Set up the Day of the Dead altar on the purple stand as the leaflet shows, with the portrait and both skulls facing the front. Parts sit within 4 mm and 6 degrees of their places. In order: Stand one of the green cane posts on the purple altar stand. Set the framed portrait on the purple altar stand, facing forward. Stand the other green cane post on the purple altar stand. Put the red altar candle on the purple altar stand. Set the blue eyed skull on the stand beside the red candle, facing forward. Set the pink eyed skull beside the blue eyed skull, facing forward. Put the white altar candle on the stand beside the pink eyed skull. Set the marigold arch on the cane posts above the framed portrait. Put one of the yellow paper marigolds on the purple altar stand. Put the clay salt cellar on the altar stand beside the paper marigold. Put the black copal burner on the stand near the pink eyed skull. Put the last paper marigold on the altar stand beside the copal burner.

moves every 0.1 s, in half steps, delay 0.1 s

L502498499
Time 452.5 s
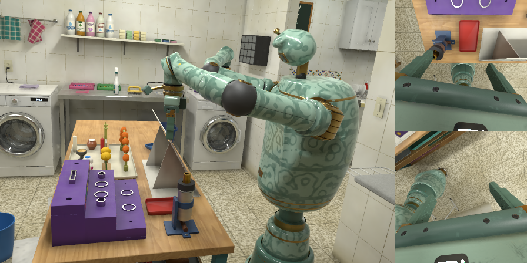C516 R538576682500600500497500600110e518538614 L484581516501600500497500600110e530537460

R502494499 L502492499e504482501
R502478499e503490503 L502478499e511454503
R504462501e504480505 L503460501e514436506
R504454501e506470504 L503452501e515432508
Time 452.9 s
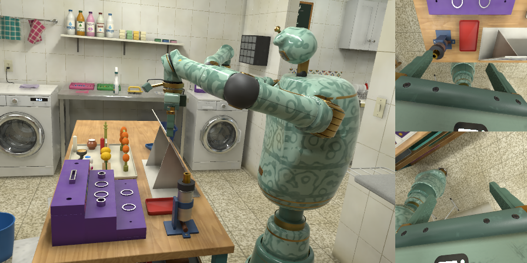C516 R538571682500600500497500600110e519535614 L484577516501600500497500600110e531529461

R502454499e507468502 L502452499e513436508
R500464500e505476503 L502466499e508450506
R498478501e503486501 L498480501e506464504
Re501498502 Le503480503
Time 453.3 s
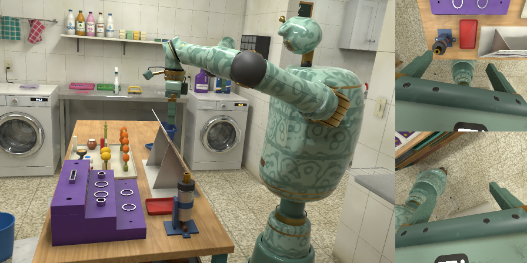C516 R538563682500600500497500600110e520530615 L484569516501600500497500600110e533517462

hold
hold
hold
R502498499
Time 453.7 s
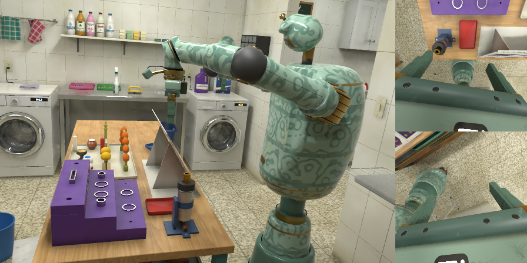C516 R538563682500600500497500600110e520530615 L484569516501600500497500600110e534516463

L502498499 B501499498
B504495491
B508488482
B512481472
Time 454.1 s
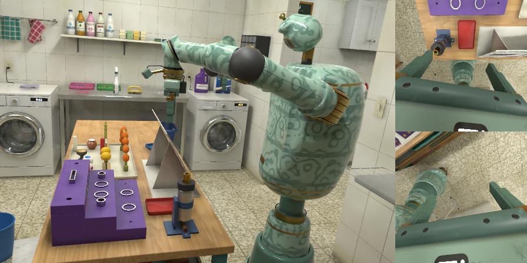C516 R540563686500600501500499600110e520530620 L481569520500600501499499600110e529516467

B515476463
B518472455
B521468450
B522465447
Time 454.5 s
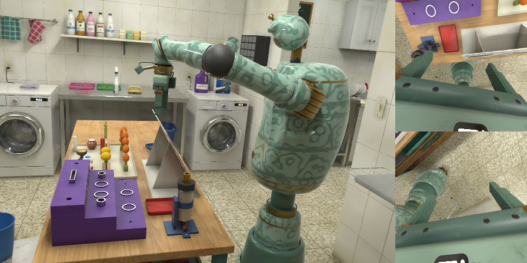C516 R550563706500600500513500599110e521530643 L470569551501600500513500599110e511516490

B522464445
B522465446
B521467449
B519470453
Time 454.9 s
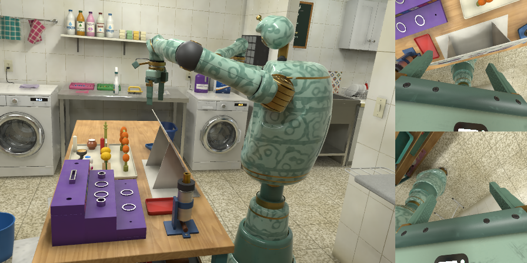C516 R566564730500600500529500596110e528530672 L462569590501600500529500596110e492516523

B516474460
B513480468
B510486477
B506492487
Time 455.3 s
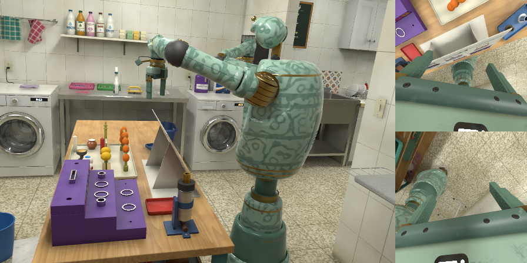C516 R578564743500600500539500592110e534530689 L460569614501600499538500592110e483516545

B502497495
B502498496
B506497491
B510495485
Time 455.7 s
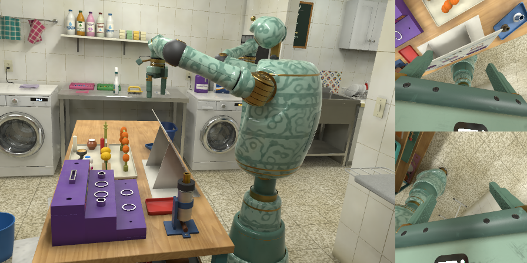C516 R581563744500600501541500591110e535530692 L460569617500600500540500592110e481516549

B513492480
B516490475
B519489471
B520488467
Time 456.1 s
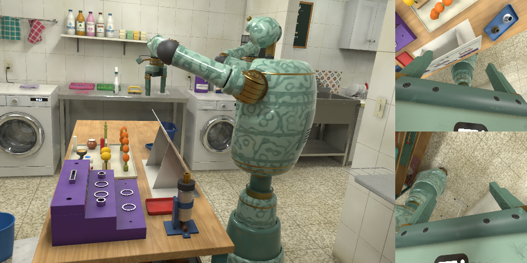C516 R587563752500600500548500588110e538530702 L457569634500600500547500588110e473516563

B522487465
B524486462
B525485460
B525484460
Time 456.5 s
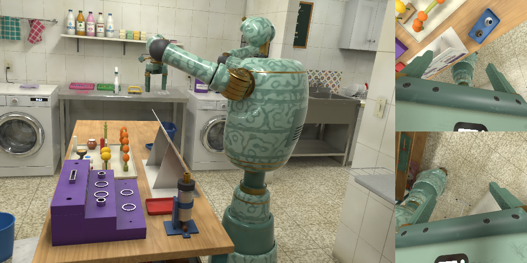C516 R598563761500600500557500582110e543530717 L455569659501600500557500582110e463516587

B525485460
B525485460
B524485462
B523486464
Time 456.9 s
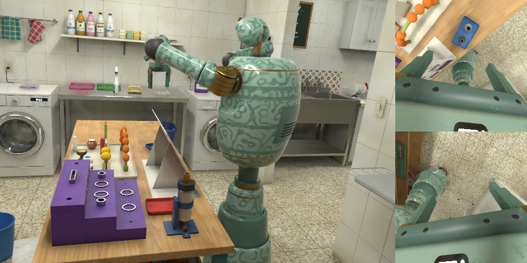C516 R611563769500600500567500574110e551530733 L457569686501600500567500575110e456516613

B521488467
B518489470
B516490475
B514492479
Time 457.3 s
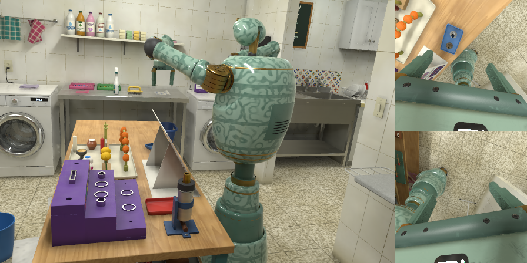C516 R621563775500600500574500568110e559530744 L460569706500600500573500568110e453516634

B510494484
B507496489
B503498495
hold
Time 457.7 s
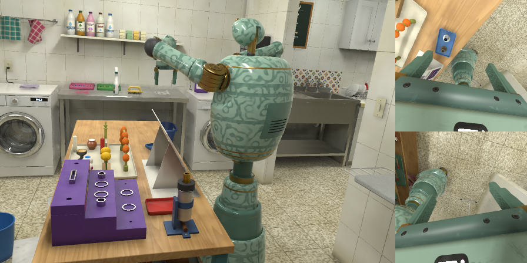C516 R625563777500600500576500565110e562530748 L462569714500600499576500565110e452516642

hold
hold
hold
hold
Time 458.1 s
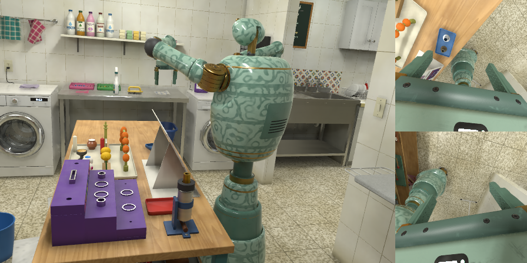C516 R625563777500600500576500565110e562530748 L462569714500600500576500565110e452516641

hold
L496500495500500500494
L479508481500504500500
L457518465500508500492
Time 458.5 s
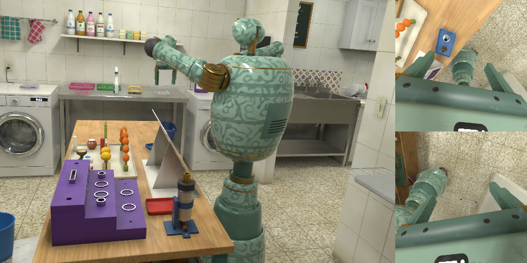C516 R626563777500600500576500565110e562530748 L460570712500600500576500565104e451517640

L440526450500510500500
L431532442500512500492
L428536441500512500500
L428536441500512500492
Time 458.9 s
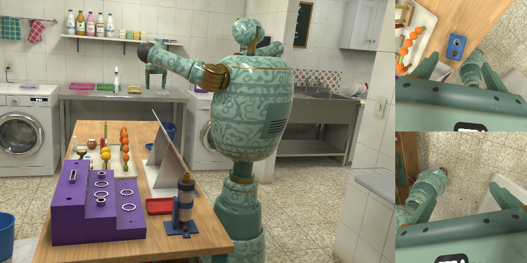C516 R625563776500600500576500565110e562530748 L445577700501600500582499558088e444524627

L428536441500512500500
L428536441499510503492
L428536441499510503500
L430536441500512500491
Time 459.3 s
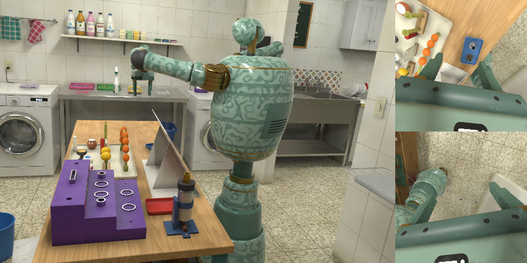C516 R625563776500600500576500565110e562530748 L429585687500600500586500550072e441531615

L428536441500512500500
L428536441500512500492
L429536443500512500500
L429536443501512502492
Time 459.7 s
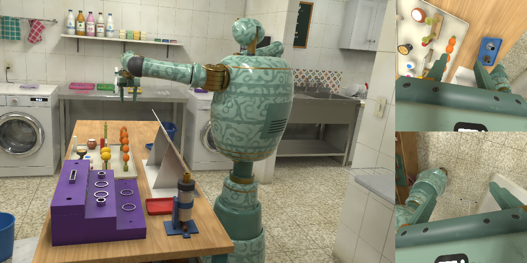C516 R625563776500600500576500565110e562530748 L413593674501600500591499542055e440538607

L431538442499510503500
L433542444499510503494
L437546447501510502500
L442548451500510500497
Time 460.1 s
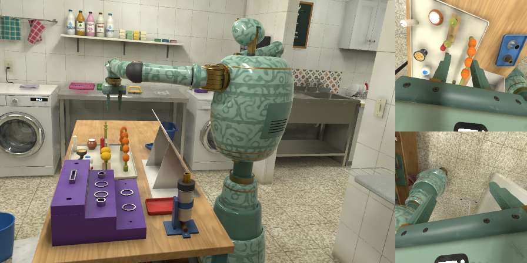C516 R625563776500600500576500565110e562530748 L398603662500600500594500534041e440543602

L457548465500508500500
L474546479501504502500
L489526491501502502500
L497506499
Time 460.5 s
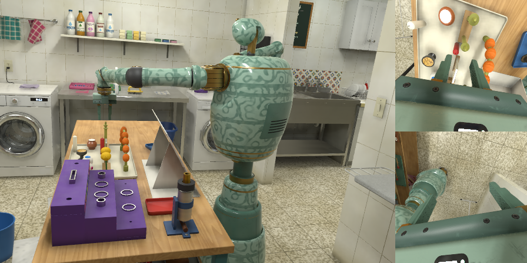C516 R625563776500600500576500565110e562530748 L392612657500600500595500530038e440547603

hold
hold
hold
hold
L503520516500502500500
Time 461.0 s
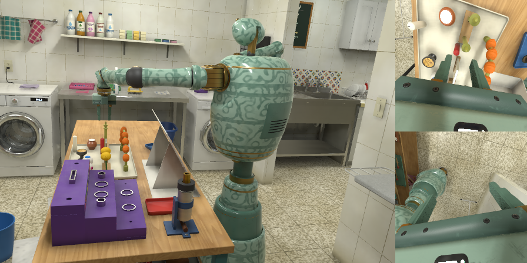C516 R625563776500600500576500565110e562530748 L392612657500600500595500530038e440547603

L507544529500504500500
L505560523
L502562508
L500552500
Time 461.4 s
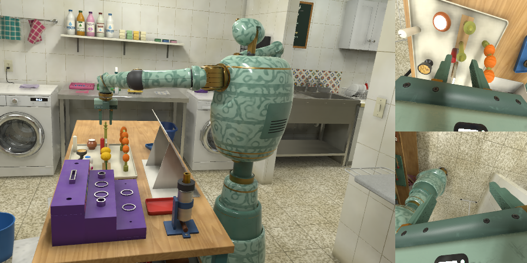C516 R625563777500600500576500565110e562530748 L393622661500600500596500529038e440553608

L499536498
L500518500
L502504499
hold
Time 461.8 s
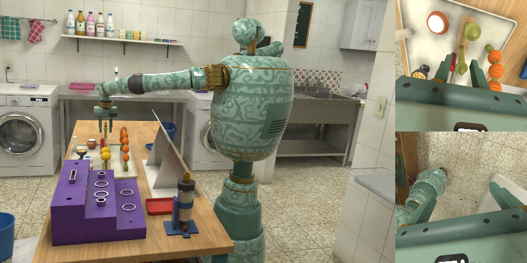C516 R625563776500600500576500565110e562530748 L393629661500600500596500529038e441555610

L499498498500500500493
L500498500e497492505
L501498502500500500493
hold
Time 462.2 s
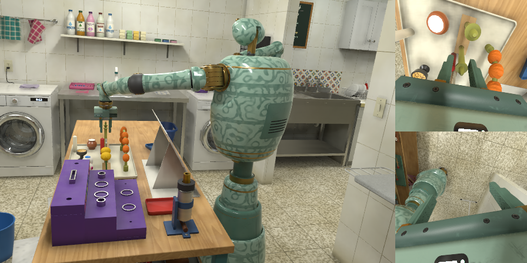C516 R625563776500600500576500565110e562530748 L392629661500600500596500528023e440554610

L502498499500500500493
L501500497
L499496498
L500480500
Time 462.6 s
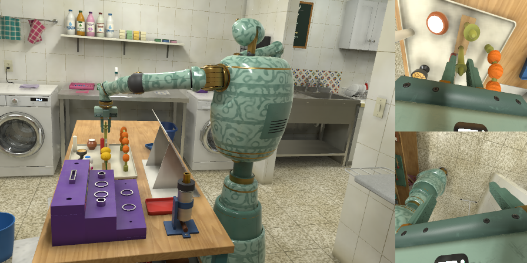C516 R625563776500600500576500565110e562530748 L393629661500600500596500528021e440554610

L500460500500500500493
L501448497500500500504
L502440493
L503426482
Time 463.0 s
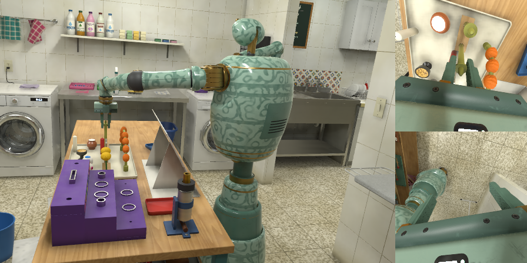C516 R625563776500600500576500565110e562530748 L392620661500600500596500529021e440550607

L502412468
L503418444
L505432423
L504450408
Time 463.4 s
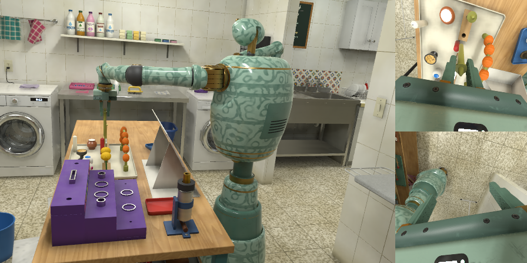C516 R625563777500600500576500565110e562530748 L393602652500600500596500529021e441543594

L505466399
L506478395
L505486393
L505490393
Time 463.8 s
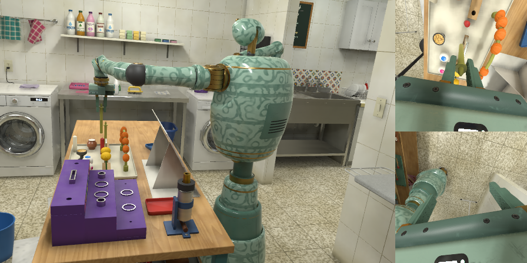C516 R625563776500600500576500565110e562530748 L394595630500600500596500529021e446542576

L504490394
L504490394
L505490393
L505488393
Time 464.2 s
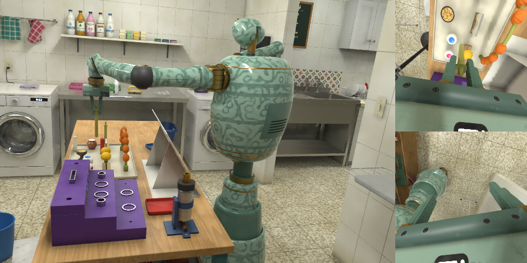C516 R625563776500600500576500565110e562530748 L395593606500600500596500529021e455542562

L506488395
L506490395
Re502500499 L504490396e533508464
L504490396e529510467
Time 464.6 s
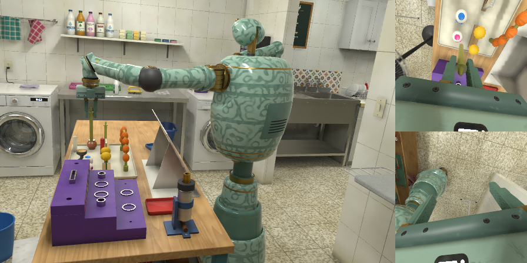C516 R625563776500600500576500565110e562530748 L396591583500600500596500528021e463542552

L504490396e527506474
L506490395e522504478
L506494395
L505500398500500500500
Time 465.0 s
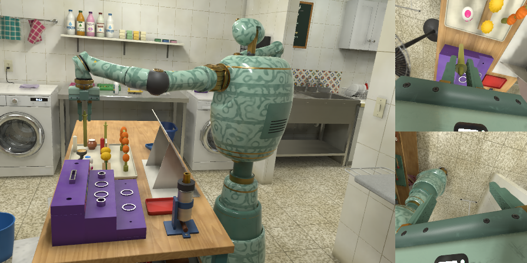C516 R625563776500600500576500565110e562530748 L397589560500600500596500528021e468544547

L503508405
L503522425
L500530449
L500520475
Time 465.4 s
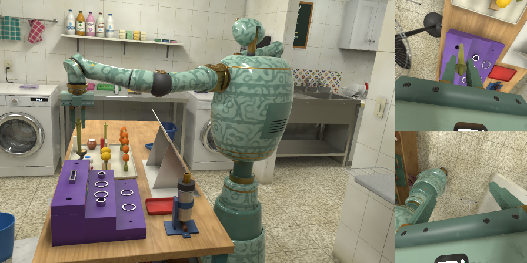C516 R625563776500600500576500565110e562530748 L398592541501600500596499528021e469544547

L500506494
hold
hold
hold
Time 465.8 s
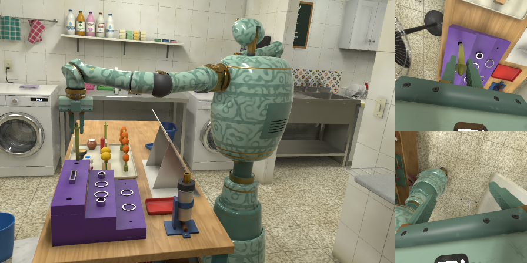C516 R625563776500600500576500565110e562530748 L397594539500600500596500528021e470545546

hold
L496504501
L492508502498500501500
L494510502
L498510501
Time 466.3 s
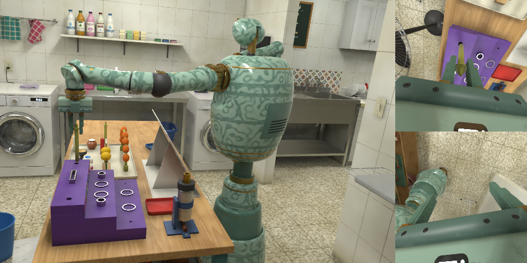C516 R625563776500600500576500565110e562530748 L396595539500600499596500528021e469545547

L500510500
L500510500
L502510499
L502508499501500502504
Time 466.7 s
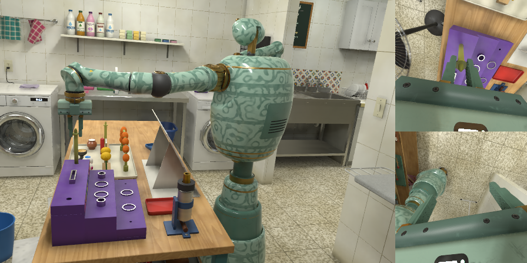C516 R625563776500600500576500565110e562530748 L396598539500600499596500528015e469545547

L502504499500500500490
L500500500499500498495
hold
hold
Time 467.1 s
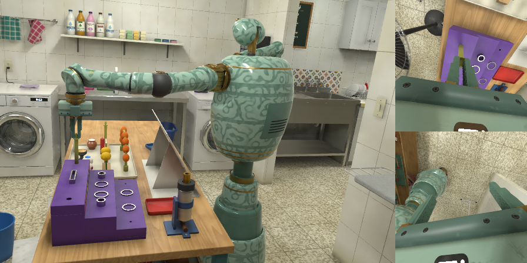C516 R625563776500600500576500565110e562530748 L396598539500600499596500529009e469545547

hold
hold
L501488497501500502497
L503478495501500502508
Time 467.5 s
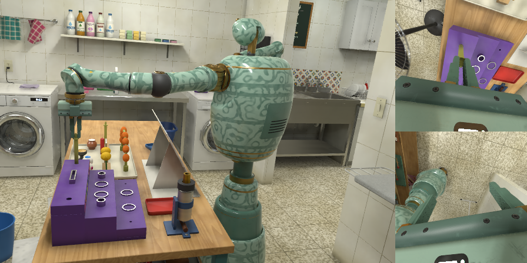C516 R625563776500600500576500565110e562530748 L396598539500600499596500528009e469545547

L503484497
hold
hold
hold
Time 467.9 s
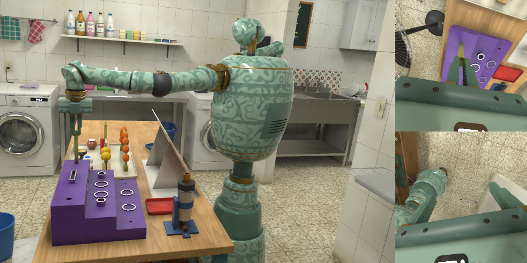C516 R625563776500600500576500565110e562530748 L397595539499600499596501529009e469545547

hold
hold
L500506500
L500512500
L500512500
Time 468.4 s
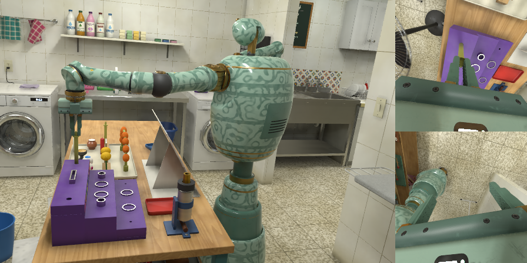C516 R625563776500600500576500565110e562530748 L397597539500600499596501529009e469545547

L500510500
hold
hold
hold
L500500500500500500523
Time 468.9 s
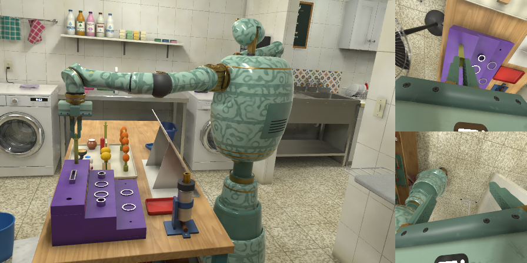C516 R625563776500600500576500565110e562530748 L397598539499600499596501528009e469545547

hold
hold
hold
L501484502
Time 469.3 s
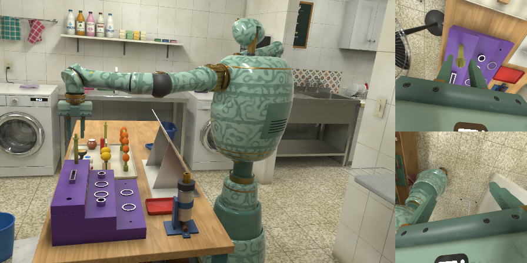C516 R625563776500600500576500565110e562530748 L396598539499600499596501528032e469545547

L501458504
L503458528503500501500
L504488570507500502500
L504512597511500503500
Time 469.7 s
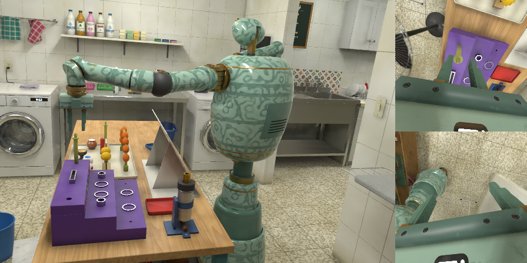C516 R625563776500600500576500565110e562530748 L397592547498600502596501528032e470544546

L504522604511500503500e504510494
L507522605511500503497
L505522606513502502497
L505522606513502502500
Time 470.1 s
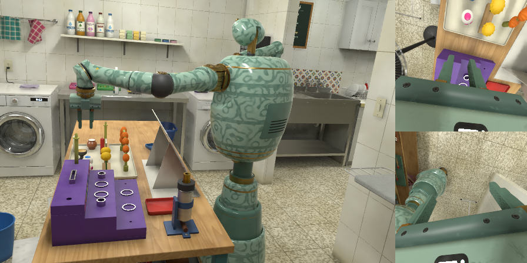C516 R625563776500600500576500565110e562530748 L398597570496599510596501528029e470545546

L505522608513500502500
L505522608513500502500
L505522606512500505500
L505522606512500505500
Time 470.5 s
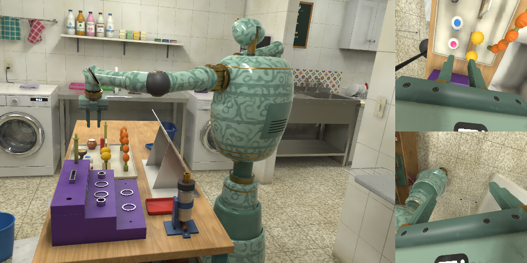C516 R625563776500600500576500565110e562530748 L399602593494598518596501528029e466544549

L505524606513502502500
L504526604511502503500
L503530602511500503500
L504538596511500503500
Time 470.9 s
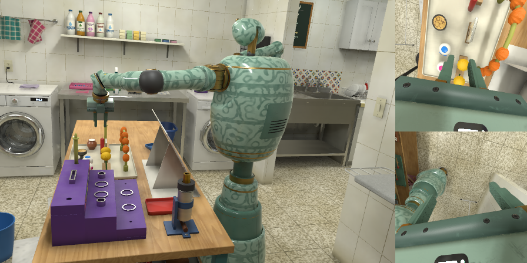C516 R625563776500600500576500565110e562530748 L400608616492596527596500527029e459544556

L505550587511500503500
L503558566509502503500
L500558540
L500544519
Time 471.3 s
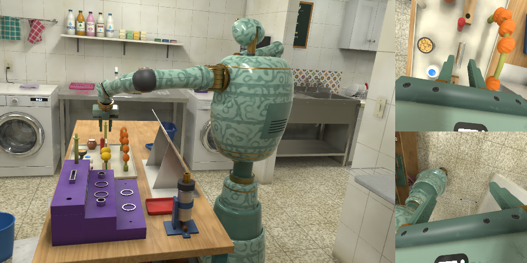C516 R625563777500600500576500565110e562530748 L400620631491594532596500527029e453545564

L500520506
hold
hold
hold
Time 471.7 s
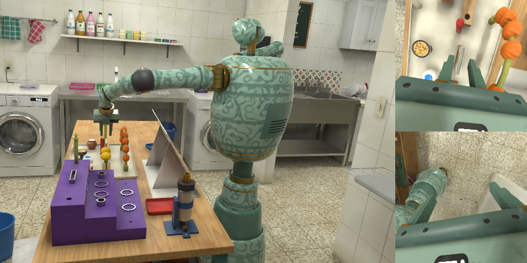C516 R625563776500600500576500565110e562530748 L400623632491594532596500527029e453545565

L499500498
hold
hold
hold
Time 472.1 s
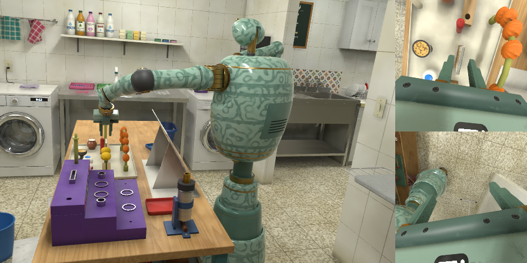C516 R625563776500600500576500565110e562530748 L400623631491594532596500527029e453545565

hold
hold
hold
hold
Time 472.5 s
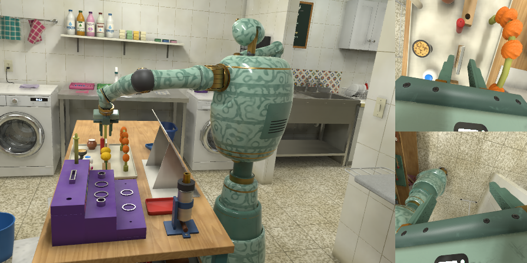C516 R625563776500600500576500565110e562530748 L400623631491594532596500527029e453545565

hold
L503522501
L503546503
L501552502
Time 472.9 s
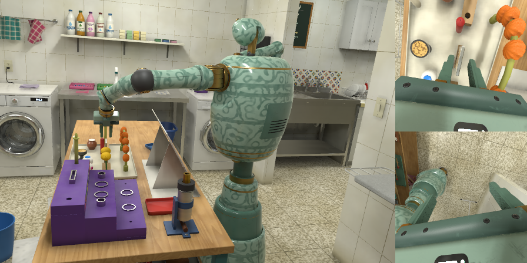C516 R625563776500600500576500565110e562530748 L401628632491594532596500527029e452546566

L500546500
L500536500e490500516
L500526500503498501493
L500512500
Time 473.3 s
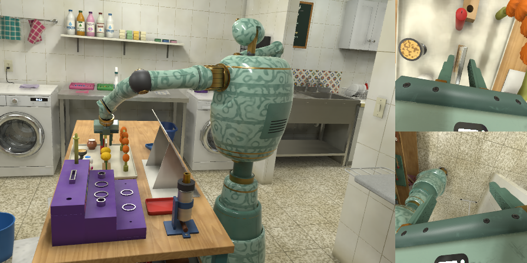C516 R625563776500600500576500565110e562530748 L400636632491594533596500527022e450547570

L502504499500500500493
hold
L500498500500500500494
hold
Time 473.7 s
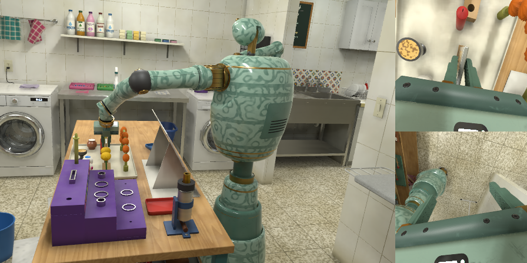C516 R625563776500600500576500565110e562530748 L400637632491594533596500527008e449547570

L502498499500500500497
hold
L500496500
L500478500
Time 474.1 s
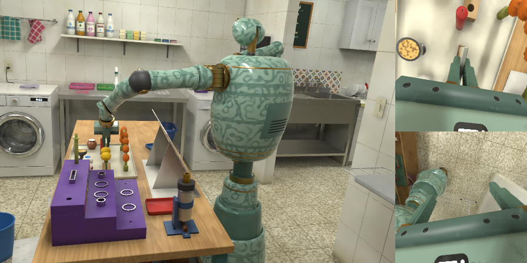C516 R625563776500600500576500565110e562530748 L401637632491594533596500527007e450547570

L500458500
L501438497
L501422497
L502408499
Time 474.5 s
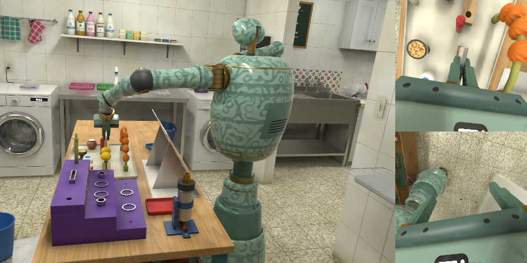C516 R625563776500600500576500565110e562530748 L400624632490594533596500527007e452545565

L502398499
L501394496499498498500
L501394489499492498500
L501396477500482500500
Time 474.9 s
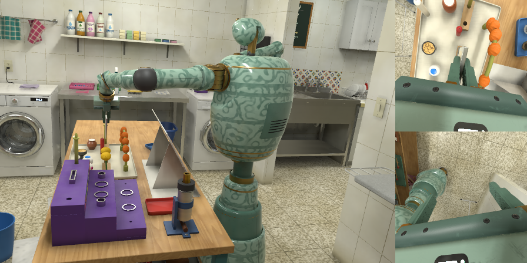C516 R625563776500600500576500565110e562530748 L401601631490594532595500530007e456543560

L500404460500472500500
L501416437500456500500e533508464
L499432420500444500500e538514461
L498450410500438500500e539514464
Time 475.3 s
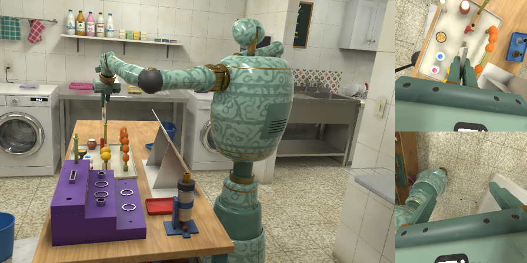C516 R625563776500600500576500565110e562530748 L400583618480594528582501558007e463544552

L499466406499434498500e540514466
L500480403501434497500
L500488403500434500500
L500488403500434500500
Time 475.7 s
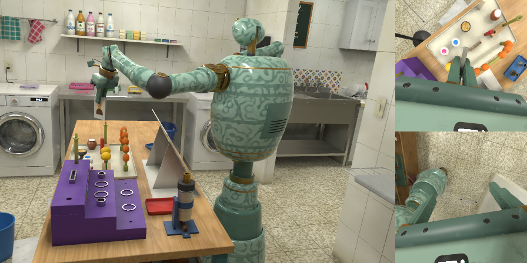C516 R625563776500600500576500565110e562530748 L400577597469594515544500590007e472546545

L501488405500434500500
L503488405499434498500e527500481
L503488405499434498500e525500486
L503488405500434500500e523490486
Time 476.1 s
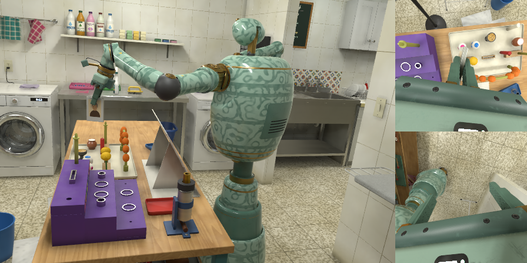C516 R625563776500600500576500565110e562530748 L400574576466594499495499600007e478546541

L505488404498434501500e518484490
L507488403498434501500e516484491
L505486406500434500500e509486495
L505486406500434500500
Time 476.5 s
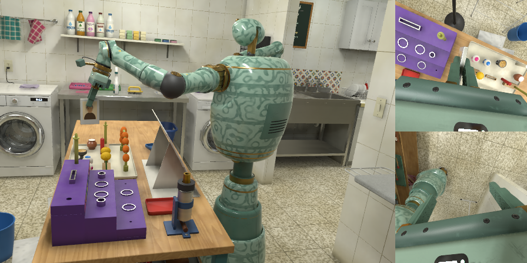C516 R625563777500600500576500565110e562530748 L401572555471594482447500585007e482543538

L507488405500434500500
L508488407498434501500
L508488409498436501500e491484505
L508490409500436500500e484488509
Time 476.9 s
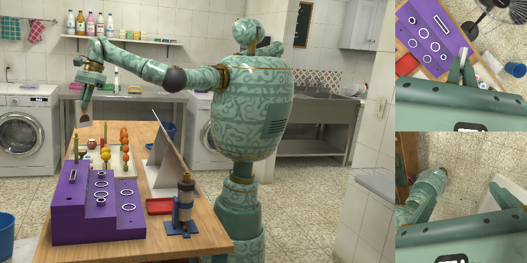C516 R625563776500600500576500565110e562530748 L403569534483594470412500548007e481538539

L508496409500434500500e477486514
L509510411498436501500e471492516
L508526415498438501500
L508548426500444500500
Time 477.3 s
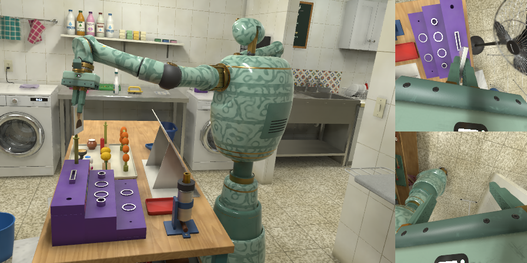C516 R625563776500600500576500565110e562530748 L405572514500594466400500500007e475536542

L506568439500454500500
L502584460498470501500
L499590477498484501500
L499580490
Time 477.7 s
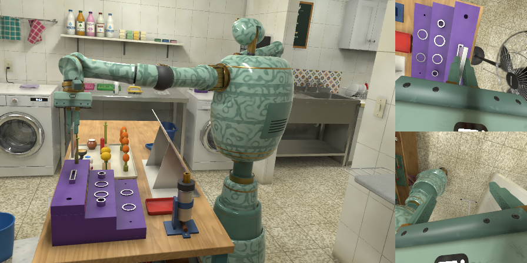C516 R625563776500600500576500565110e562530748 L406589504509594467403500475007e470539546

L499562498
L501534502501500502500
hold
hold
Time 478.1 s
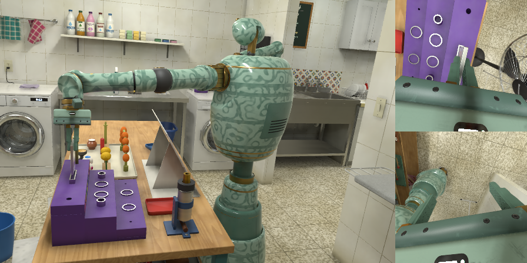C516 R625563776500600500576500565110e562530748 L406598504508594467403499474007e470541546

L500498500
hold
L500500500
L499504498
L499508498
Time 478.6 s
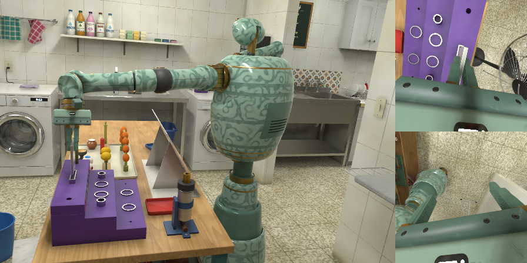C516 R625563776500600500576500565110e562530748 L406598503508594467403499474007e469541547

L500510500
L500510500
L500514500
L500516500
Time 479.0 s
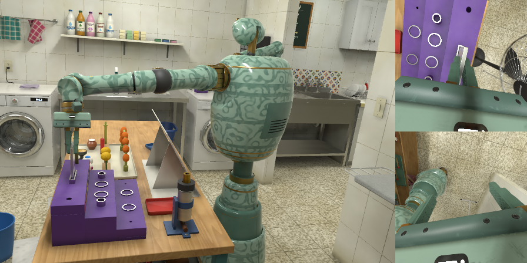C516 R625563776500600500576500565110e562530748 L405601503508594467403499474008e469542547

hold
hold
hold
hold
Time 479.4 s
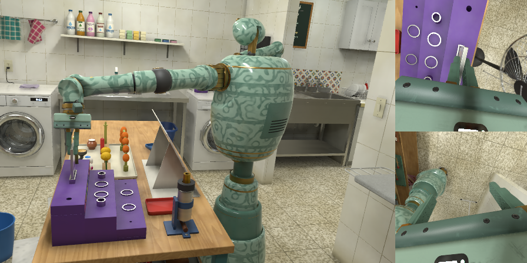C516 R626563777500600500576500565110e562530748 L406601504508594467403499474007e469542547

hold
hold
hold
L499496498
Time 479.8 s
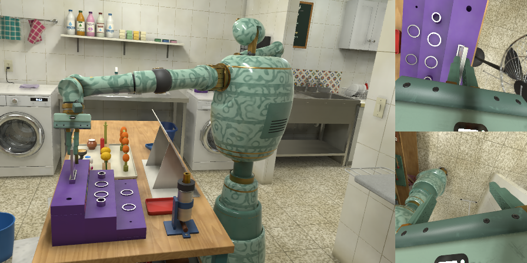C516 R626563777500600500576500565110e562530748 L406601504508594467403499474007e469542547

L501486497
L503486497
hold
hold
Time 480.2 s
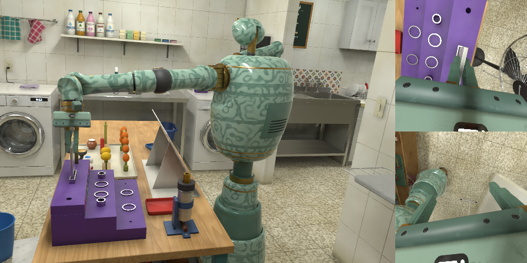C516 R625563776500600500576500565110e562530748 L406600503508594467403499474007e469541547

hold
hold
hold
L501498502
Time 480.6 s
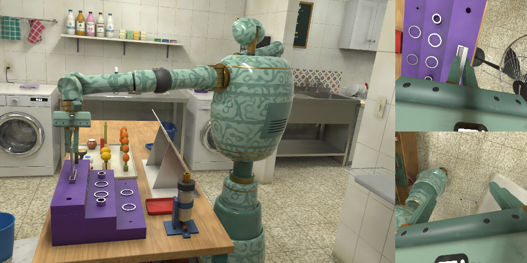C516 R625563776500600500576500565110e562530748 L406600503508594467403499474007e469541547

hold
hold
L500502500
L500504500
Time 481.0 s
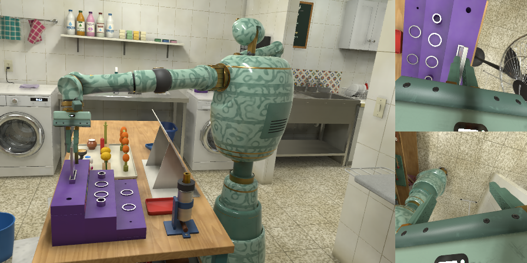C516 R625563776500600500576500565110e562530748 L406600503508594467403499474007e469541547

L500504500
L500504500
L502506499
L502510499
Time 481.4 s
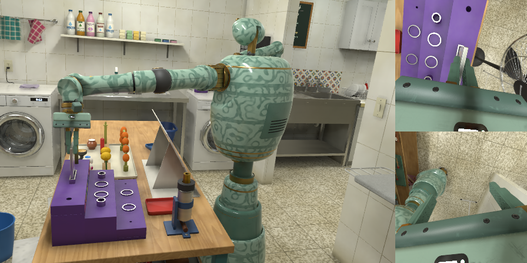C516 R625563776500600500576500565110e562530748 L405601503508594467403499474007e469542547

L502510499
hold
hold
hold
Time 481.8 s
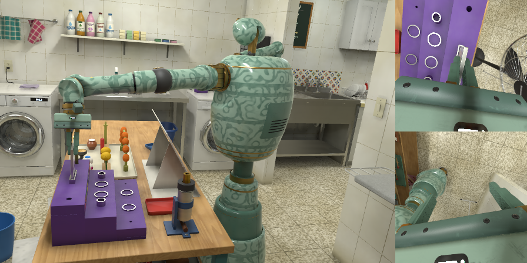C516 R626563777500600500576500565110e562530748 L406601503508594467403499474007e469542547

hold
hold
L499496498
L499486498
L502486499499500498500
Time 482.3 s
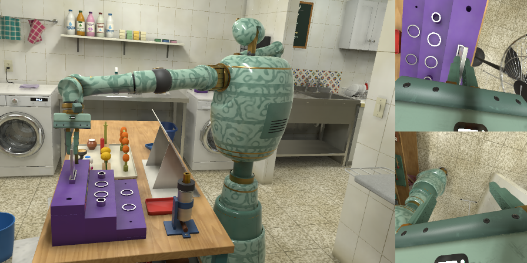C516 R625563776500600500576500565110e562530748 L405600503508594467403499474007e469541547

L503492501
hold
hold
L500504500
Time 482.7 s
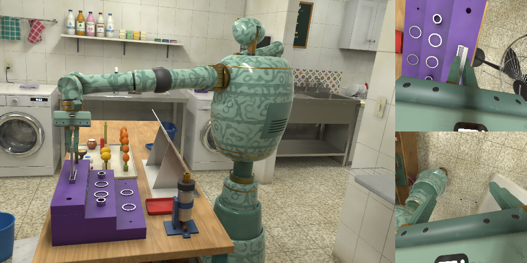C516 R625563776500600500576500565110e562530748 L406600503509594467403500474007e469541547

L502506499
L500504500
L500504500
L500508500
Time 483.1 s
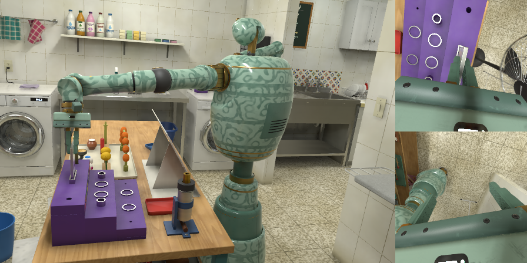C516 R625563776500600500576500565110e562530748 L406601503509594467403500475007e468542547

L502512499
hold
L500508500
hold
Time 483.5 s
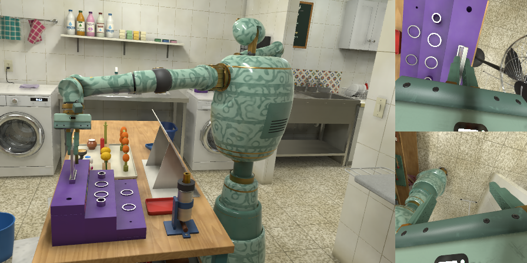C516 R626563777500600500576500565110e562530748 L406602503508594466403499474007e469542547

hold
L500496500
L500486500
L502486499
L502492499
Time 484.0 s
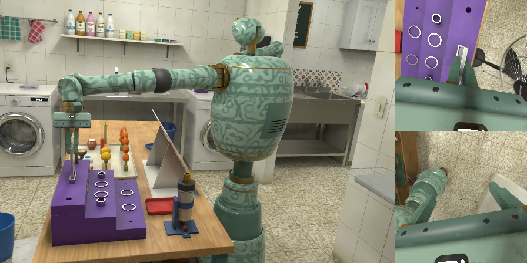C516 R625563776500600500576500565110e562530748 L406600503509594467403500474007e469541547

hold
hold
L500504500
L501506502
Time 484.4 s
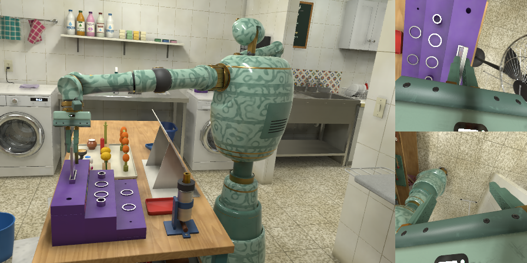C516 R625563776500600500576500565110e562530748 L406600503509594467403500474007e469541547

L501504502
L501504502
L500508500e502512499
L502512499e500508500
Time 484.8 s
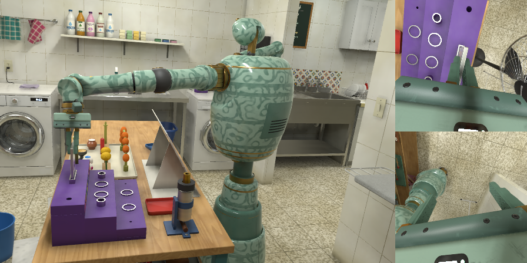C516 R625563776500600500576500565110e562530748 L406602503509594466403500475007e469542547

L500508500e501500502
Le501502502
hold
hold
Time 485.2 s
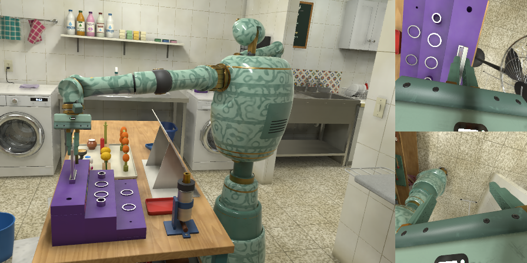C516 R626563776500600500576500565110e562530748 L406602503508594466403499474007e469543547

L500494500
L500484500
L502484499
hold
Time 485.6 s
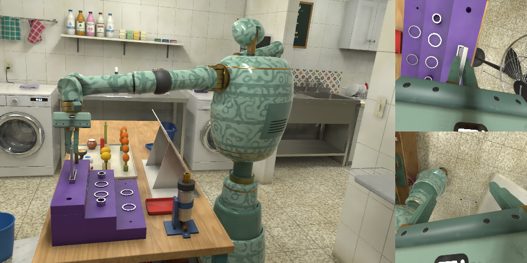C516 R625563776500600500576500565110e562530748 L406600503509594467403500475007e469542547

hold
hold
L498502501496500499500
L499504503491500499500
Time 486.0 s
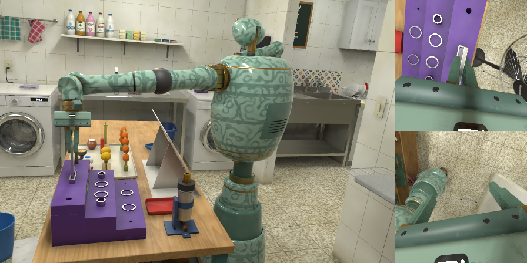C516 R625563776500600500576500565110e562530748 L406600503509593465403500474007e469542547

L499506503493500498500
L501504502
L500502500
hold
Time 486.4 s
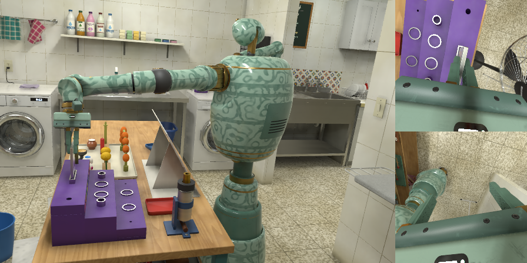C516 R625563776500600500576500565110e562530748 L405601504510592463403500475007e469542547

hold
hold
L503500501
L504500501
L504500499
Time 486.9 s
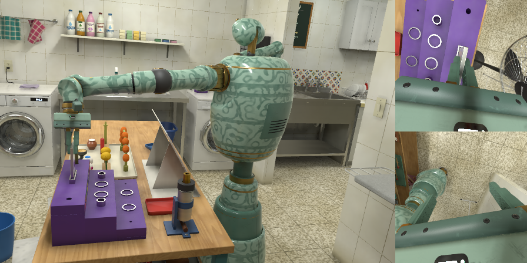C516 R625563776500600500576500565110e562530748 L406601504510592463403500474007e469542546

L502502499
hold
L499502503
hold
hold
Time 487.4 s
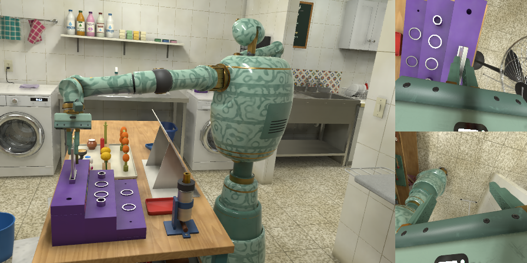C516 R625563776500600500576500565110e562530748 L406601504510592463403500474007e469542546

hold
L497502499
hold
L498502501498500501500
hold
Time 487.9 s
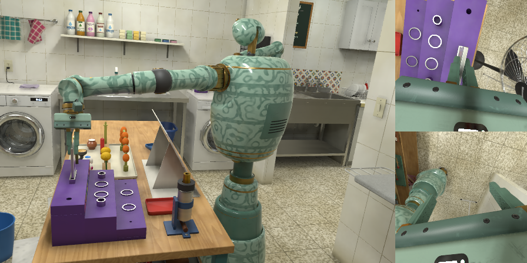C516 R625563776500600500576500565110e562530748 L406601504510592462403500475007e469542547

hold
hold
hold
L499498498
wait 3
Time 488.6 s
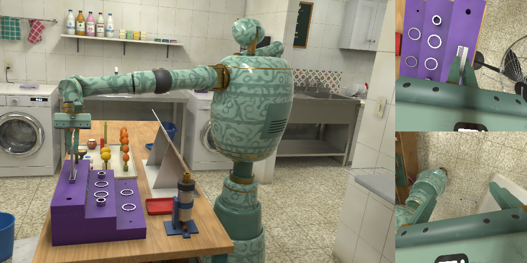C516 R625563776500600500576500565110e562530748 L406601504510592462403500475007e469542547

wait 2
L500500500
L500502500
L501502502
L501502502
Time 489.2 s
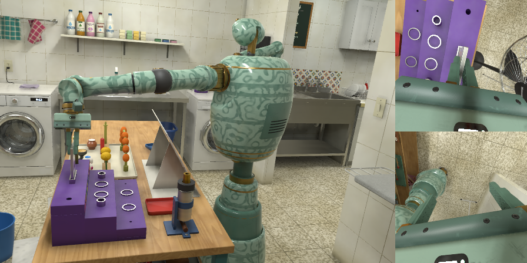C516 R625563776500600500576500565110e562530748 L406602504509592462403499475007e469542547

hold
L500502500
L500504500503500501500
L501504497504500501500
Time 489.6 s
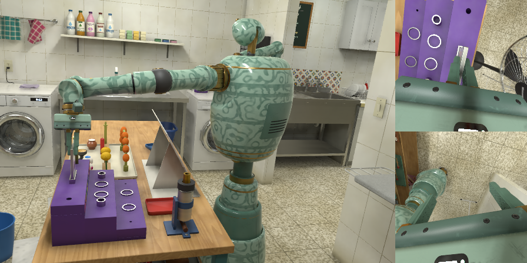C516 R625563776500600500576500565110e562530748 L406602504509592462403499475007e469542547

hold
hold
hold
L502506499
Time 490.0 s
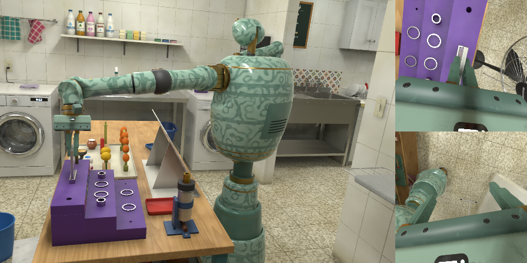C516 R625563776500600500576500565110e562530748 L406603504509593464403500475007e469542547

L501514497503500501500
L499514498
L500510500503500501513
hold
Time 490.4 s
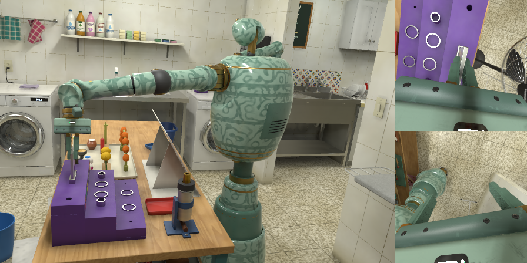C516 R625563776500600500576500565110e562530748 L406606503509593465403499475007e468543547

hold
hold
L502494499
L502466499
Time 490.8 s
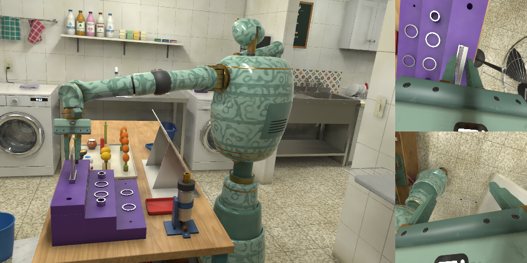C516 R625563776500600500576500565110e562530748 L406605503508593465403499475020e469543547

L500436506499502498500
L497424530499510498500
L494424559496518499500
L492446580494526500500e527488479
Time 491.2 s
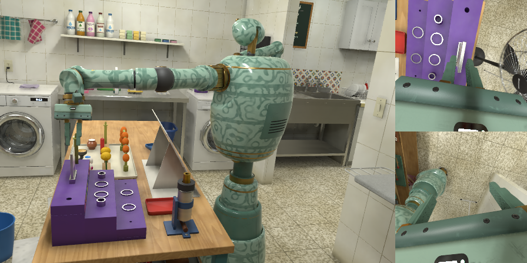C516 R625563776500600500576500565110e562530748 L405590510506593464402500482020e473538544

L490474598494530500503e518496486
L486496607494532500500e511494494
L487508609495534497500e499496503
L487514609495534497500e490500507
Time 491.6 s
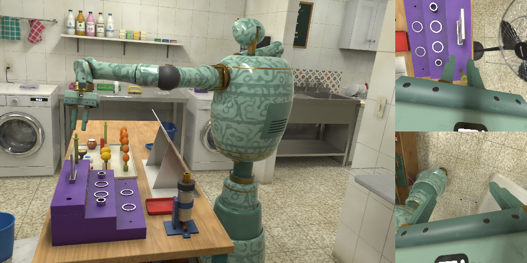C516 R625563776500600500576500565110e562530748 L402588532497591458400500506023e476537542

L487516609494534500500e486506509
L487518609496534501500
L487516609496532501504
L487516609494532502500
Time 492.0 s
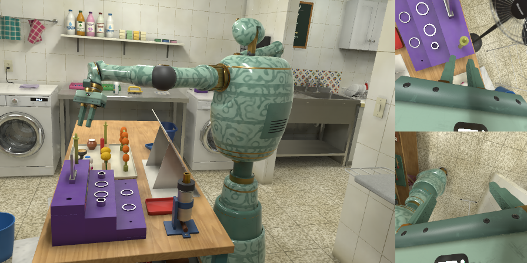C516 R625563776500600500576500565110e562530748 L399592556486589457405500531027e471538545

L485516610494534502500
L485516610496534501500
L487516609497532503500
L486514607495532504500
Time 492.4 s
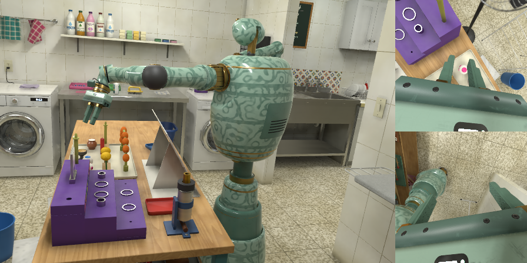C516 R625563776500600500576500565110e562530748 L396595581473587458416500554027e462540553

L486514607495532504504
L487516609497534503500
L488516611497534503500
L487516609497532505500
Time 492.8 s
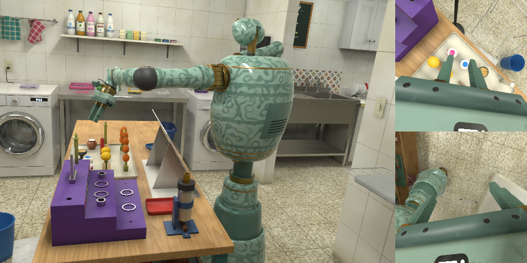C516 R625563776500600500576500565110e562530748 L393599605461585464432501574031e453543564

L487514609497532505500
L488514611497534505500e468514563
L488514611497534505503e470512569
L488514611498534507500e475512565
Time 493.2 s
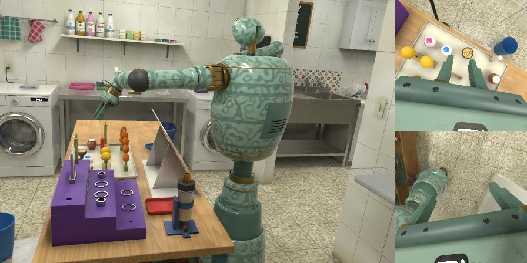C516 R625563776500600500576500565110e562530748 L390603630450582473453501588034e446547578

L488516611498534507500
L488514611498532507500
L489516609500532506503
L489518609500534506500
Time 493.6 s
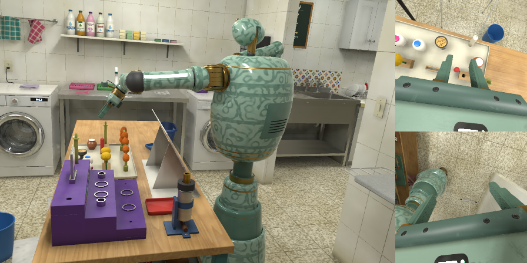C516 R625563777500600500576500565110e562530748 L387606655441579485476500597037e441551594

L490520604500532506500
L492522587502526506500
L493522563501520504500
L496514533
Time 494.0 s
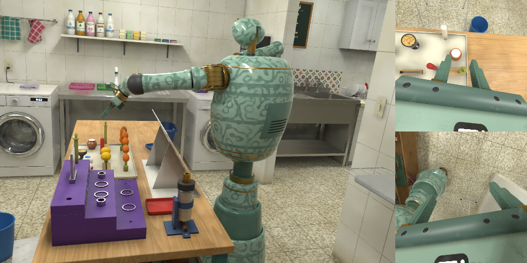C516 R625563777500600500576500565110e562530748 L386611674436577497496500600037e441556607

L498504507501504502500
hold
hold
hold
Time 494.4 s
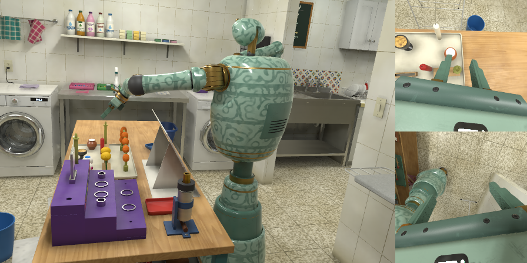C516 R625563776500600500576500565110e562530748 L385612675436577499498500600037e441556608

hold
L499526498
L499550498
L499556498
L499552498
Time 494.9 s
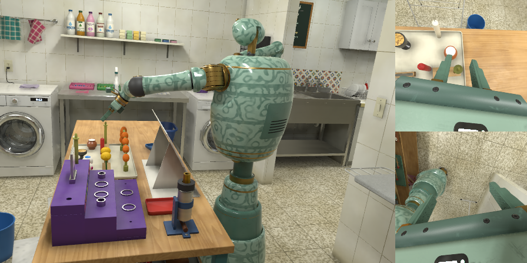C516 R625563776500600500576500565110e562530748 L385619675436577499498500600037e441560609

L501542497
L502530499
L502516499e500500506
hold
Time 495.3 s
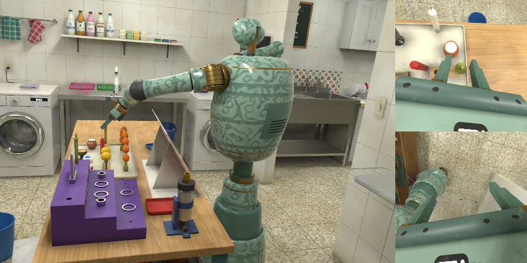C516 R625563776500600500576500565110e562530748 L385628675436577499498500600037e442562610

L500496500502500499500
L500498500502500499493
hold
L501500497500500500493
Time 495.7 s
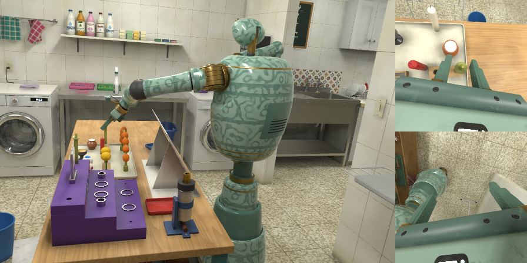C516 R625563776500600500576500565110e562530748 L385628675436577499498499600030e442562610

hold
L500498500500500500493
L500498500
L500496500
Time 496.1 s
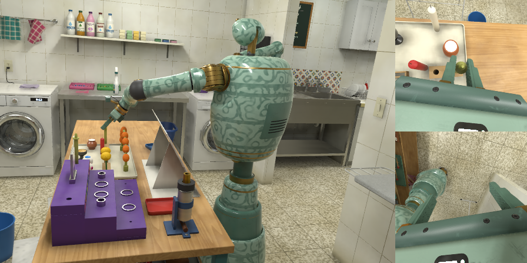C516 R625563776500600500576500565110e562530748 L385628675436577499498499600020e442562610

L502480499
L502460499500500500493
L501448497500500500504
L501440496500498500500
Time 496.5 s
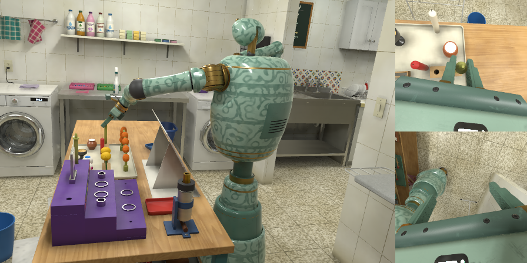C516 R625563776500600500576500565110e562530748 L385622675436577499498499600020e441559608

L501424485
L503410470500496500500
L507414445499494498500
L510426425497492499500
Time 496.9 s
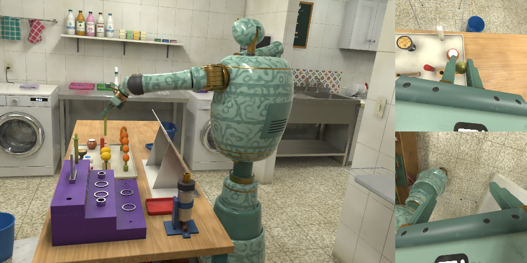C516 R625563777500600500576500565110e562530748 L386605670436577498496499600020e441552600

L510442413498492501500
L510458402500490500500
L512468395500490500500
L514476393500488500500
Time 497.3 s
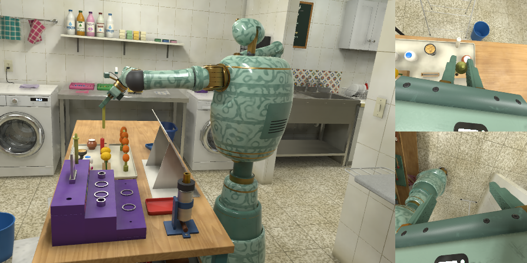C516 R625563777500600500576500565110e562530748 L388593651436577494490499599020e444547582

L514480393499488498500
L514482393497488499500
L514482393498490501500
L513482391500490500500
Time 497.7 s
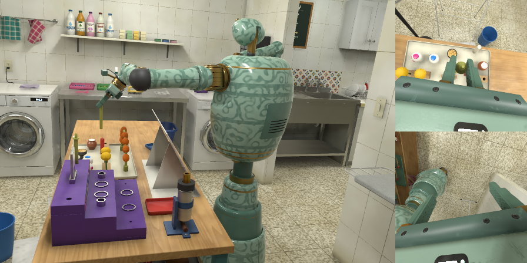C516 R625563776500600500576500565110e562530748 L391589628437577488482500598020e453543564

L513480391500488500500
L514480393499488498500e557490435
L514482395499490498500
L514482395500490500500
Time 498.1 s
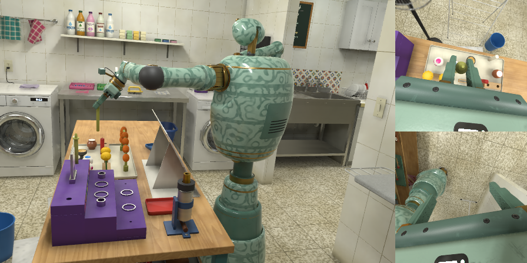C516 R625563776500600500576500565110e562530748 L394584604438577484474499597020e467540548

L514480395500488500500
L512480395500488500500
L512480395498490501500e566496462
L514480395498490501500e565504466
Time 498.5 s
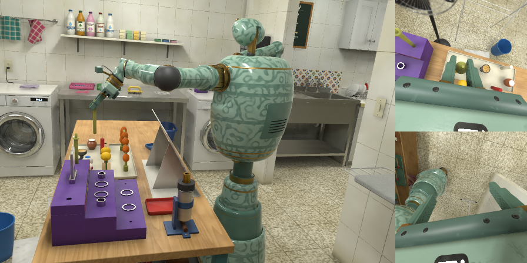C516 R625563776500600500576500565110e562530748 L397580581440577479466500594020e482538538

L514480395500490500500e562504471
L514480395500490500500e558502477
L514480395500488500500e555506480
L515480396500488500500e549508484
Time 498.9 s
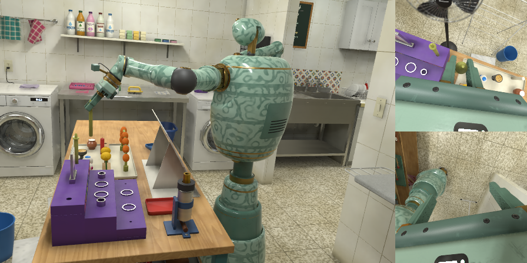C516 R625563776500600500576500565110e562530748 L400576557441577474459500591020e495539533

L515480396500490500500e542506488
L514480395498490501500e539502492
L514482395498490501500e532504494
L513480397500490500500e520508496
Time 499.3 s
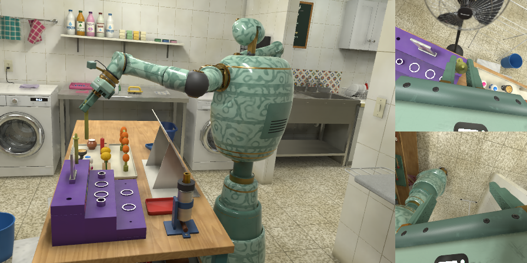C516 R625563776500600500576500565110e562530748 L403572534444577469452500588020e504540531

L513480397500488500500e518506496
L514482395498488501500e512504498
L514480395498490501500e502506499
L515480396500490500500
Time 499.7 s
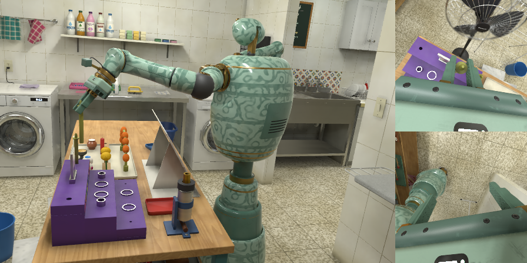C516 R625563776500600500576500565110e562530748 L406567511446577465445500584020e506542531

L515482396500488500500
L513486397498488501500
L512500400498490501500
L513518403498490501500
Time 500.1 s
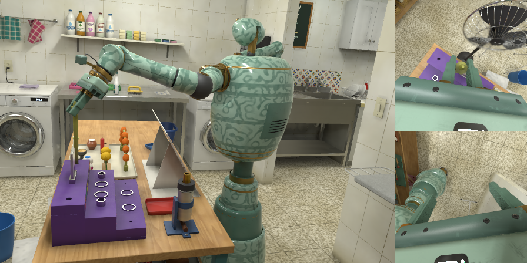C516 R625563776500600500576500565110e562530748 L409564488449577461439500579020e503541531

L511544417498492501500
L508568434498492501500
L504582459
L501588479
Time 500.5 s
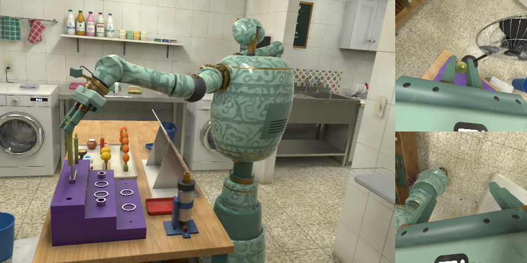C516 R625563776500600500576500565110e562530748 L411576470451576458434500575020e498547532

L499580492
L499564498
L501536502
hold
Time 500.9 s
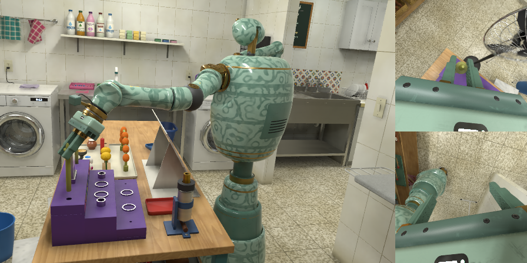C516 R625563776500600500576500565110e562530748 L411591468451576457434500575020e498553533

hold
hold
hold
hold
L499508498
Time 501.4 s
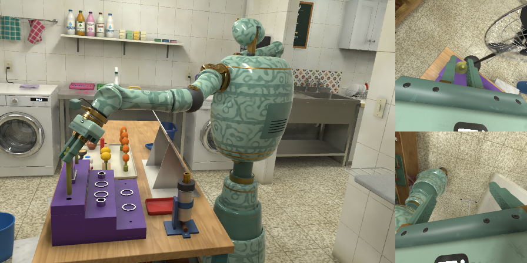C516 R625563776500600500576500565110e562530748 L411592469451576457434500575020e498553533

L499514498
L499512498
L499510498
L500508500
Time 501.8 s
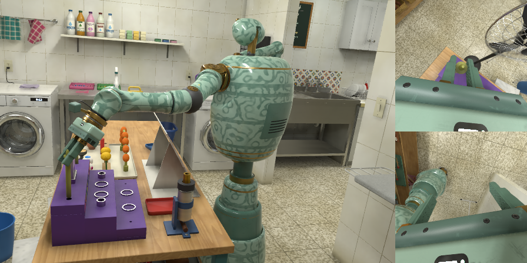C516 R625563776500600500576500565110e562530748 L411594468451576457434500575020e497555533

L501508502
L502508499
L502508499
hold
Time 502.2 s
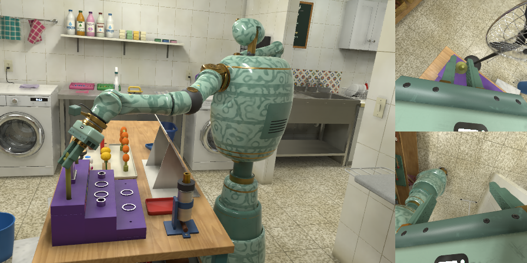C516 R625563776500600500576500565110e562530748 L411596468451576457434500575020e497556534

L500502500
hold
hold
L500508500
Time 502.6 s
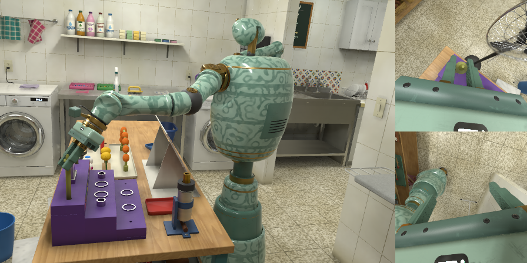C516 R625563776500600500576500565110e562530748 L411597468451576457434500575020e497556534

L500518500
L500520500
L502518499
L502516499499498498500
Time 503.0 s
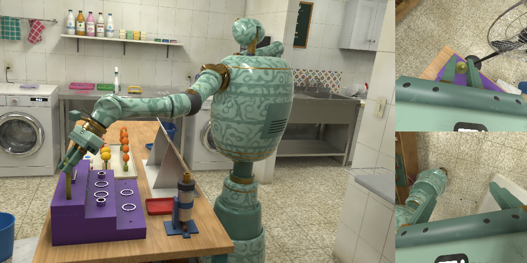C516 R625563776500600500576500565110e562530748 L411601468451576457434500575020e497558534

L502514499499498498511
L500508500500500500500
hold
hold
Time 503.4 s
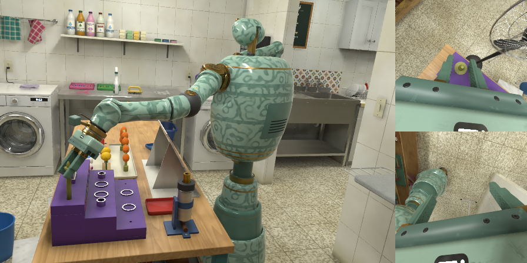C516 R625563776500600500576500565110e562530748 L411603468452576457434500575031e496558534

L501492502
L501466502
L499438504
L497428530503502497500e512474492
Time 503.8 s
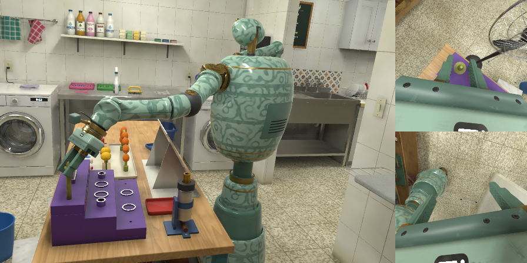C516 R625563776500600500576500565110e562530748 L411598468452576457434501575031e497555533

L493432563504504494500
L490454587506506492500
L487478603508508491500
L487498609508508491500
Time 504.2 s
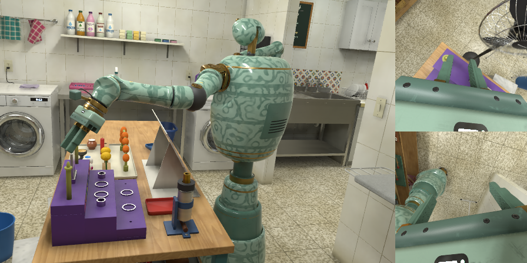C516 R625563776500600500576500565110e562530748 L409586484454580461436501577031e502550532

L486508612508508491500
L486512614509508489500
L486512614509508489500e484492503
L486512614509508489500
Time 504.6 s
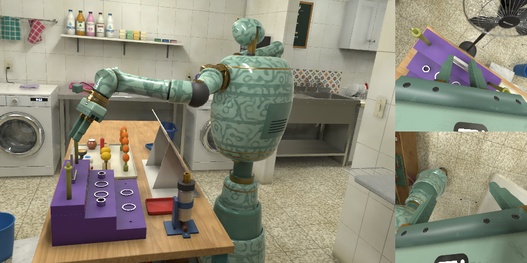C516 R625563776500600500576500565110e562530748 L406588508458585468441501581031e501547532

L486512614509508489500
L486514614509508489500
L488512613509508489503e459486511
L488512613507508489500e456492514
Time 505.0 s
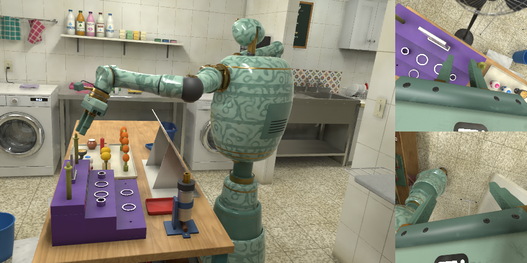C516 R625563776500600500576500565110e562530748 L404591533464590476446501584031e494543533

L488512611507508489500e453492517
L488512611507508489500e445492524
L486510612507508489500e445490526
L488510611507508489500e441496532
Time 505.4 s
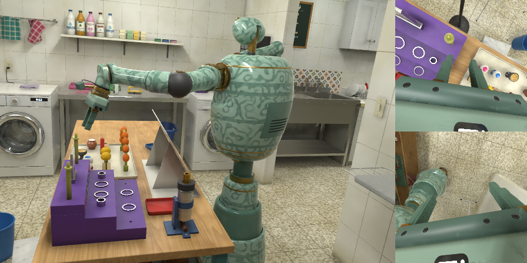C516 R625564776500600500576500565110e562530748 L401593558470594482451501587034e482541538

L489508611507508489500e438498537
L489510611507508489500
L488510611507508489500
L489512609505508488500
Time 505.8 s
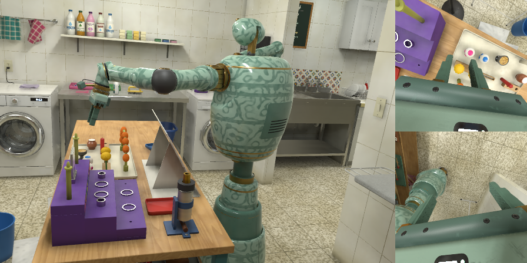C516 R625563776500600500576500565110e562530748 L398596582477597488456500590034e468541548

L487510609505508490500
L489510609507508489500
L489508611507508489500
L489508611505508490500
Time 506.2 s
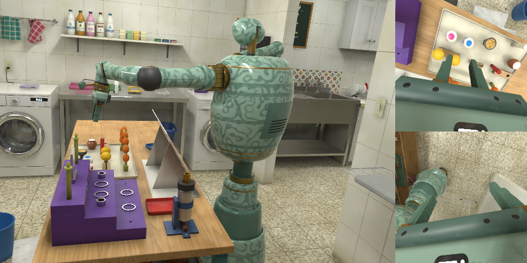C516 R625563776500600500576500565110e562530748 L395598607485599494461500592034e455542562

L489512609505508488500
L488516607505508488500
L490524604505506490500
L491540595504506492500e472512583
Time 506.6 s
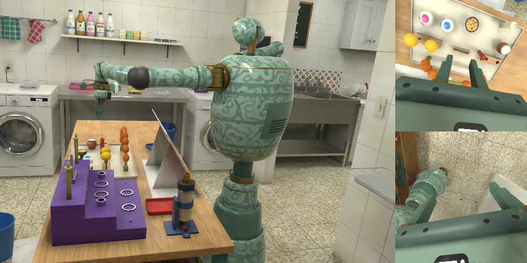C516 R625563776500600500576500565110e562530748 L393602631494600497467501594034e444545581

L492556585504506492500e476516583
L492572566503506495500
L496584545503504497500
L497580524
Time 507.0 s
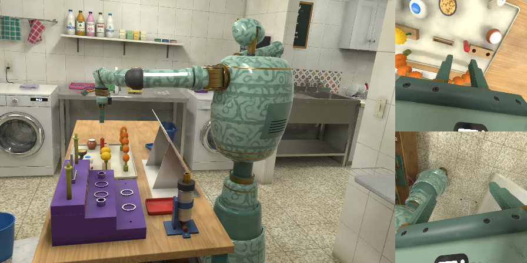C516 R625563777500600500576500565110e562530748 L391616648500600499471501596034e441551597

L498566507
L497538499
L499512498
L501500497500500500500
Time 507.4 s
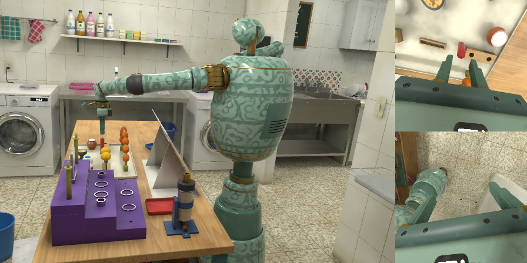C516 R625563776500600500576500565110e562530748 L391627650500600500471500596034e441555601

L501498497
hold
hold
hold
L500524500
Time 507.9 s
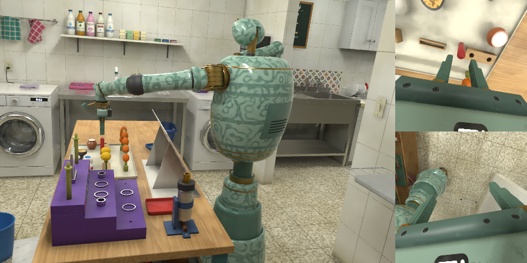C516 R625563776500600500576500565110e562530748 L391627650500600500471500596034e441555600

L501548502
L500554500
L500550500
L502540499
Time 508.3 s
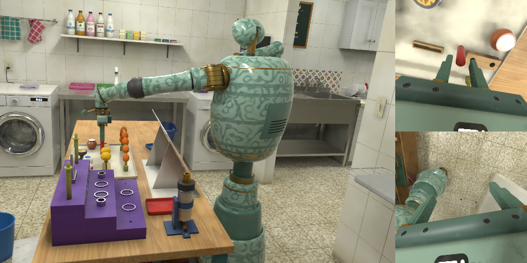C516 R625563777500600500576500565110e562530748 L391639650501600500471500596034e442560604

L502526499
L499512498
hold
hold
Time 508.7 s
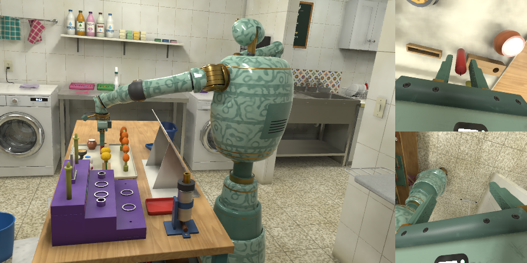C516 R625563776500600500576500565110e562530748 L391642650500600500471500596034e442562605

L502500499500500500495
hold
L500500500500500500495
hold
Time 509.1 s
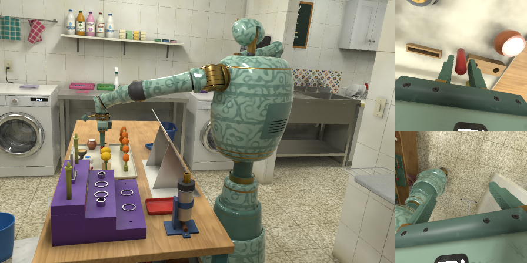C516 R625563776500600500576500565110e562530748 L391643650500600500471500596024e442562606

L500498500500500500495
hold
L502498499500500500495
hold
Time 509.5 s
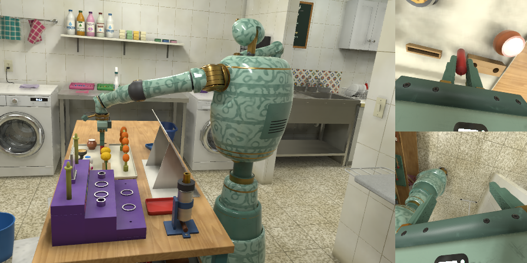C516 R625563776500600500576500565110e562530748 L391642651501600500471500596019e442562606

L499494498
L499472498
L501446497500500500505
L505420488500502500500
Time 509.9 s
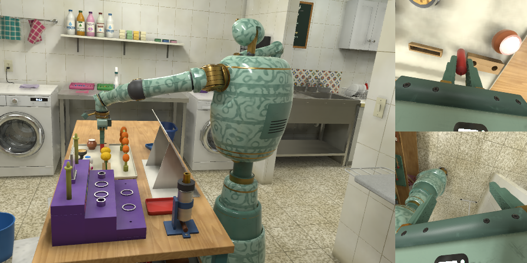C516 R625563777500600500576500565110e562530748 L391636650500600500471500596019e441559603

L509408476
L513410456500502500500
L516422438500504500500
L521440422499506498500
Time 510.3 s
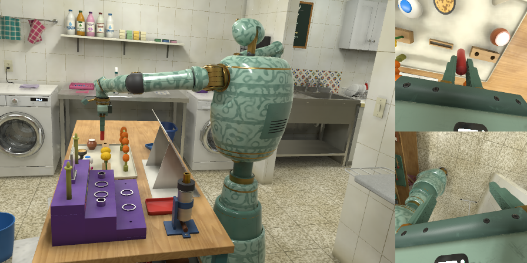C516 R625563777500600500576500565110e562530748 L393618641499600500473500596019e442550588

L523460409499506498500
L525478402499506498500
L526490399499506498500
L528496398499506498500
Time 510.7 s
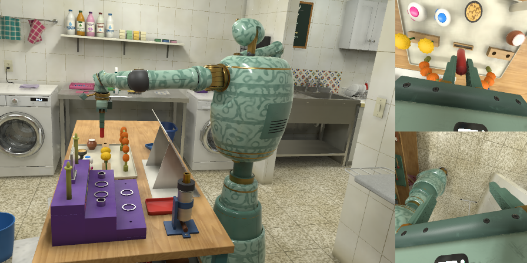C516 R625563776500600500576500565110e562530748 L399612621500600500478500597019e450546570

L528498397499506498500
L526498399500508500500
L527498401500508500500
L526498399499506498500e551486444
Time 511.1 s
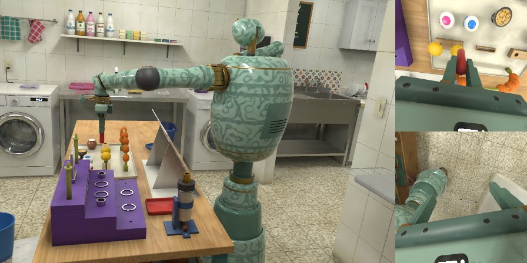C516 R625563776500600500576500565110e562530748 L404611598500600500483500599019e461540554

L526498399499506498500
L527498401500506500500
L526498399500506500500
L526498399500506500500e555494461
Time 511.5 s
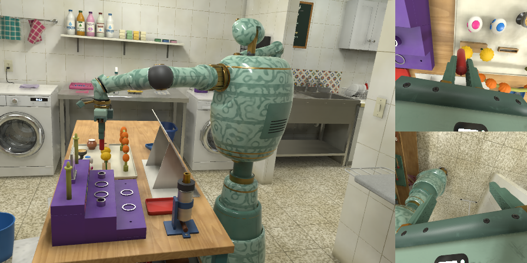C516 R625563776500600500576500565110e562530748 L410611576500600500488500599019e473537544

L527498401500506500500e552498466
L527500401499506498500e548500472
L525500402497506499500
L526500403498506501500
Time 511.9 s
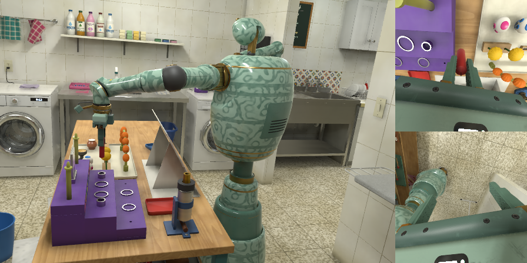C516 R625563776500600500576500565110e562530748 L416611554500600500493500600019e484537537

L524504406500506500500
L521510422500506500500e530510488
L515514443e517516493
L507510470498502501500
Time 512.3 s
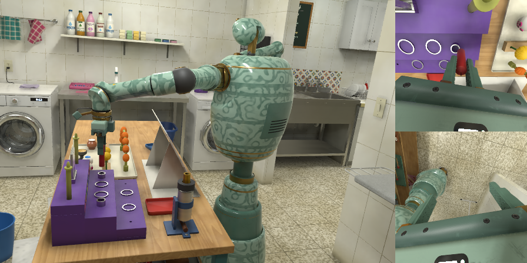C516 R625563776500600500576500565110e562530748 L420613537500600500497500600019e491539535

hold
hold
hold
hold
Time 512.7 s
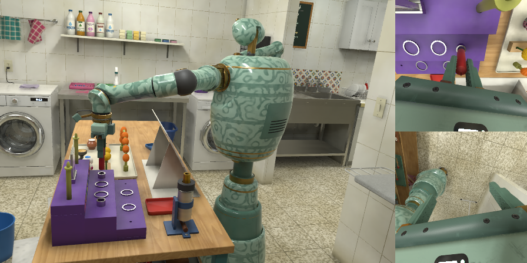C516 R625563776500600500576500565110e562530748 L421613536500600500497500600019e491540534

L500508500
L502516499
L502514499
L500510500499500498500
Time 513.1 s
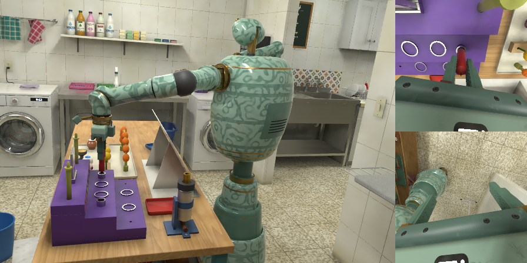C516 R625563776500600500576500565110e562530748 L421616536500600500497500600019e491540535

L500510500
L500512500
L500508500
L502502499
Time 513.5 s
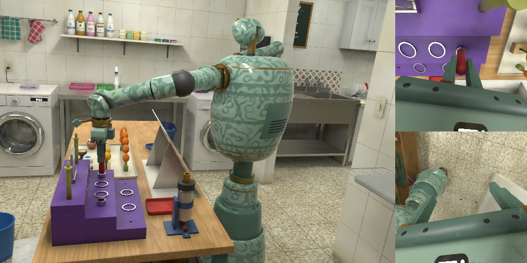C516 R625563776500600500576500565110e562530748 L421618536501600499497501600019e490541535

hold
hold
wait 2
L500508500
L500516500
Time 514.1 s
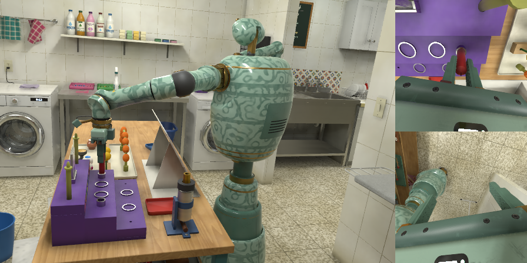C516 R625563776500600500576500565110e562530748 L421619536501600499497501600019e489541535

L500516500
L500512500500500500512
L500506500
hold
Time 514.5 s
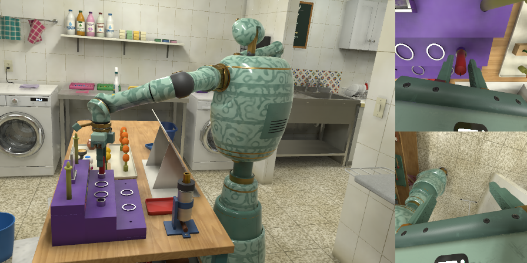C516 R625563776500600500576500565110e562530748 L421622536501600499497501600031e489542535

hold
L501494502
L501472502
L499446504500502500503e513484496
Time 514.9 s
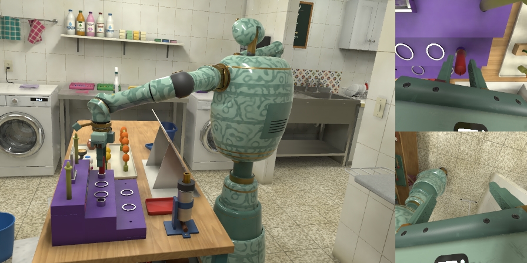C516 R625563776500600500576500565110e562530748 L420619536501600499497501600031e489541535

L490438522500510500500e502488499
L477444545502520499505
L466470565500528500500
L462498577500532500504
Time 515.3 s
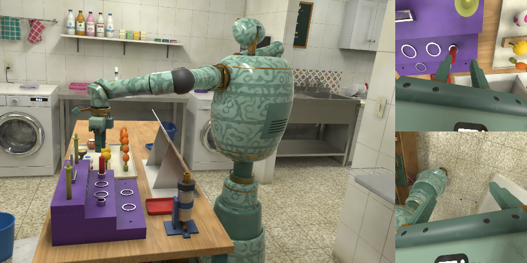C516 R625563776500600500576500565110e562530748 L416609545500600500511500599038e487538536

L461514582500534500500
L463522579500534500504
L462528577500534500500e447518532
L462530577500534500504e445518537
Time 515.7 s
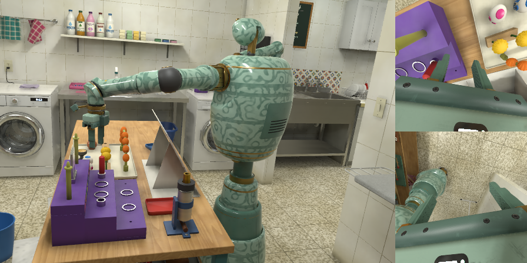C516 R625563776500600500576500565110e562530748 L408613563501600499536500593046e475541543

L461528580503534501500e444512541
L461528580503534501504e445512543
L463528579500534500500
L463528579500534500504
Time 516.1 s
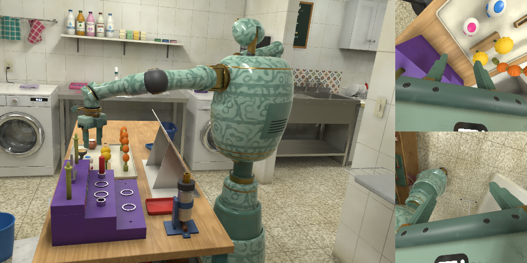C516 R625563776500600500576500565110e562530748 L399620581501600500559500580054e462543553

L464532577501534502500
L462534577501534502504
L463540575501532502500
L468546569501530502500
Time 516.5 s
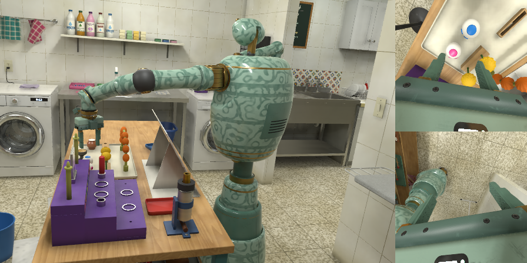C516 R625563776500600500576500565110e562530748 L390628598501600500578499562062e451546568

L477548552500522500500
L485542532500514500500
L492524513501506502500
hold
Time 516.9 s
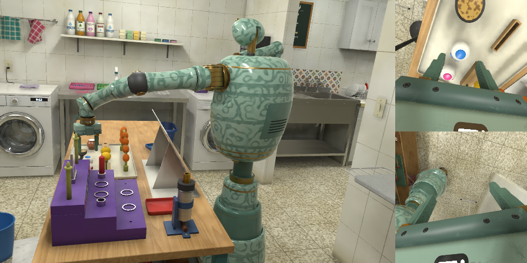C516 R625563777500600500576500565110e562530748 L387637606501600500585499552062e446550578

L502500499
hold
L500504500
L499522498
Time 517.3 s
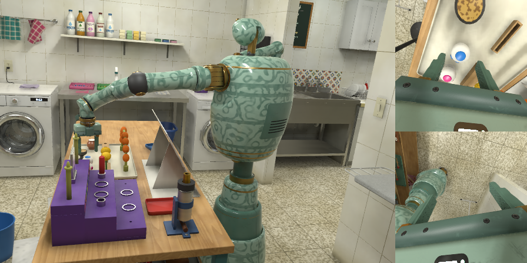C516 R625563776500600500576500565110e562530748 L387638606500600500585500553062e446551578

L499544498
L499552498
L500548500
L500538500
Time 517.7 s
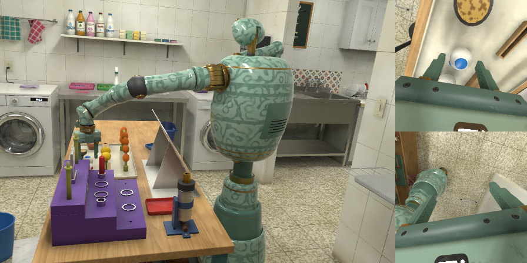C516 R625563776500600500576500565110e562530748 L386648606501600500585500553062e445556583

L500526500501500502496
L502512499
L502502499500500500496
hold
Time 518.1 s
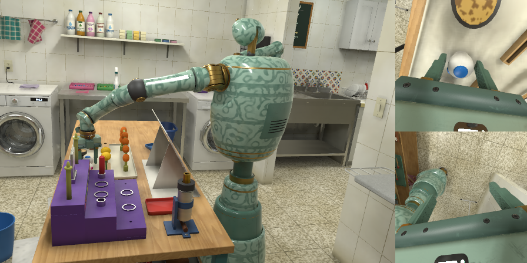C516 R625563776500600500576500565110e562530748 L387652606500600500585500553055e445558585

L499500498500500500496
hold
L500498500500500500496
hold
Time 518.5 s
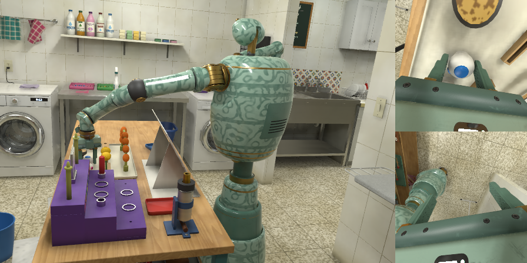C516 R625563776500600500576500565110e562530748 L386652606500600500585500553047e445558585

L502500499500500500496
L502500499
L502496499
L501472497500498500500e500476487
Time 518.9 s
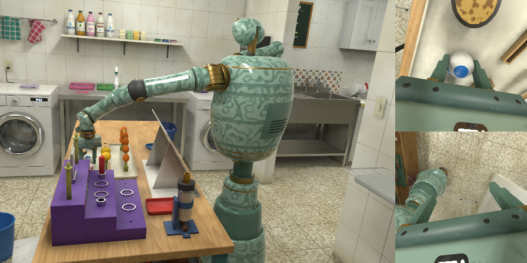C516 R625563776500600500576500565110e562530748 L387652606500600500585500553046e445558585

L503442491500494500496
L513420475500486500500
L521412455500474500500
L528418438500464500500
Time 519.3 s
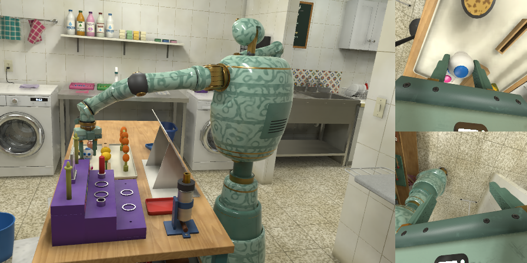C516 R625563777500600500576500565110e562530748 L389636600499600500579501562045e448548573

L535430426499456498500
L538442416501450497500
L541450411501446497500
L542454409500444500500
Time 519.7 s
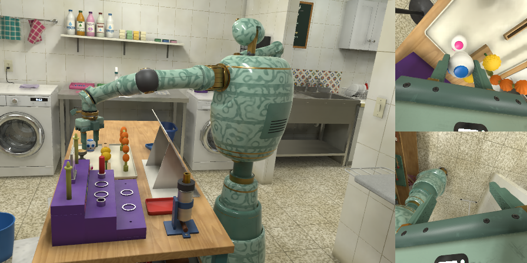C516 R625563776500600500576500565110e562530748 L397622583500600500551500586045e460543555

L541456407500444500500e562494438
L541458407499444498500
L541458407499444498500
L541458407500444500500
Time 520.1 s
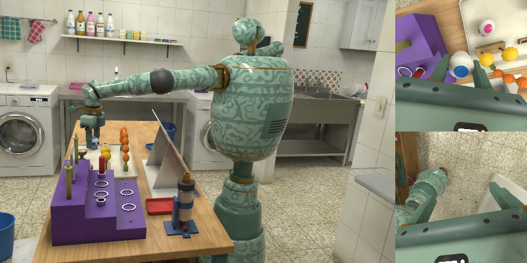C516 R625563776500600500576500565110e562530748 L406613562500600500511500599045e474541543

L542458409500444500500e556486465
L542458409499446498500
L542460409500446500500
L541470407500444500500
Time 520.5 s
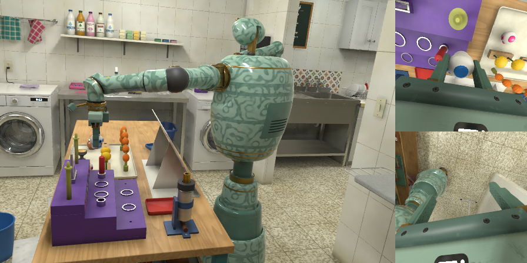C516 R625563776500600500576500565110e562530748 L415604542500600500468500595045e487537536

L541486407500444500500e541488485
L538518416500450500500e530506488
L532550429500458500500e518520492
L520574451499472498500
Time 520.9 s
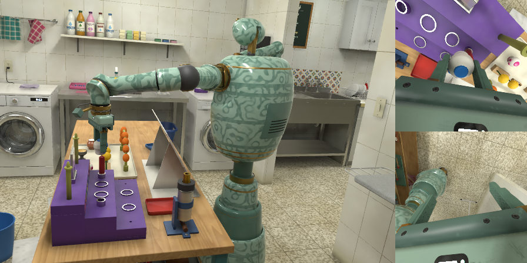C516 R625563776500600500576500565110e562530748 L423608524500600501435500576045e494537534

L511588475498484501500
L504582492498494501500
L502564499
L502534499
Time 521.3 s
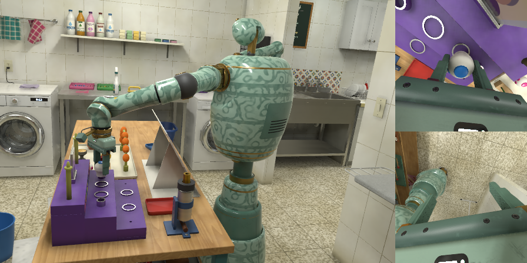C516 R625563776500600500576500565110e562530748 L425625520500600500430500571045e491544534

L500510500
hold
hold
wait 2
L502506499500498500500
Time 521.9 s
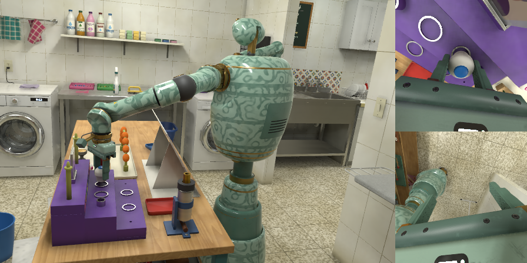C516 R625563776500600500576500565110e562530748 L425626520500600500430500571045e491545535

L502512499
L500512500500498500500
L500510500
L500508500
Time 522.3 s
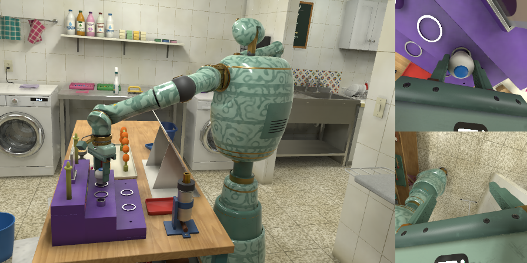C516 R625563776500600500576500565110e562530748 L425629520500600500429500570045e490546535

L500508500
L500508500
L500508500500500500513
L500504500
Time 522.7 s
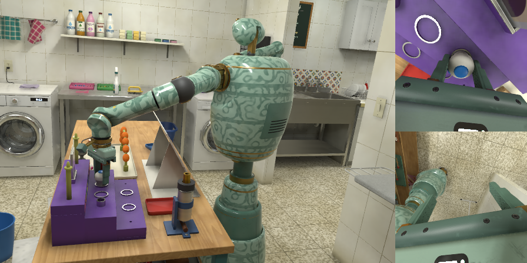C516 R625563776500600500576500565110e562530748 L425631520500600500429500570046e489547535

hold
hold
L500494500
L500470500e511490496
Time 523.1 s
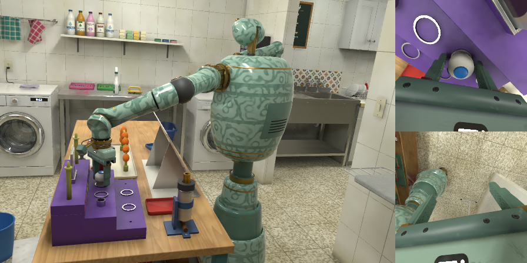C516 R625563776500600500576500565110e562530748 L425631520500600500429500570058e489547535

L501442502e517480493
L499420509500504500500
L490410520500510500500
L480420542500518500500
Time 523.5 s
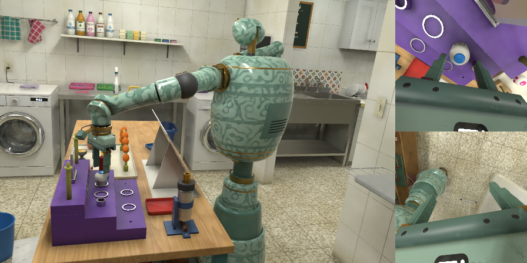C516 R625563776500600500576500565110e562530748 L424615522500600500431500573058e493540534

L470438564500526500503
L462462577502532499500e472492511
L459482582501534497500e465504515
L458496585500534500500e457508518
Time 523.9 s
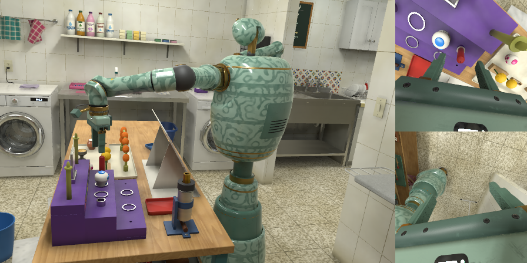C516 R625563776500600500576500565110e562530748 L416606538500600500449500586061e487537536

L458506585500534500500e452512522
L460510584500536500500
L460512584500536500500
L459512582500534500500
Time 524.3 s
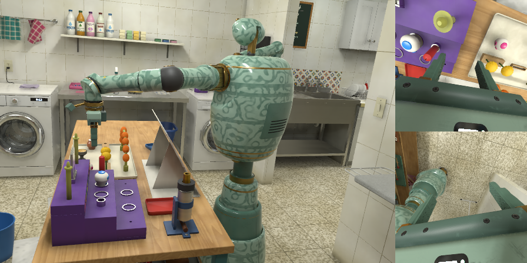C516 R625563776500600500576500565110e562530748 L407608557501600499475501597061e476539542

L459514582502534499500
L461522582503534501500
L463532579501532502500
L465548572500530500500
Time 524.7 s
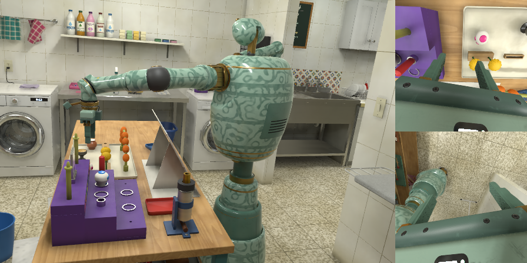C516 R625563776500600500576500565110e562530748 L398613575501600500500500600061e464541551

L468562565500526500503
L476572548501520502500
L485580532501514502500
L493572517501508502500
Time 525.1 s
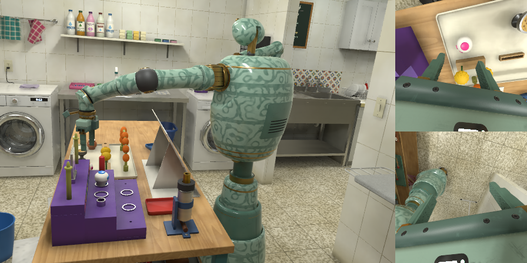C516 R625563777500600500576500565110e562530748 L393629586501600500516500599064e454545562

L496558506
L498532501
hold
hold
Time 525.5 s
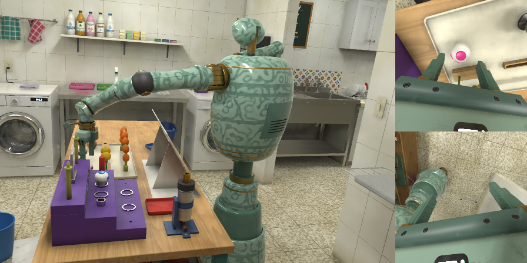C516 R625563776500600500576500565110e562530748 L392637587500600500518500598064e452548566

hold
hold
hold
L500524500500504500500
L500548500500508500500
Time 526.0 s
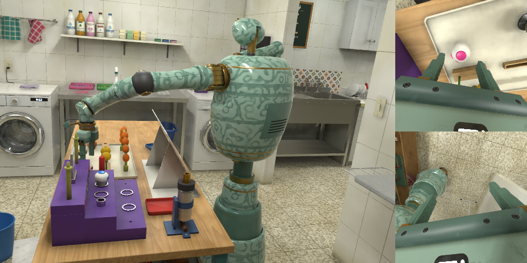C516 R625563776500600500576500565110e562530748 L392638587500600500518500598064e452548567

L500554500
L500550500
L500538500
L499526498
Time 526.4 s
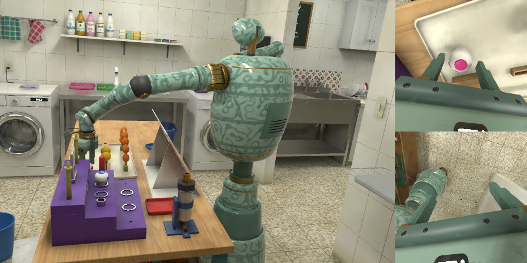C516 R625563776500600500576500565110e562530748 L392649587501600500521500598064e449553572

L501514497
hold
L500498500
L500498500500500500496
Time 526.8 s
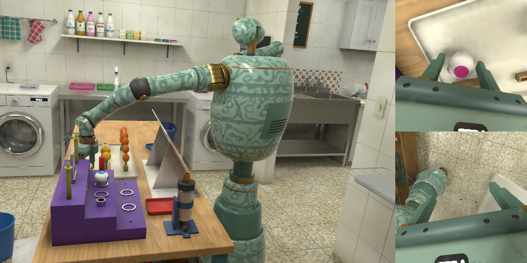C516 R625563776500600500576500565110e562530748 L392652587500600500521500598064e449554573

hold
L500498500500500500496
L500498500
L500500500500500500496
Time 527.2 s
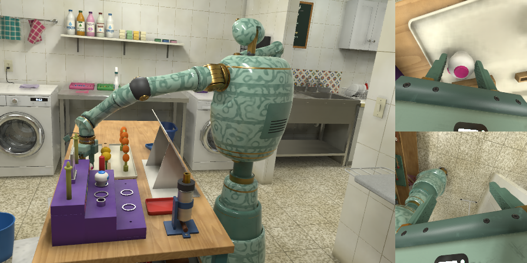C516 R625563776500600500576500565110e562530748 L392652587500600500521500598056e449554573

hold
L502498499500500500496
hold
L500498500500500500496
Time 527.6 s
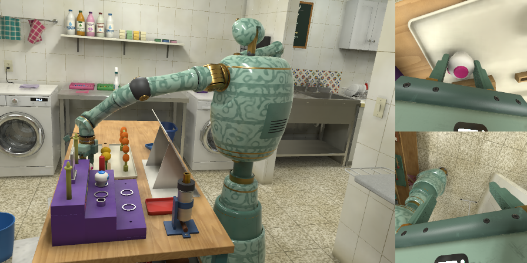C516 R625563776500600500576500565110e562530748 L392652587501600500521500598048e449554573

L500500500
L500500500500500500496
hold
L502496499
L502472499
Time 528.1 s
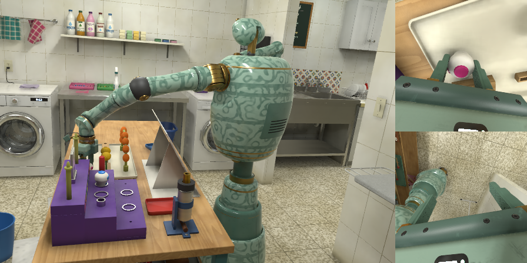C516 R625563776500600500576500565110e562530748 L392652587501600500521500598045e449554573

L500442500
L502414499
L503398497
L505394490500498500500
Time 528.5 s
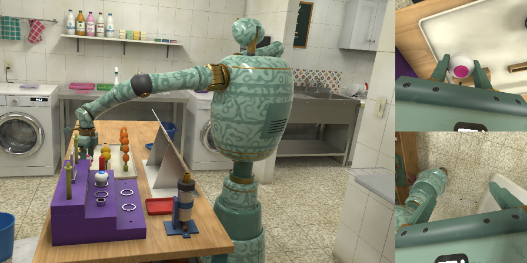C516 R625563776500600500576500565110e562530748 L392637587500600500521500598045e453547564

L508398480500494500500
Re502500499 L517404463499488498500e537484452
L526414445499482498500e542490449
L534432428500476500500e548492447
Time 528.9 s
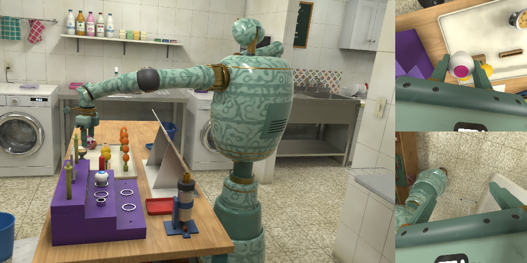C516 R625563776500600500576500565110e562530748 L395616581500600500514500599045e462543553

L537450414502472499500e555492449
L541472405501468497500
L543484404499468498500
L545488404498468501500
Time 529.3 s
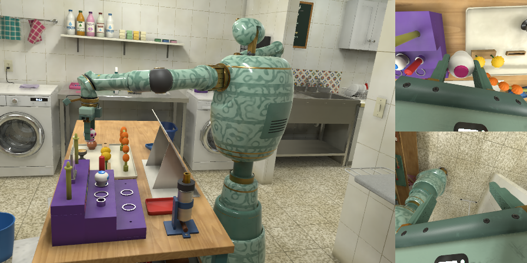C516 R625563776500600500576500565110e562530748 L403606562500600500492500600045e474540543

L544490402500468500500
L544492402500468500500e552496473
L542492402500468500500e545500477
L542492402499468498500e544498481
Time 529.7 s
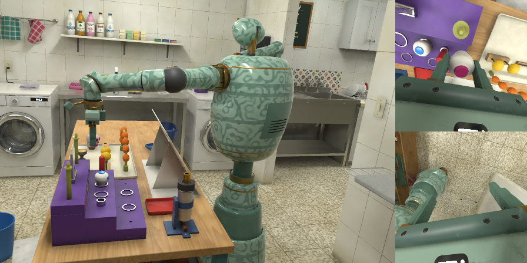C516 R625563776500600500576500565110e562530748 L412604540500600500468500595045e486539537

L544494402499468498500e539496485
L545500404500468500500e534500487
L543506406498468501500e526504489
L539524412498470501500e515512493
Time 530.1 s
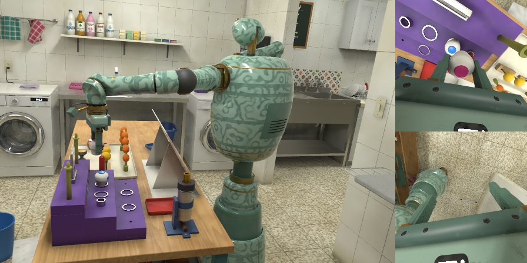C516 R625563776500600500576500565110e562530748 L422604519500600500446500584045e493539534

L535544419500474500500e508528498
L526564437500480500500
L517578457498486501500
L509576476497492499500
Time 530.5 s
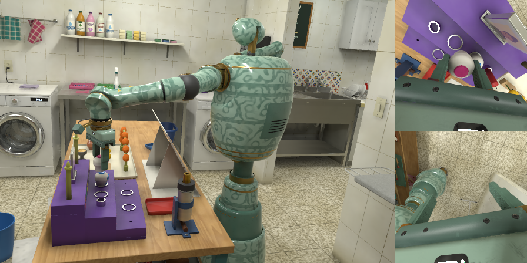C516 R625563776500600500576500565110e562530748 L429615503500600501431500573045e493547534

L504564492
L502536499
hold
L500498500
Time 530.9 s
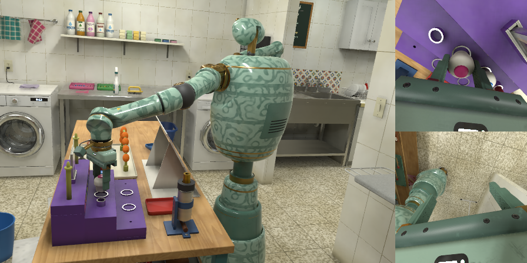C516 R625563776500600500576500565110e562530748 L430626501500600500430501571045e491552535

hold
hold
L500506500500498500500
L500512500501496502500
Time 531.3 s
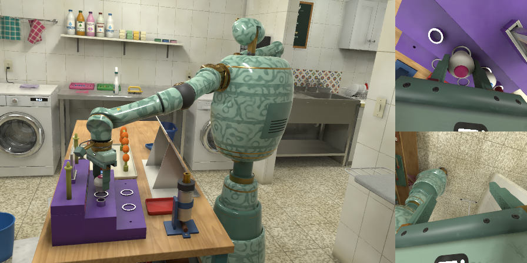C516 R625563776500600500576500565110e562530748 L430626501500600500430501571045e490552535

L500512500
L500510500
L500508500
L500508500
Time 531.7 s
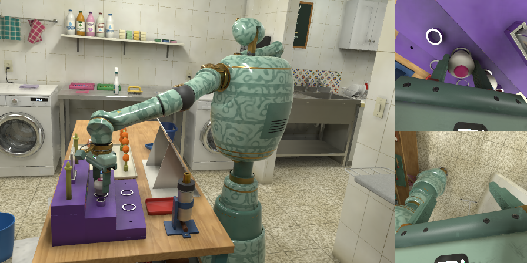C516 R625563776500600500576500565110e562530748 L430629501500600500428500570045e490553536

L500508500
L500508500500500500513
hold
hold
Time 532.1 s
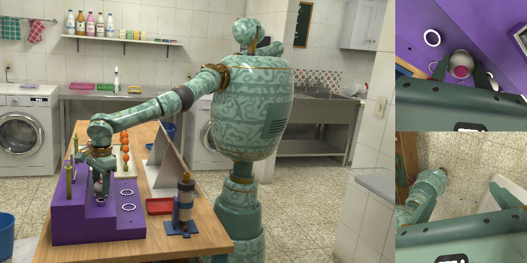C516 R625563776500600500576500565110e562530748 L430631501500600500428500570059e489555536

hold
L503494501
L503468501
L499438503
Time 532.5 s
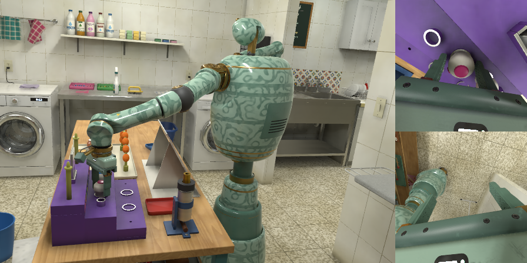C516 R625563776500600500576500565110e562530748 L430630501500600500428500570058e491553535

L490418520498504501500
L479414540495510504497
L466434565494514506500
L456458586494518508500e506474498
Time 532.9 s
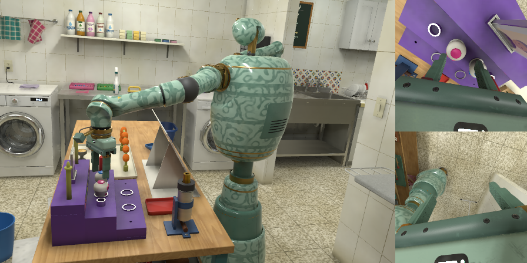C516 R625563776500600500576500565110e562530748 L427613507498600497432501573055e495542533

L450482594493522511500e496488501
L449496596493522511500e487500504
L450504598493520511500
L450506598494520513496
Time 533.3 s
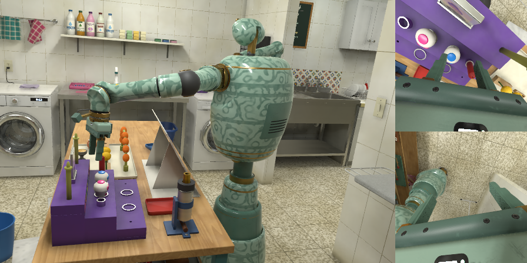C516 R625563776500600500576500565110e562530748 L416610528489599492444501583055e492540534

L452508598495522512500
L450508598495522512500e463506516
L450508598495522512500e454510521
L450506598495522512497e453510524
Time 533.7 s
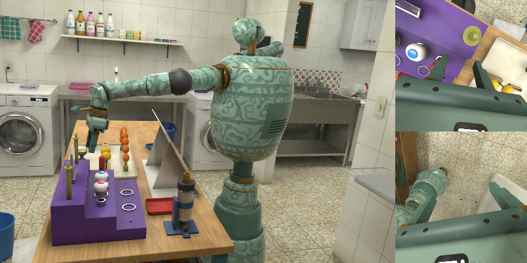C516 R625563776500600500576500565110e562530748 L405612550479597490459500591051e483541538

L450506598495520512500e452512526
L450506600496520514500
L450506600498522513500
L450508598498522513496
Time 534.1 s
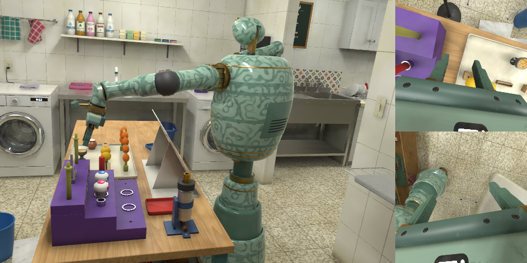C516 R625563776500600500576500565110e562530748 L393613572469595491474500597048e471542545

L450506598498520513500
L450506600498520513500
L450506600500522515500
L452506599500522515497
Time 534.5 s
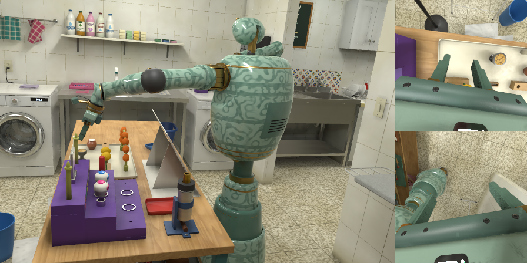C516 R625563776500600500576500565110e562530748 L382615594459591496490500599044e459543556

L452506599500522513500
L450504600500522515500
L450504600500520515500
L450506600500520515496
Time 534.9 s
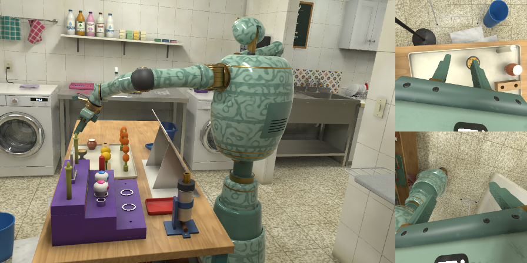C516 R625563776500600500576500565110e562530748 L371617616450586503506500600041e449545571

L450506600502522514500
L452508599504522513500
L454514597504520513500e475518584
L457524589502518514500e478522589
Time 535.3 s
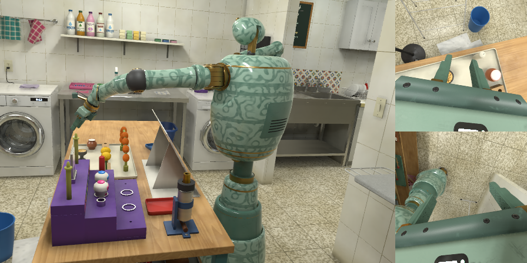C516 R625563776500600500576500565110e562530748 L361619639443581514522499597037e442549589

L465530568501514510500
L476536543502510508500
L489524518
L496508501
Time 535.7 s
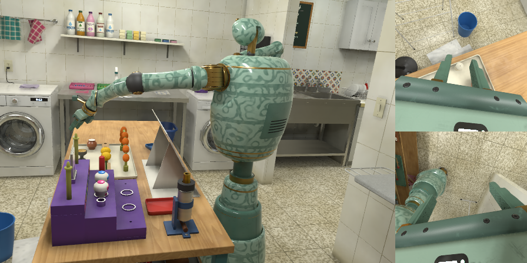C516 R625563777500600500576500565110e562530748 L354626653440577521532500595037e441555602

L499500496
hold
hold
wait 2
L501498497
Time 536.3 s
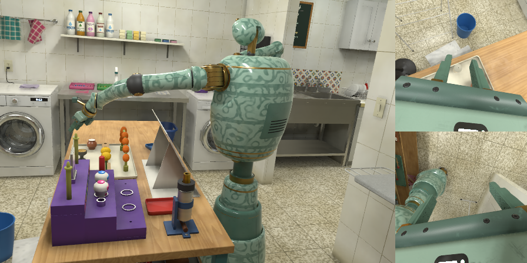C516 R625563776500600500576500565110e562530748 L354627653439577521532500595037e441555602

hold
hold
hold
L499524498
L500548500
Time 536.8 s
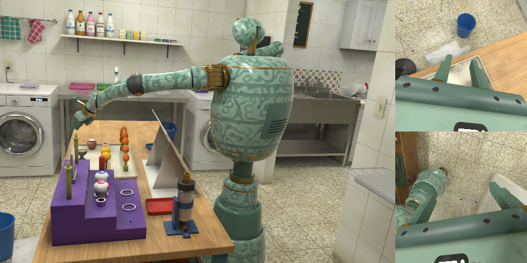C516 R625563776500600500576500565110e562530748 L354627653439577521532499595037e441556603

L503554501
L502548499
L501538497
L499528498
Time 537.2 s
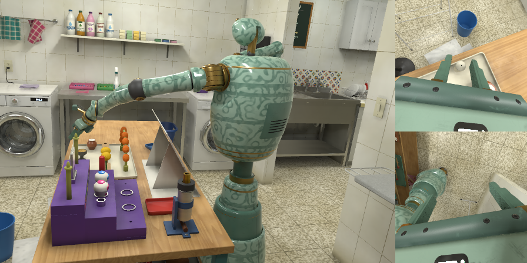C516 R625563777500600500576500565110e562530748 L354639653439577521532499595037e442563608

L500514500
hold
L502500499
L502500499500500500495
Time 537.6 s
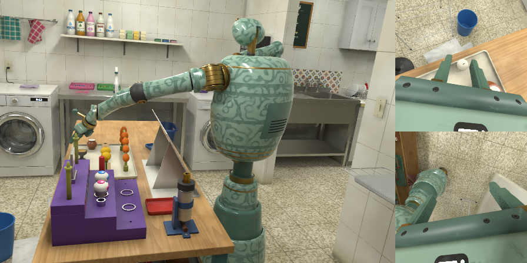C516 R625563777500600500576500565110e562530748 L354642653439577521532499595037e443565609

hold
L500498500500500500495
hold
L499498498500500500495
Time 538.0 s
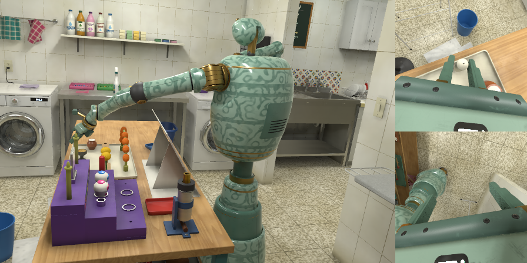C516 R625563776500600500576500565110e562530748 L354642653439577521532499595027e443565609

hold
L502500499500500500495
hold
L500500500500500500495
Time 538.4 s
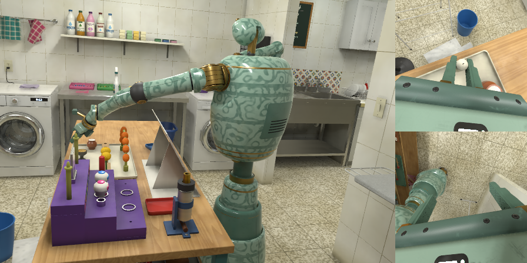C516 R625563776500600500576500565110e562530748 L354641652439577521532499595019e443565609

hold
L500494500
L502470499
L502442499
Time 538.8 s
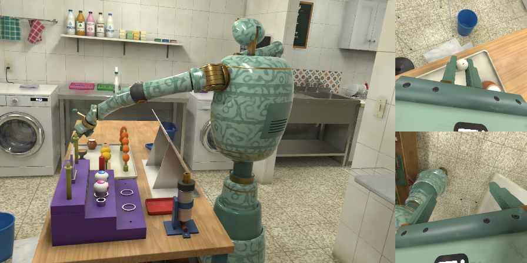C516 R625563777500600500576500565110e562530748 L354641653439577521532500595019e442563608

L502414499
L501398497e490440457
L501392497
L504394494
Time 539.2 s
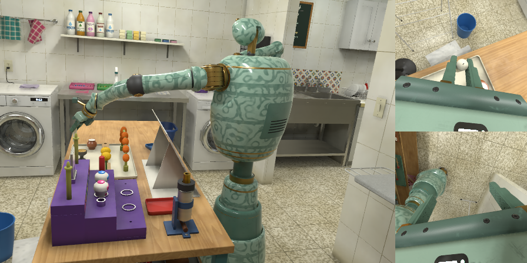C516 R625563776500600500576500565110e562530748 L354621652439576521532500595019e441551598

L508396480499496498500
L514400464500492500500
L526418443500486500500
L534436424500482500500
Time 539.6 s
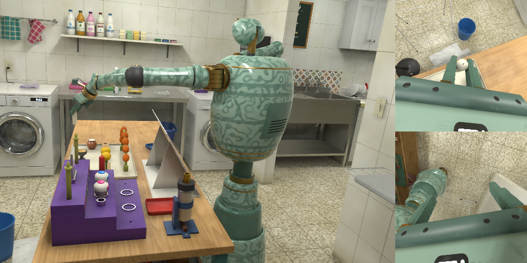C516 R625563777500600500576500565110e562530748 L356599647438576518528500596019e443543585

L540460409500478500500
L542480402501476497500
L543494398501476497500
L545504397500476500500
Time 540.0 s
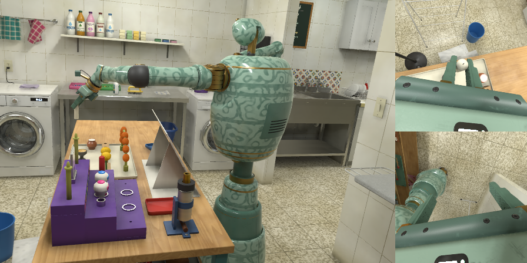C516 R625563776500600500576500565110e562530748 L365591627436577508511499599019e451542567

L547508397498476501500
L547506397499476498500
Re502500499 L547506397499476498500e554512439
Re502500499 L547508397499474498500e557516444
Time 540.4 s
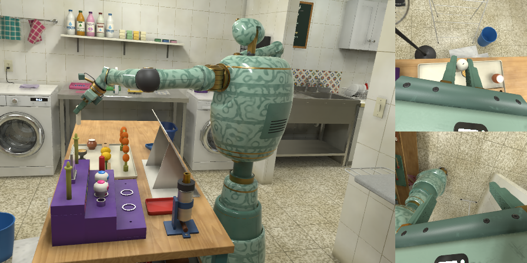C516 R625563776500600500576500565110e562530748 L375592604436577496494499600019e462544553

Re502500499 L547508397499474498500e559514447
L547506397500476500500e561506449
L548508396500476500500e563506454
L548508396499476498500e565506460
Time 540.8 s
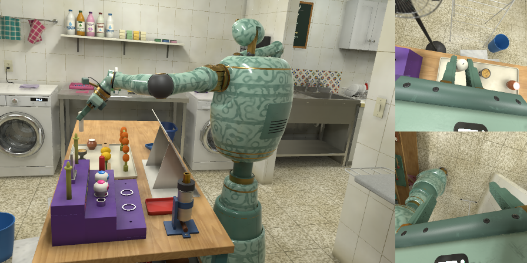C516 R625563776500600500576500565110e562530748 L385594582437576485475499597019e476546542

L547508399499476498500e564506465
L545506399500476500500e565502468
L547506399500476500500e565504473
L547506399500476500500e562506478
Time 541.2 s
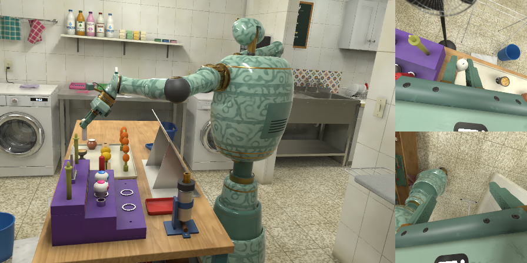C516 R625563776500600500576500565110e562530748 L396595560441577474458499591019e491547535

L548506401500476500500e561502480
L548504401497476499500e555504487
L548506401497476499500
L548506401500476500500
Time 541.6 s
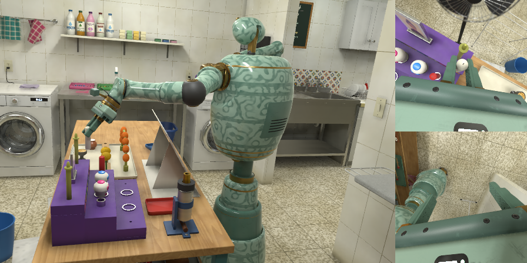C516 R625564776500600500576500565110e562530748 L406597537448577463442500582019e504548531

L548504401500476500500e548500493
L549506398500474500500e547508495
L550506400500474500500e541508497
L548506402500476500500
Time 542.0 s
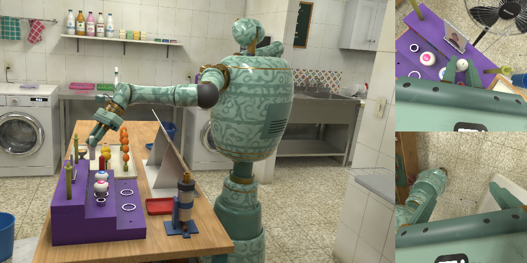C516 R625563776500600500576500565110e562530748 L417598515455577454428499569019e514549530

L546510403500478500500
L547518405498478501500e523512501
L545530412498478501500e515518501
L540542422500480500500
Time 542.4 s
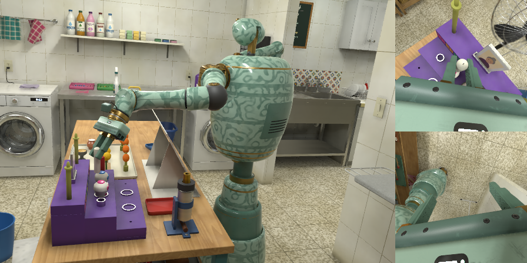C516 R625563776500600500576500565110e562530748 L427602494464577447417499556019e519551530

L526552445500486500500e494502500
L514552470500492500500e485492499
L505530490e487490498
hold
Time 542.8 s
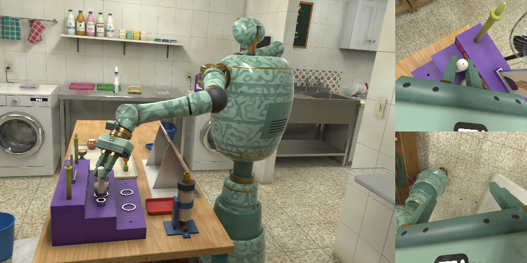C516 R625563776500600500576500565110e562530748 L432612483469577444412499548019e518551530

hold
hold
hold
L500500500
L500504500
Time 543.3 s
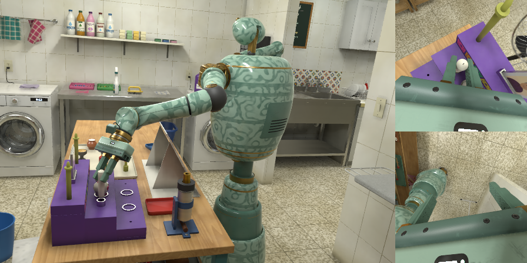C516 R625563776500600500576500565110e562530748 L432612483469577444412499548019e518550530

L500510500e494498500
L500512500e491488499
L500510500e491488499
L500510500e494488500
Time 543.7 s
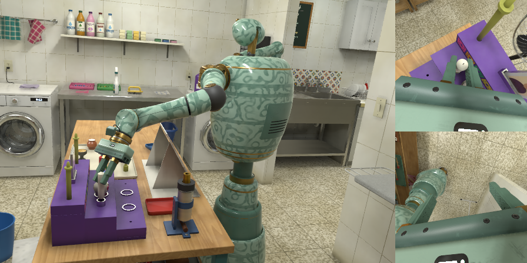C516 R625563776500600500576500565110e562530748 L432614483469577444412499548019e516549530

L502514499e494494500
L500510500e494496500
Le494492500
hold
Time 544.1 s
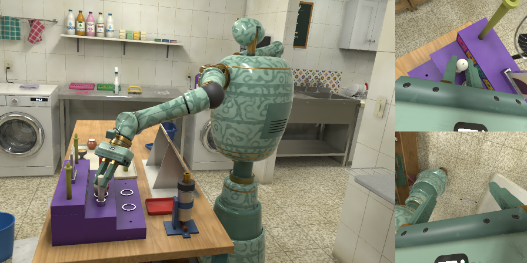C516 R625563776500600500576500565110e562530748 L432617483469577444412499548019e515547530

hold
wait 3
L501500502
hold
L501500502500500500500
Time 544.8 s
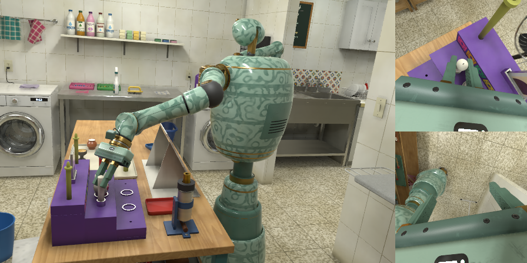C516 R625563776500600500576500565110e562530748 L432617483469577444412499548019e515547530

L501498502
hold
L501500502
L501508502
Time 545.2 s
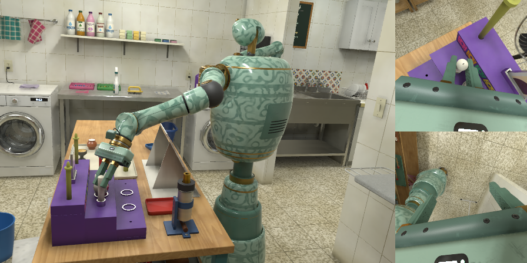C516 R625563776500600500576500565110e562530748 L432617483469576444412500548019e515547530

L501516502e494500500
L501516502e487490500
L501514502500500500512e487490500
hold
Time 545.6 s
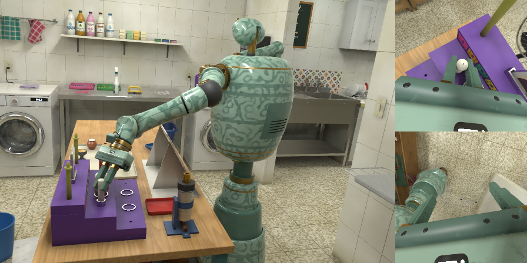C516 R625563776500600500576500565110e562530748 L432621483469576443412499548031e513546530

L500500500
hold
L500494500
L500468500e496462499
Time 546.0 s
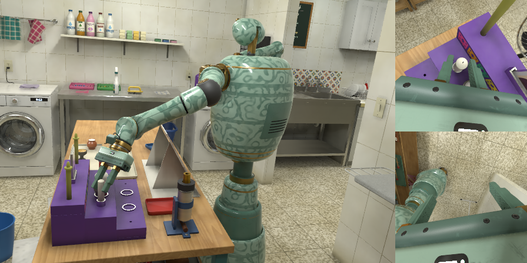C516 R625563776500600500576500565110e562530748 L432620483469576444412499548031e513546530

L499440503500502500500e488422502
L484428528500514500500e489414506
L469430554502526499500e502434508
L458448577503534497500e506458506
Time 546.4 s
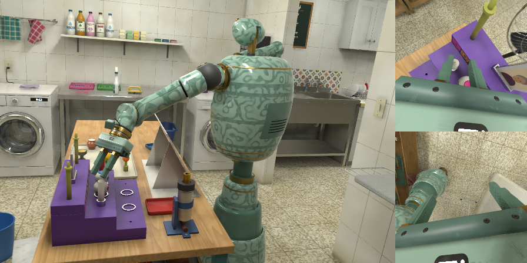C516 R625563776500600500576500565110e562530748 L429606489464577447417500556031e512530531

L450470592503542497500
L447488597501546497500
L448496601502546499500
L452500604504546499500e482502502
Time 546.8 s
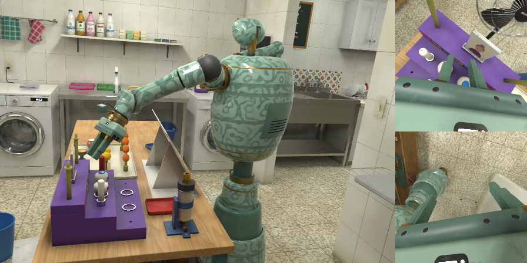C516 R625563776500600500576500565110e562530748 L418602511450578463440500580031e510526532

L457502602503548497500e480502502
L460500605501548497500e476500504
L464502608501548497500e472498505
L468502609501548496500e468498506
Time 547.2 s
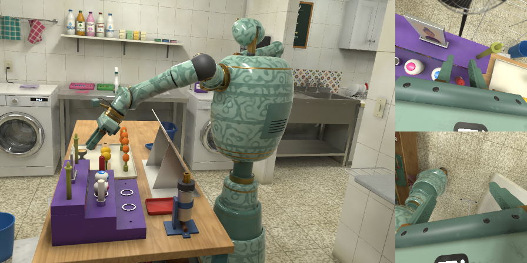C516 R625563776500600500576500565110e562530748 L409603534442580484473500596031e505526533

L474502609501548496500e467496509
L481502611501548497500e467498509
L488502611501548496500e467502509
L492502612501550496500e465504509
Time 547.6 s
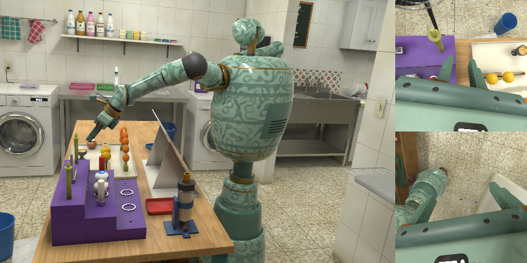C516 R625563776500600500576500565110e562530748 L404603559443582505509500600031e497525534

L498502612501550496500e465506509
L505502612501548496500e467510509
L510502610499548496500
L515502611499548498500
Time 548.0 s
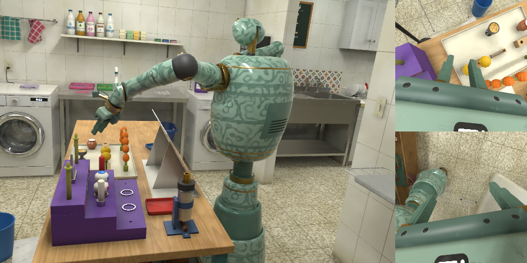C516 R625563776500600500576500565110e562530748 L405604584451584525545500589031e489527537

L521500611499548498500
L525500610499548496500
L528502607499546496500e454524521
L531504603499546496500e453528524
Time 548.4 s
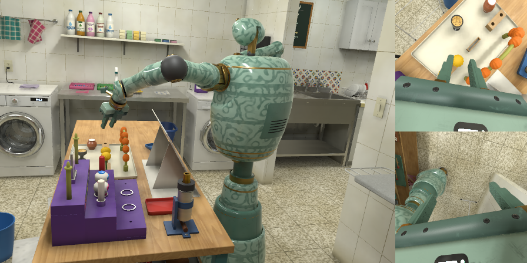C516 R625563776500600500576500565110e562530748 L410605608465585539574500567031e479531541

L534502605497546499500e450524529
L535504602497544499500e448522534
L535508596497542499500e450524535
L530512579499534498500
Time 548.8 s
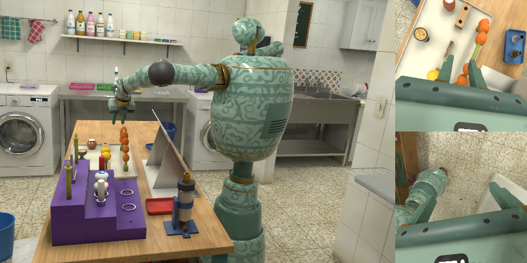C516 R625563776500600500576500565110e562530748 L418606630481586547592500539031e468536548

L523516558499526498500
L512510532500514500500
L505504509500504500500
hold
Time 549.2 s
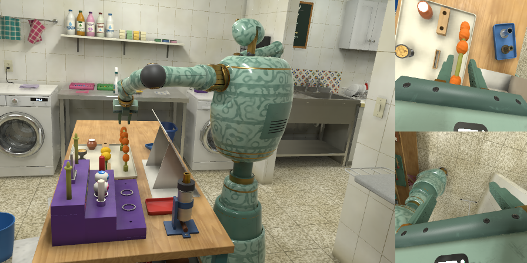C516 R625563776500600500576500565110e562530748 L421608639487587548596499527031e463539552

hold
L500498500
hold
L500510500
L500532500
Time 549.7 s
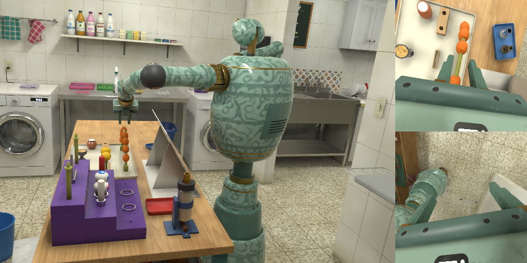C516 R625563776500600500576500565110e562530748 L421609639487587548596499527031e463539552

L500546500
L499548498
L499540498
L500530500
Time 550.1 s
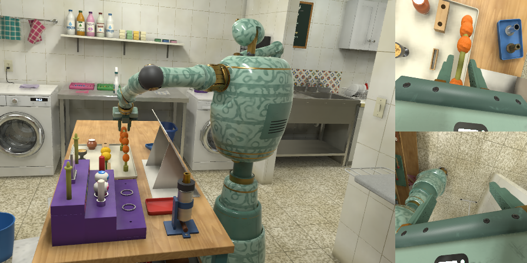C516 R625563776500600500576500565110e562530748 L421619639487587548596499527031e461541555

L502518499500500500492
L502506499
L500500500499500503492
L500500500
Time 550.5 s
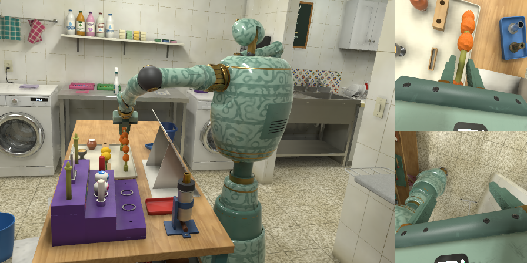C516 R625563776500600500576500565110e562530748 L421622639487587548596500527015e460541555

L500500500500500500494
hold
L499498498500500500495
hold
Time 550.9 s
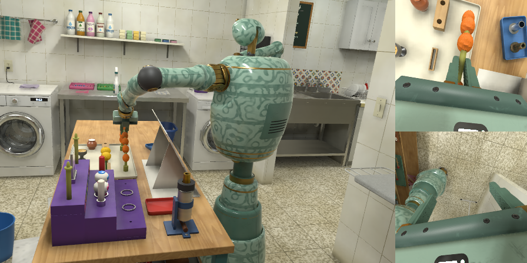C516 R625563776500600500576500565110e562530748 L421622638487587548596500527011e460541555

L502488499
L502470499
L501450496500498500500
L498436488500492500500
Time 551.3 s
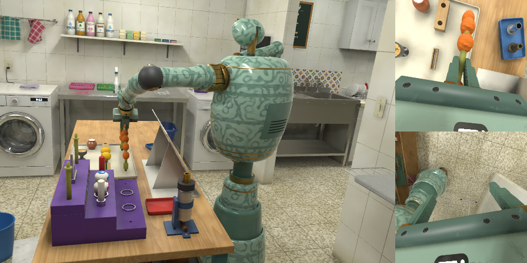C516 R625563776500600500576500565110e562530748 L421616638486587548596500528011e462540553

L494430468500478500500
L490430442502462499500e550476459
L486434423502448499500e559474456
L483444409500440500500e566468456
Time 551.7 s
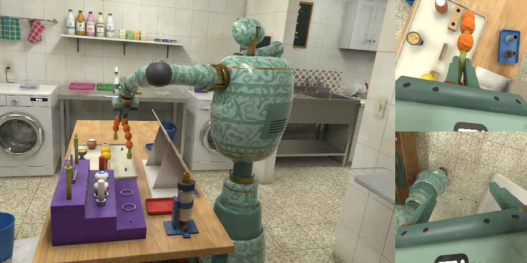C516 R625563776500600500576500565110e562530748 L418600627474587543585499553011e472534545

L482454405500438500500e562466465
L483460402500436500500e558468473
L483462401498434501500e552470479
L483464401500436500500e546470485
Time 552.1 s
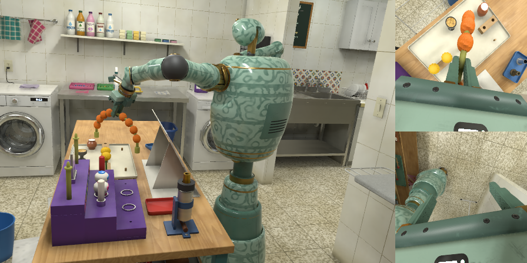C516 R625563776500600500576500565110e562530748 L414591605457587525550500587011e485527538

L484466400500436500500e541470489
L486464399500434500500e534468495
L487464401500434500500e527466500
L487464401498436501500e522466503
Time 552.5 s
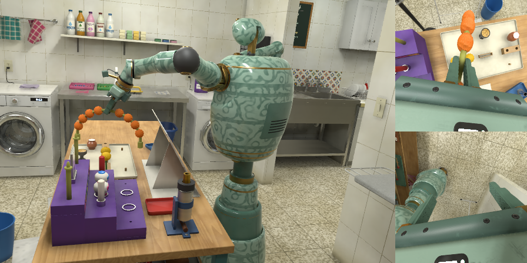C516 R625563776500600500576500565110e562530748 L411583583450587502502499600011e493520537

L489464401498436501500e515466508
L491464400500436500500e509464510
L491464400501436502500e502464514
L493464401499436503500e495466516
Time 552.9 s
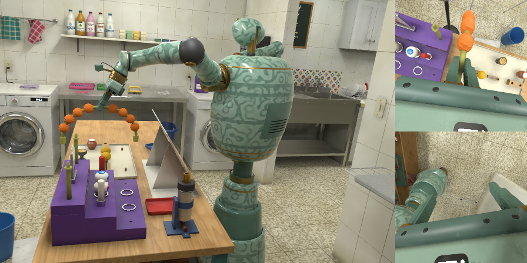C516 R625563776500600500576500565110e562530748 L409576560456587478455500589011e496512539

L494464403498436501500e488468521
L494464403500436500500e480468523
L494466403500436500500e474472525
L495464405498436501500e466478526
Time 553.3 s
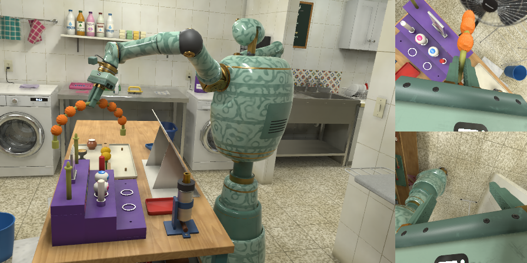C516 R625563776500600500576500565110e562530748 L407568539472587459417500556011e492505544

L495464407498436501500e459486528
L495464407498436501500e453494530
L496468409498438501500
L496470411498438501500
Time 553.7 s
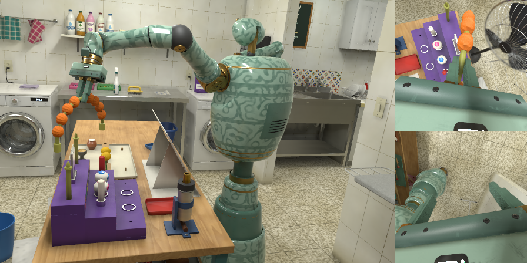C516 R625563776500600500576500565110e562530748 L406561518495587450401500510011e481504550

L495478420498444501500
L496490436498454501500
L499498458498470501500
L500500481
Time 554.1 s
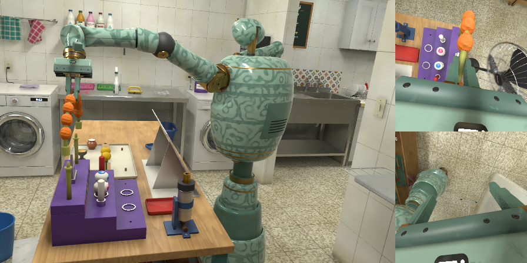C516 R625563776500600500576500565110e562530748 L406558504513586451403500475011e467513556

hold
hold
hold
L503508495502500499500
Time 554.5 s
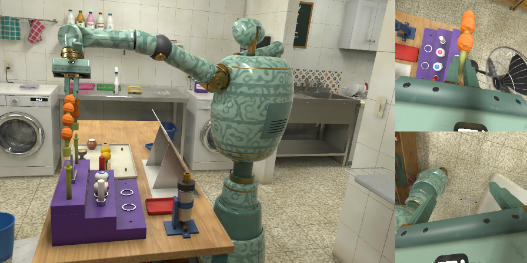C516 R625563776500600500576500565110e562530748 L406558503513586451403500475011e466513556

L506516492
L504516494501500497500
L502510499
L501508502
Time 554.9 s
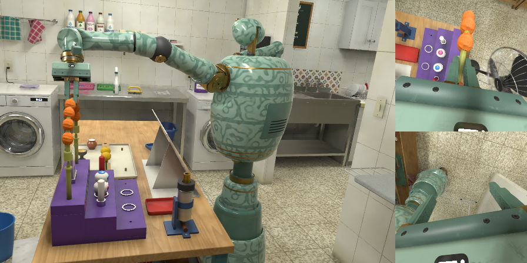C516 R625563776500600500576500565110e562530748 L407561502514586452403501474011e466515556

L501508502
L500512500
L502514499
L502510499
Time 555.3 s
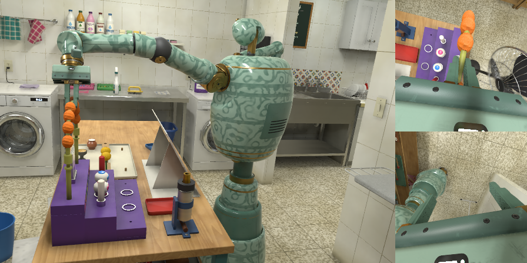C516 R625563776500600500576500565110e562530748 L407564502514586452403502475011e467515555

hold
hold
L500498500
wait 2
L500506500
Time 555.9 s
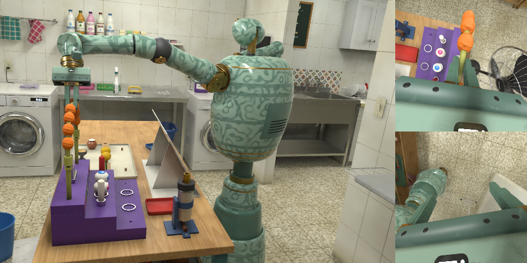C516 R625563776500600500576500565110e562530748 L406564502514586452403502474011e467516555

L502514499500500500515
L502510499
hold
hold
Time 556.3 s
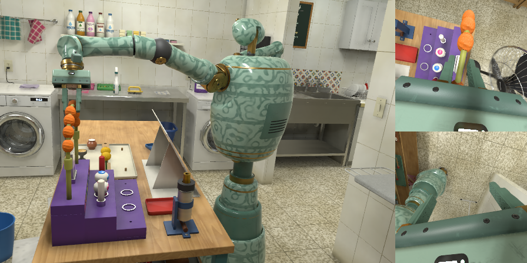C516 R625563776500600500576500565110e562530748 L407566502514586452403502475026e467516555

L501494502
L501466504
L499440511501504502503
L500444544505516503500
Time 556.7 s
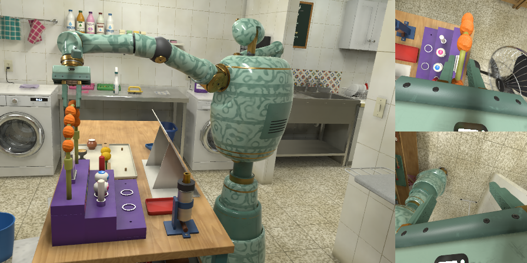C516 R625563776500600500576500565110e562530748 L406559503513587452403501476029e467513556

L501464582509526501503
L503492600509532501500
L501516607511534501503
L501530607513534500500
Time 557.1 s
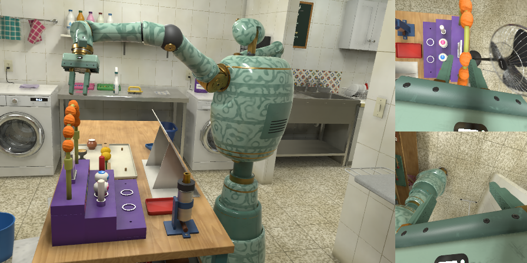C516 R626563776500600500576500565110e562530748 L406556524501590455400501498035e478502554

L500536605512532498504
L500538605512532498500e511504490
L501538607512534498503e505510488
L501538607510534499500e498512492
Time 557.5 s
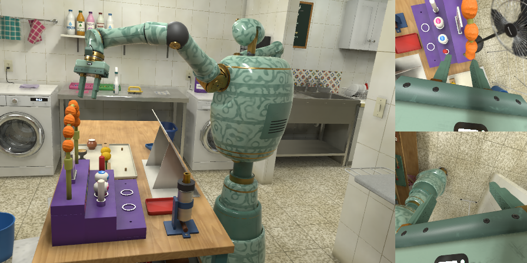C516 R625563776500600500576500565110e562530748 L406564547492593463403501523042e481502552

L501538607510534497503e489514497
L502538609511534496500e481520500
L501538607511532496503
L502540604511532494500
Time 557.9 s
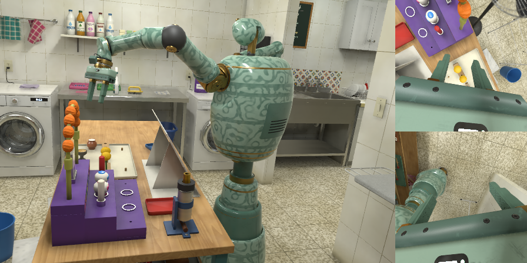C516 R625563776500600500576500565110e562530748 L406572570486595473412500547048e477505552

L503544602509532495500
L504554596509530495500
L502564585509528495504e456554508
L502574571507524496500
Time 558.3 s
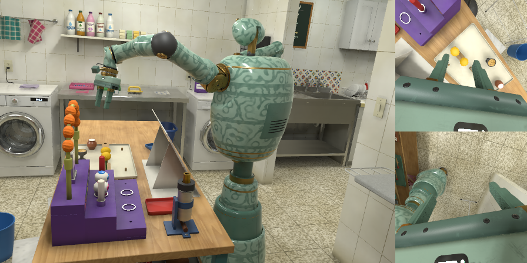C516 R625563777500600500576500565110e562530748 L407584591485597482425500566052e469514554

L502582558505518496500
L501588542503512497500
L501592529502510499500
L500596515
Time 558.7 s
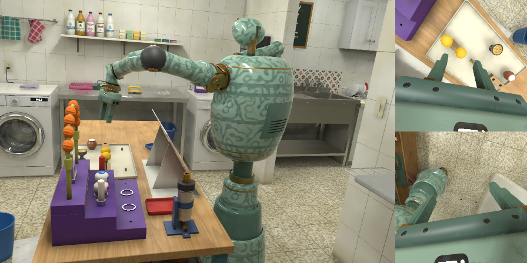C516 R625563777500600500576500565110e562530748 L407604601485598486432500574052e461526557

L501594504
L500580500
L500564500
L500536500
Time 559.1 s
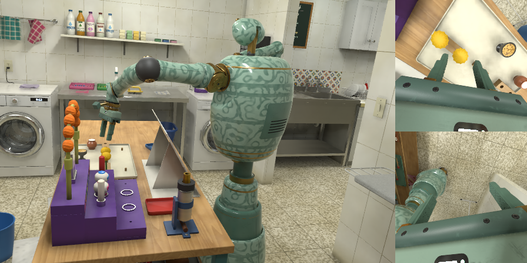C516 R625563776500600500576500565110e562530748 L407622602485598486433500574052e457535559

hold
hold
hold
hold
L500522500
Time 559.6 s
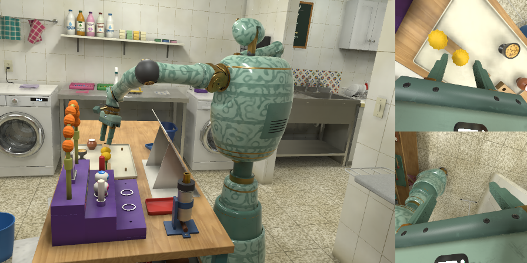C516 R625563776500600500576500565110e562530748 L407623602485598486433500574052e457536559

L499544503500502500500
L501550502
L500546500
L500536500
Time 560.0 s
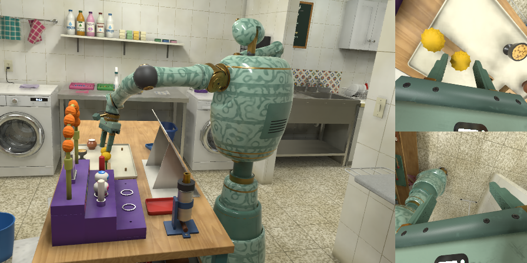C516 R625563776500600500576500565110e562530748 L407633602485598487434500575052e455543561

L500526500
L502514499
hold
hold
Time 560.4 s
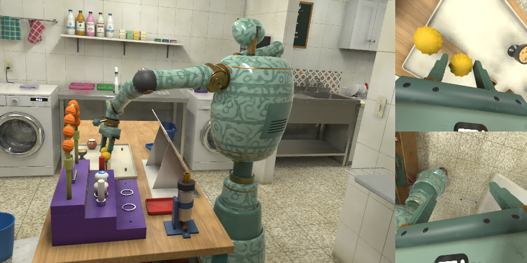C516 R625563776500600500576500565110e562530748 L407637602485598487434500575052e455545562

L500498500500500500497
L500498500500500500496
L500498500500500500497
hold
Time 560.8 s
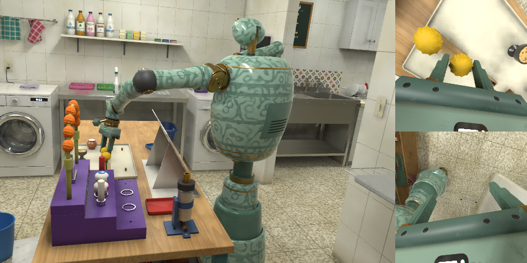C516 R625563776500600500576500565110e562530748 L407637602485598487434500575046e455545562

L500500500500500500497
hold
L500500500500500500497
hold
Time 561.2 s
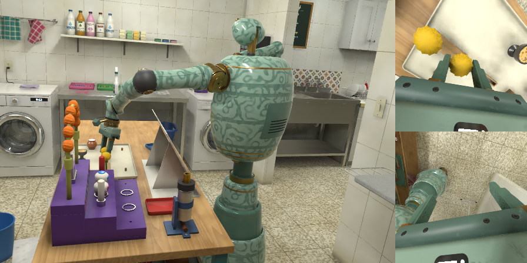C516 R625563776500600500576500565110e562530748 L407637602485598486434500575041e455545562

L502496499500500500497
L502480499
L500462500
L502450499
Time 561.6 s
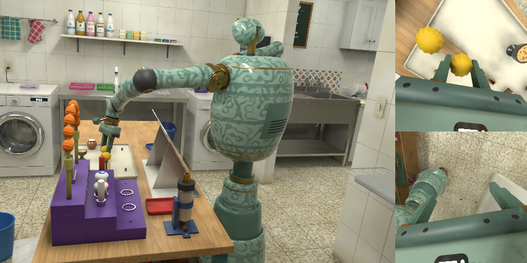C516 R625563776500600500576500565110e562530748 L407633602485598486434500575039e455542561

L503444497
L507430489
L514418477e527430479
L526420458501500502500e542412474
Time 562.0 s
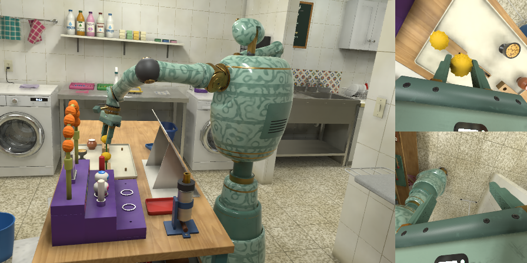C516 R625563776500600500576500565110e562530748 L409618600485598486434500575039e459530558

L536430442e553408475
L544448429e563414473
L550464421500500500500e569426473
L553478416501500502500e572440475
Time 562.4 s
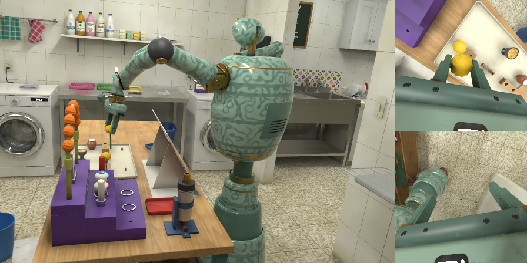C516 R625563776500600500576500565110e562530748 L418606585483598487434499575039e472512552

L552488414e572454475
L552494414501500502500e570466475
L552500414e569476478
L553510416498498501500e562486478
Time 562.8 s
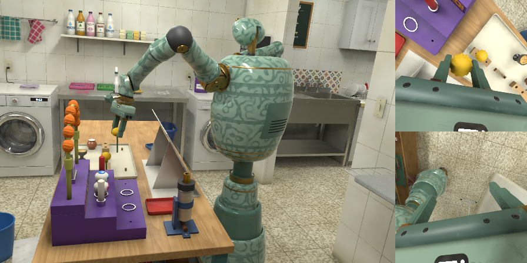C516 R625563776500600500576500565110e562530748 L429604566481597488434497575039e488503547

L550522421498498501500e552498479
L541542432499500503500
L531560446
L519562467
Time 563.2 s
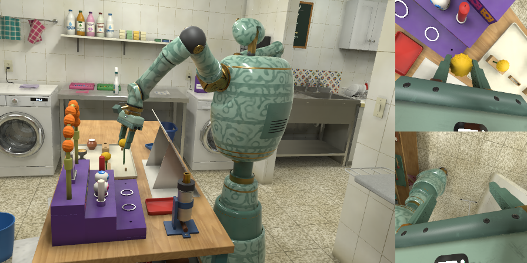C516 R626563776500600500576500565110e562530748 L439613552479597487434496575039e496506542

L508554485
L503532497
L502510499
hold
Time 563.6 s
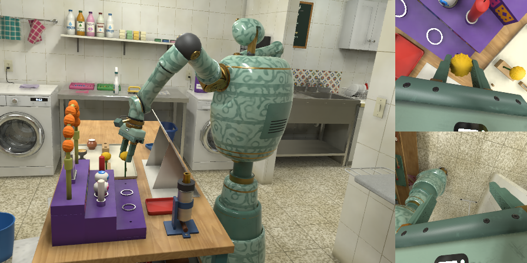C516 R625563776500600500576500565110e562530748 L440621550480597487434496575039e493510541

hold
L500518500e496518493
L503536501502498499500
L503532501
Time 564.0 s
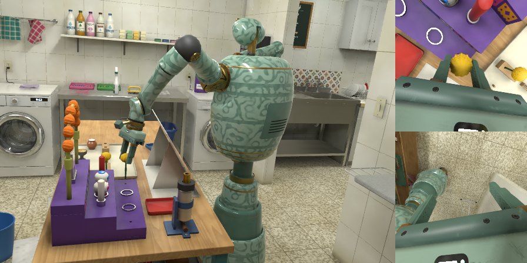C516 R625563776500600500576500565110e562530748 L440625550480597487433496574039e492513540

L500516500
L500508500
L502506499
L502508499
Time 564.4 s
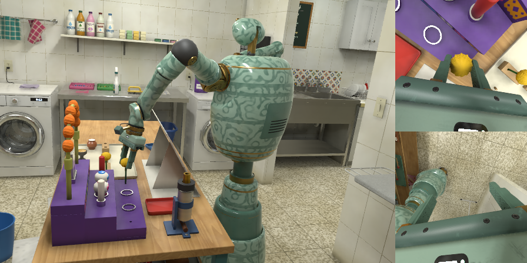C516 R625563776500600500576500565110e562530748 L440628550480597487433496574039e490515540

L500510500
hold
hold
hold
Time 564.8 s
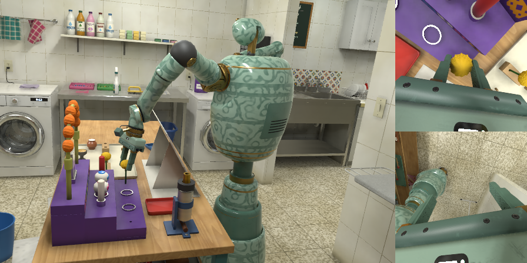C516 R625563776500600500576500565110e562530748 L440629550480597487433496574039e489516540

L500508500
L500518500
L500520500
L499520498
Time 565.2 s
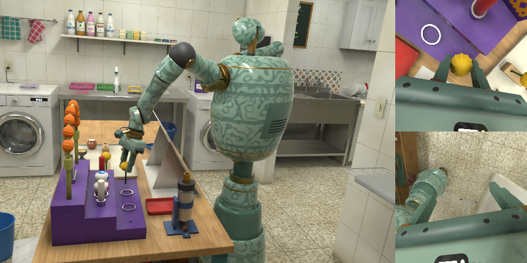C516 R625563776500600500576500565110e562530748 L440632550480597487433496574039e488518540

L502516499
L502512499500500500514
L500506500
L500502500
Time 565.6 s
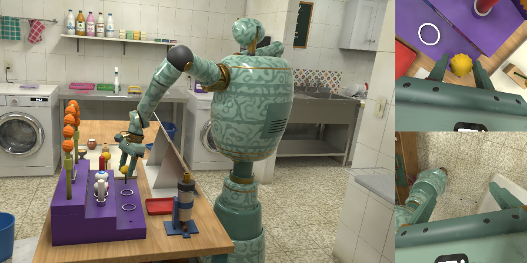C516 R625563776500600500576500565110e562530748 L440635550480597488433496574053e486520540

hold
L502494499
L500468500
L499438503e528458503
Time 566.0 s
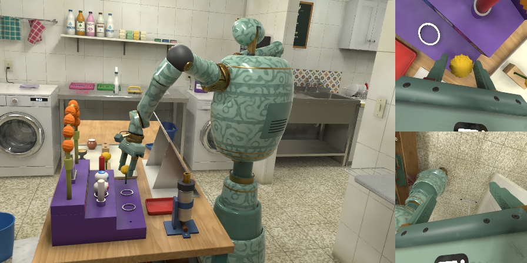C516 R625563776500600500576500565110e562530748 L440632550480597487433496574053e488518540

L494418514498504501500e535448505
L484412528499508503500e529448512
L469426552499514503500e507464515
L456450573497518503503e480486515
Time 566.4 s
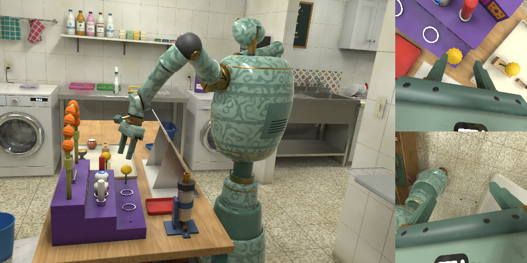C516 R626563776500600500576500565110e562530748 L436615556478597488438496578053e493508542

L448478586495522504500e456510514
L445498591496524506500e444528514
L445510591496524506500e435540515
L447516591497524505500e434548517
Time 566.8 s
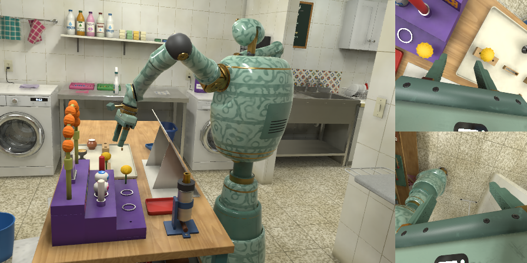C516 R625563776500600500576500565110e562530748 L425613576473595488452497588056e481513545

L447520591498524507500e435554521
L447520591498522507503e438560524
L447518591498522507500
L447518591498524507500
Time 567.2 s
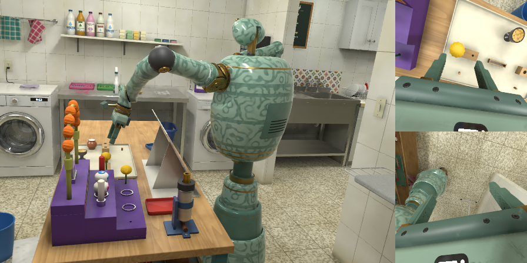C516 R625563776500600500576500565110e562530748 L413618596467594492469497595059e467526551

L447518591498524507500
L447520591498524507503
L447520591498524507500
L447520591498524507500
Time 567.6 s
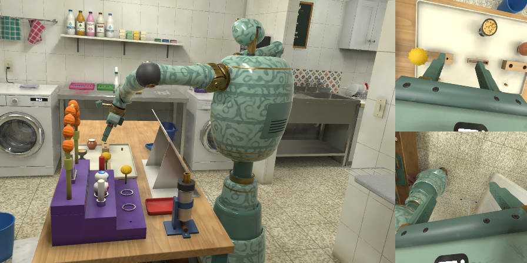C516 R625563776500600500576500565110e562530748 L401622616462592497486498599062e456542560

L447518591498524507500
L447518591501524508500
L448518592501524508500
L448518592501522508504e476552575
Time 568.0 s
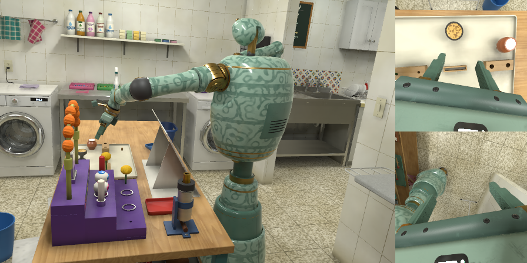C516 R625563776500600500576500565110e562530748 L389627636458591503504498600062e449558574

L447518591501522508500e480544580
L449520590501524508500e485540583
L450522587501524508500
L451522583501522508500
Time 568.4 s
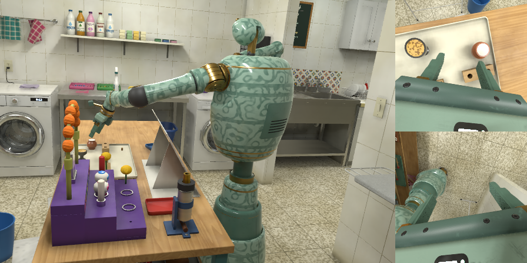C516 R625563776500600500576500565110e562530748 L378632656455588511522499598066e445567593

L459524570500518506500
L470524552502514506500
L483514526501508504500
hold
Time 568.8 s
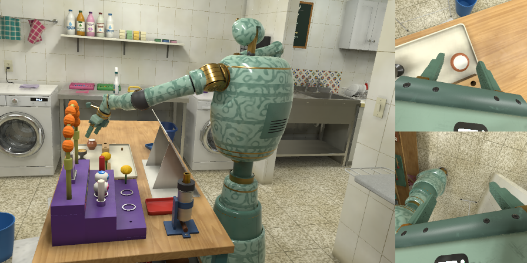C516 R625563777500600500576500565110e562530748 L372637668454587516532500595066e445571608

hold
hold
L499500498
hold
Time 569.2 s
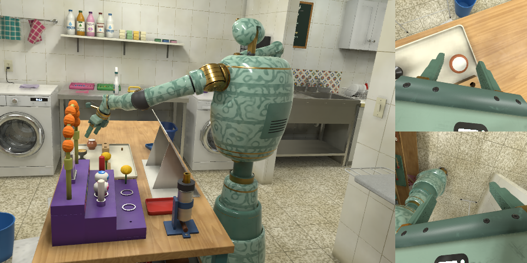C516 R625563776500600500576500565110e562530748 L371637668453587516532500595066e445571607

L500512500
L502536499
L502552499
L500552500
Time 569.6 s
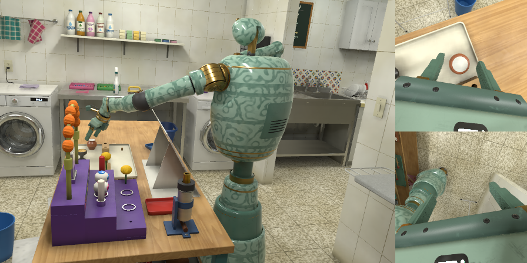C516 R625563776500600500576500565110e562530748 L372644668453587516532500595066e447574610

L500544500
L502534499
L502520499
hold
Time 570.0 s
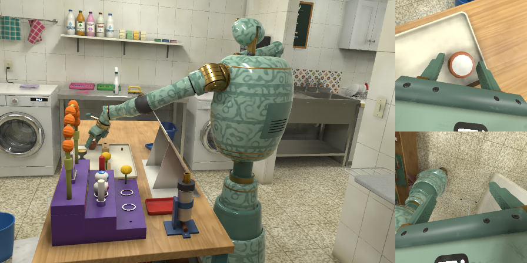C516 R625563776500600500576500565110e562530748 L372652668453587516532500595066e448578615

L499500498
L499500498500500500496
hold
L502498499500500500496
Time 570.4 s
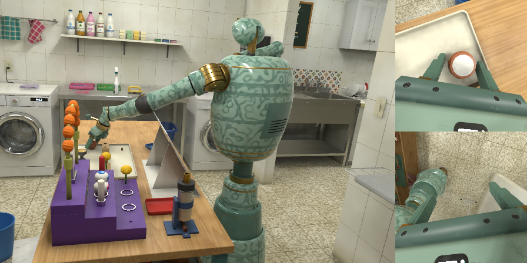C516 R625563776500600500576500565110e562530748 L371652668453587516532500595062e448578615

hold
L500498500500500500496
L500500500
L500500500501500502496
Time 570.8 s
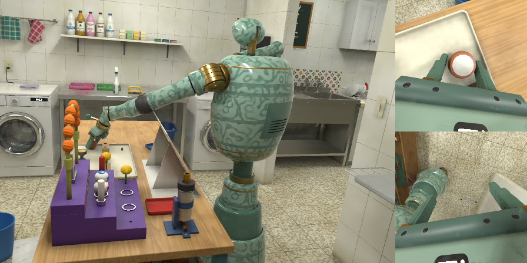C516 R625563776500600500576500565110e562530748 L371652668453587516532500595054e448578615

hold
L502498499500500500496
hold
L499494498
L501472496
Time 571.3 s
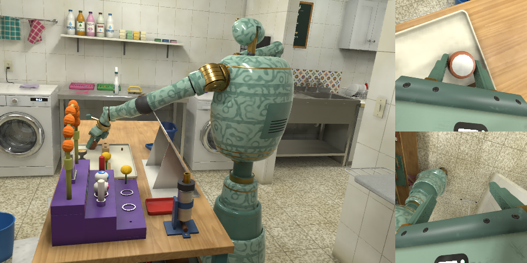C516 R625563776500600500576500565110e562530748 L372652668453587516532500595050e448578614

L505448488
L512432465500502500500
L517426442502504499500
L522434424502504499500e493450395
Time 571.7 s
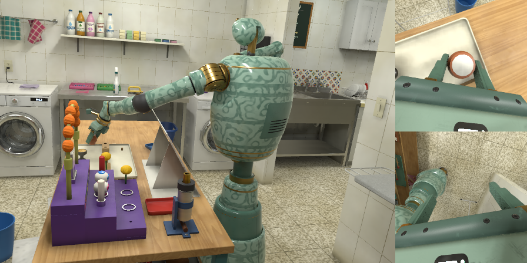C516 R625563777500600500576500565110e562530748 L373640663452586517532500595050e446571598

L525446414499506498500
L528454411499506498500
L529460409499504498500
L529462407500504500500
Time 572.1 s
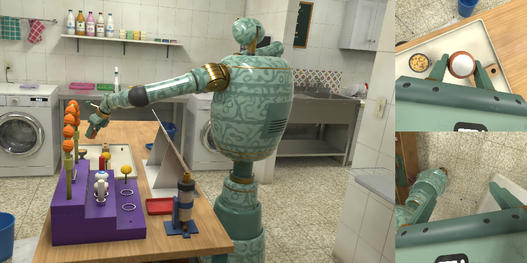C516 R625563776500600500576500565110e562530748 L379629644453586519536500593050e448559577

L526462405500506500500
L528464405499506498500
L529464407499506498500
L529464407500506500500
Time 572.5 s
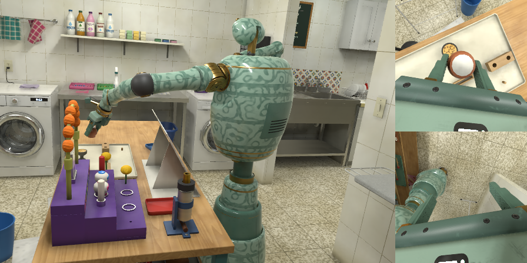C516 R625563776500600500576500565110e562530748 L385621624454586520540500592050e455542561

L528464405500504500500
L528464405499504498500e548430459
L528464405499506498500
L527464407500506500500
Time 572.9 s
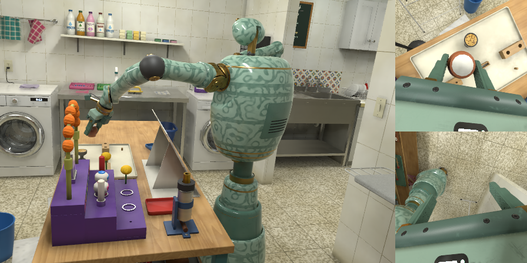C516 R625563776500600500576500565110e562530748 L391613603455587522543500590050e466526551

L527464407500506500500
L527464407
L527466409500504500500
L524472425500504500500
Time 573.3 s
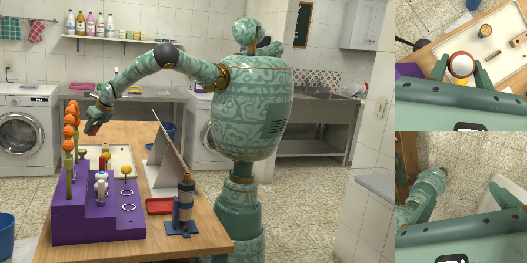C516 R625563776500600500576500565110e562530748 L397605583456586523546500589050e479518544

L517480442500504500500
L509490468
hold
hold
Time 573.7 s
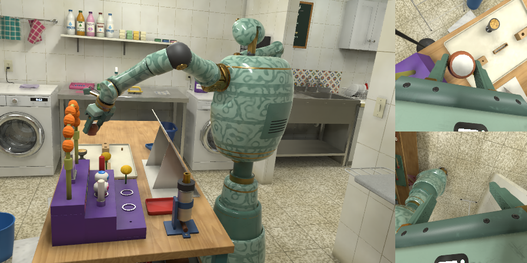C516 R625563776500600500576500565110e562530748 L400602573456586525548500587050e485518541

hold
L502498499 B500500501
B503498510
B508496527
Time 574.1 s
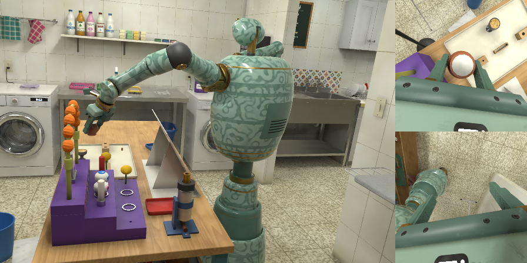C516 R625563777500600500576500565110e560530748 L400602572456586524548500588050e486518541

B512494544
B515493554
B516492557
B514492553
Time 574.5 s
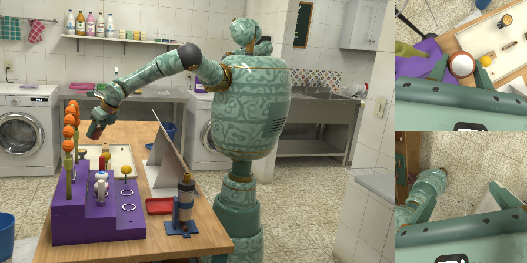C516 R603563789500600500566500575110e542530752 L409602555453586518536500593050e500518535

B511494542
B507497525
hold
hold
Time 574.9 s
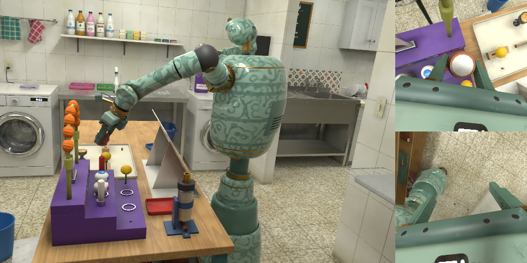C516 R586563797500600500557500582110e531530753 L418602543451586513525500597050e509518533

hold
hold
hold
hold
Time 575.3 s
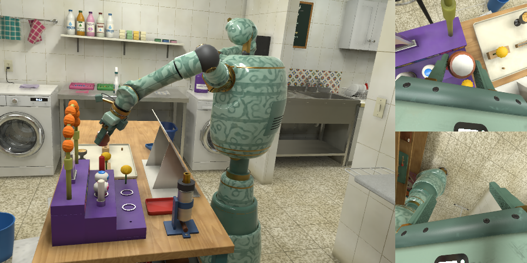C516 R587563796500600500558500582110e532530753 L418602543451586513525500597050e508518533

hold
hold
L529500486500502500500
L558504471500504500500
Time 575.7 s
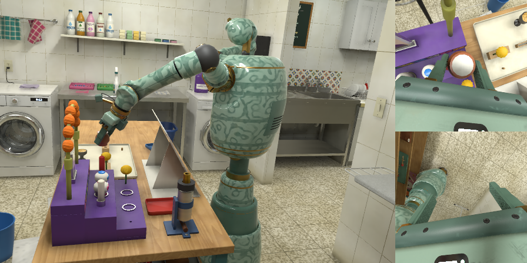C516 R586563796500600500558500582110e532530753 L420602542452586513526500597050e511518533

L578510460502506499500
L585522458501506497500
L576544463499506498500
L560566472
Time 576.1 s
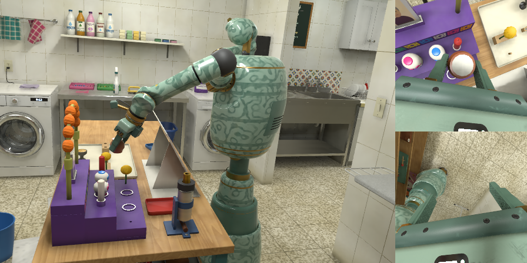C516 R587563796500600500558500582110e532530753 L438607534452587515530500595050e526522531

L540582481499502498500
L524588488499502498500
L512578492
L506560498500500500500
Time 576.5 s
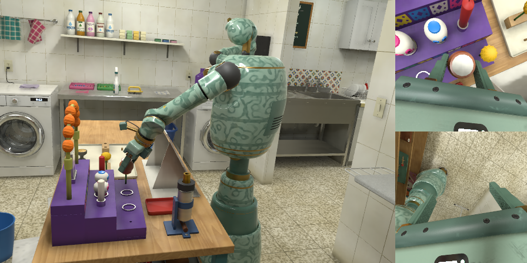C516 R586563796500600500558500582110e532530753 L443626531453587516532500595050e526533529

L504532499
L502508499
hold
hold
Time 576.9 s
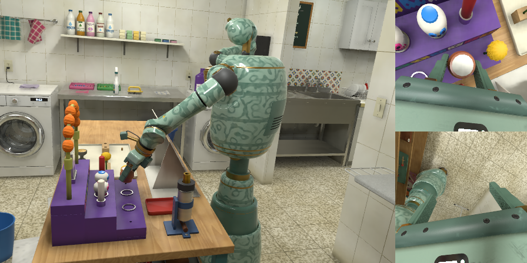C516 R587563796500600500558500582110e532530753 L444630530453587516532500595050e525536528

L502520499
L503540497
L501540496
L499532498
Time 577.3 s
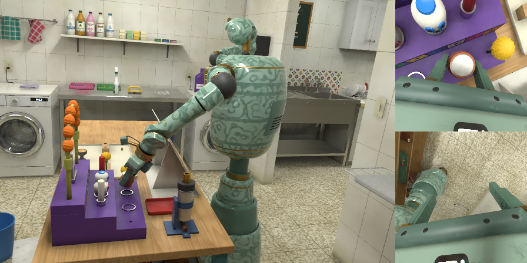C516 R586563796500600500558500582110e532530753 L444637530453587516532500595050e524541528

L502522499499500498500
L502514499
L502512499
L500512500
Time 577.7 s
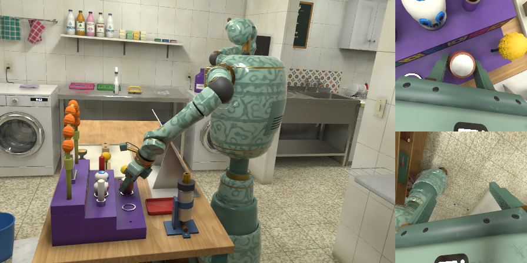C516 R587563796500600500558500582110e532530753 L444641530454587516532500595050e523543528

L501508502
hold
hold
L500500500
L500504500500500500513
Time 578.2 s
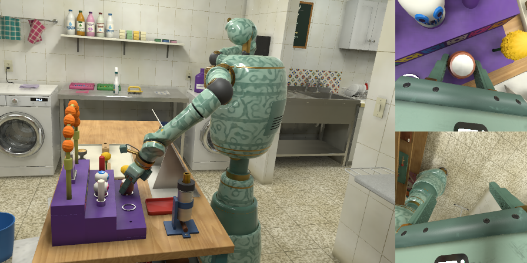C516 R587563796500600500558500582110e532530753 L444642530454587516532500595050e522544528

hold
hold
hold
L501494497
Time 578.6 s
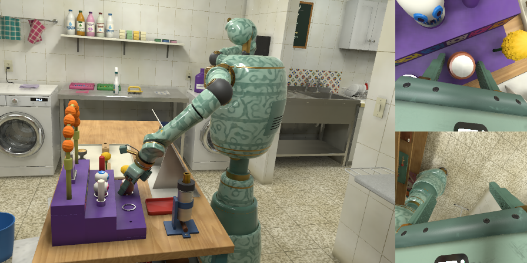C516 R586563796500600500558500582110e532530753 L444643530454587516532500595063e522545528

L501468497
L500436500
L501412502
L497398505
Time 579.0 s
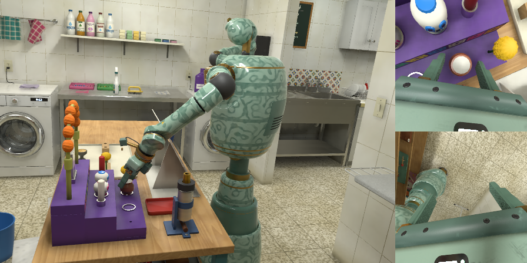C516 R586563796500600500558500582110e532530753 L444630530454587516532500595063e525536528

L490396514500498500500
L480400528500496500500
L463416548499494498500
L449438565499494498500
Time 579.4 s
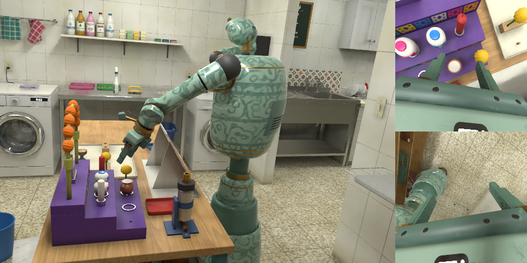C516 R587563796500600500558500582110e532530753 L440609536454588514529500596063e524519532

L439466577499494498500
L434490582499492496500
L435506586501490496500
L438514587501492497500
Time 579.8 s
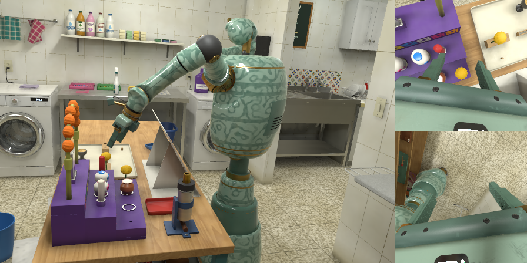C516 R586563796500600500558500582110e532530753 L426606554456589510523500597063e504509539

L437516585499492498500
L437516584499490498500
L437516584501490497500
L437516584499492496500
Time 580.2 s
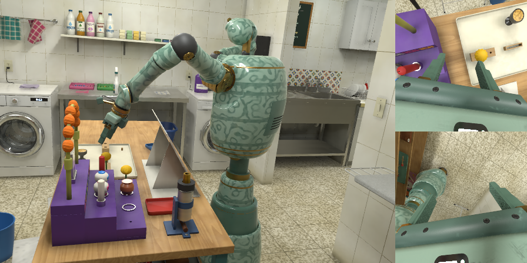C516 R586563796500600500558500582110e532530753 L412610572458591508516499599063e485514544

L437516584499492496500
L437514584499490498500
L437514584499490498500
L436514582501490497503e459690536
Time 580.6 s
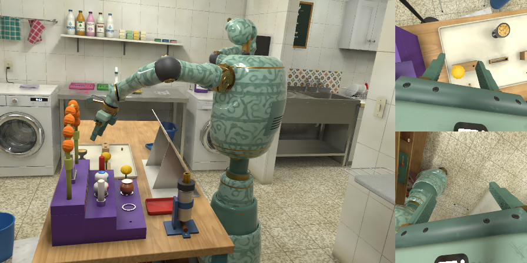C516 R587563796500600500558500582110e532530753 L398614591461592504510500600063e474541546

L437516579501490497500e452668574
L435516586499492498500
L438520587499492498500
L440524587499494498500
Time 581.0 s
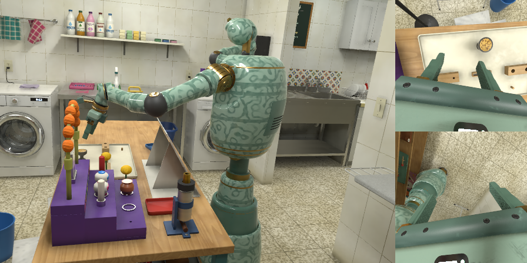C516 R586563796500600500558500582110e532530753 L384619609464593502502499600066e463570566

L444536579499494498500
L451546568499494498500
L465552547
L480550528499498503500
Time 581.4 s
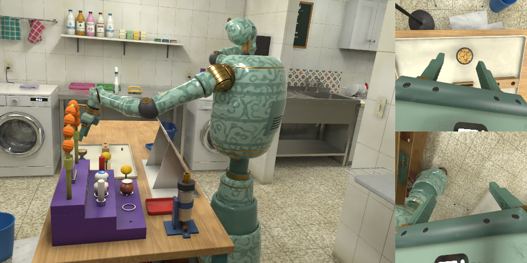C516 R586563796500600500558500582110e532530753 L374629623467594500498499600066e456577588

L490530509
L496506501
L499496498501502502500
hold
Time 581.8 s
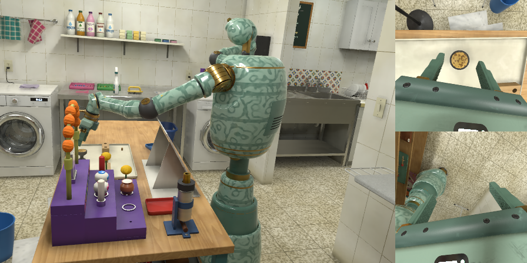C516 R586563796500600500558500582110e532530753 L373633624466594499497500600066e456578591

L500498500
L500502500
L498522501
L498542501
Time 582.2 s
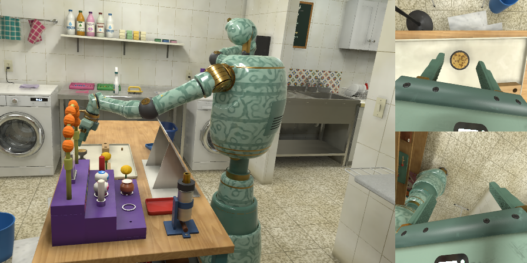C516 R587563796500600500558500582110e532530753 L372635624466594499498500600066e456578592

L500548500
L501546502
L502536499
L503524501
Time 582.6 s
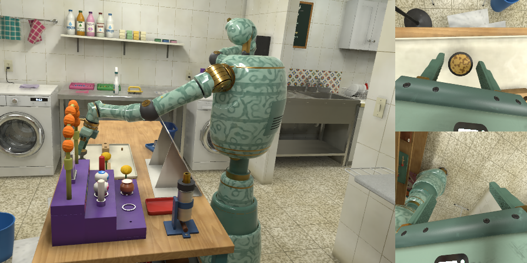C516 R586563796500600500558500582110e532530753 L372645625466594499498500600066e456581596

L500512500
hold
hold
L502498499502500499496
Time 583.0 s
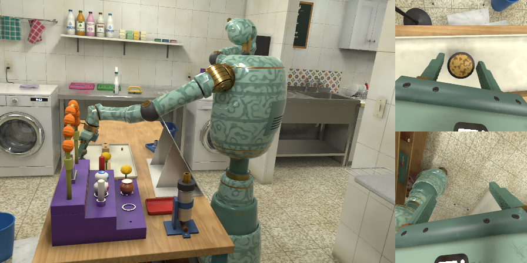C516 R586563796500600500558500582110e532530753 L372647625466594499498500600066e456581597

L502498499
hold
L500498500500498500496
hold
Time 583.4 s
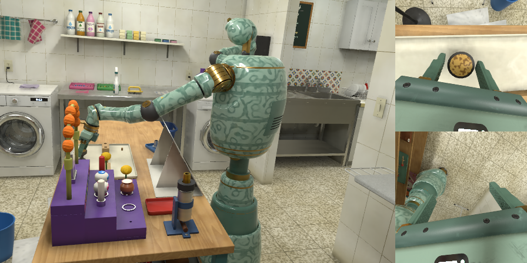C516 R586563796500600500558500582110e532530753 L372647624466594500497499600058e456581596

L500500500500500500496
hold
L502498499500500500496
hold
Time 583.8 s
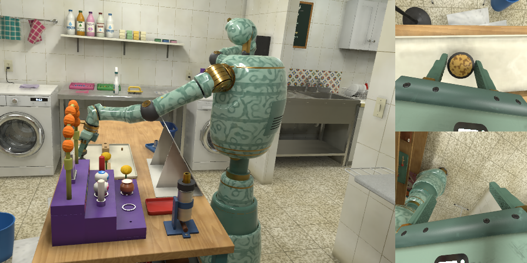C516 R586563796500600500558500582110e532530753 L372647625466594500497499600050e456581597

L500498500500500500496
hold
hold
L502494499
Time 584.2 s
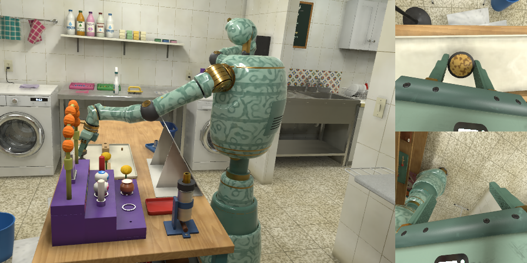C516 R586563796500600500558500582110e532530753 L372647625466594500497499600049e456581597

L501470497500500500496
L504442492
L513420481500498500500
L522410465500494500500
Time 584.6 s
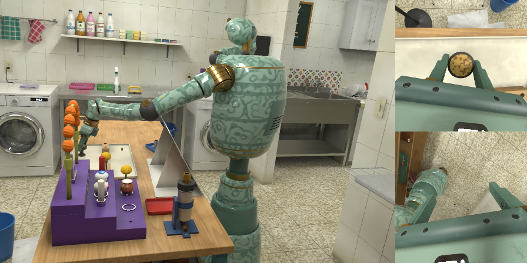C516 R586563796500600500558500582110e532530753 L374636623466594500496499600049e457579590

L533414445500492500500e511472417
L543428431500490500500e520466407
L552446420499486498500e529460402
L556458413499484498500e536452402
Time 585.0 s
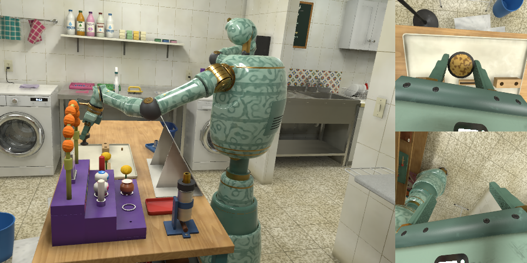C516 R586563796500600500558500582110e532530753 L382620609465594497488499599049e461572570

L557468410499486498500
L558474408499486498500
L558476408499484498500
L559476409500486500500
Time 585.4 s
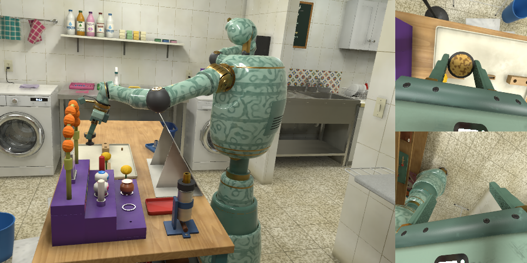C516 R586563796500600500558500582110e532530753 L395614589466594492477500597049e471554550

L558476412500486500500
L560474411499486498500e537340492
L560472405501484497500
L559474403502484499500
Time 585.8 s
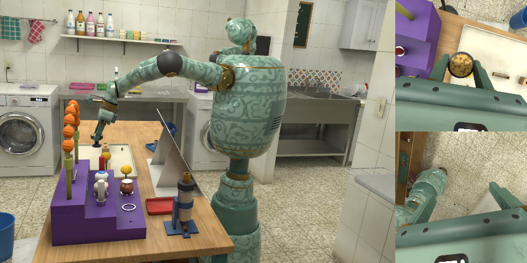C516 R587563796500600500558500582110e532530753 L408609570467594489467499594049e480519546

L559476403500484500500
L560476405497484499500
L558476408499484498500
L558476408500484500500
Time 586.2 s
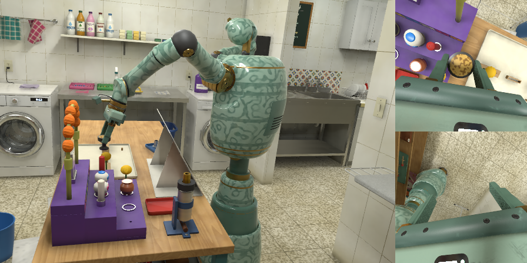C516 R586563796500600500558500582110e532530753 L421604549469594485456499590049e492505545

L558476408500486500500
L561476409499486498500
L559478409499484498500
L557480410500484500500
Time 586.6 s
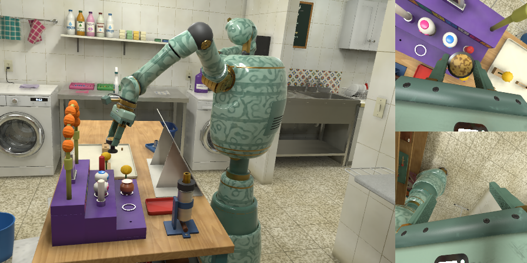C516 R587563796500600500558500582110e532530753 L434599529471594482446499584049e505500543

L557488410498486501500
L558500412498486501500e549514482
L553522418500486500500
L546548428499488498500
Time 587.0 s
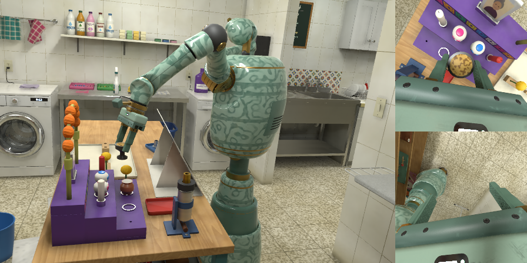C516 R587563796500600500558500582110e532530753 L446600510472594479437499578049e516503539

L531572448499490498500
L519586469
L510592484498498501500
L503592495
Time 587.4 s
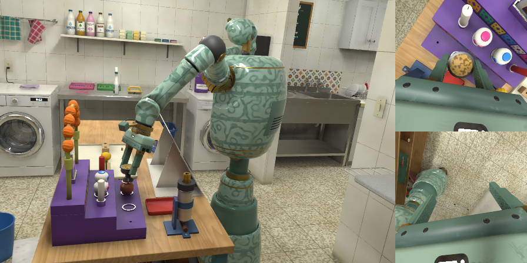C516 R586563796500600500558500582110e532530753 L451618502474594478434499575049e511513535

L500582500
L501566502
L501536502
L501510502
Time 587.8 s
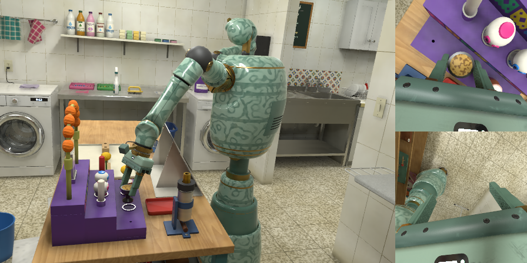C516 R586563796500600500558500582110e532530753 L451632501474594477434499575049e502520534

hold
hold
L501512504502500499500
L504522505
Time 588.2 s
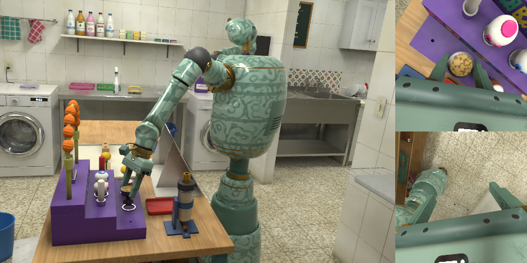C516 R587563796500600500558500582110e532530753 L452633502474594478434499575049e501521534

L503518503
L503510501
L502510499
L502512499
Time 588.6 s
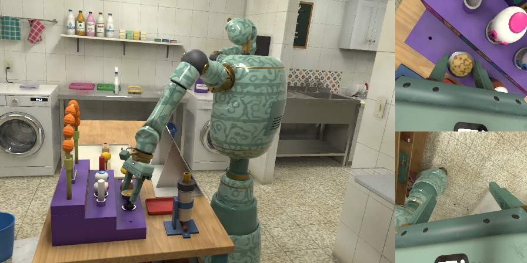C516 R587563796500600500558500582110e532530753 L452637502474594478434499575049e499523535

hold
hold
hold
L500500500
L500504500500498500512
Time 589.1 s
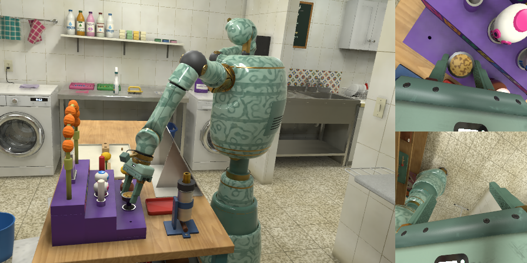C516 R587563796500600500558500582110e532530753 L452638502474594478434499575049e498524535

hold
hold
hold
L500494500
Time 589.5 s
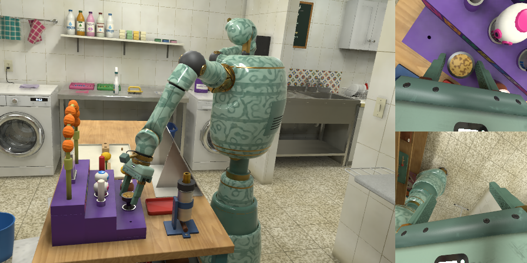C516 R586563796500600500558500582110e532530753 L452638502474594478433499574061e498524535

L501468502
L498440507
L490424526501500497500
L478424549e521448512
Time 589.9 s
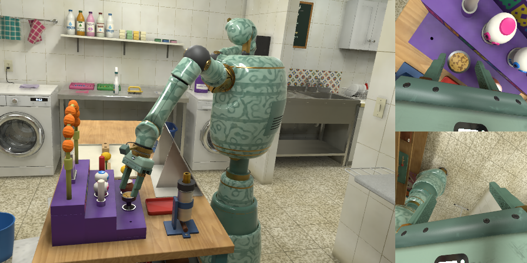C516 R587563796500600500558500582110e532530753 L451627505475594478433499574061e503516536

L466444570503500497500e500456519
L458466585503500497500e478468522
L454484593503500497500
L454494593503500497500
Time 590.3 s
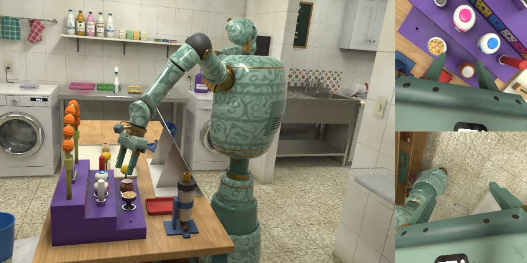C516 R586563796500600500558500582110e532530753 L442618522477595479433500574061e499508540

L457500594503502497500
L457502594503500497500
L455504594505500496500e467528502
L454504593503500497497
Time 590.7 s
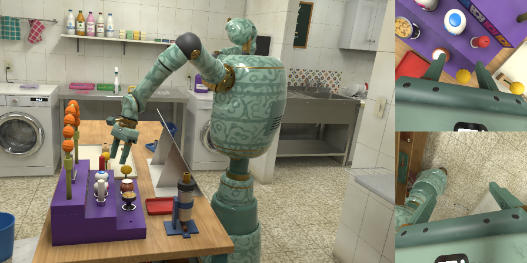C516 R587563796500600500558500582110e532530753 L432619543480596482433500574061e491512542

L454502593503500497497
L456502592
L456502592504500499500
L456504592505500496500
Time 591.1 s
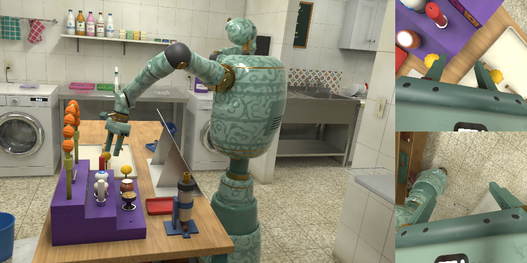C516 R586563796500600500558500582110e532530753 L422619564482597484433500574058e482521543

L457506589
L459508587504500499500
L466514572504500499500
L475518552
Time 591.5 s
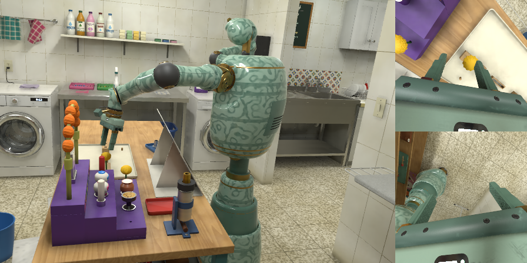C516 R586563796500600500558500582110e532530753 L413621582485598487432500574058e474542546

L486512528
L496502508
L502498499500500500500
hold
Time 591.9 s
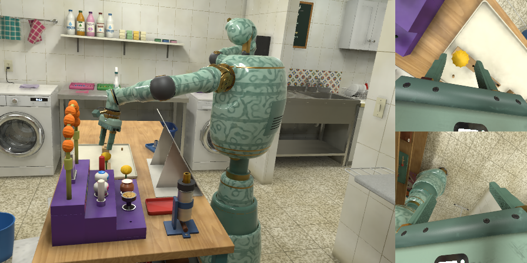C516 R587563796500600500558500582110e532530753 L412623585485598486433500574058e473548547

hold
L499522504500502500500
L500546506
L499552504
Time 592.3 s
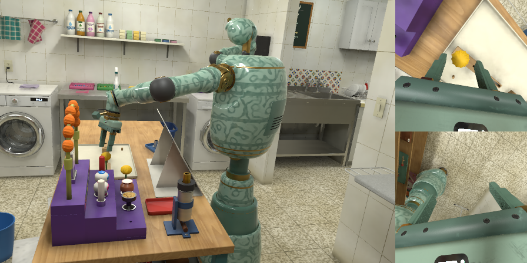C516 R587563796500600500558500582110e532530753 L412628586485598487433500574058e472552548

L500548500
L500538500
L502526499
L502512499
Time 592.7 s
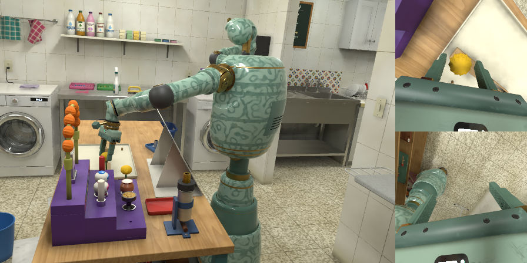C516 R586563796500600500558500582110e532530753 L411637586485598487433500574058e472557550

hold
hold
L500500500500500500497
hold
hold
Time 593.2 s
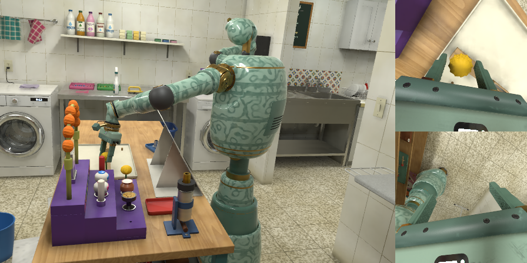C516 R586563796500600500558500582110e532530753 L411637586485598487433500574055e472557550

L500498500500500500497
hold
L502498499500500500497
hold
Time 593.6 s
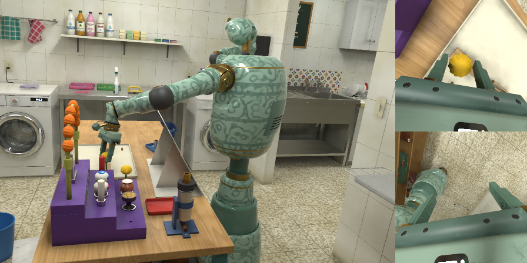C516 R586563796500600500558500582110e532530753 L411637586485598487433500574049e472557550

L500500500500500500497
L500500500
L500498500500500500497
hold
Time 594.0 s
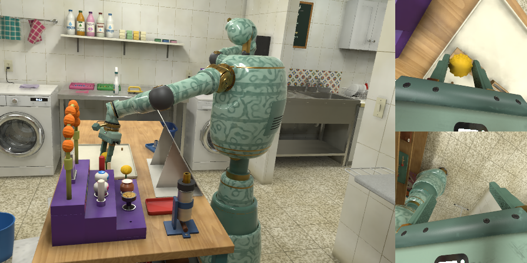C516 R586563796500600500558500582110e532530753 L411637586485598487433500574043e472557550

L502500499500500500497
L502500499
L500500500500500500497
L500488500
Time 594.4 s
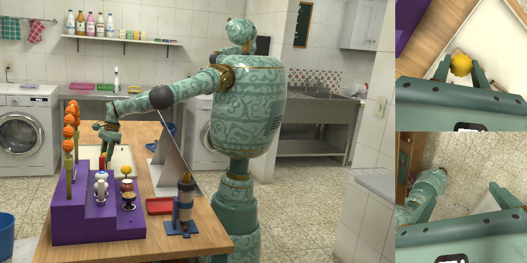C516 R587563796500600500558500582110e532530753 L411637586485598487433500574040e472557550

L500468500
L502452499
L501444497
L506434486
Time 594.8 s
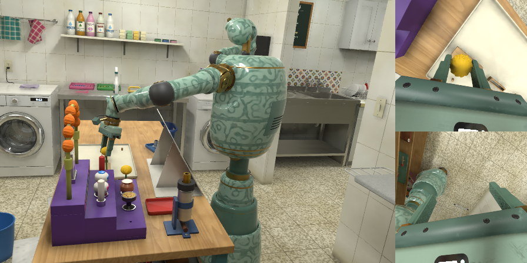C516 R587563796500600500558500582110e532530753 L412628586485598487433500574039e472551548

L517424463
L528428438500502500500e532382477
L536446421e546378481
L539466407501500502500e553392487
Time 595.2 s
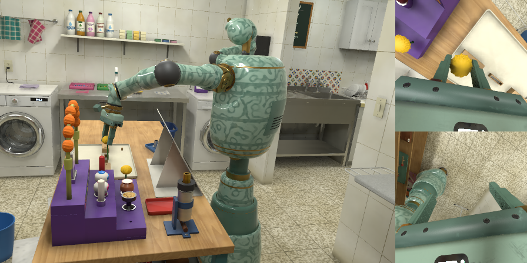C516 R587563796500600500558500582110e532530753 L417613574484598487434499575039e479528544

L544482402
L543488400
L543494400498500501500
L543496400
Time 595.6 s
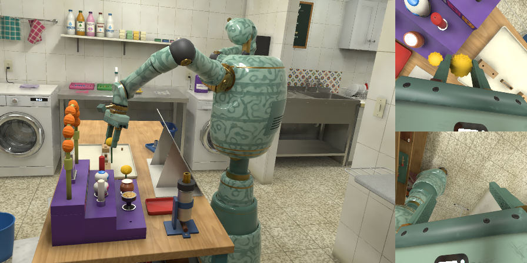C516 R586563796500600500558500582110e532530753 L426611552483598486434499575039e491512542

L544496402
L544496402498500501500
L543496400e549496484
L543496400498500501500e551504482
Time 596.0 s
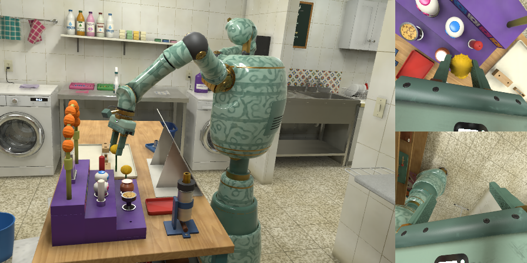C516 R586563796500600500558500582110e532530753 L436610530482597486434499575039e501509539

L544496402e546510481
L544496402498500501500
L544496402
L542498402499500503500
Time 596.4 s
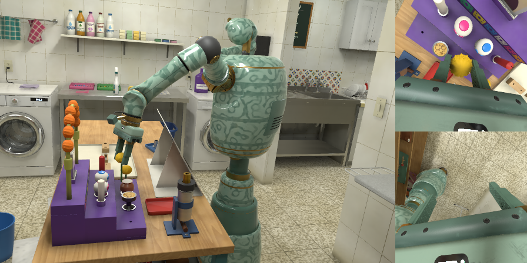C516 R587563796500600500558500582110e532530753 L445609508481597485434499575039e512512535

L542504402
L541514407
L539528412
L530540429498500501500
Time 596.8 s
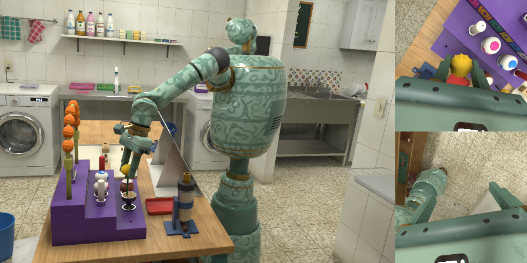C516 R587563796500600500558500582110e532530753 L454612488480597485434498575039e518522531

L519550456
L508542480
L502520493
hold
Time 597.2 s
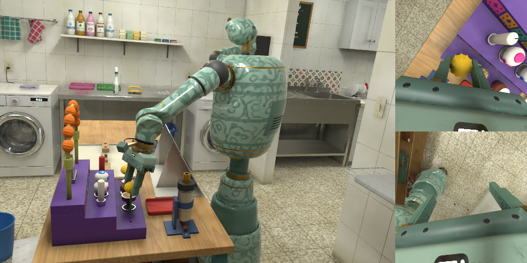C516 R586563796500600500558500582110e532530753 L457621481479597484434498575039e517530529

hold
hold
L500518500502498499500
L503536501
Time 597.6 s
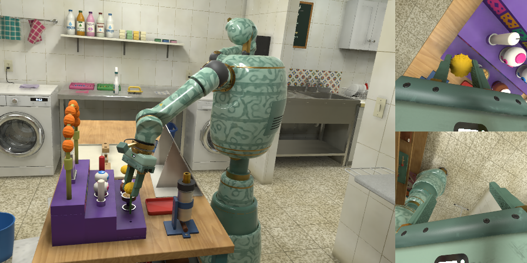C516 R587563796500600500558500582110e532530753 L457622481480597485433498575039e516531529

L501530502
L500516500499500498500
L502508499
L502508499
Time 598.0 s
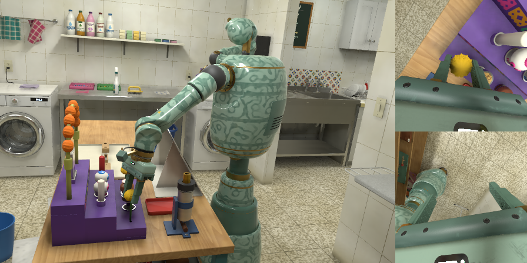C516 R587563796500600500558500582110e532530753 L457627482480597485433498574039e515534529

L500508500
L500508500
hold
hold
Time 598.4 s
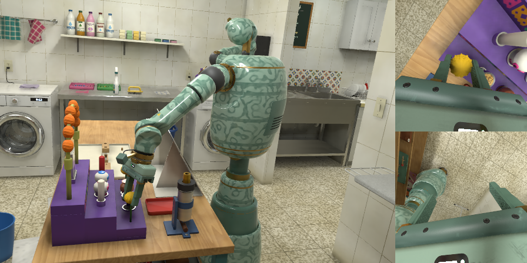C516 R587563796500600500558500582110e532530753 L457629481481597485433498574039e514535529

L500500500
hold
L500502500
L500508500
L500516500
L500520500
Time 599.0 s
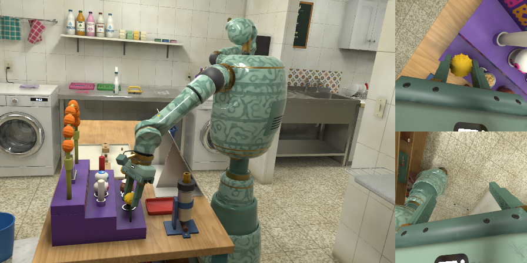C516 R587563796500600500558500582110e532530753 L457630481481597485433498574039e514537529

L500520500
L502516499
L503512501500500500514
L501506502
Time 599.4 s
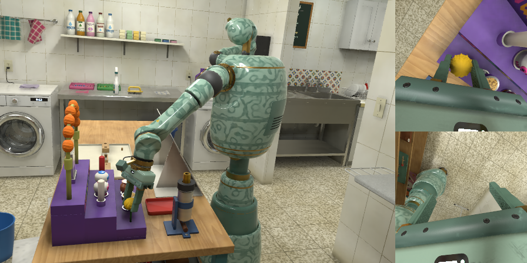C516 R586563796500600500558500582110e532530753 L457634481480597485433498574039e513539529

L500502500
hold
L500494500
L500470500
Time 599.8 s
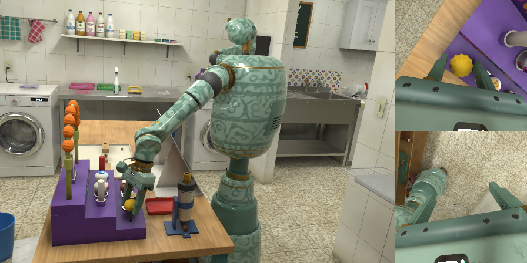C516 R587563796500600500558500582110e532530753 L457635481481597485433498574053e513539529

L502442499
L502420499
L500406500
L500402500
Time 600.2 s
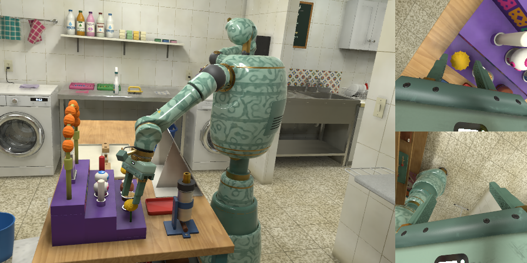C516 R587563796500600500558500582110e532530753 L457621481481597484433499574053e517529529

L502402499502500499504
L502402499
L502404499503500497523
L503424501506500492500
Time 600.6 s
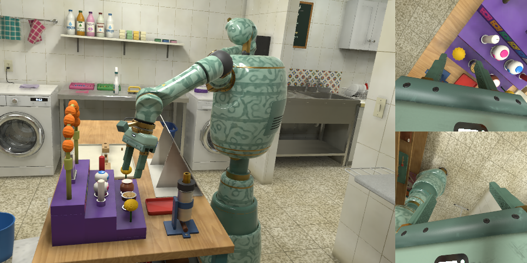C516 R587563796500600500558500582110e532530753 L457600481481597485433499574071e521518532

L503452503507500489500
L501478502504498492500
hold
hold
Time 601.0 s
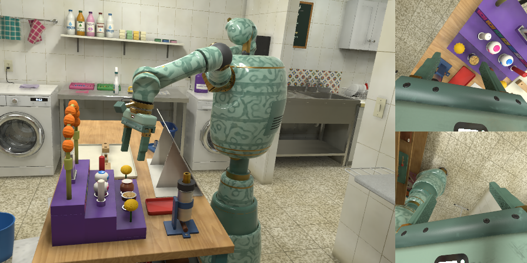C516 R586563796500600500558500582110e532530753 L457591482487598488432500574080e518516533

L502498499
hold
hold
hold
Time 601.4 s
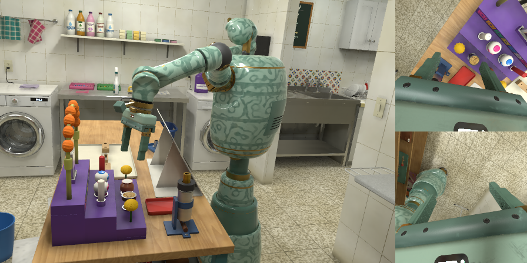C516 R587563796500600500558500582110e532530753 L458590482487598488432500574080e518516533

hold
hold
hold
hold
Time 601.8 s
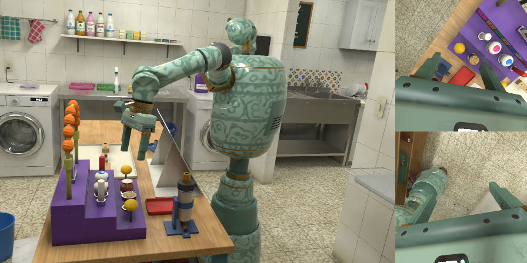C516 R587563796500600500558500582110e532530753 L458590482487598488432500574080e518516533

hold
hold
hold
hold
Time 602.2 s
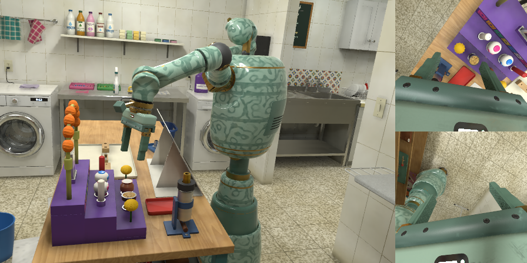C516 R587563796500600500558500582110e532530753 L458590482487598488432500574080e518516533

done
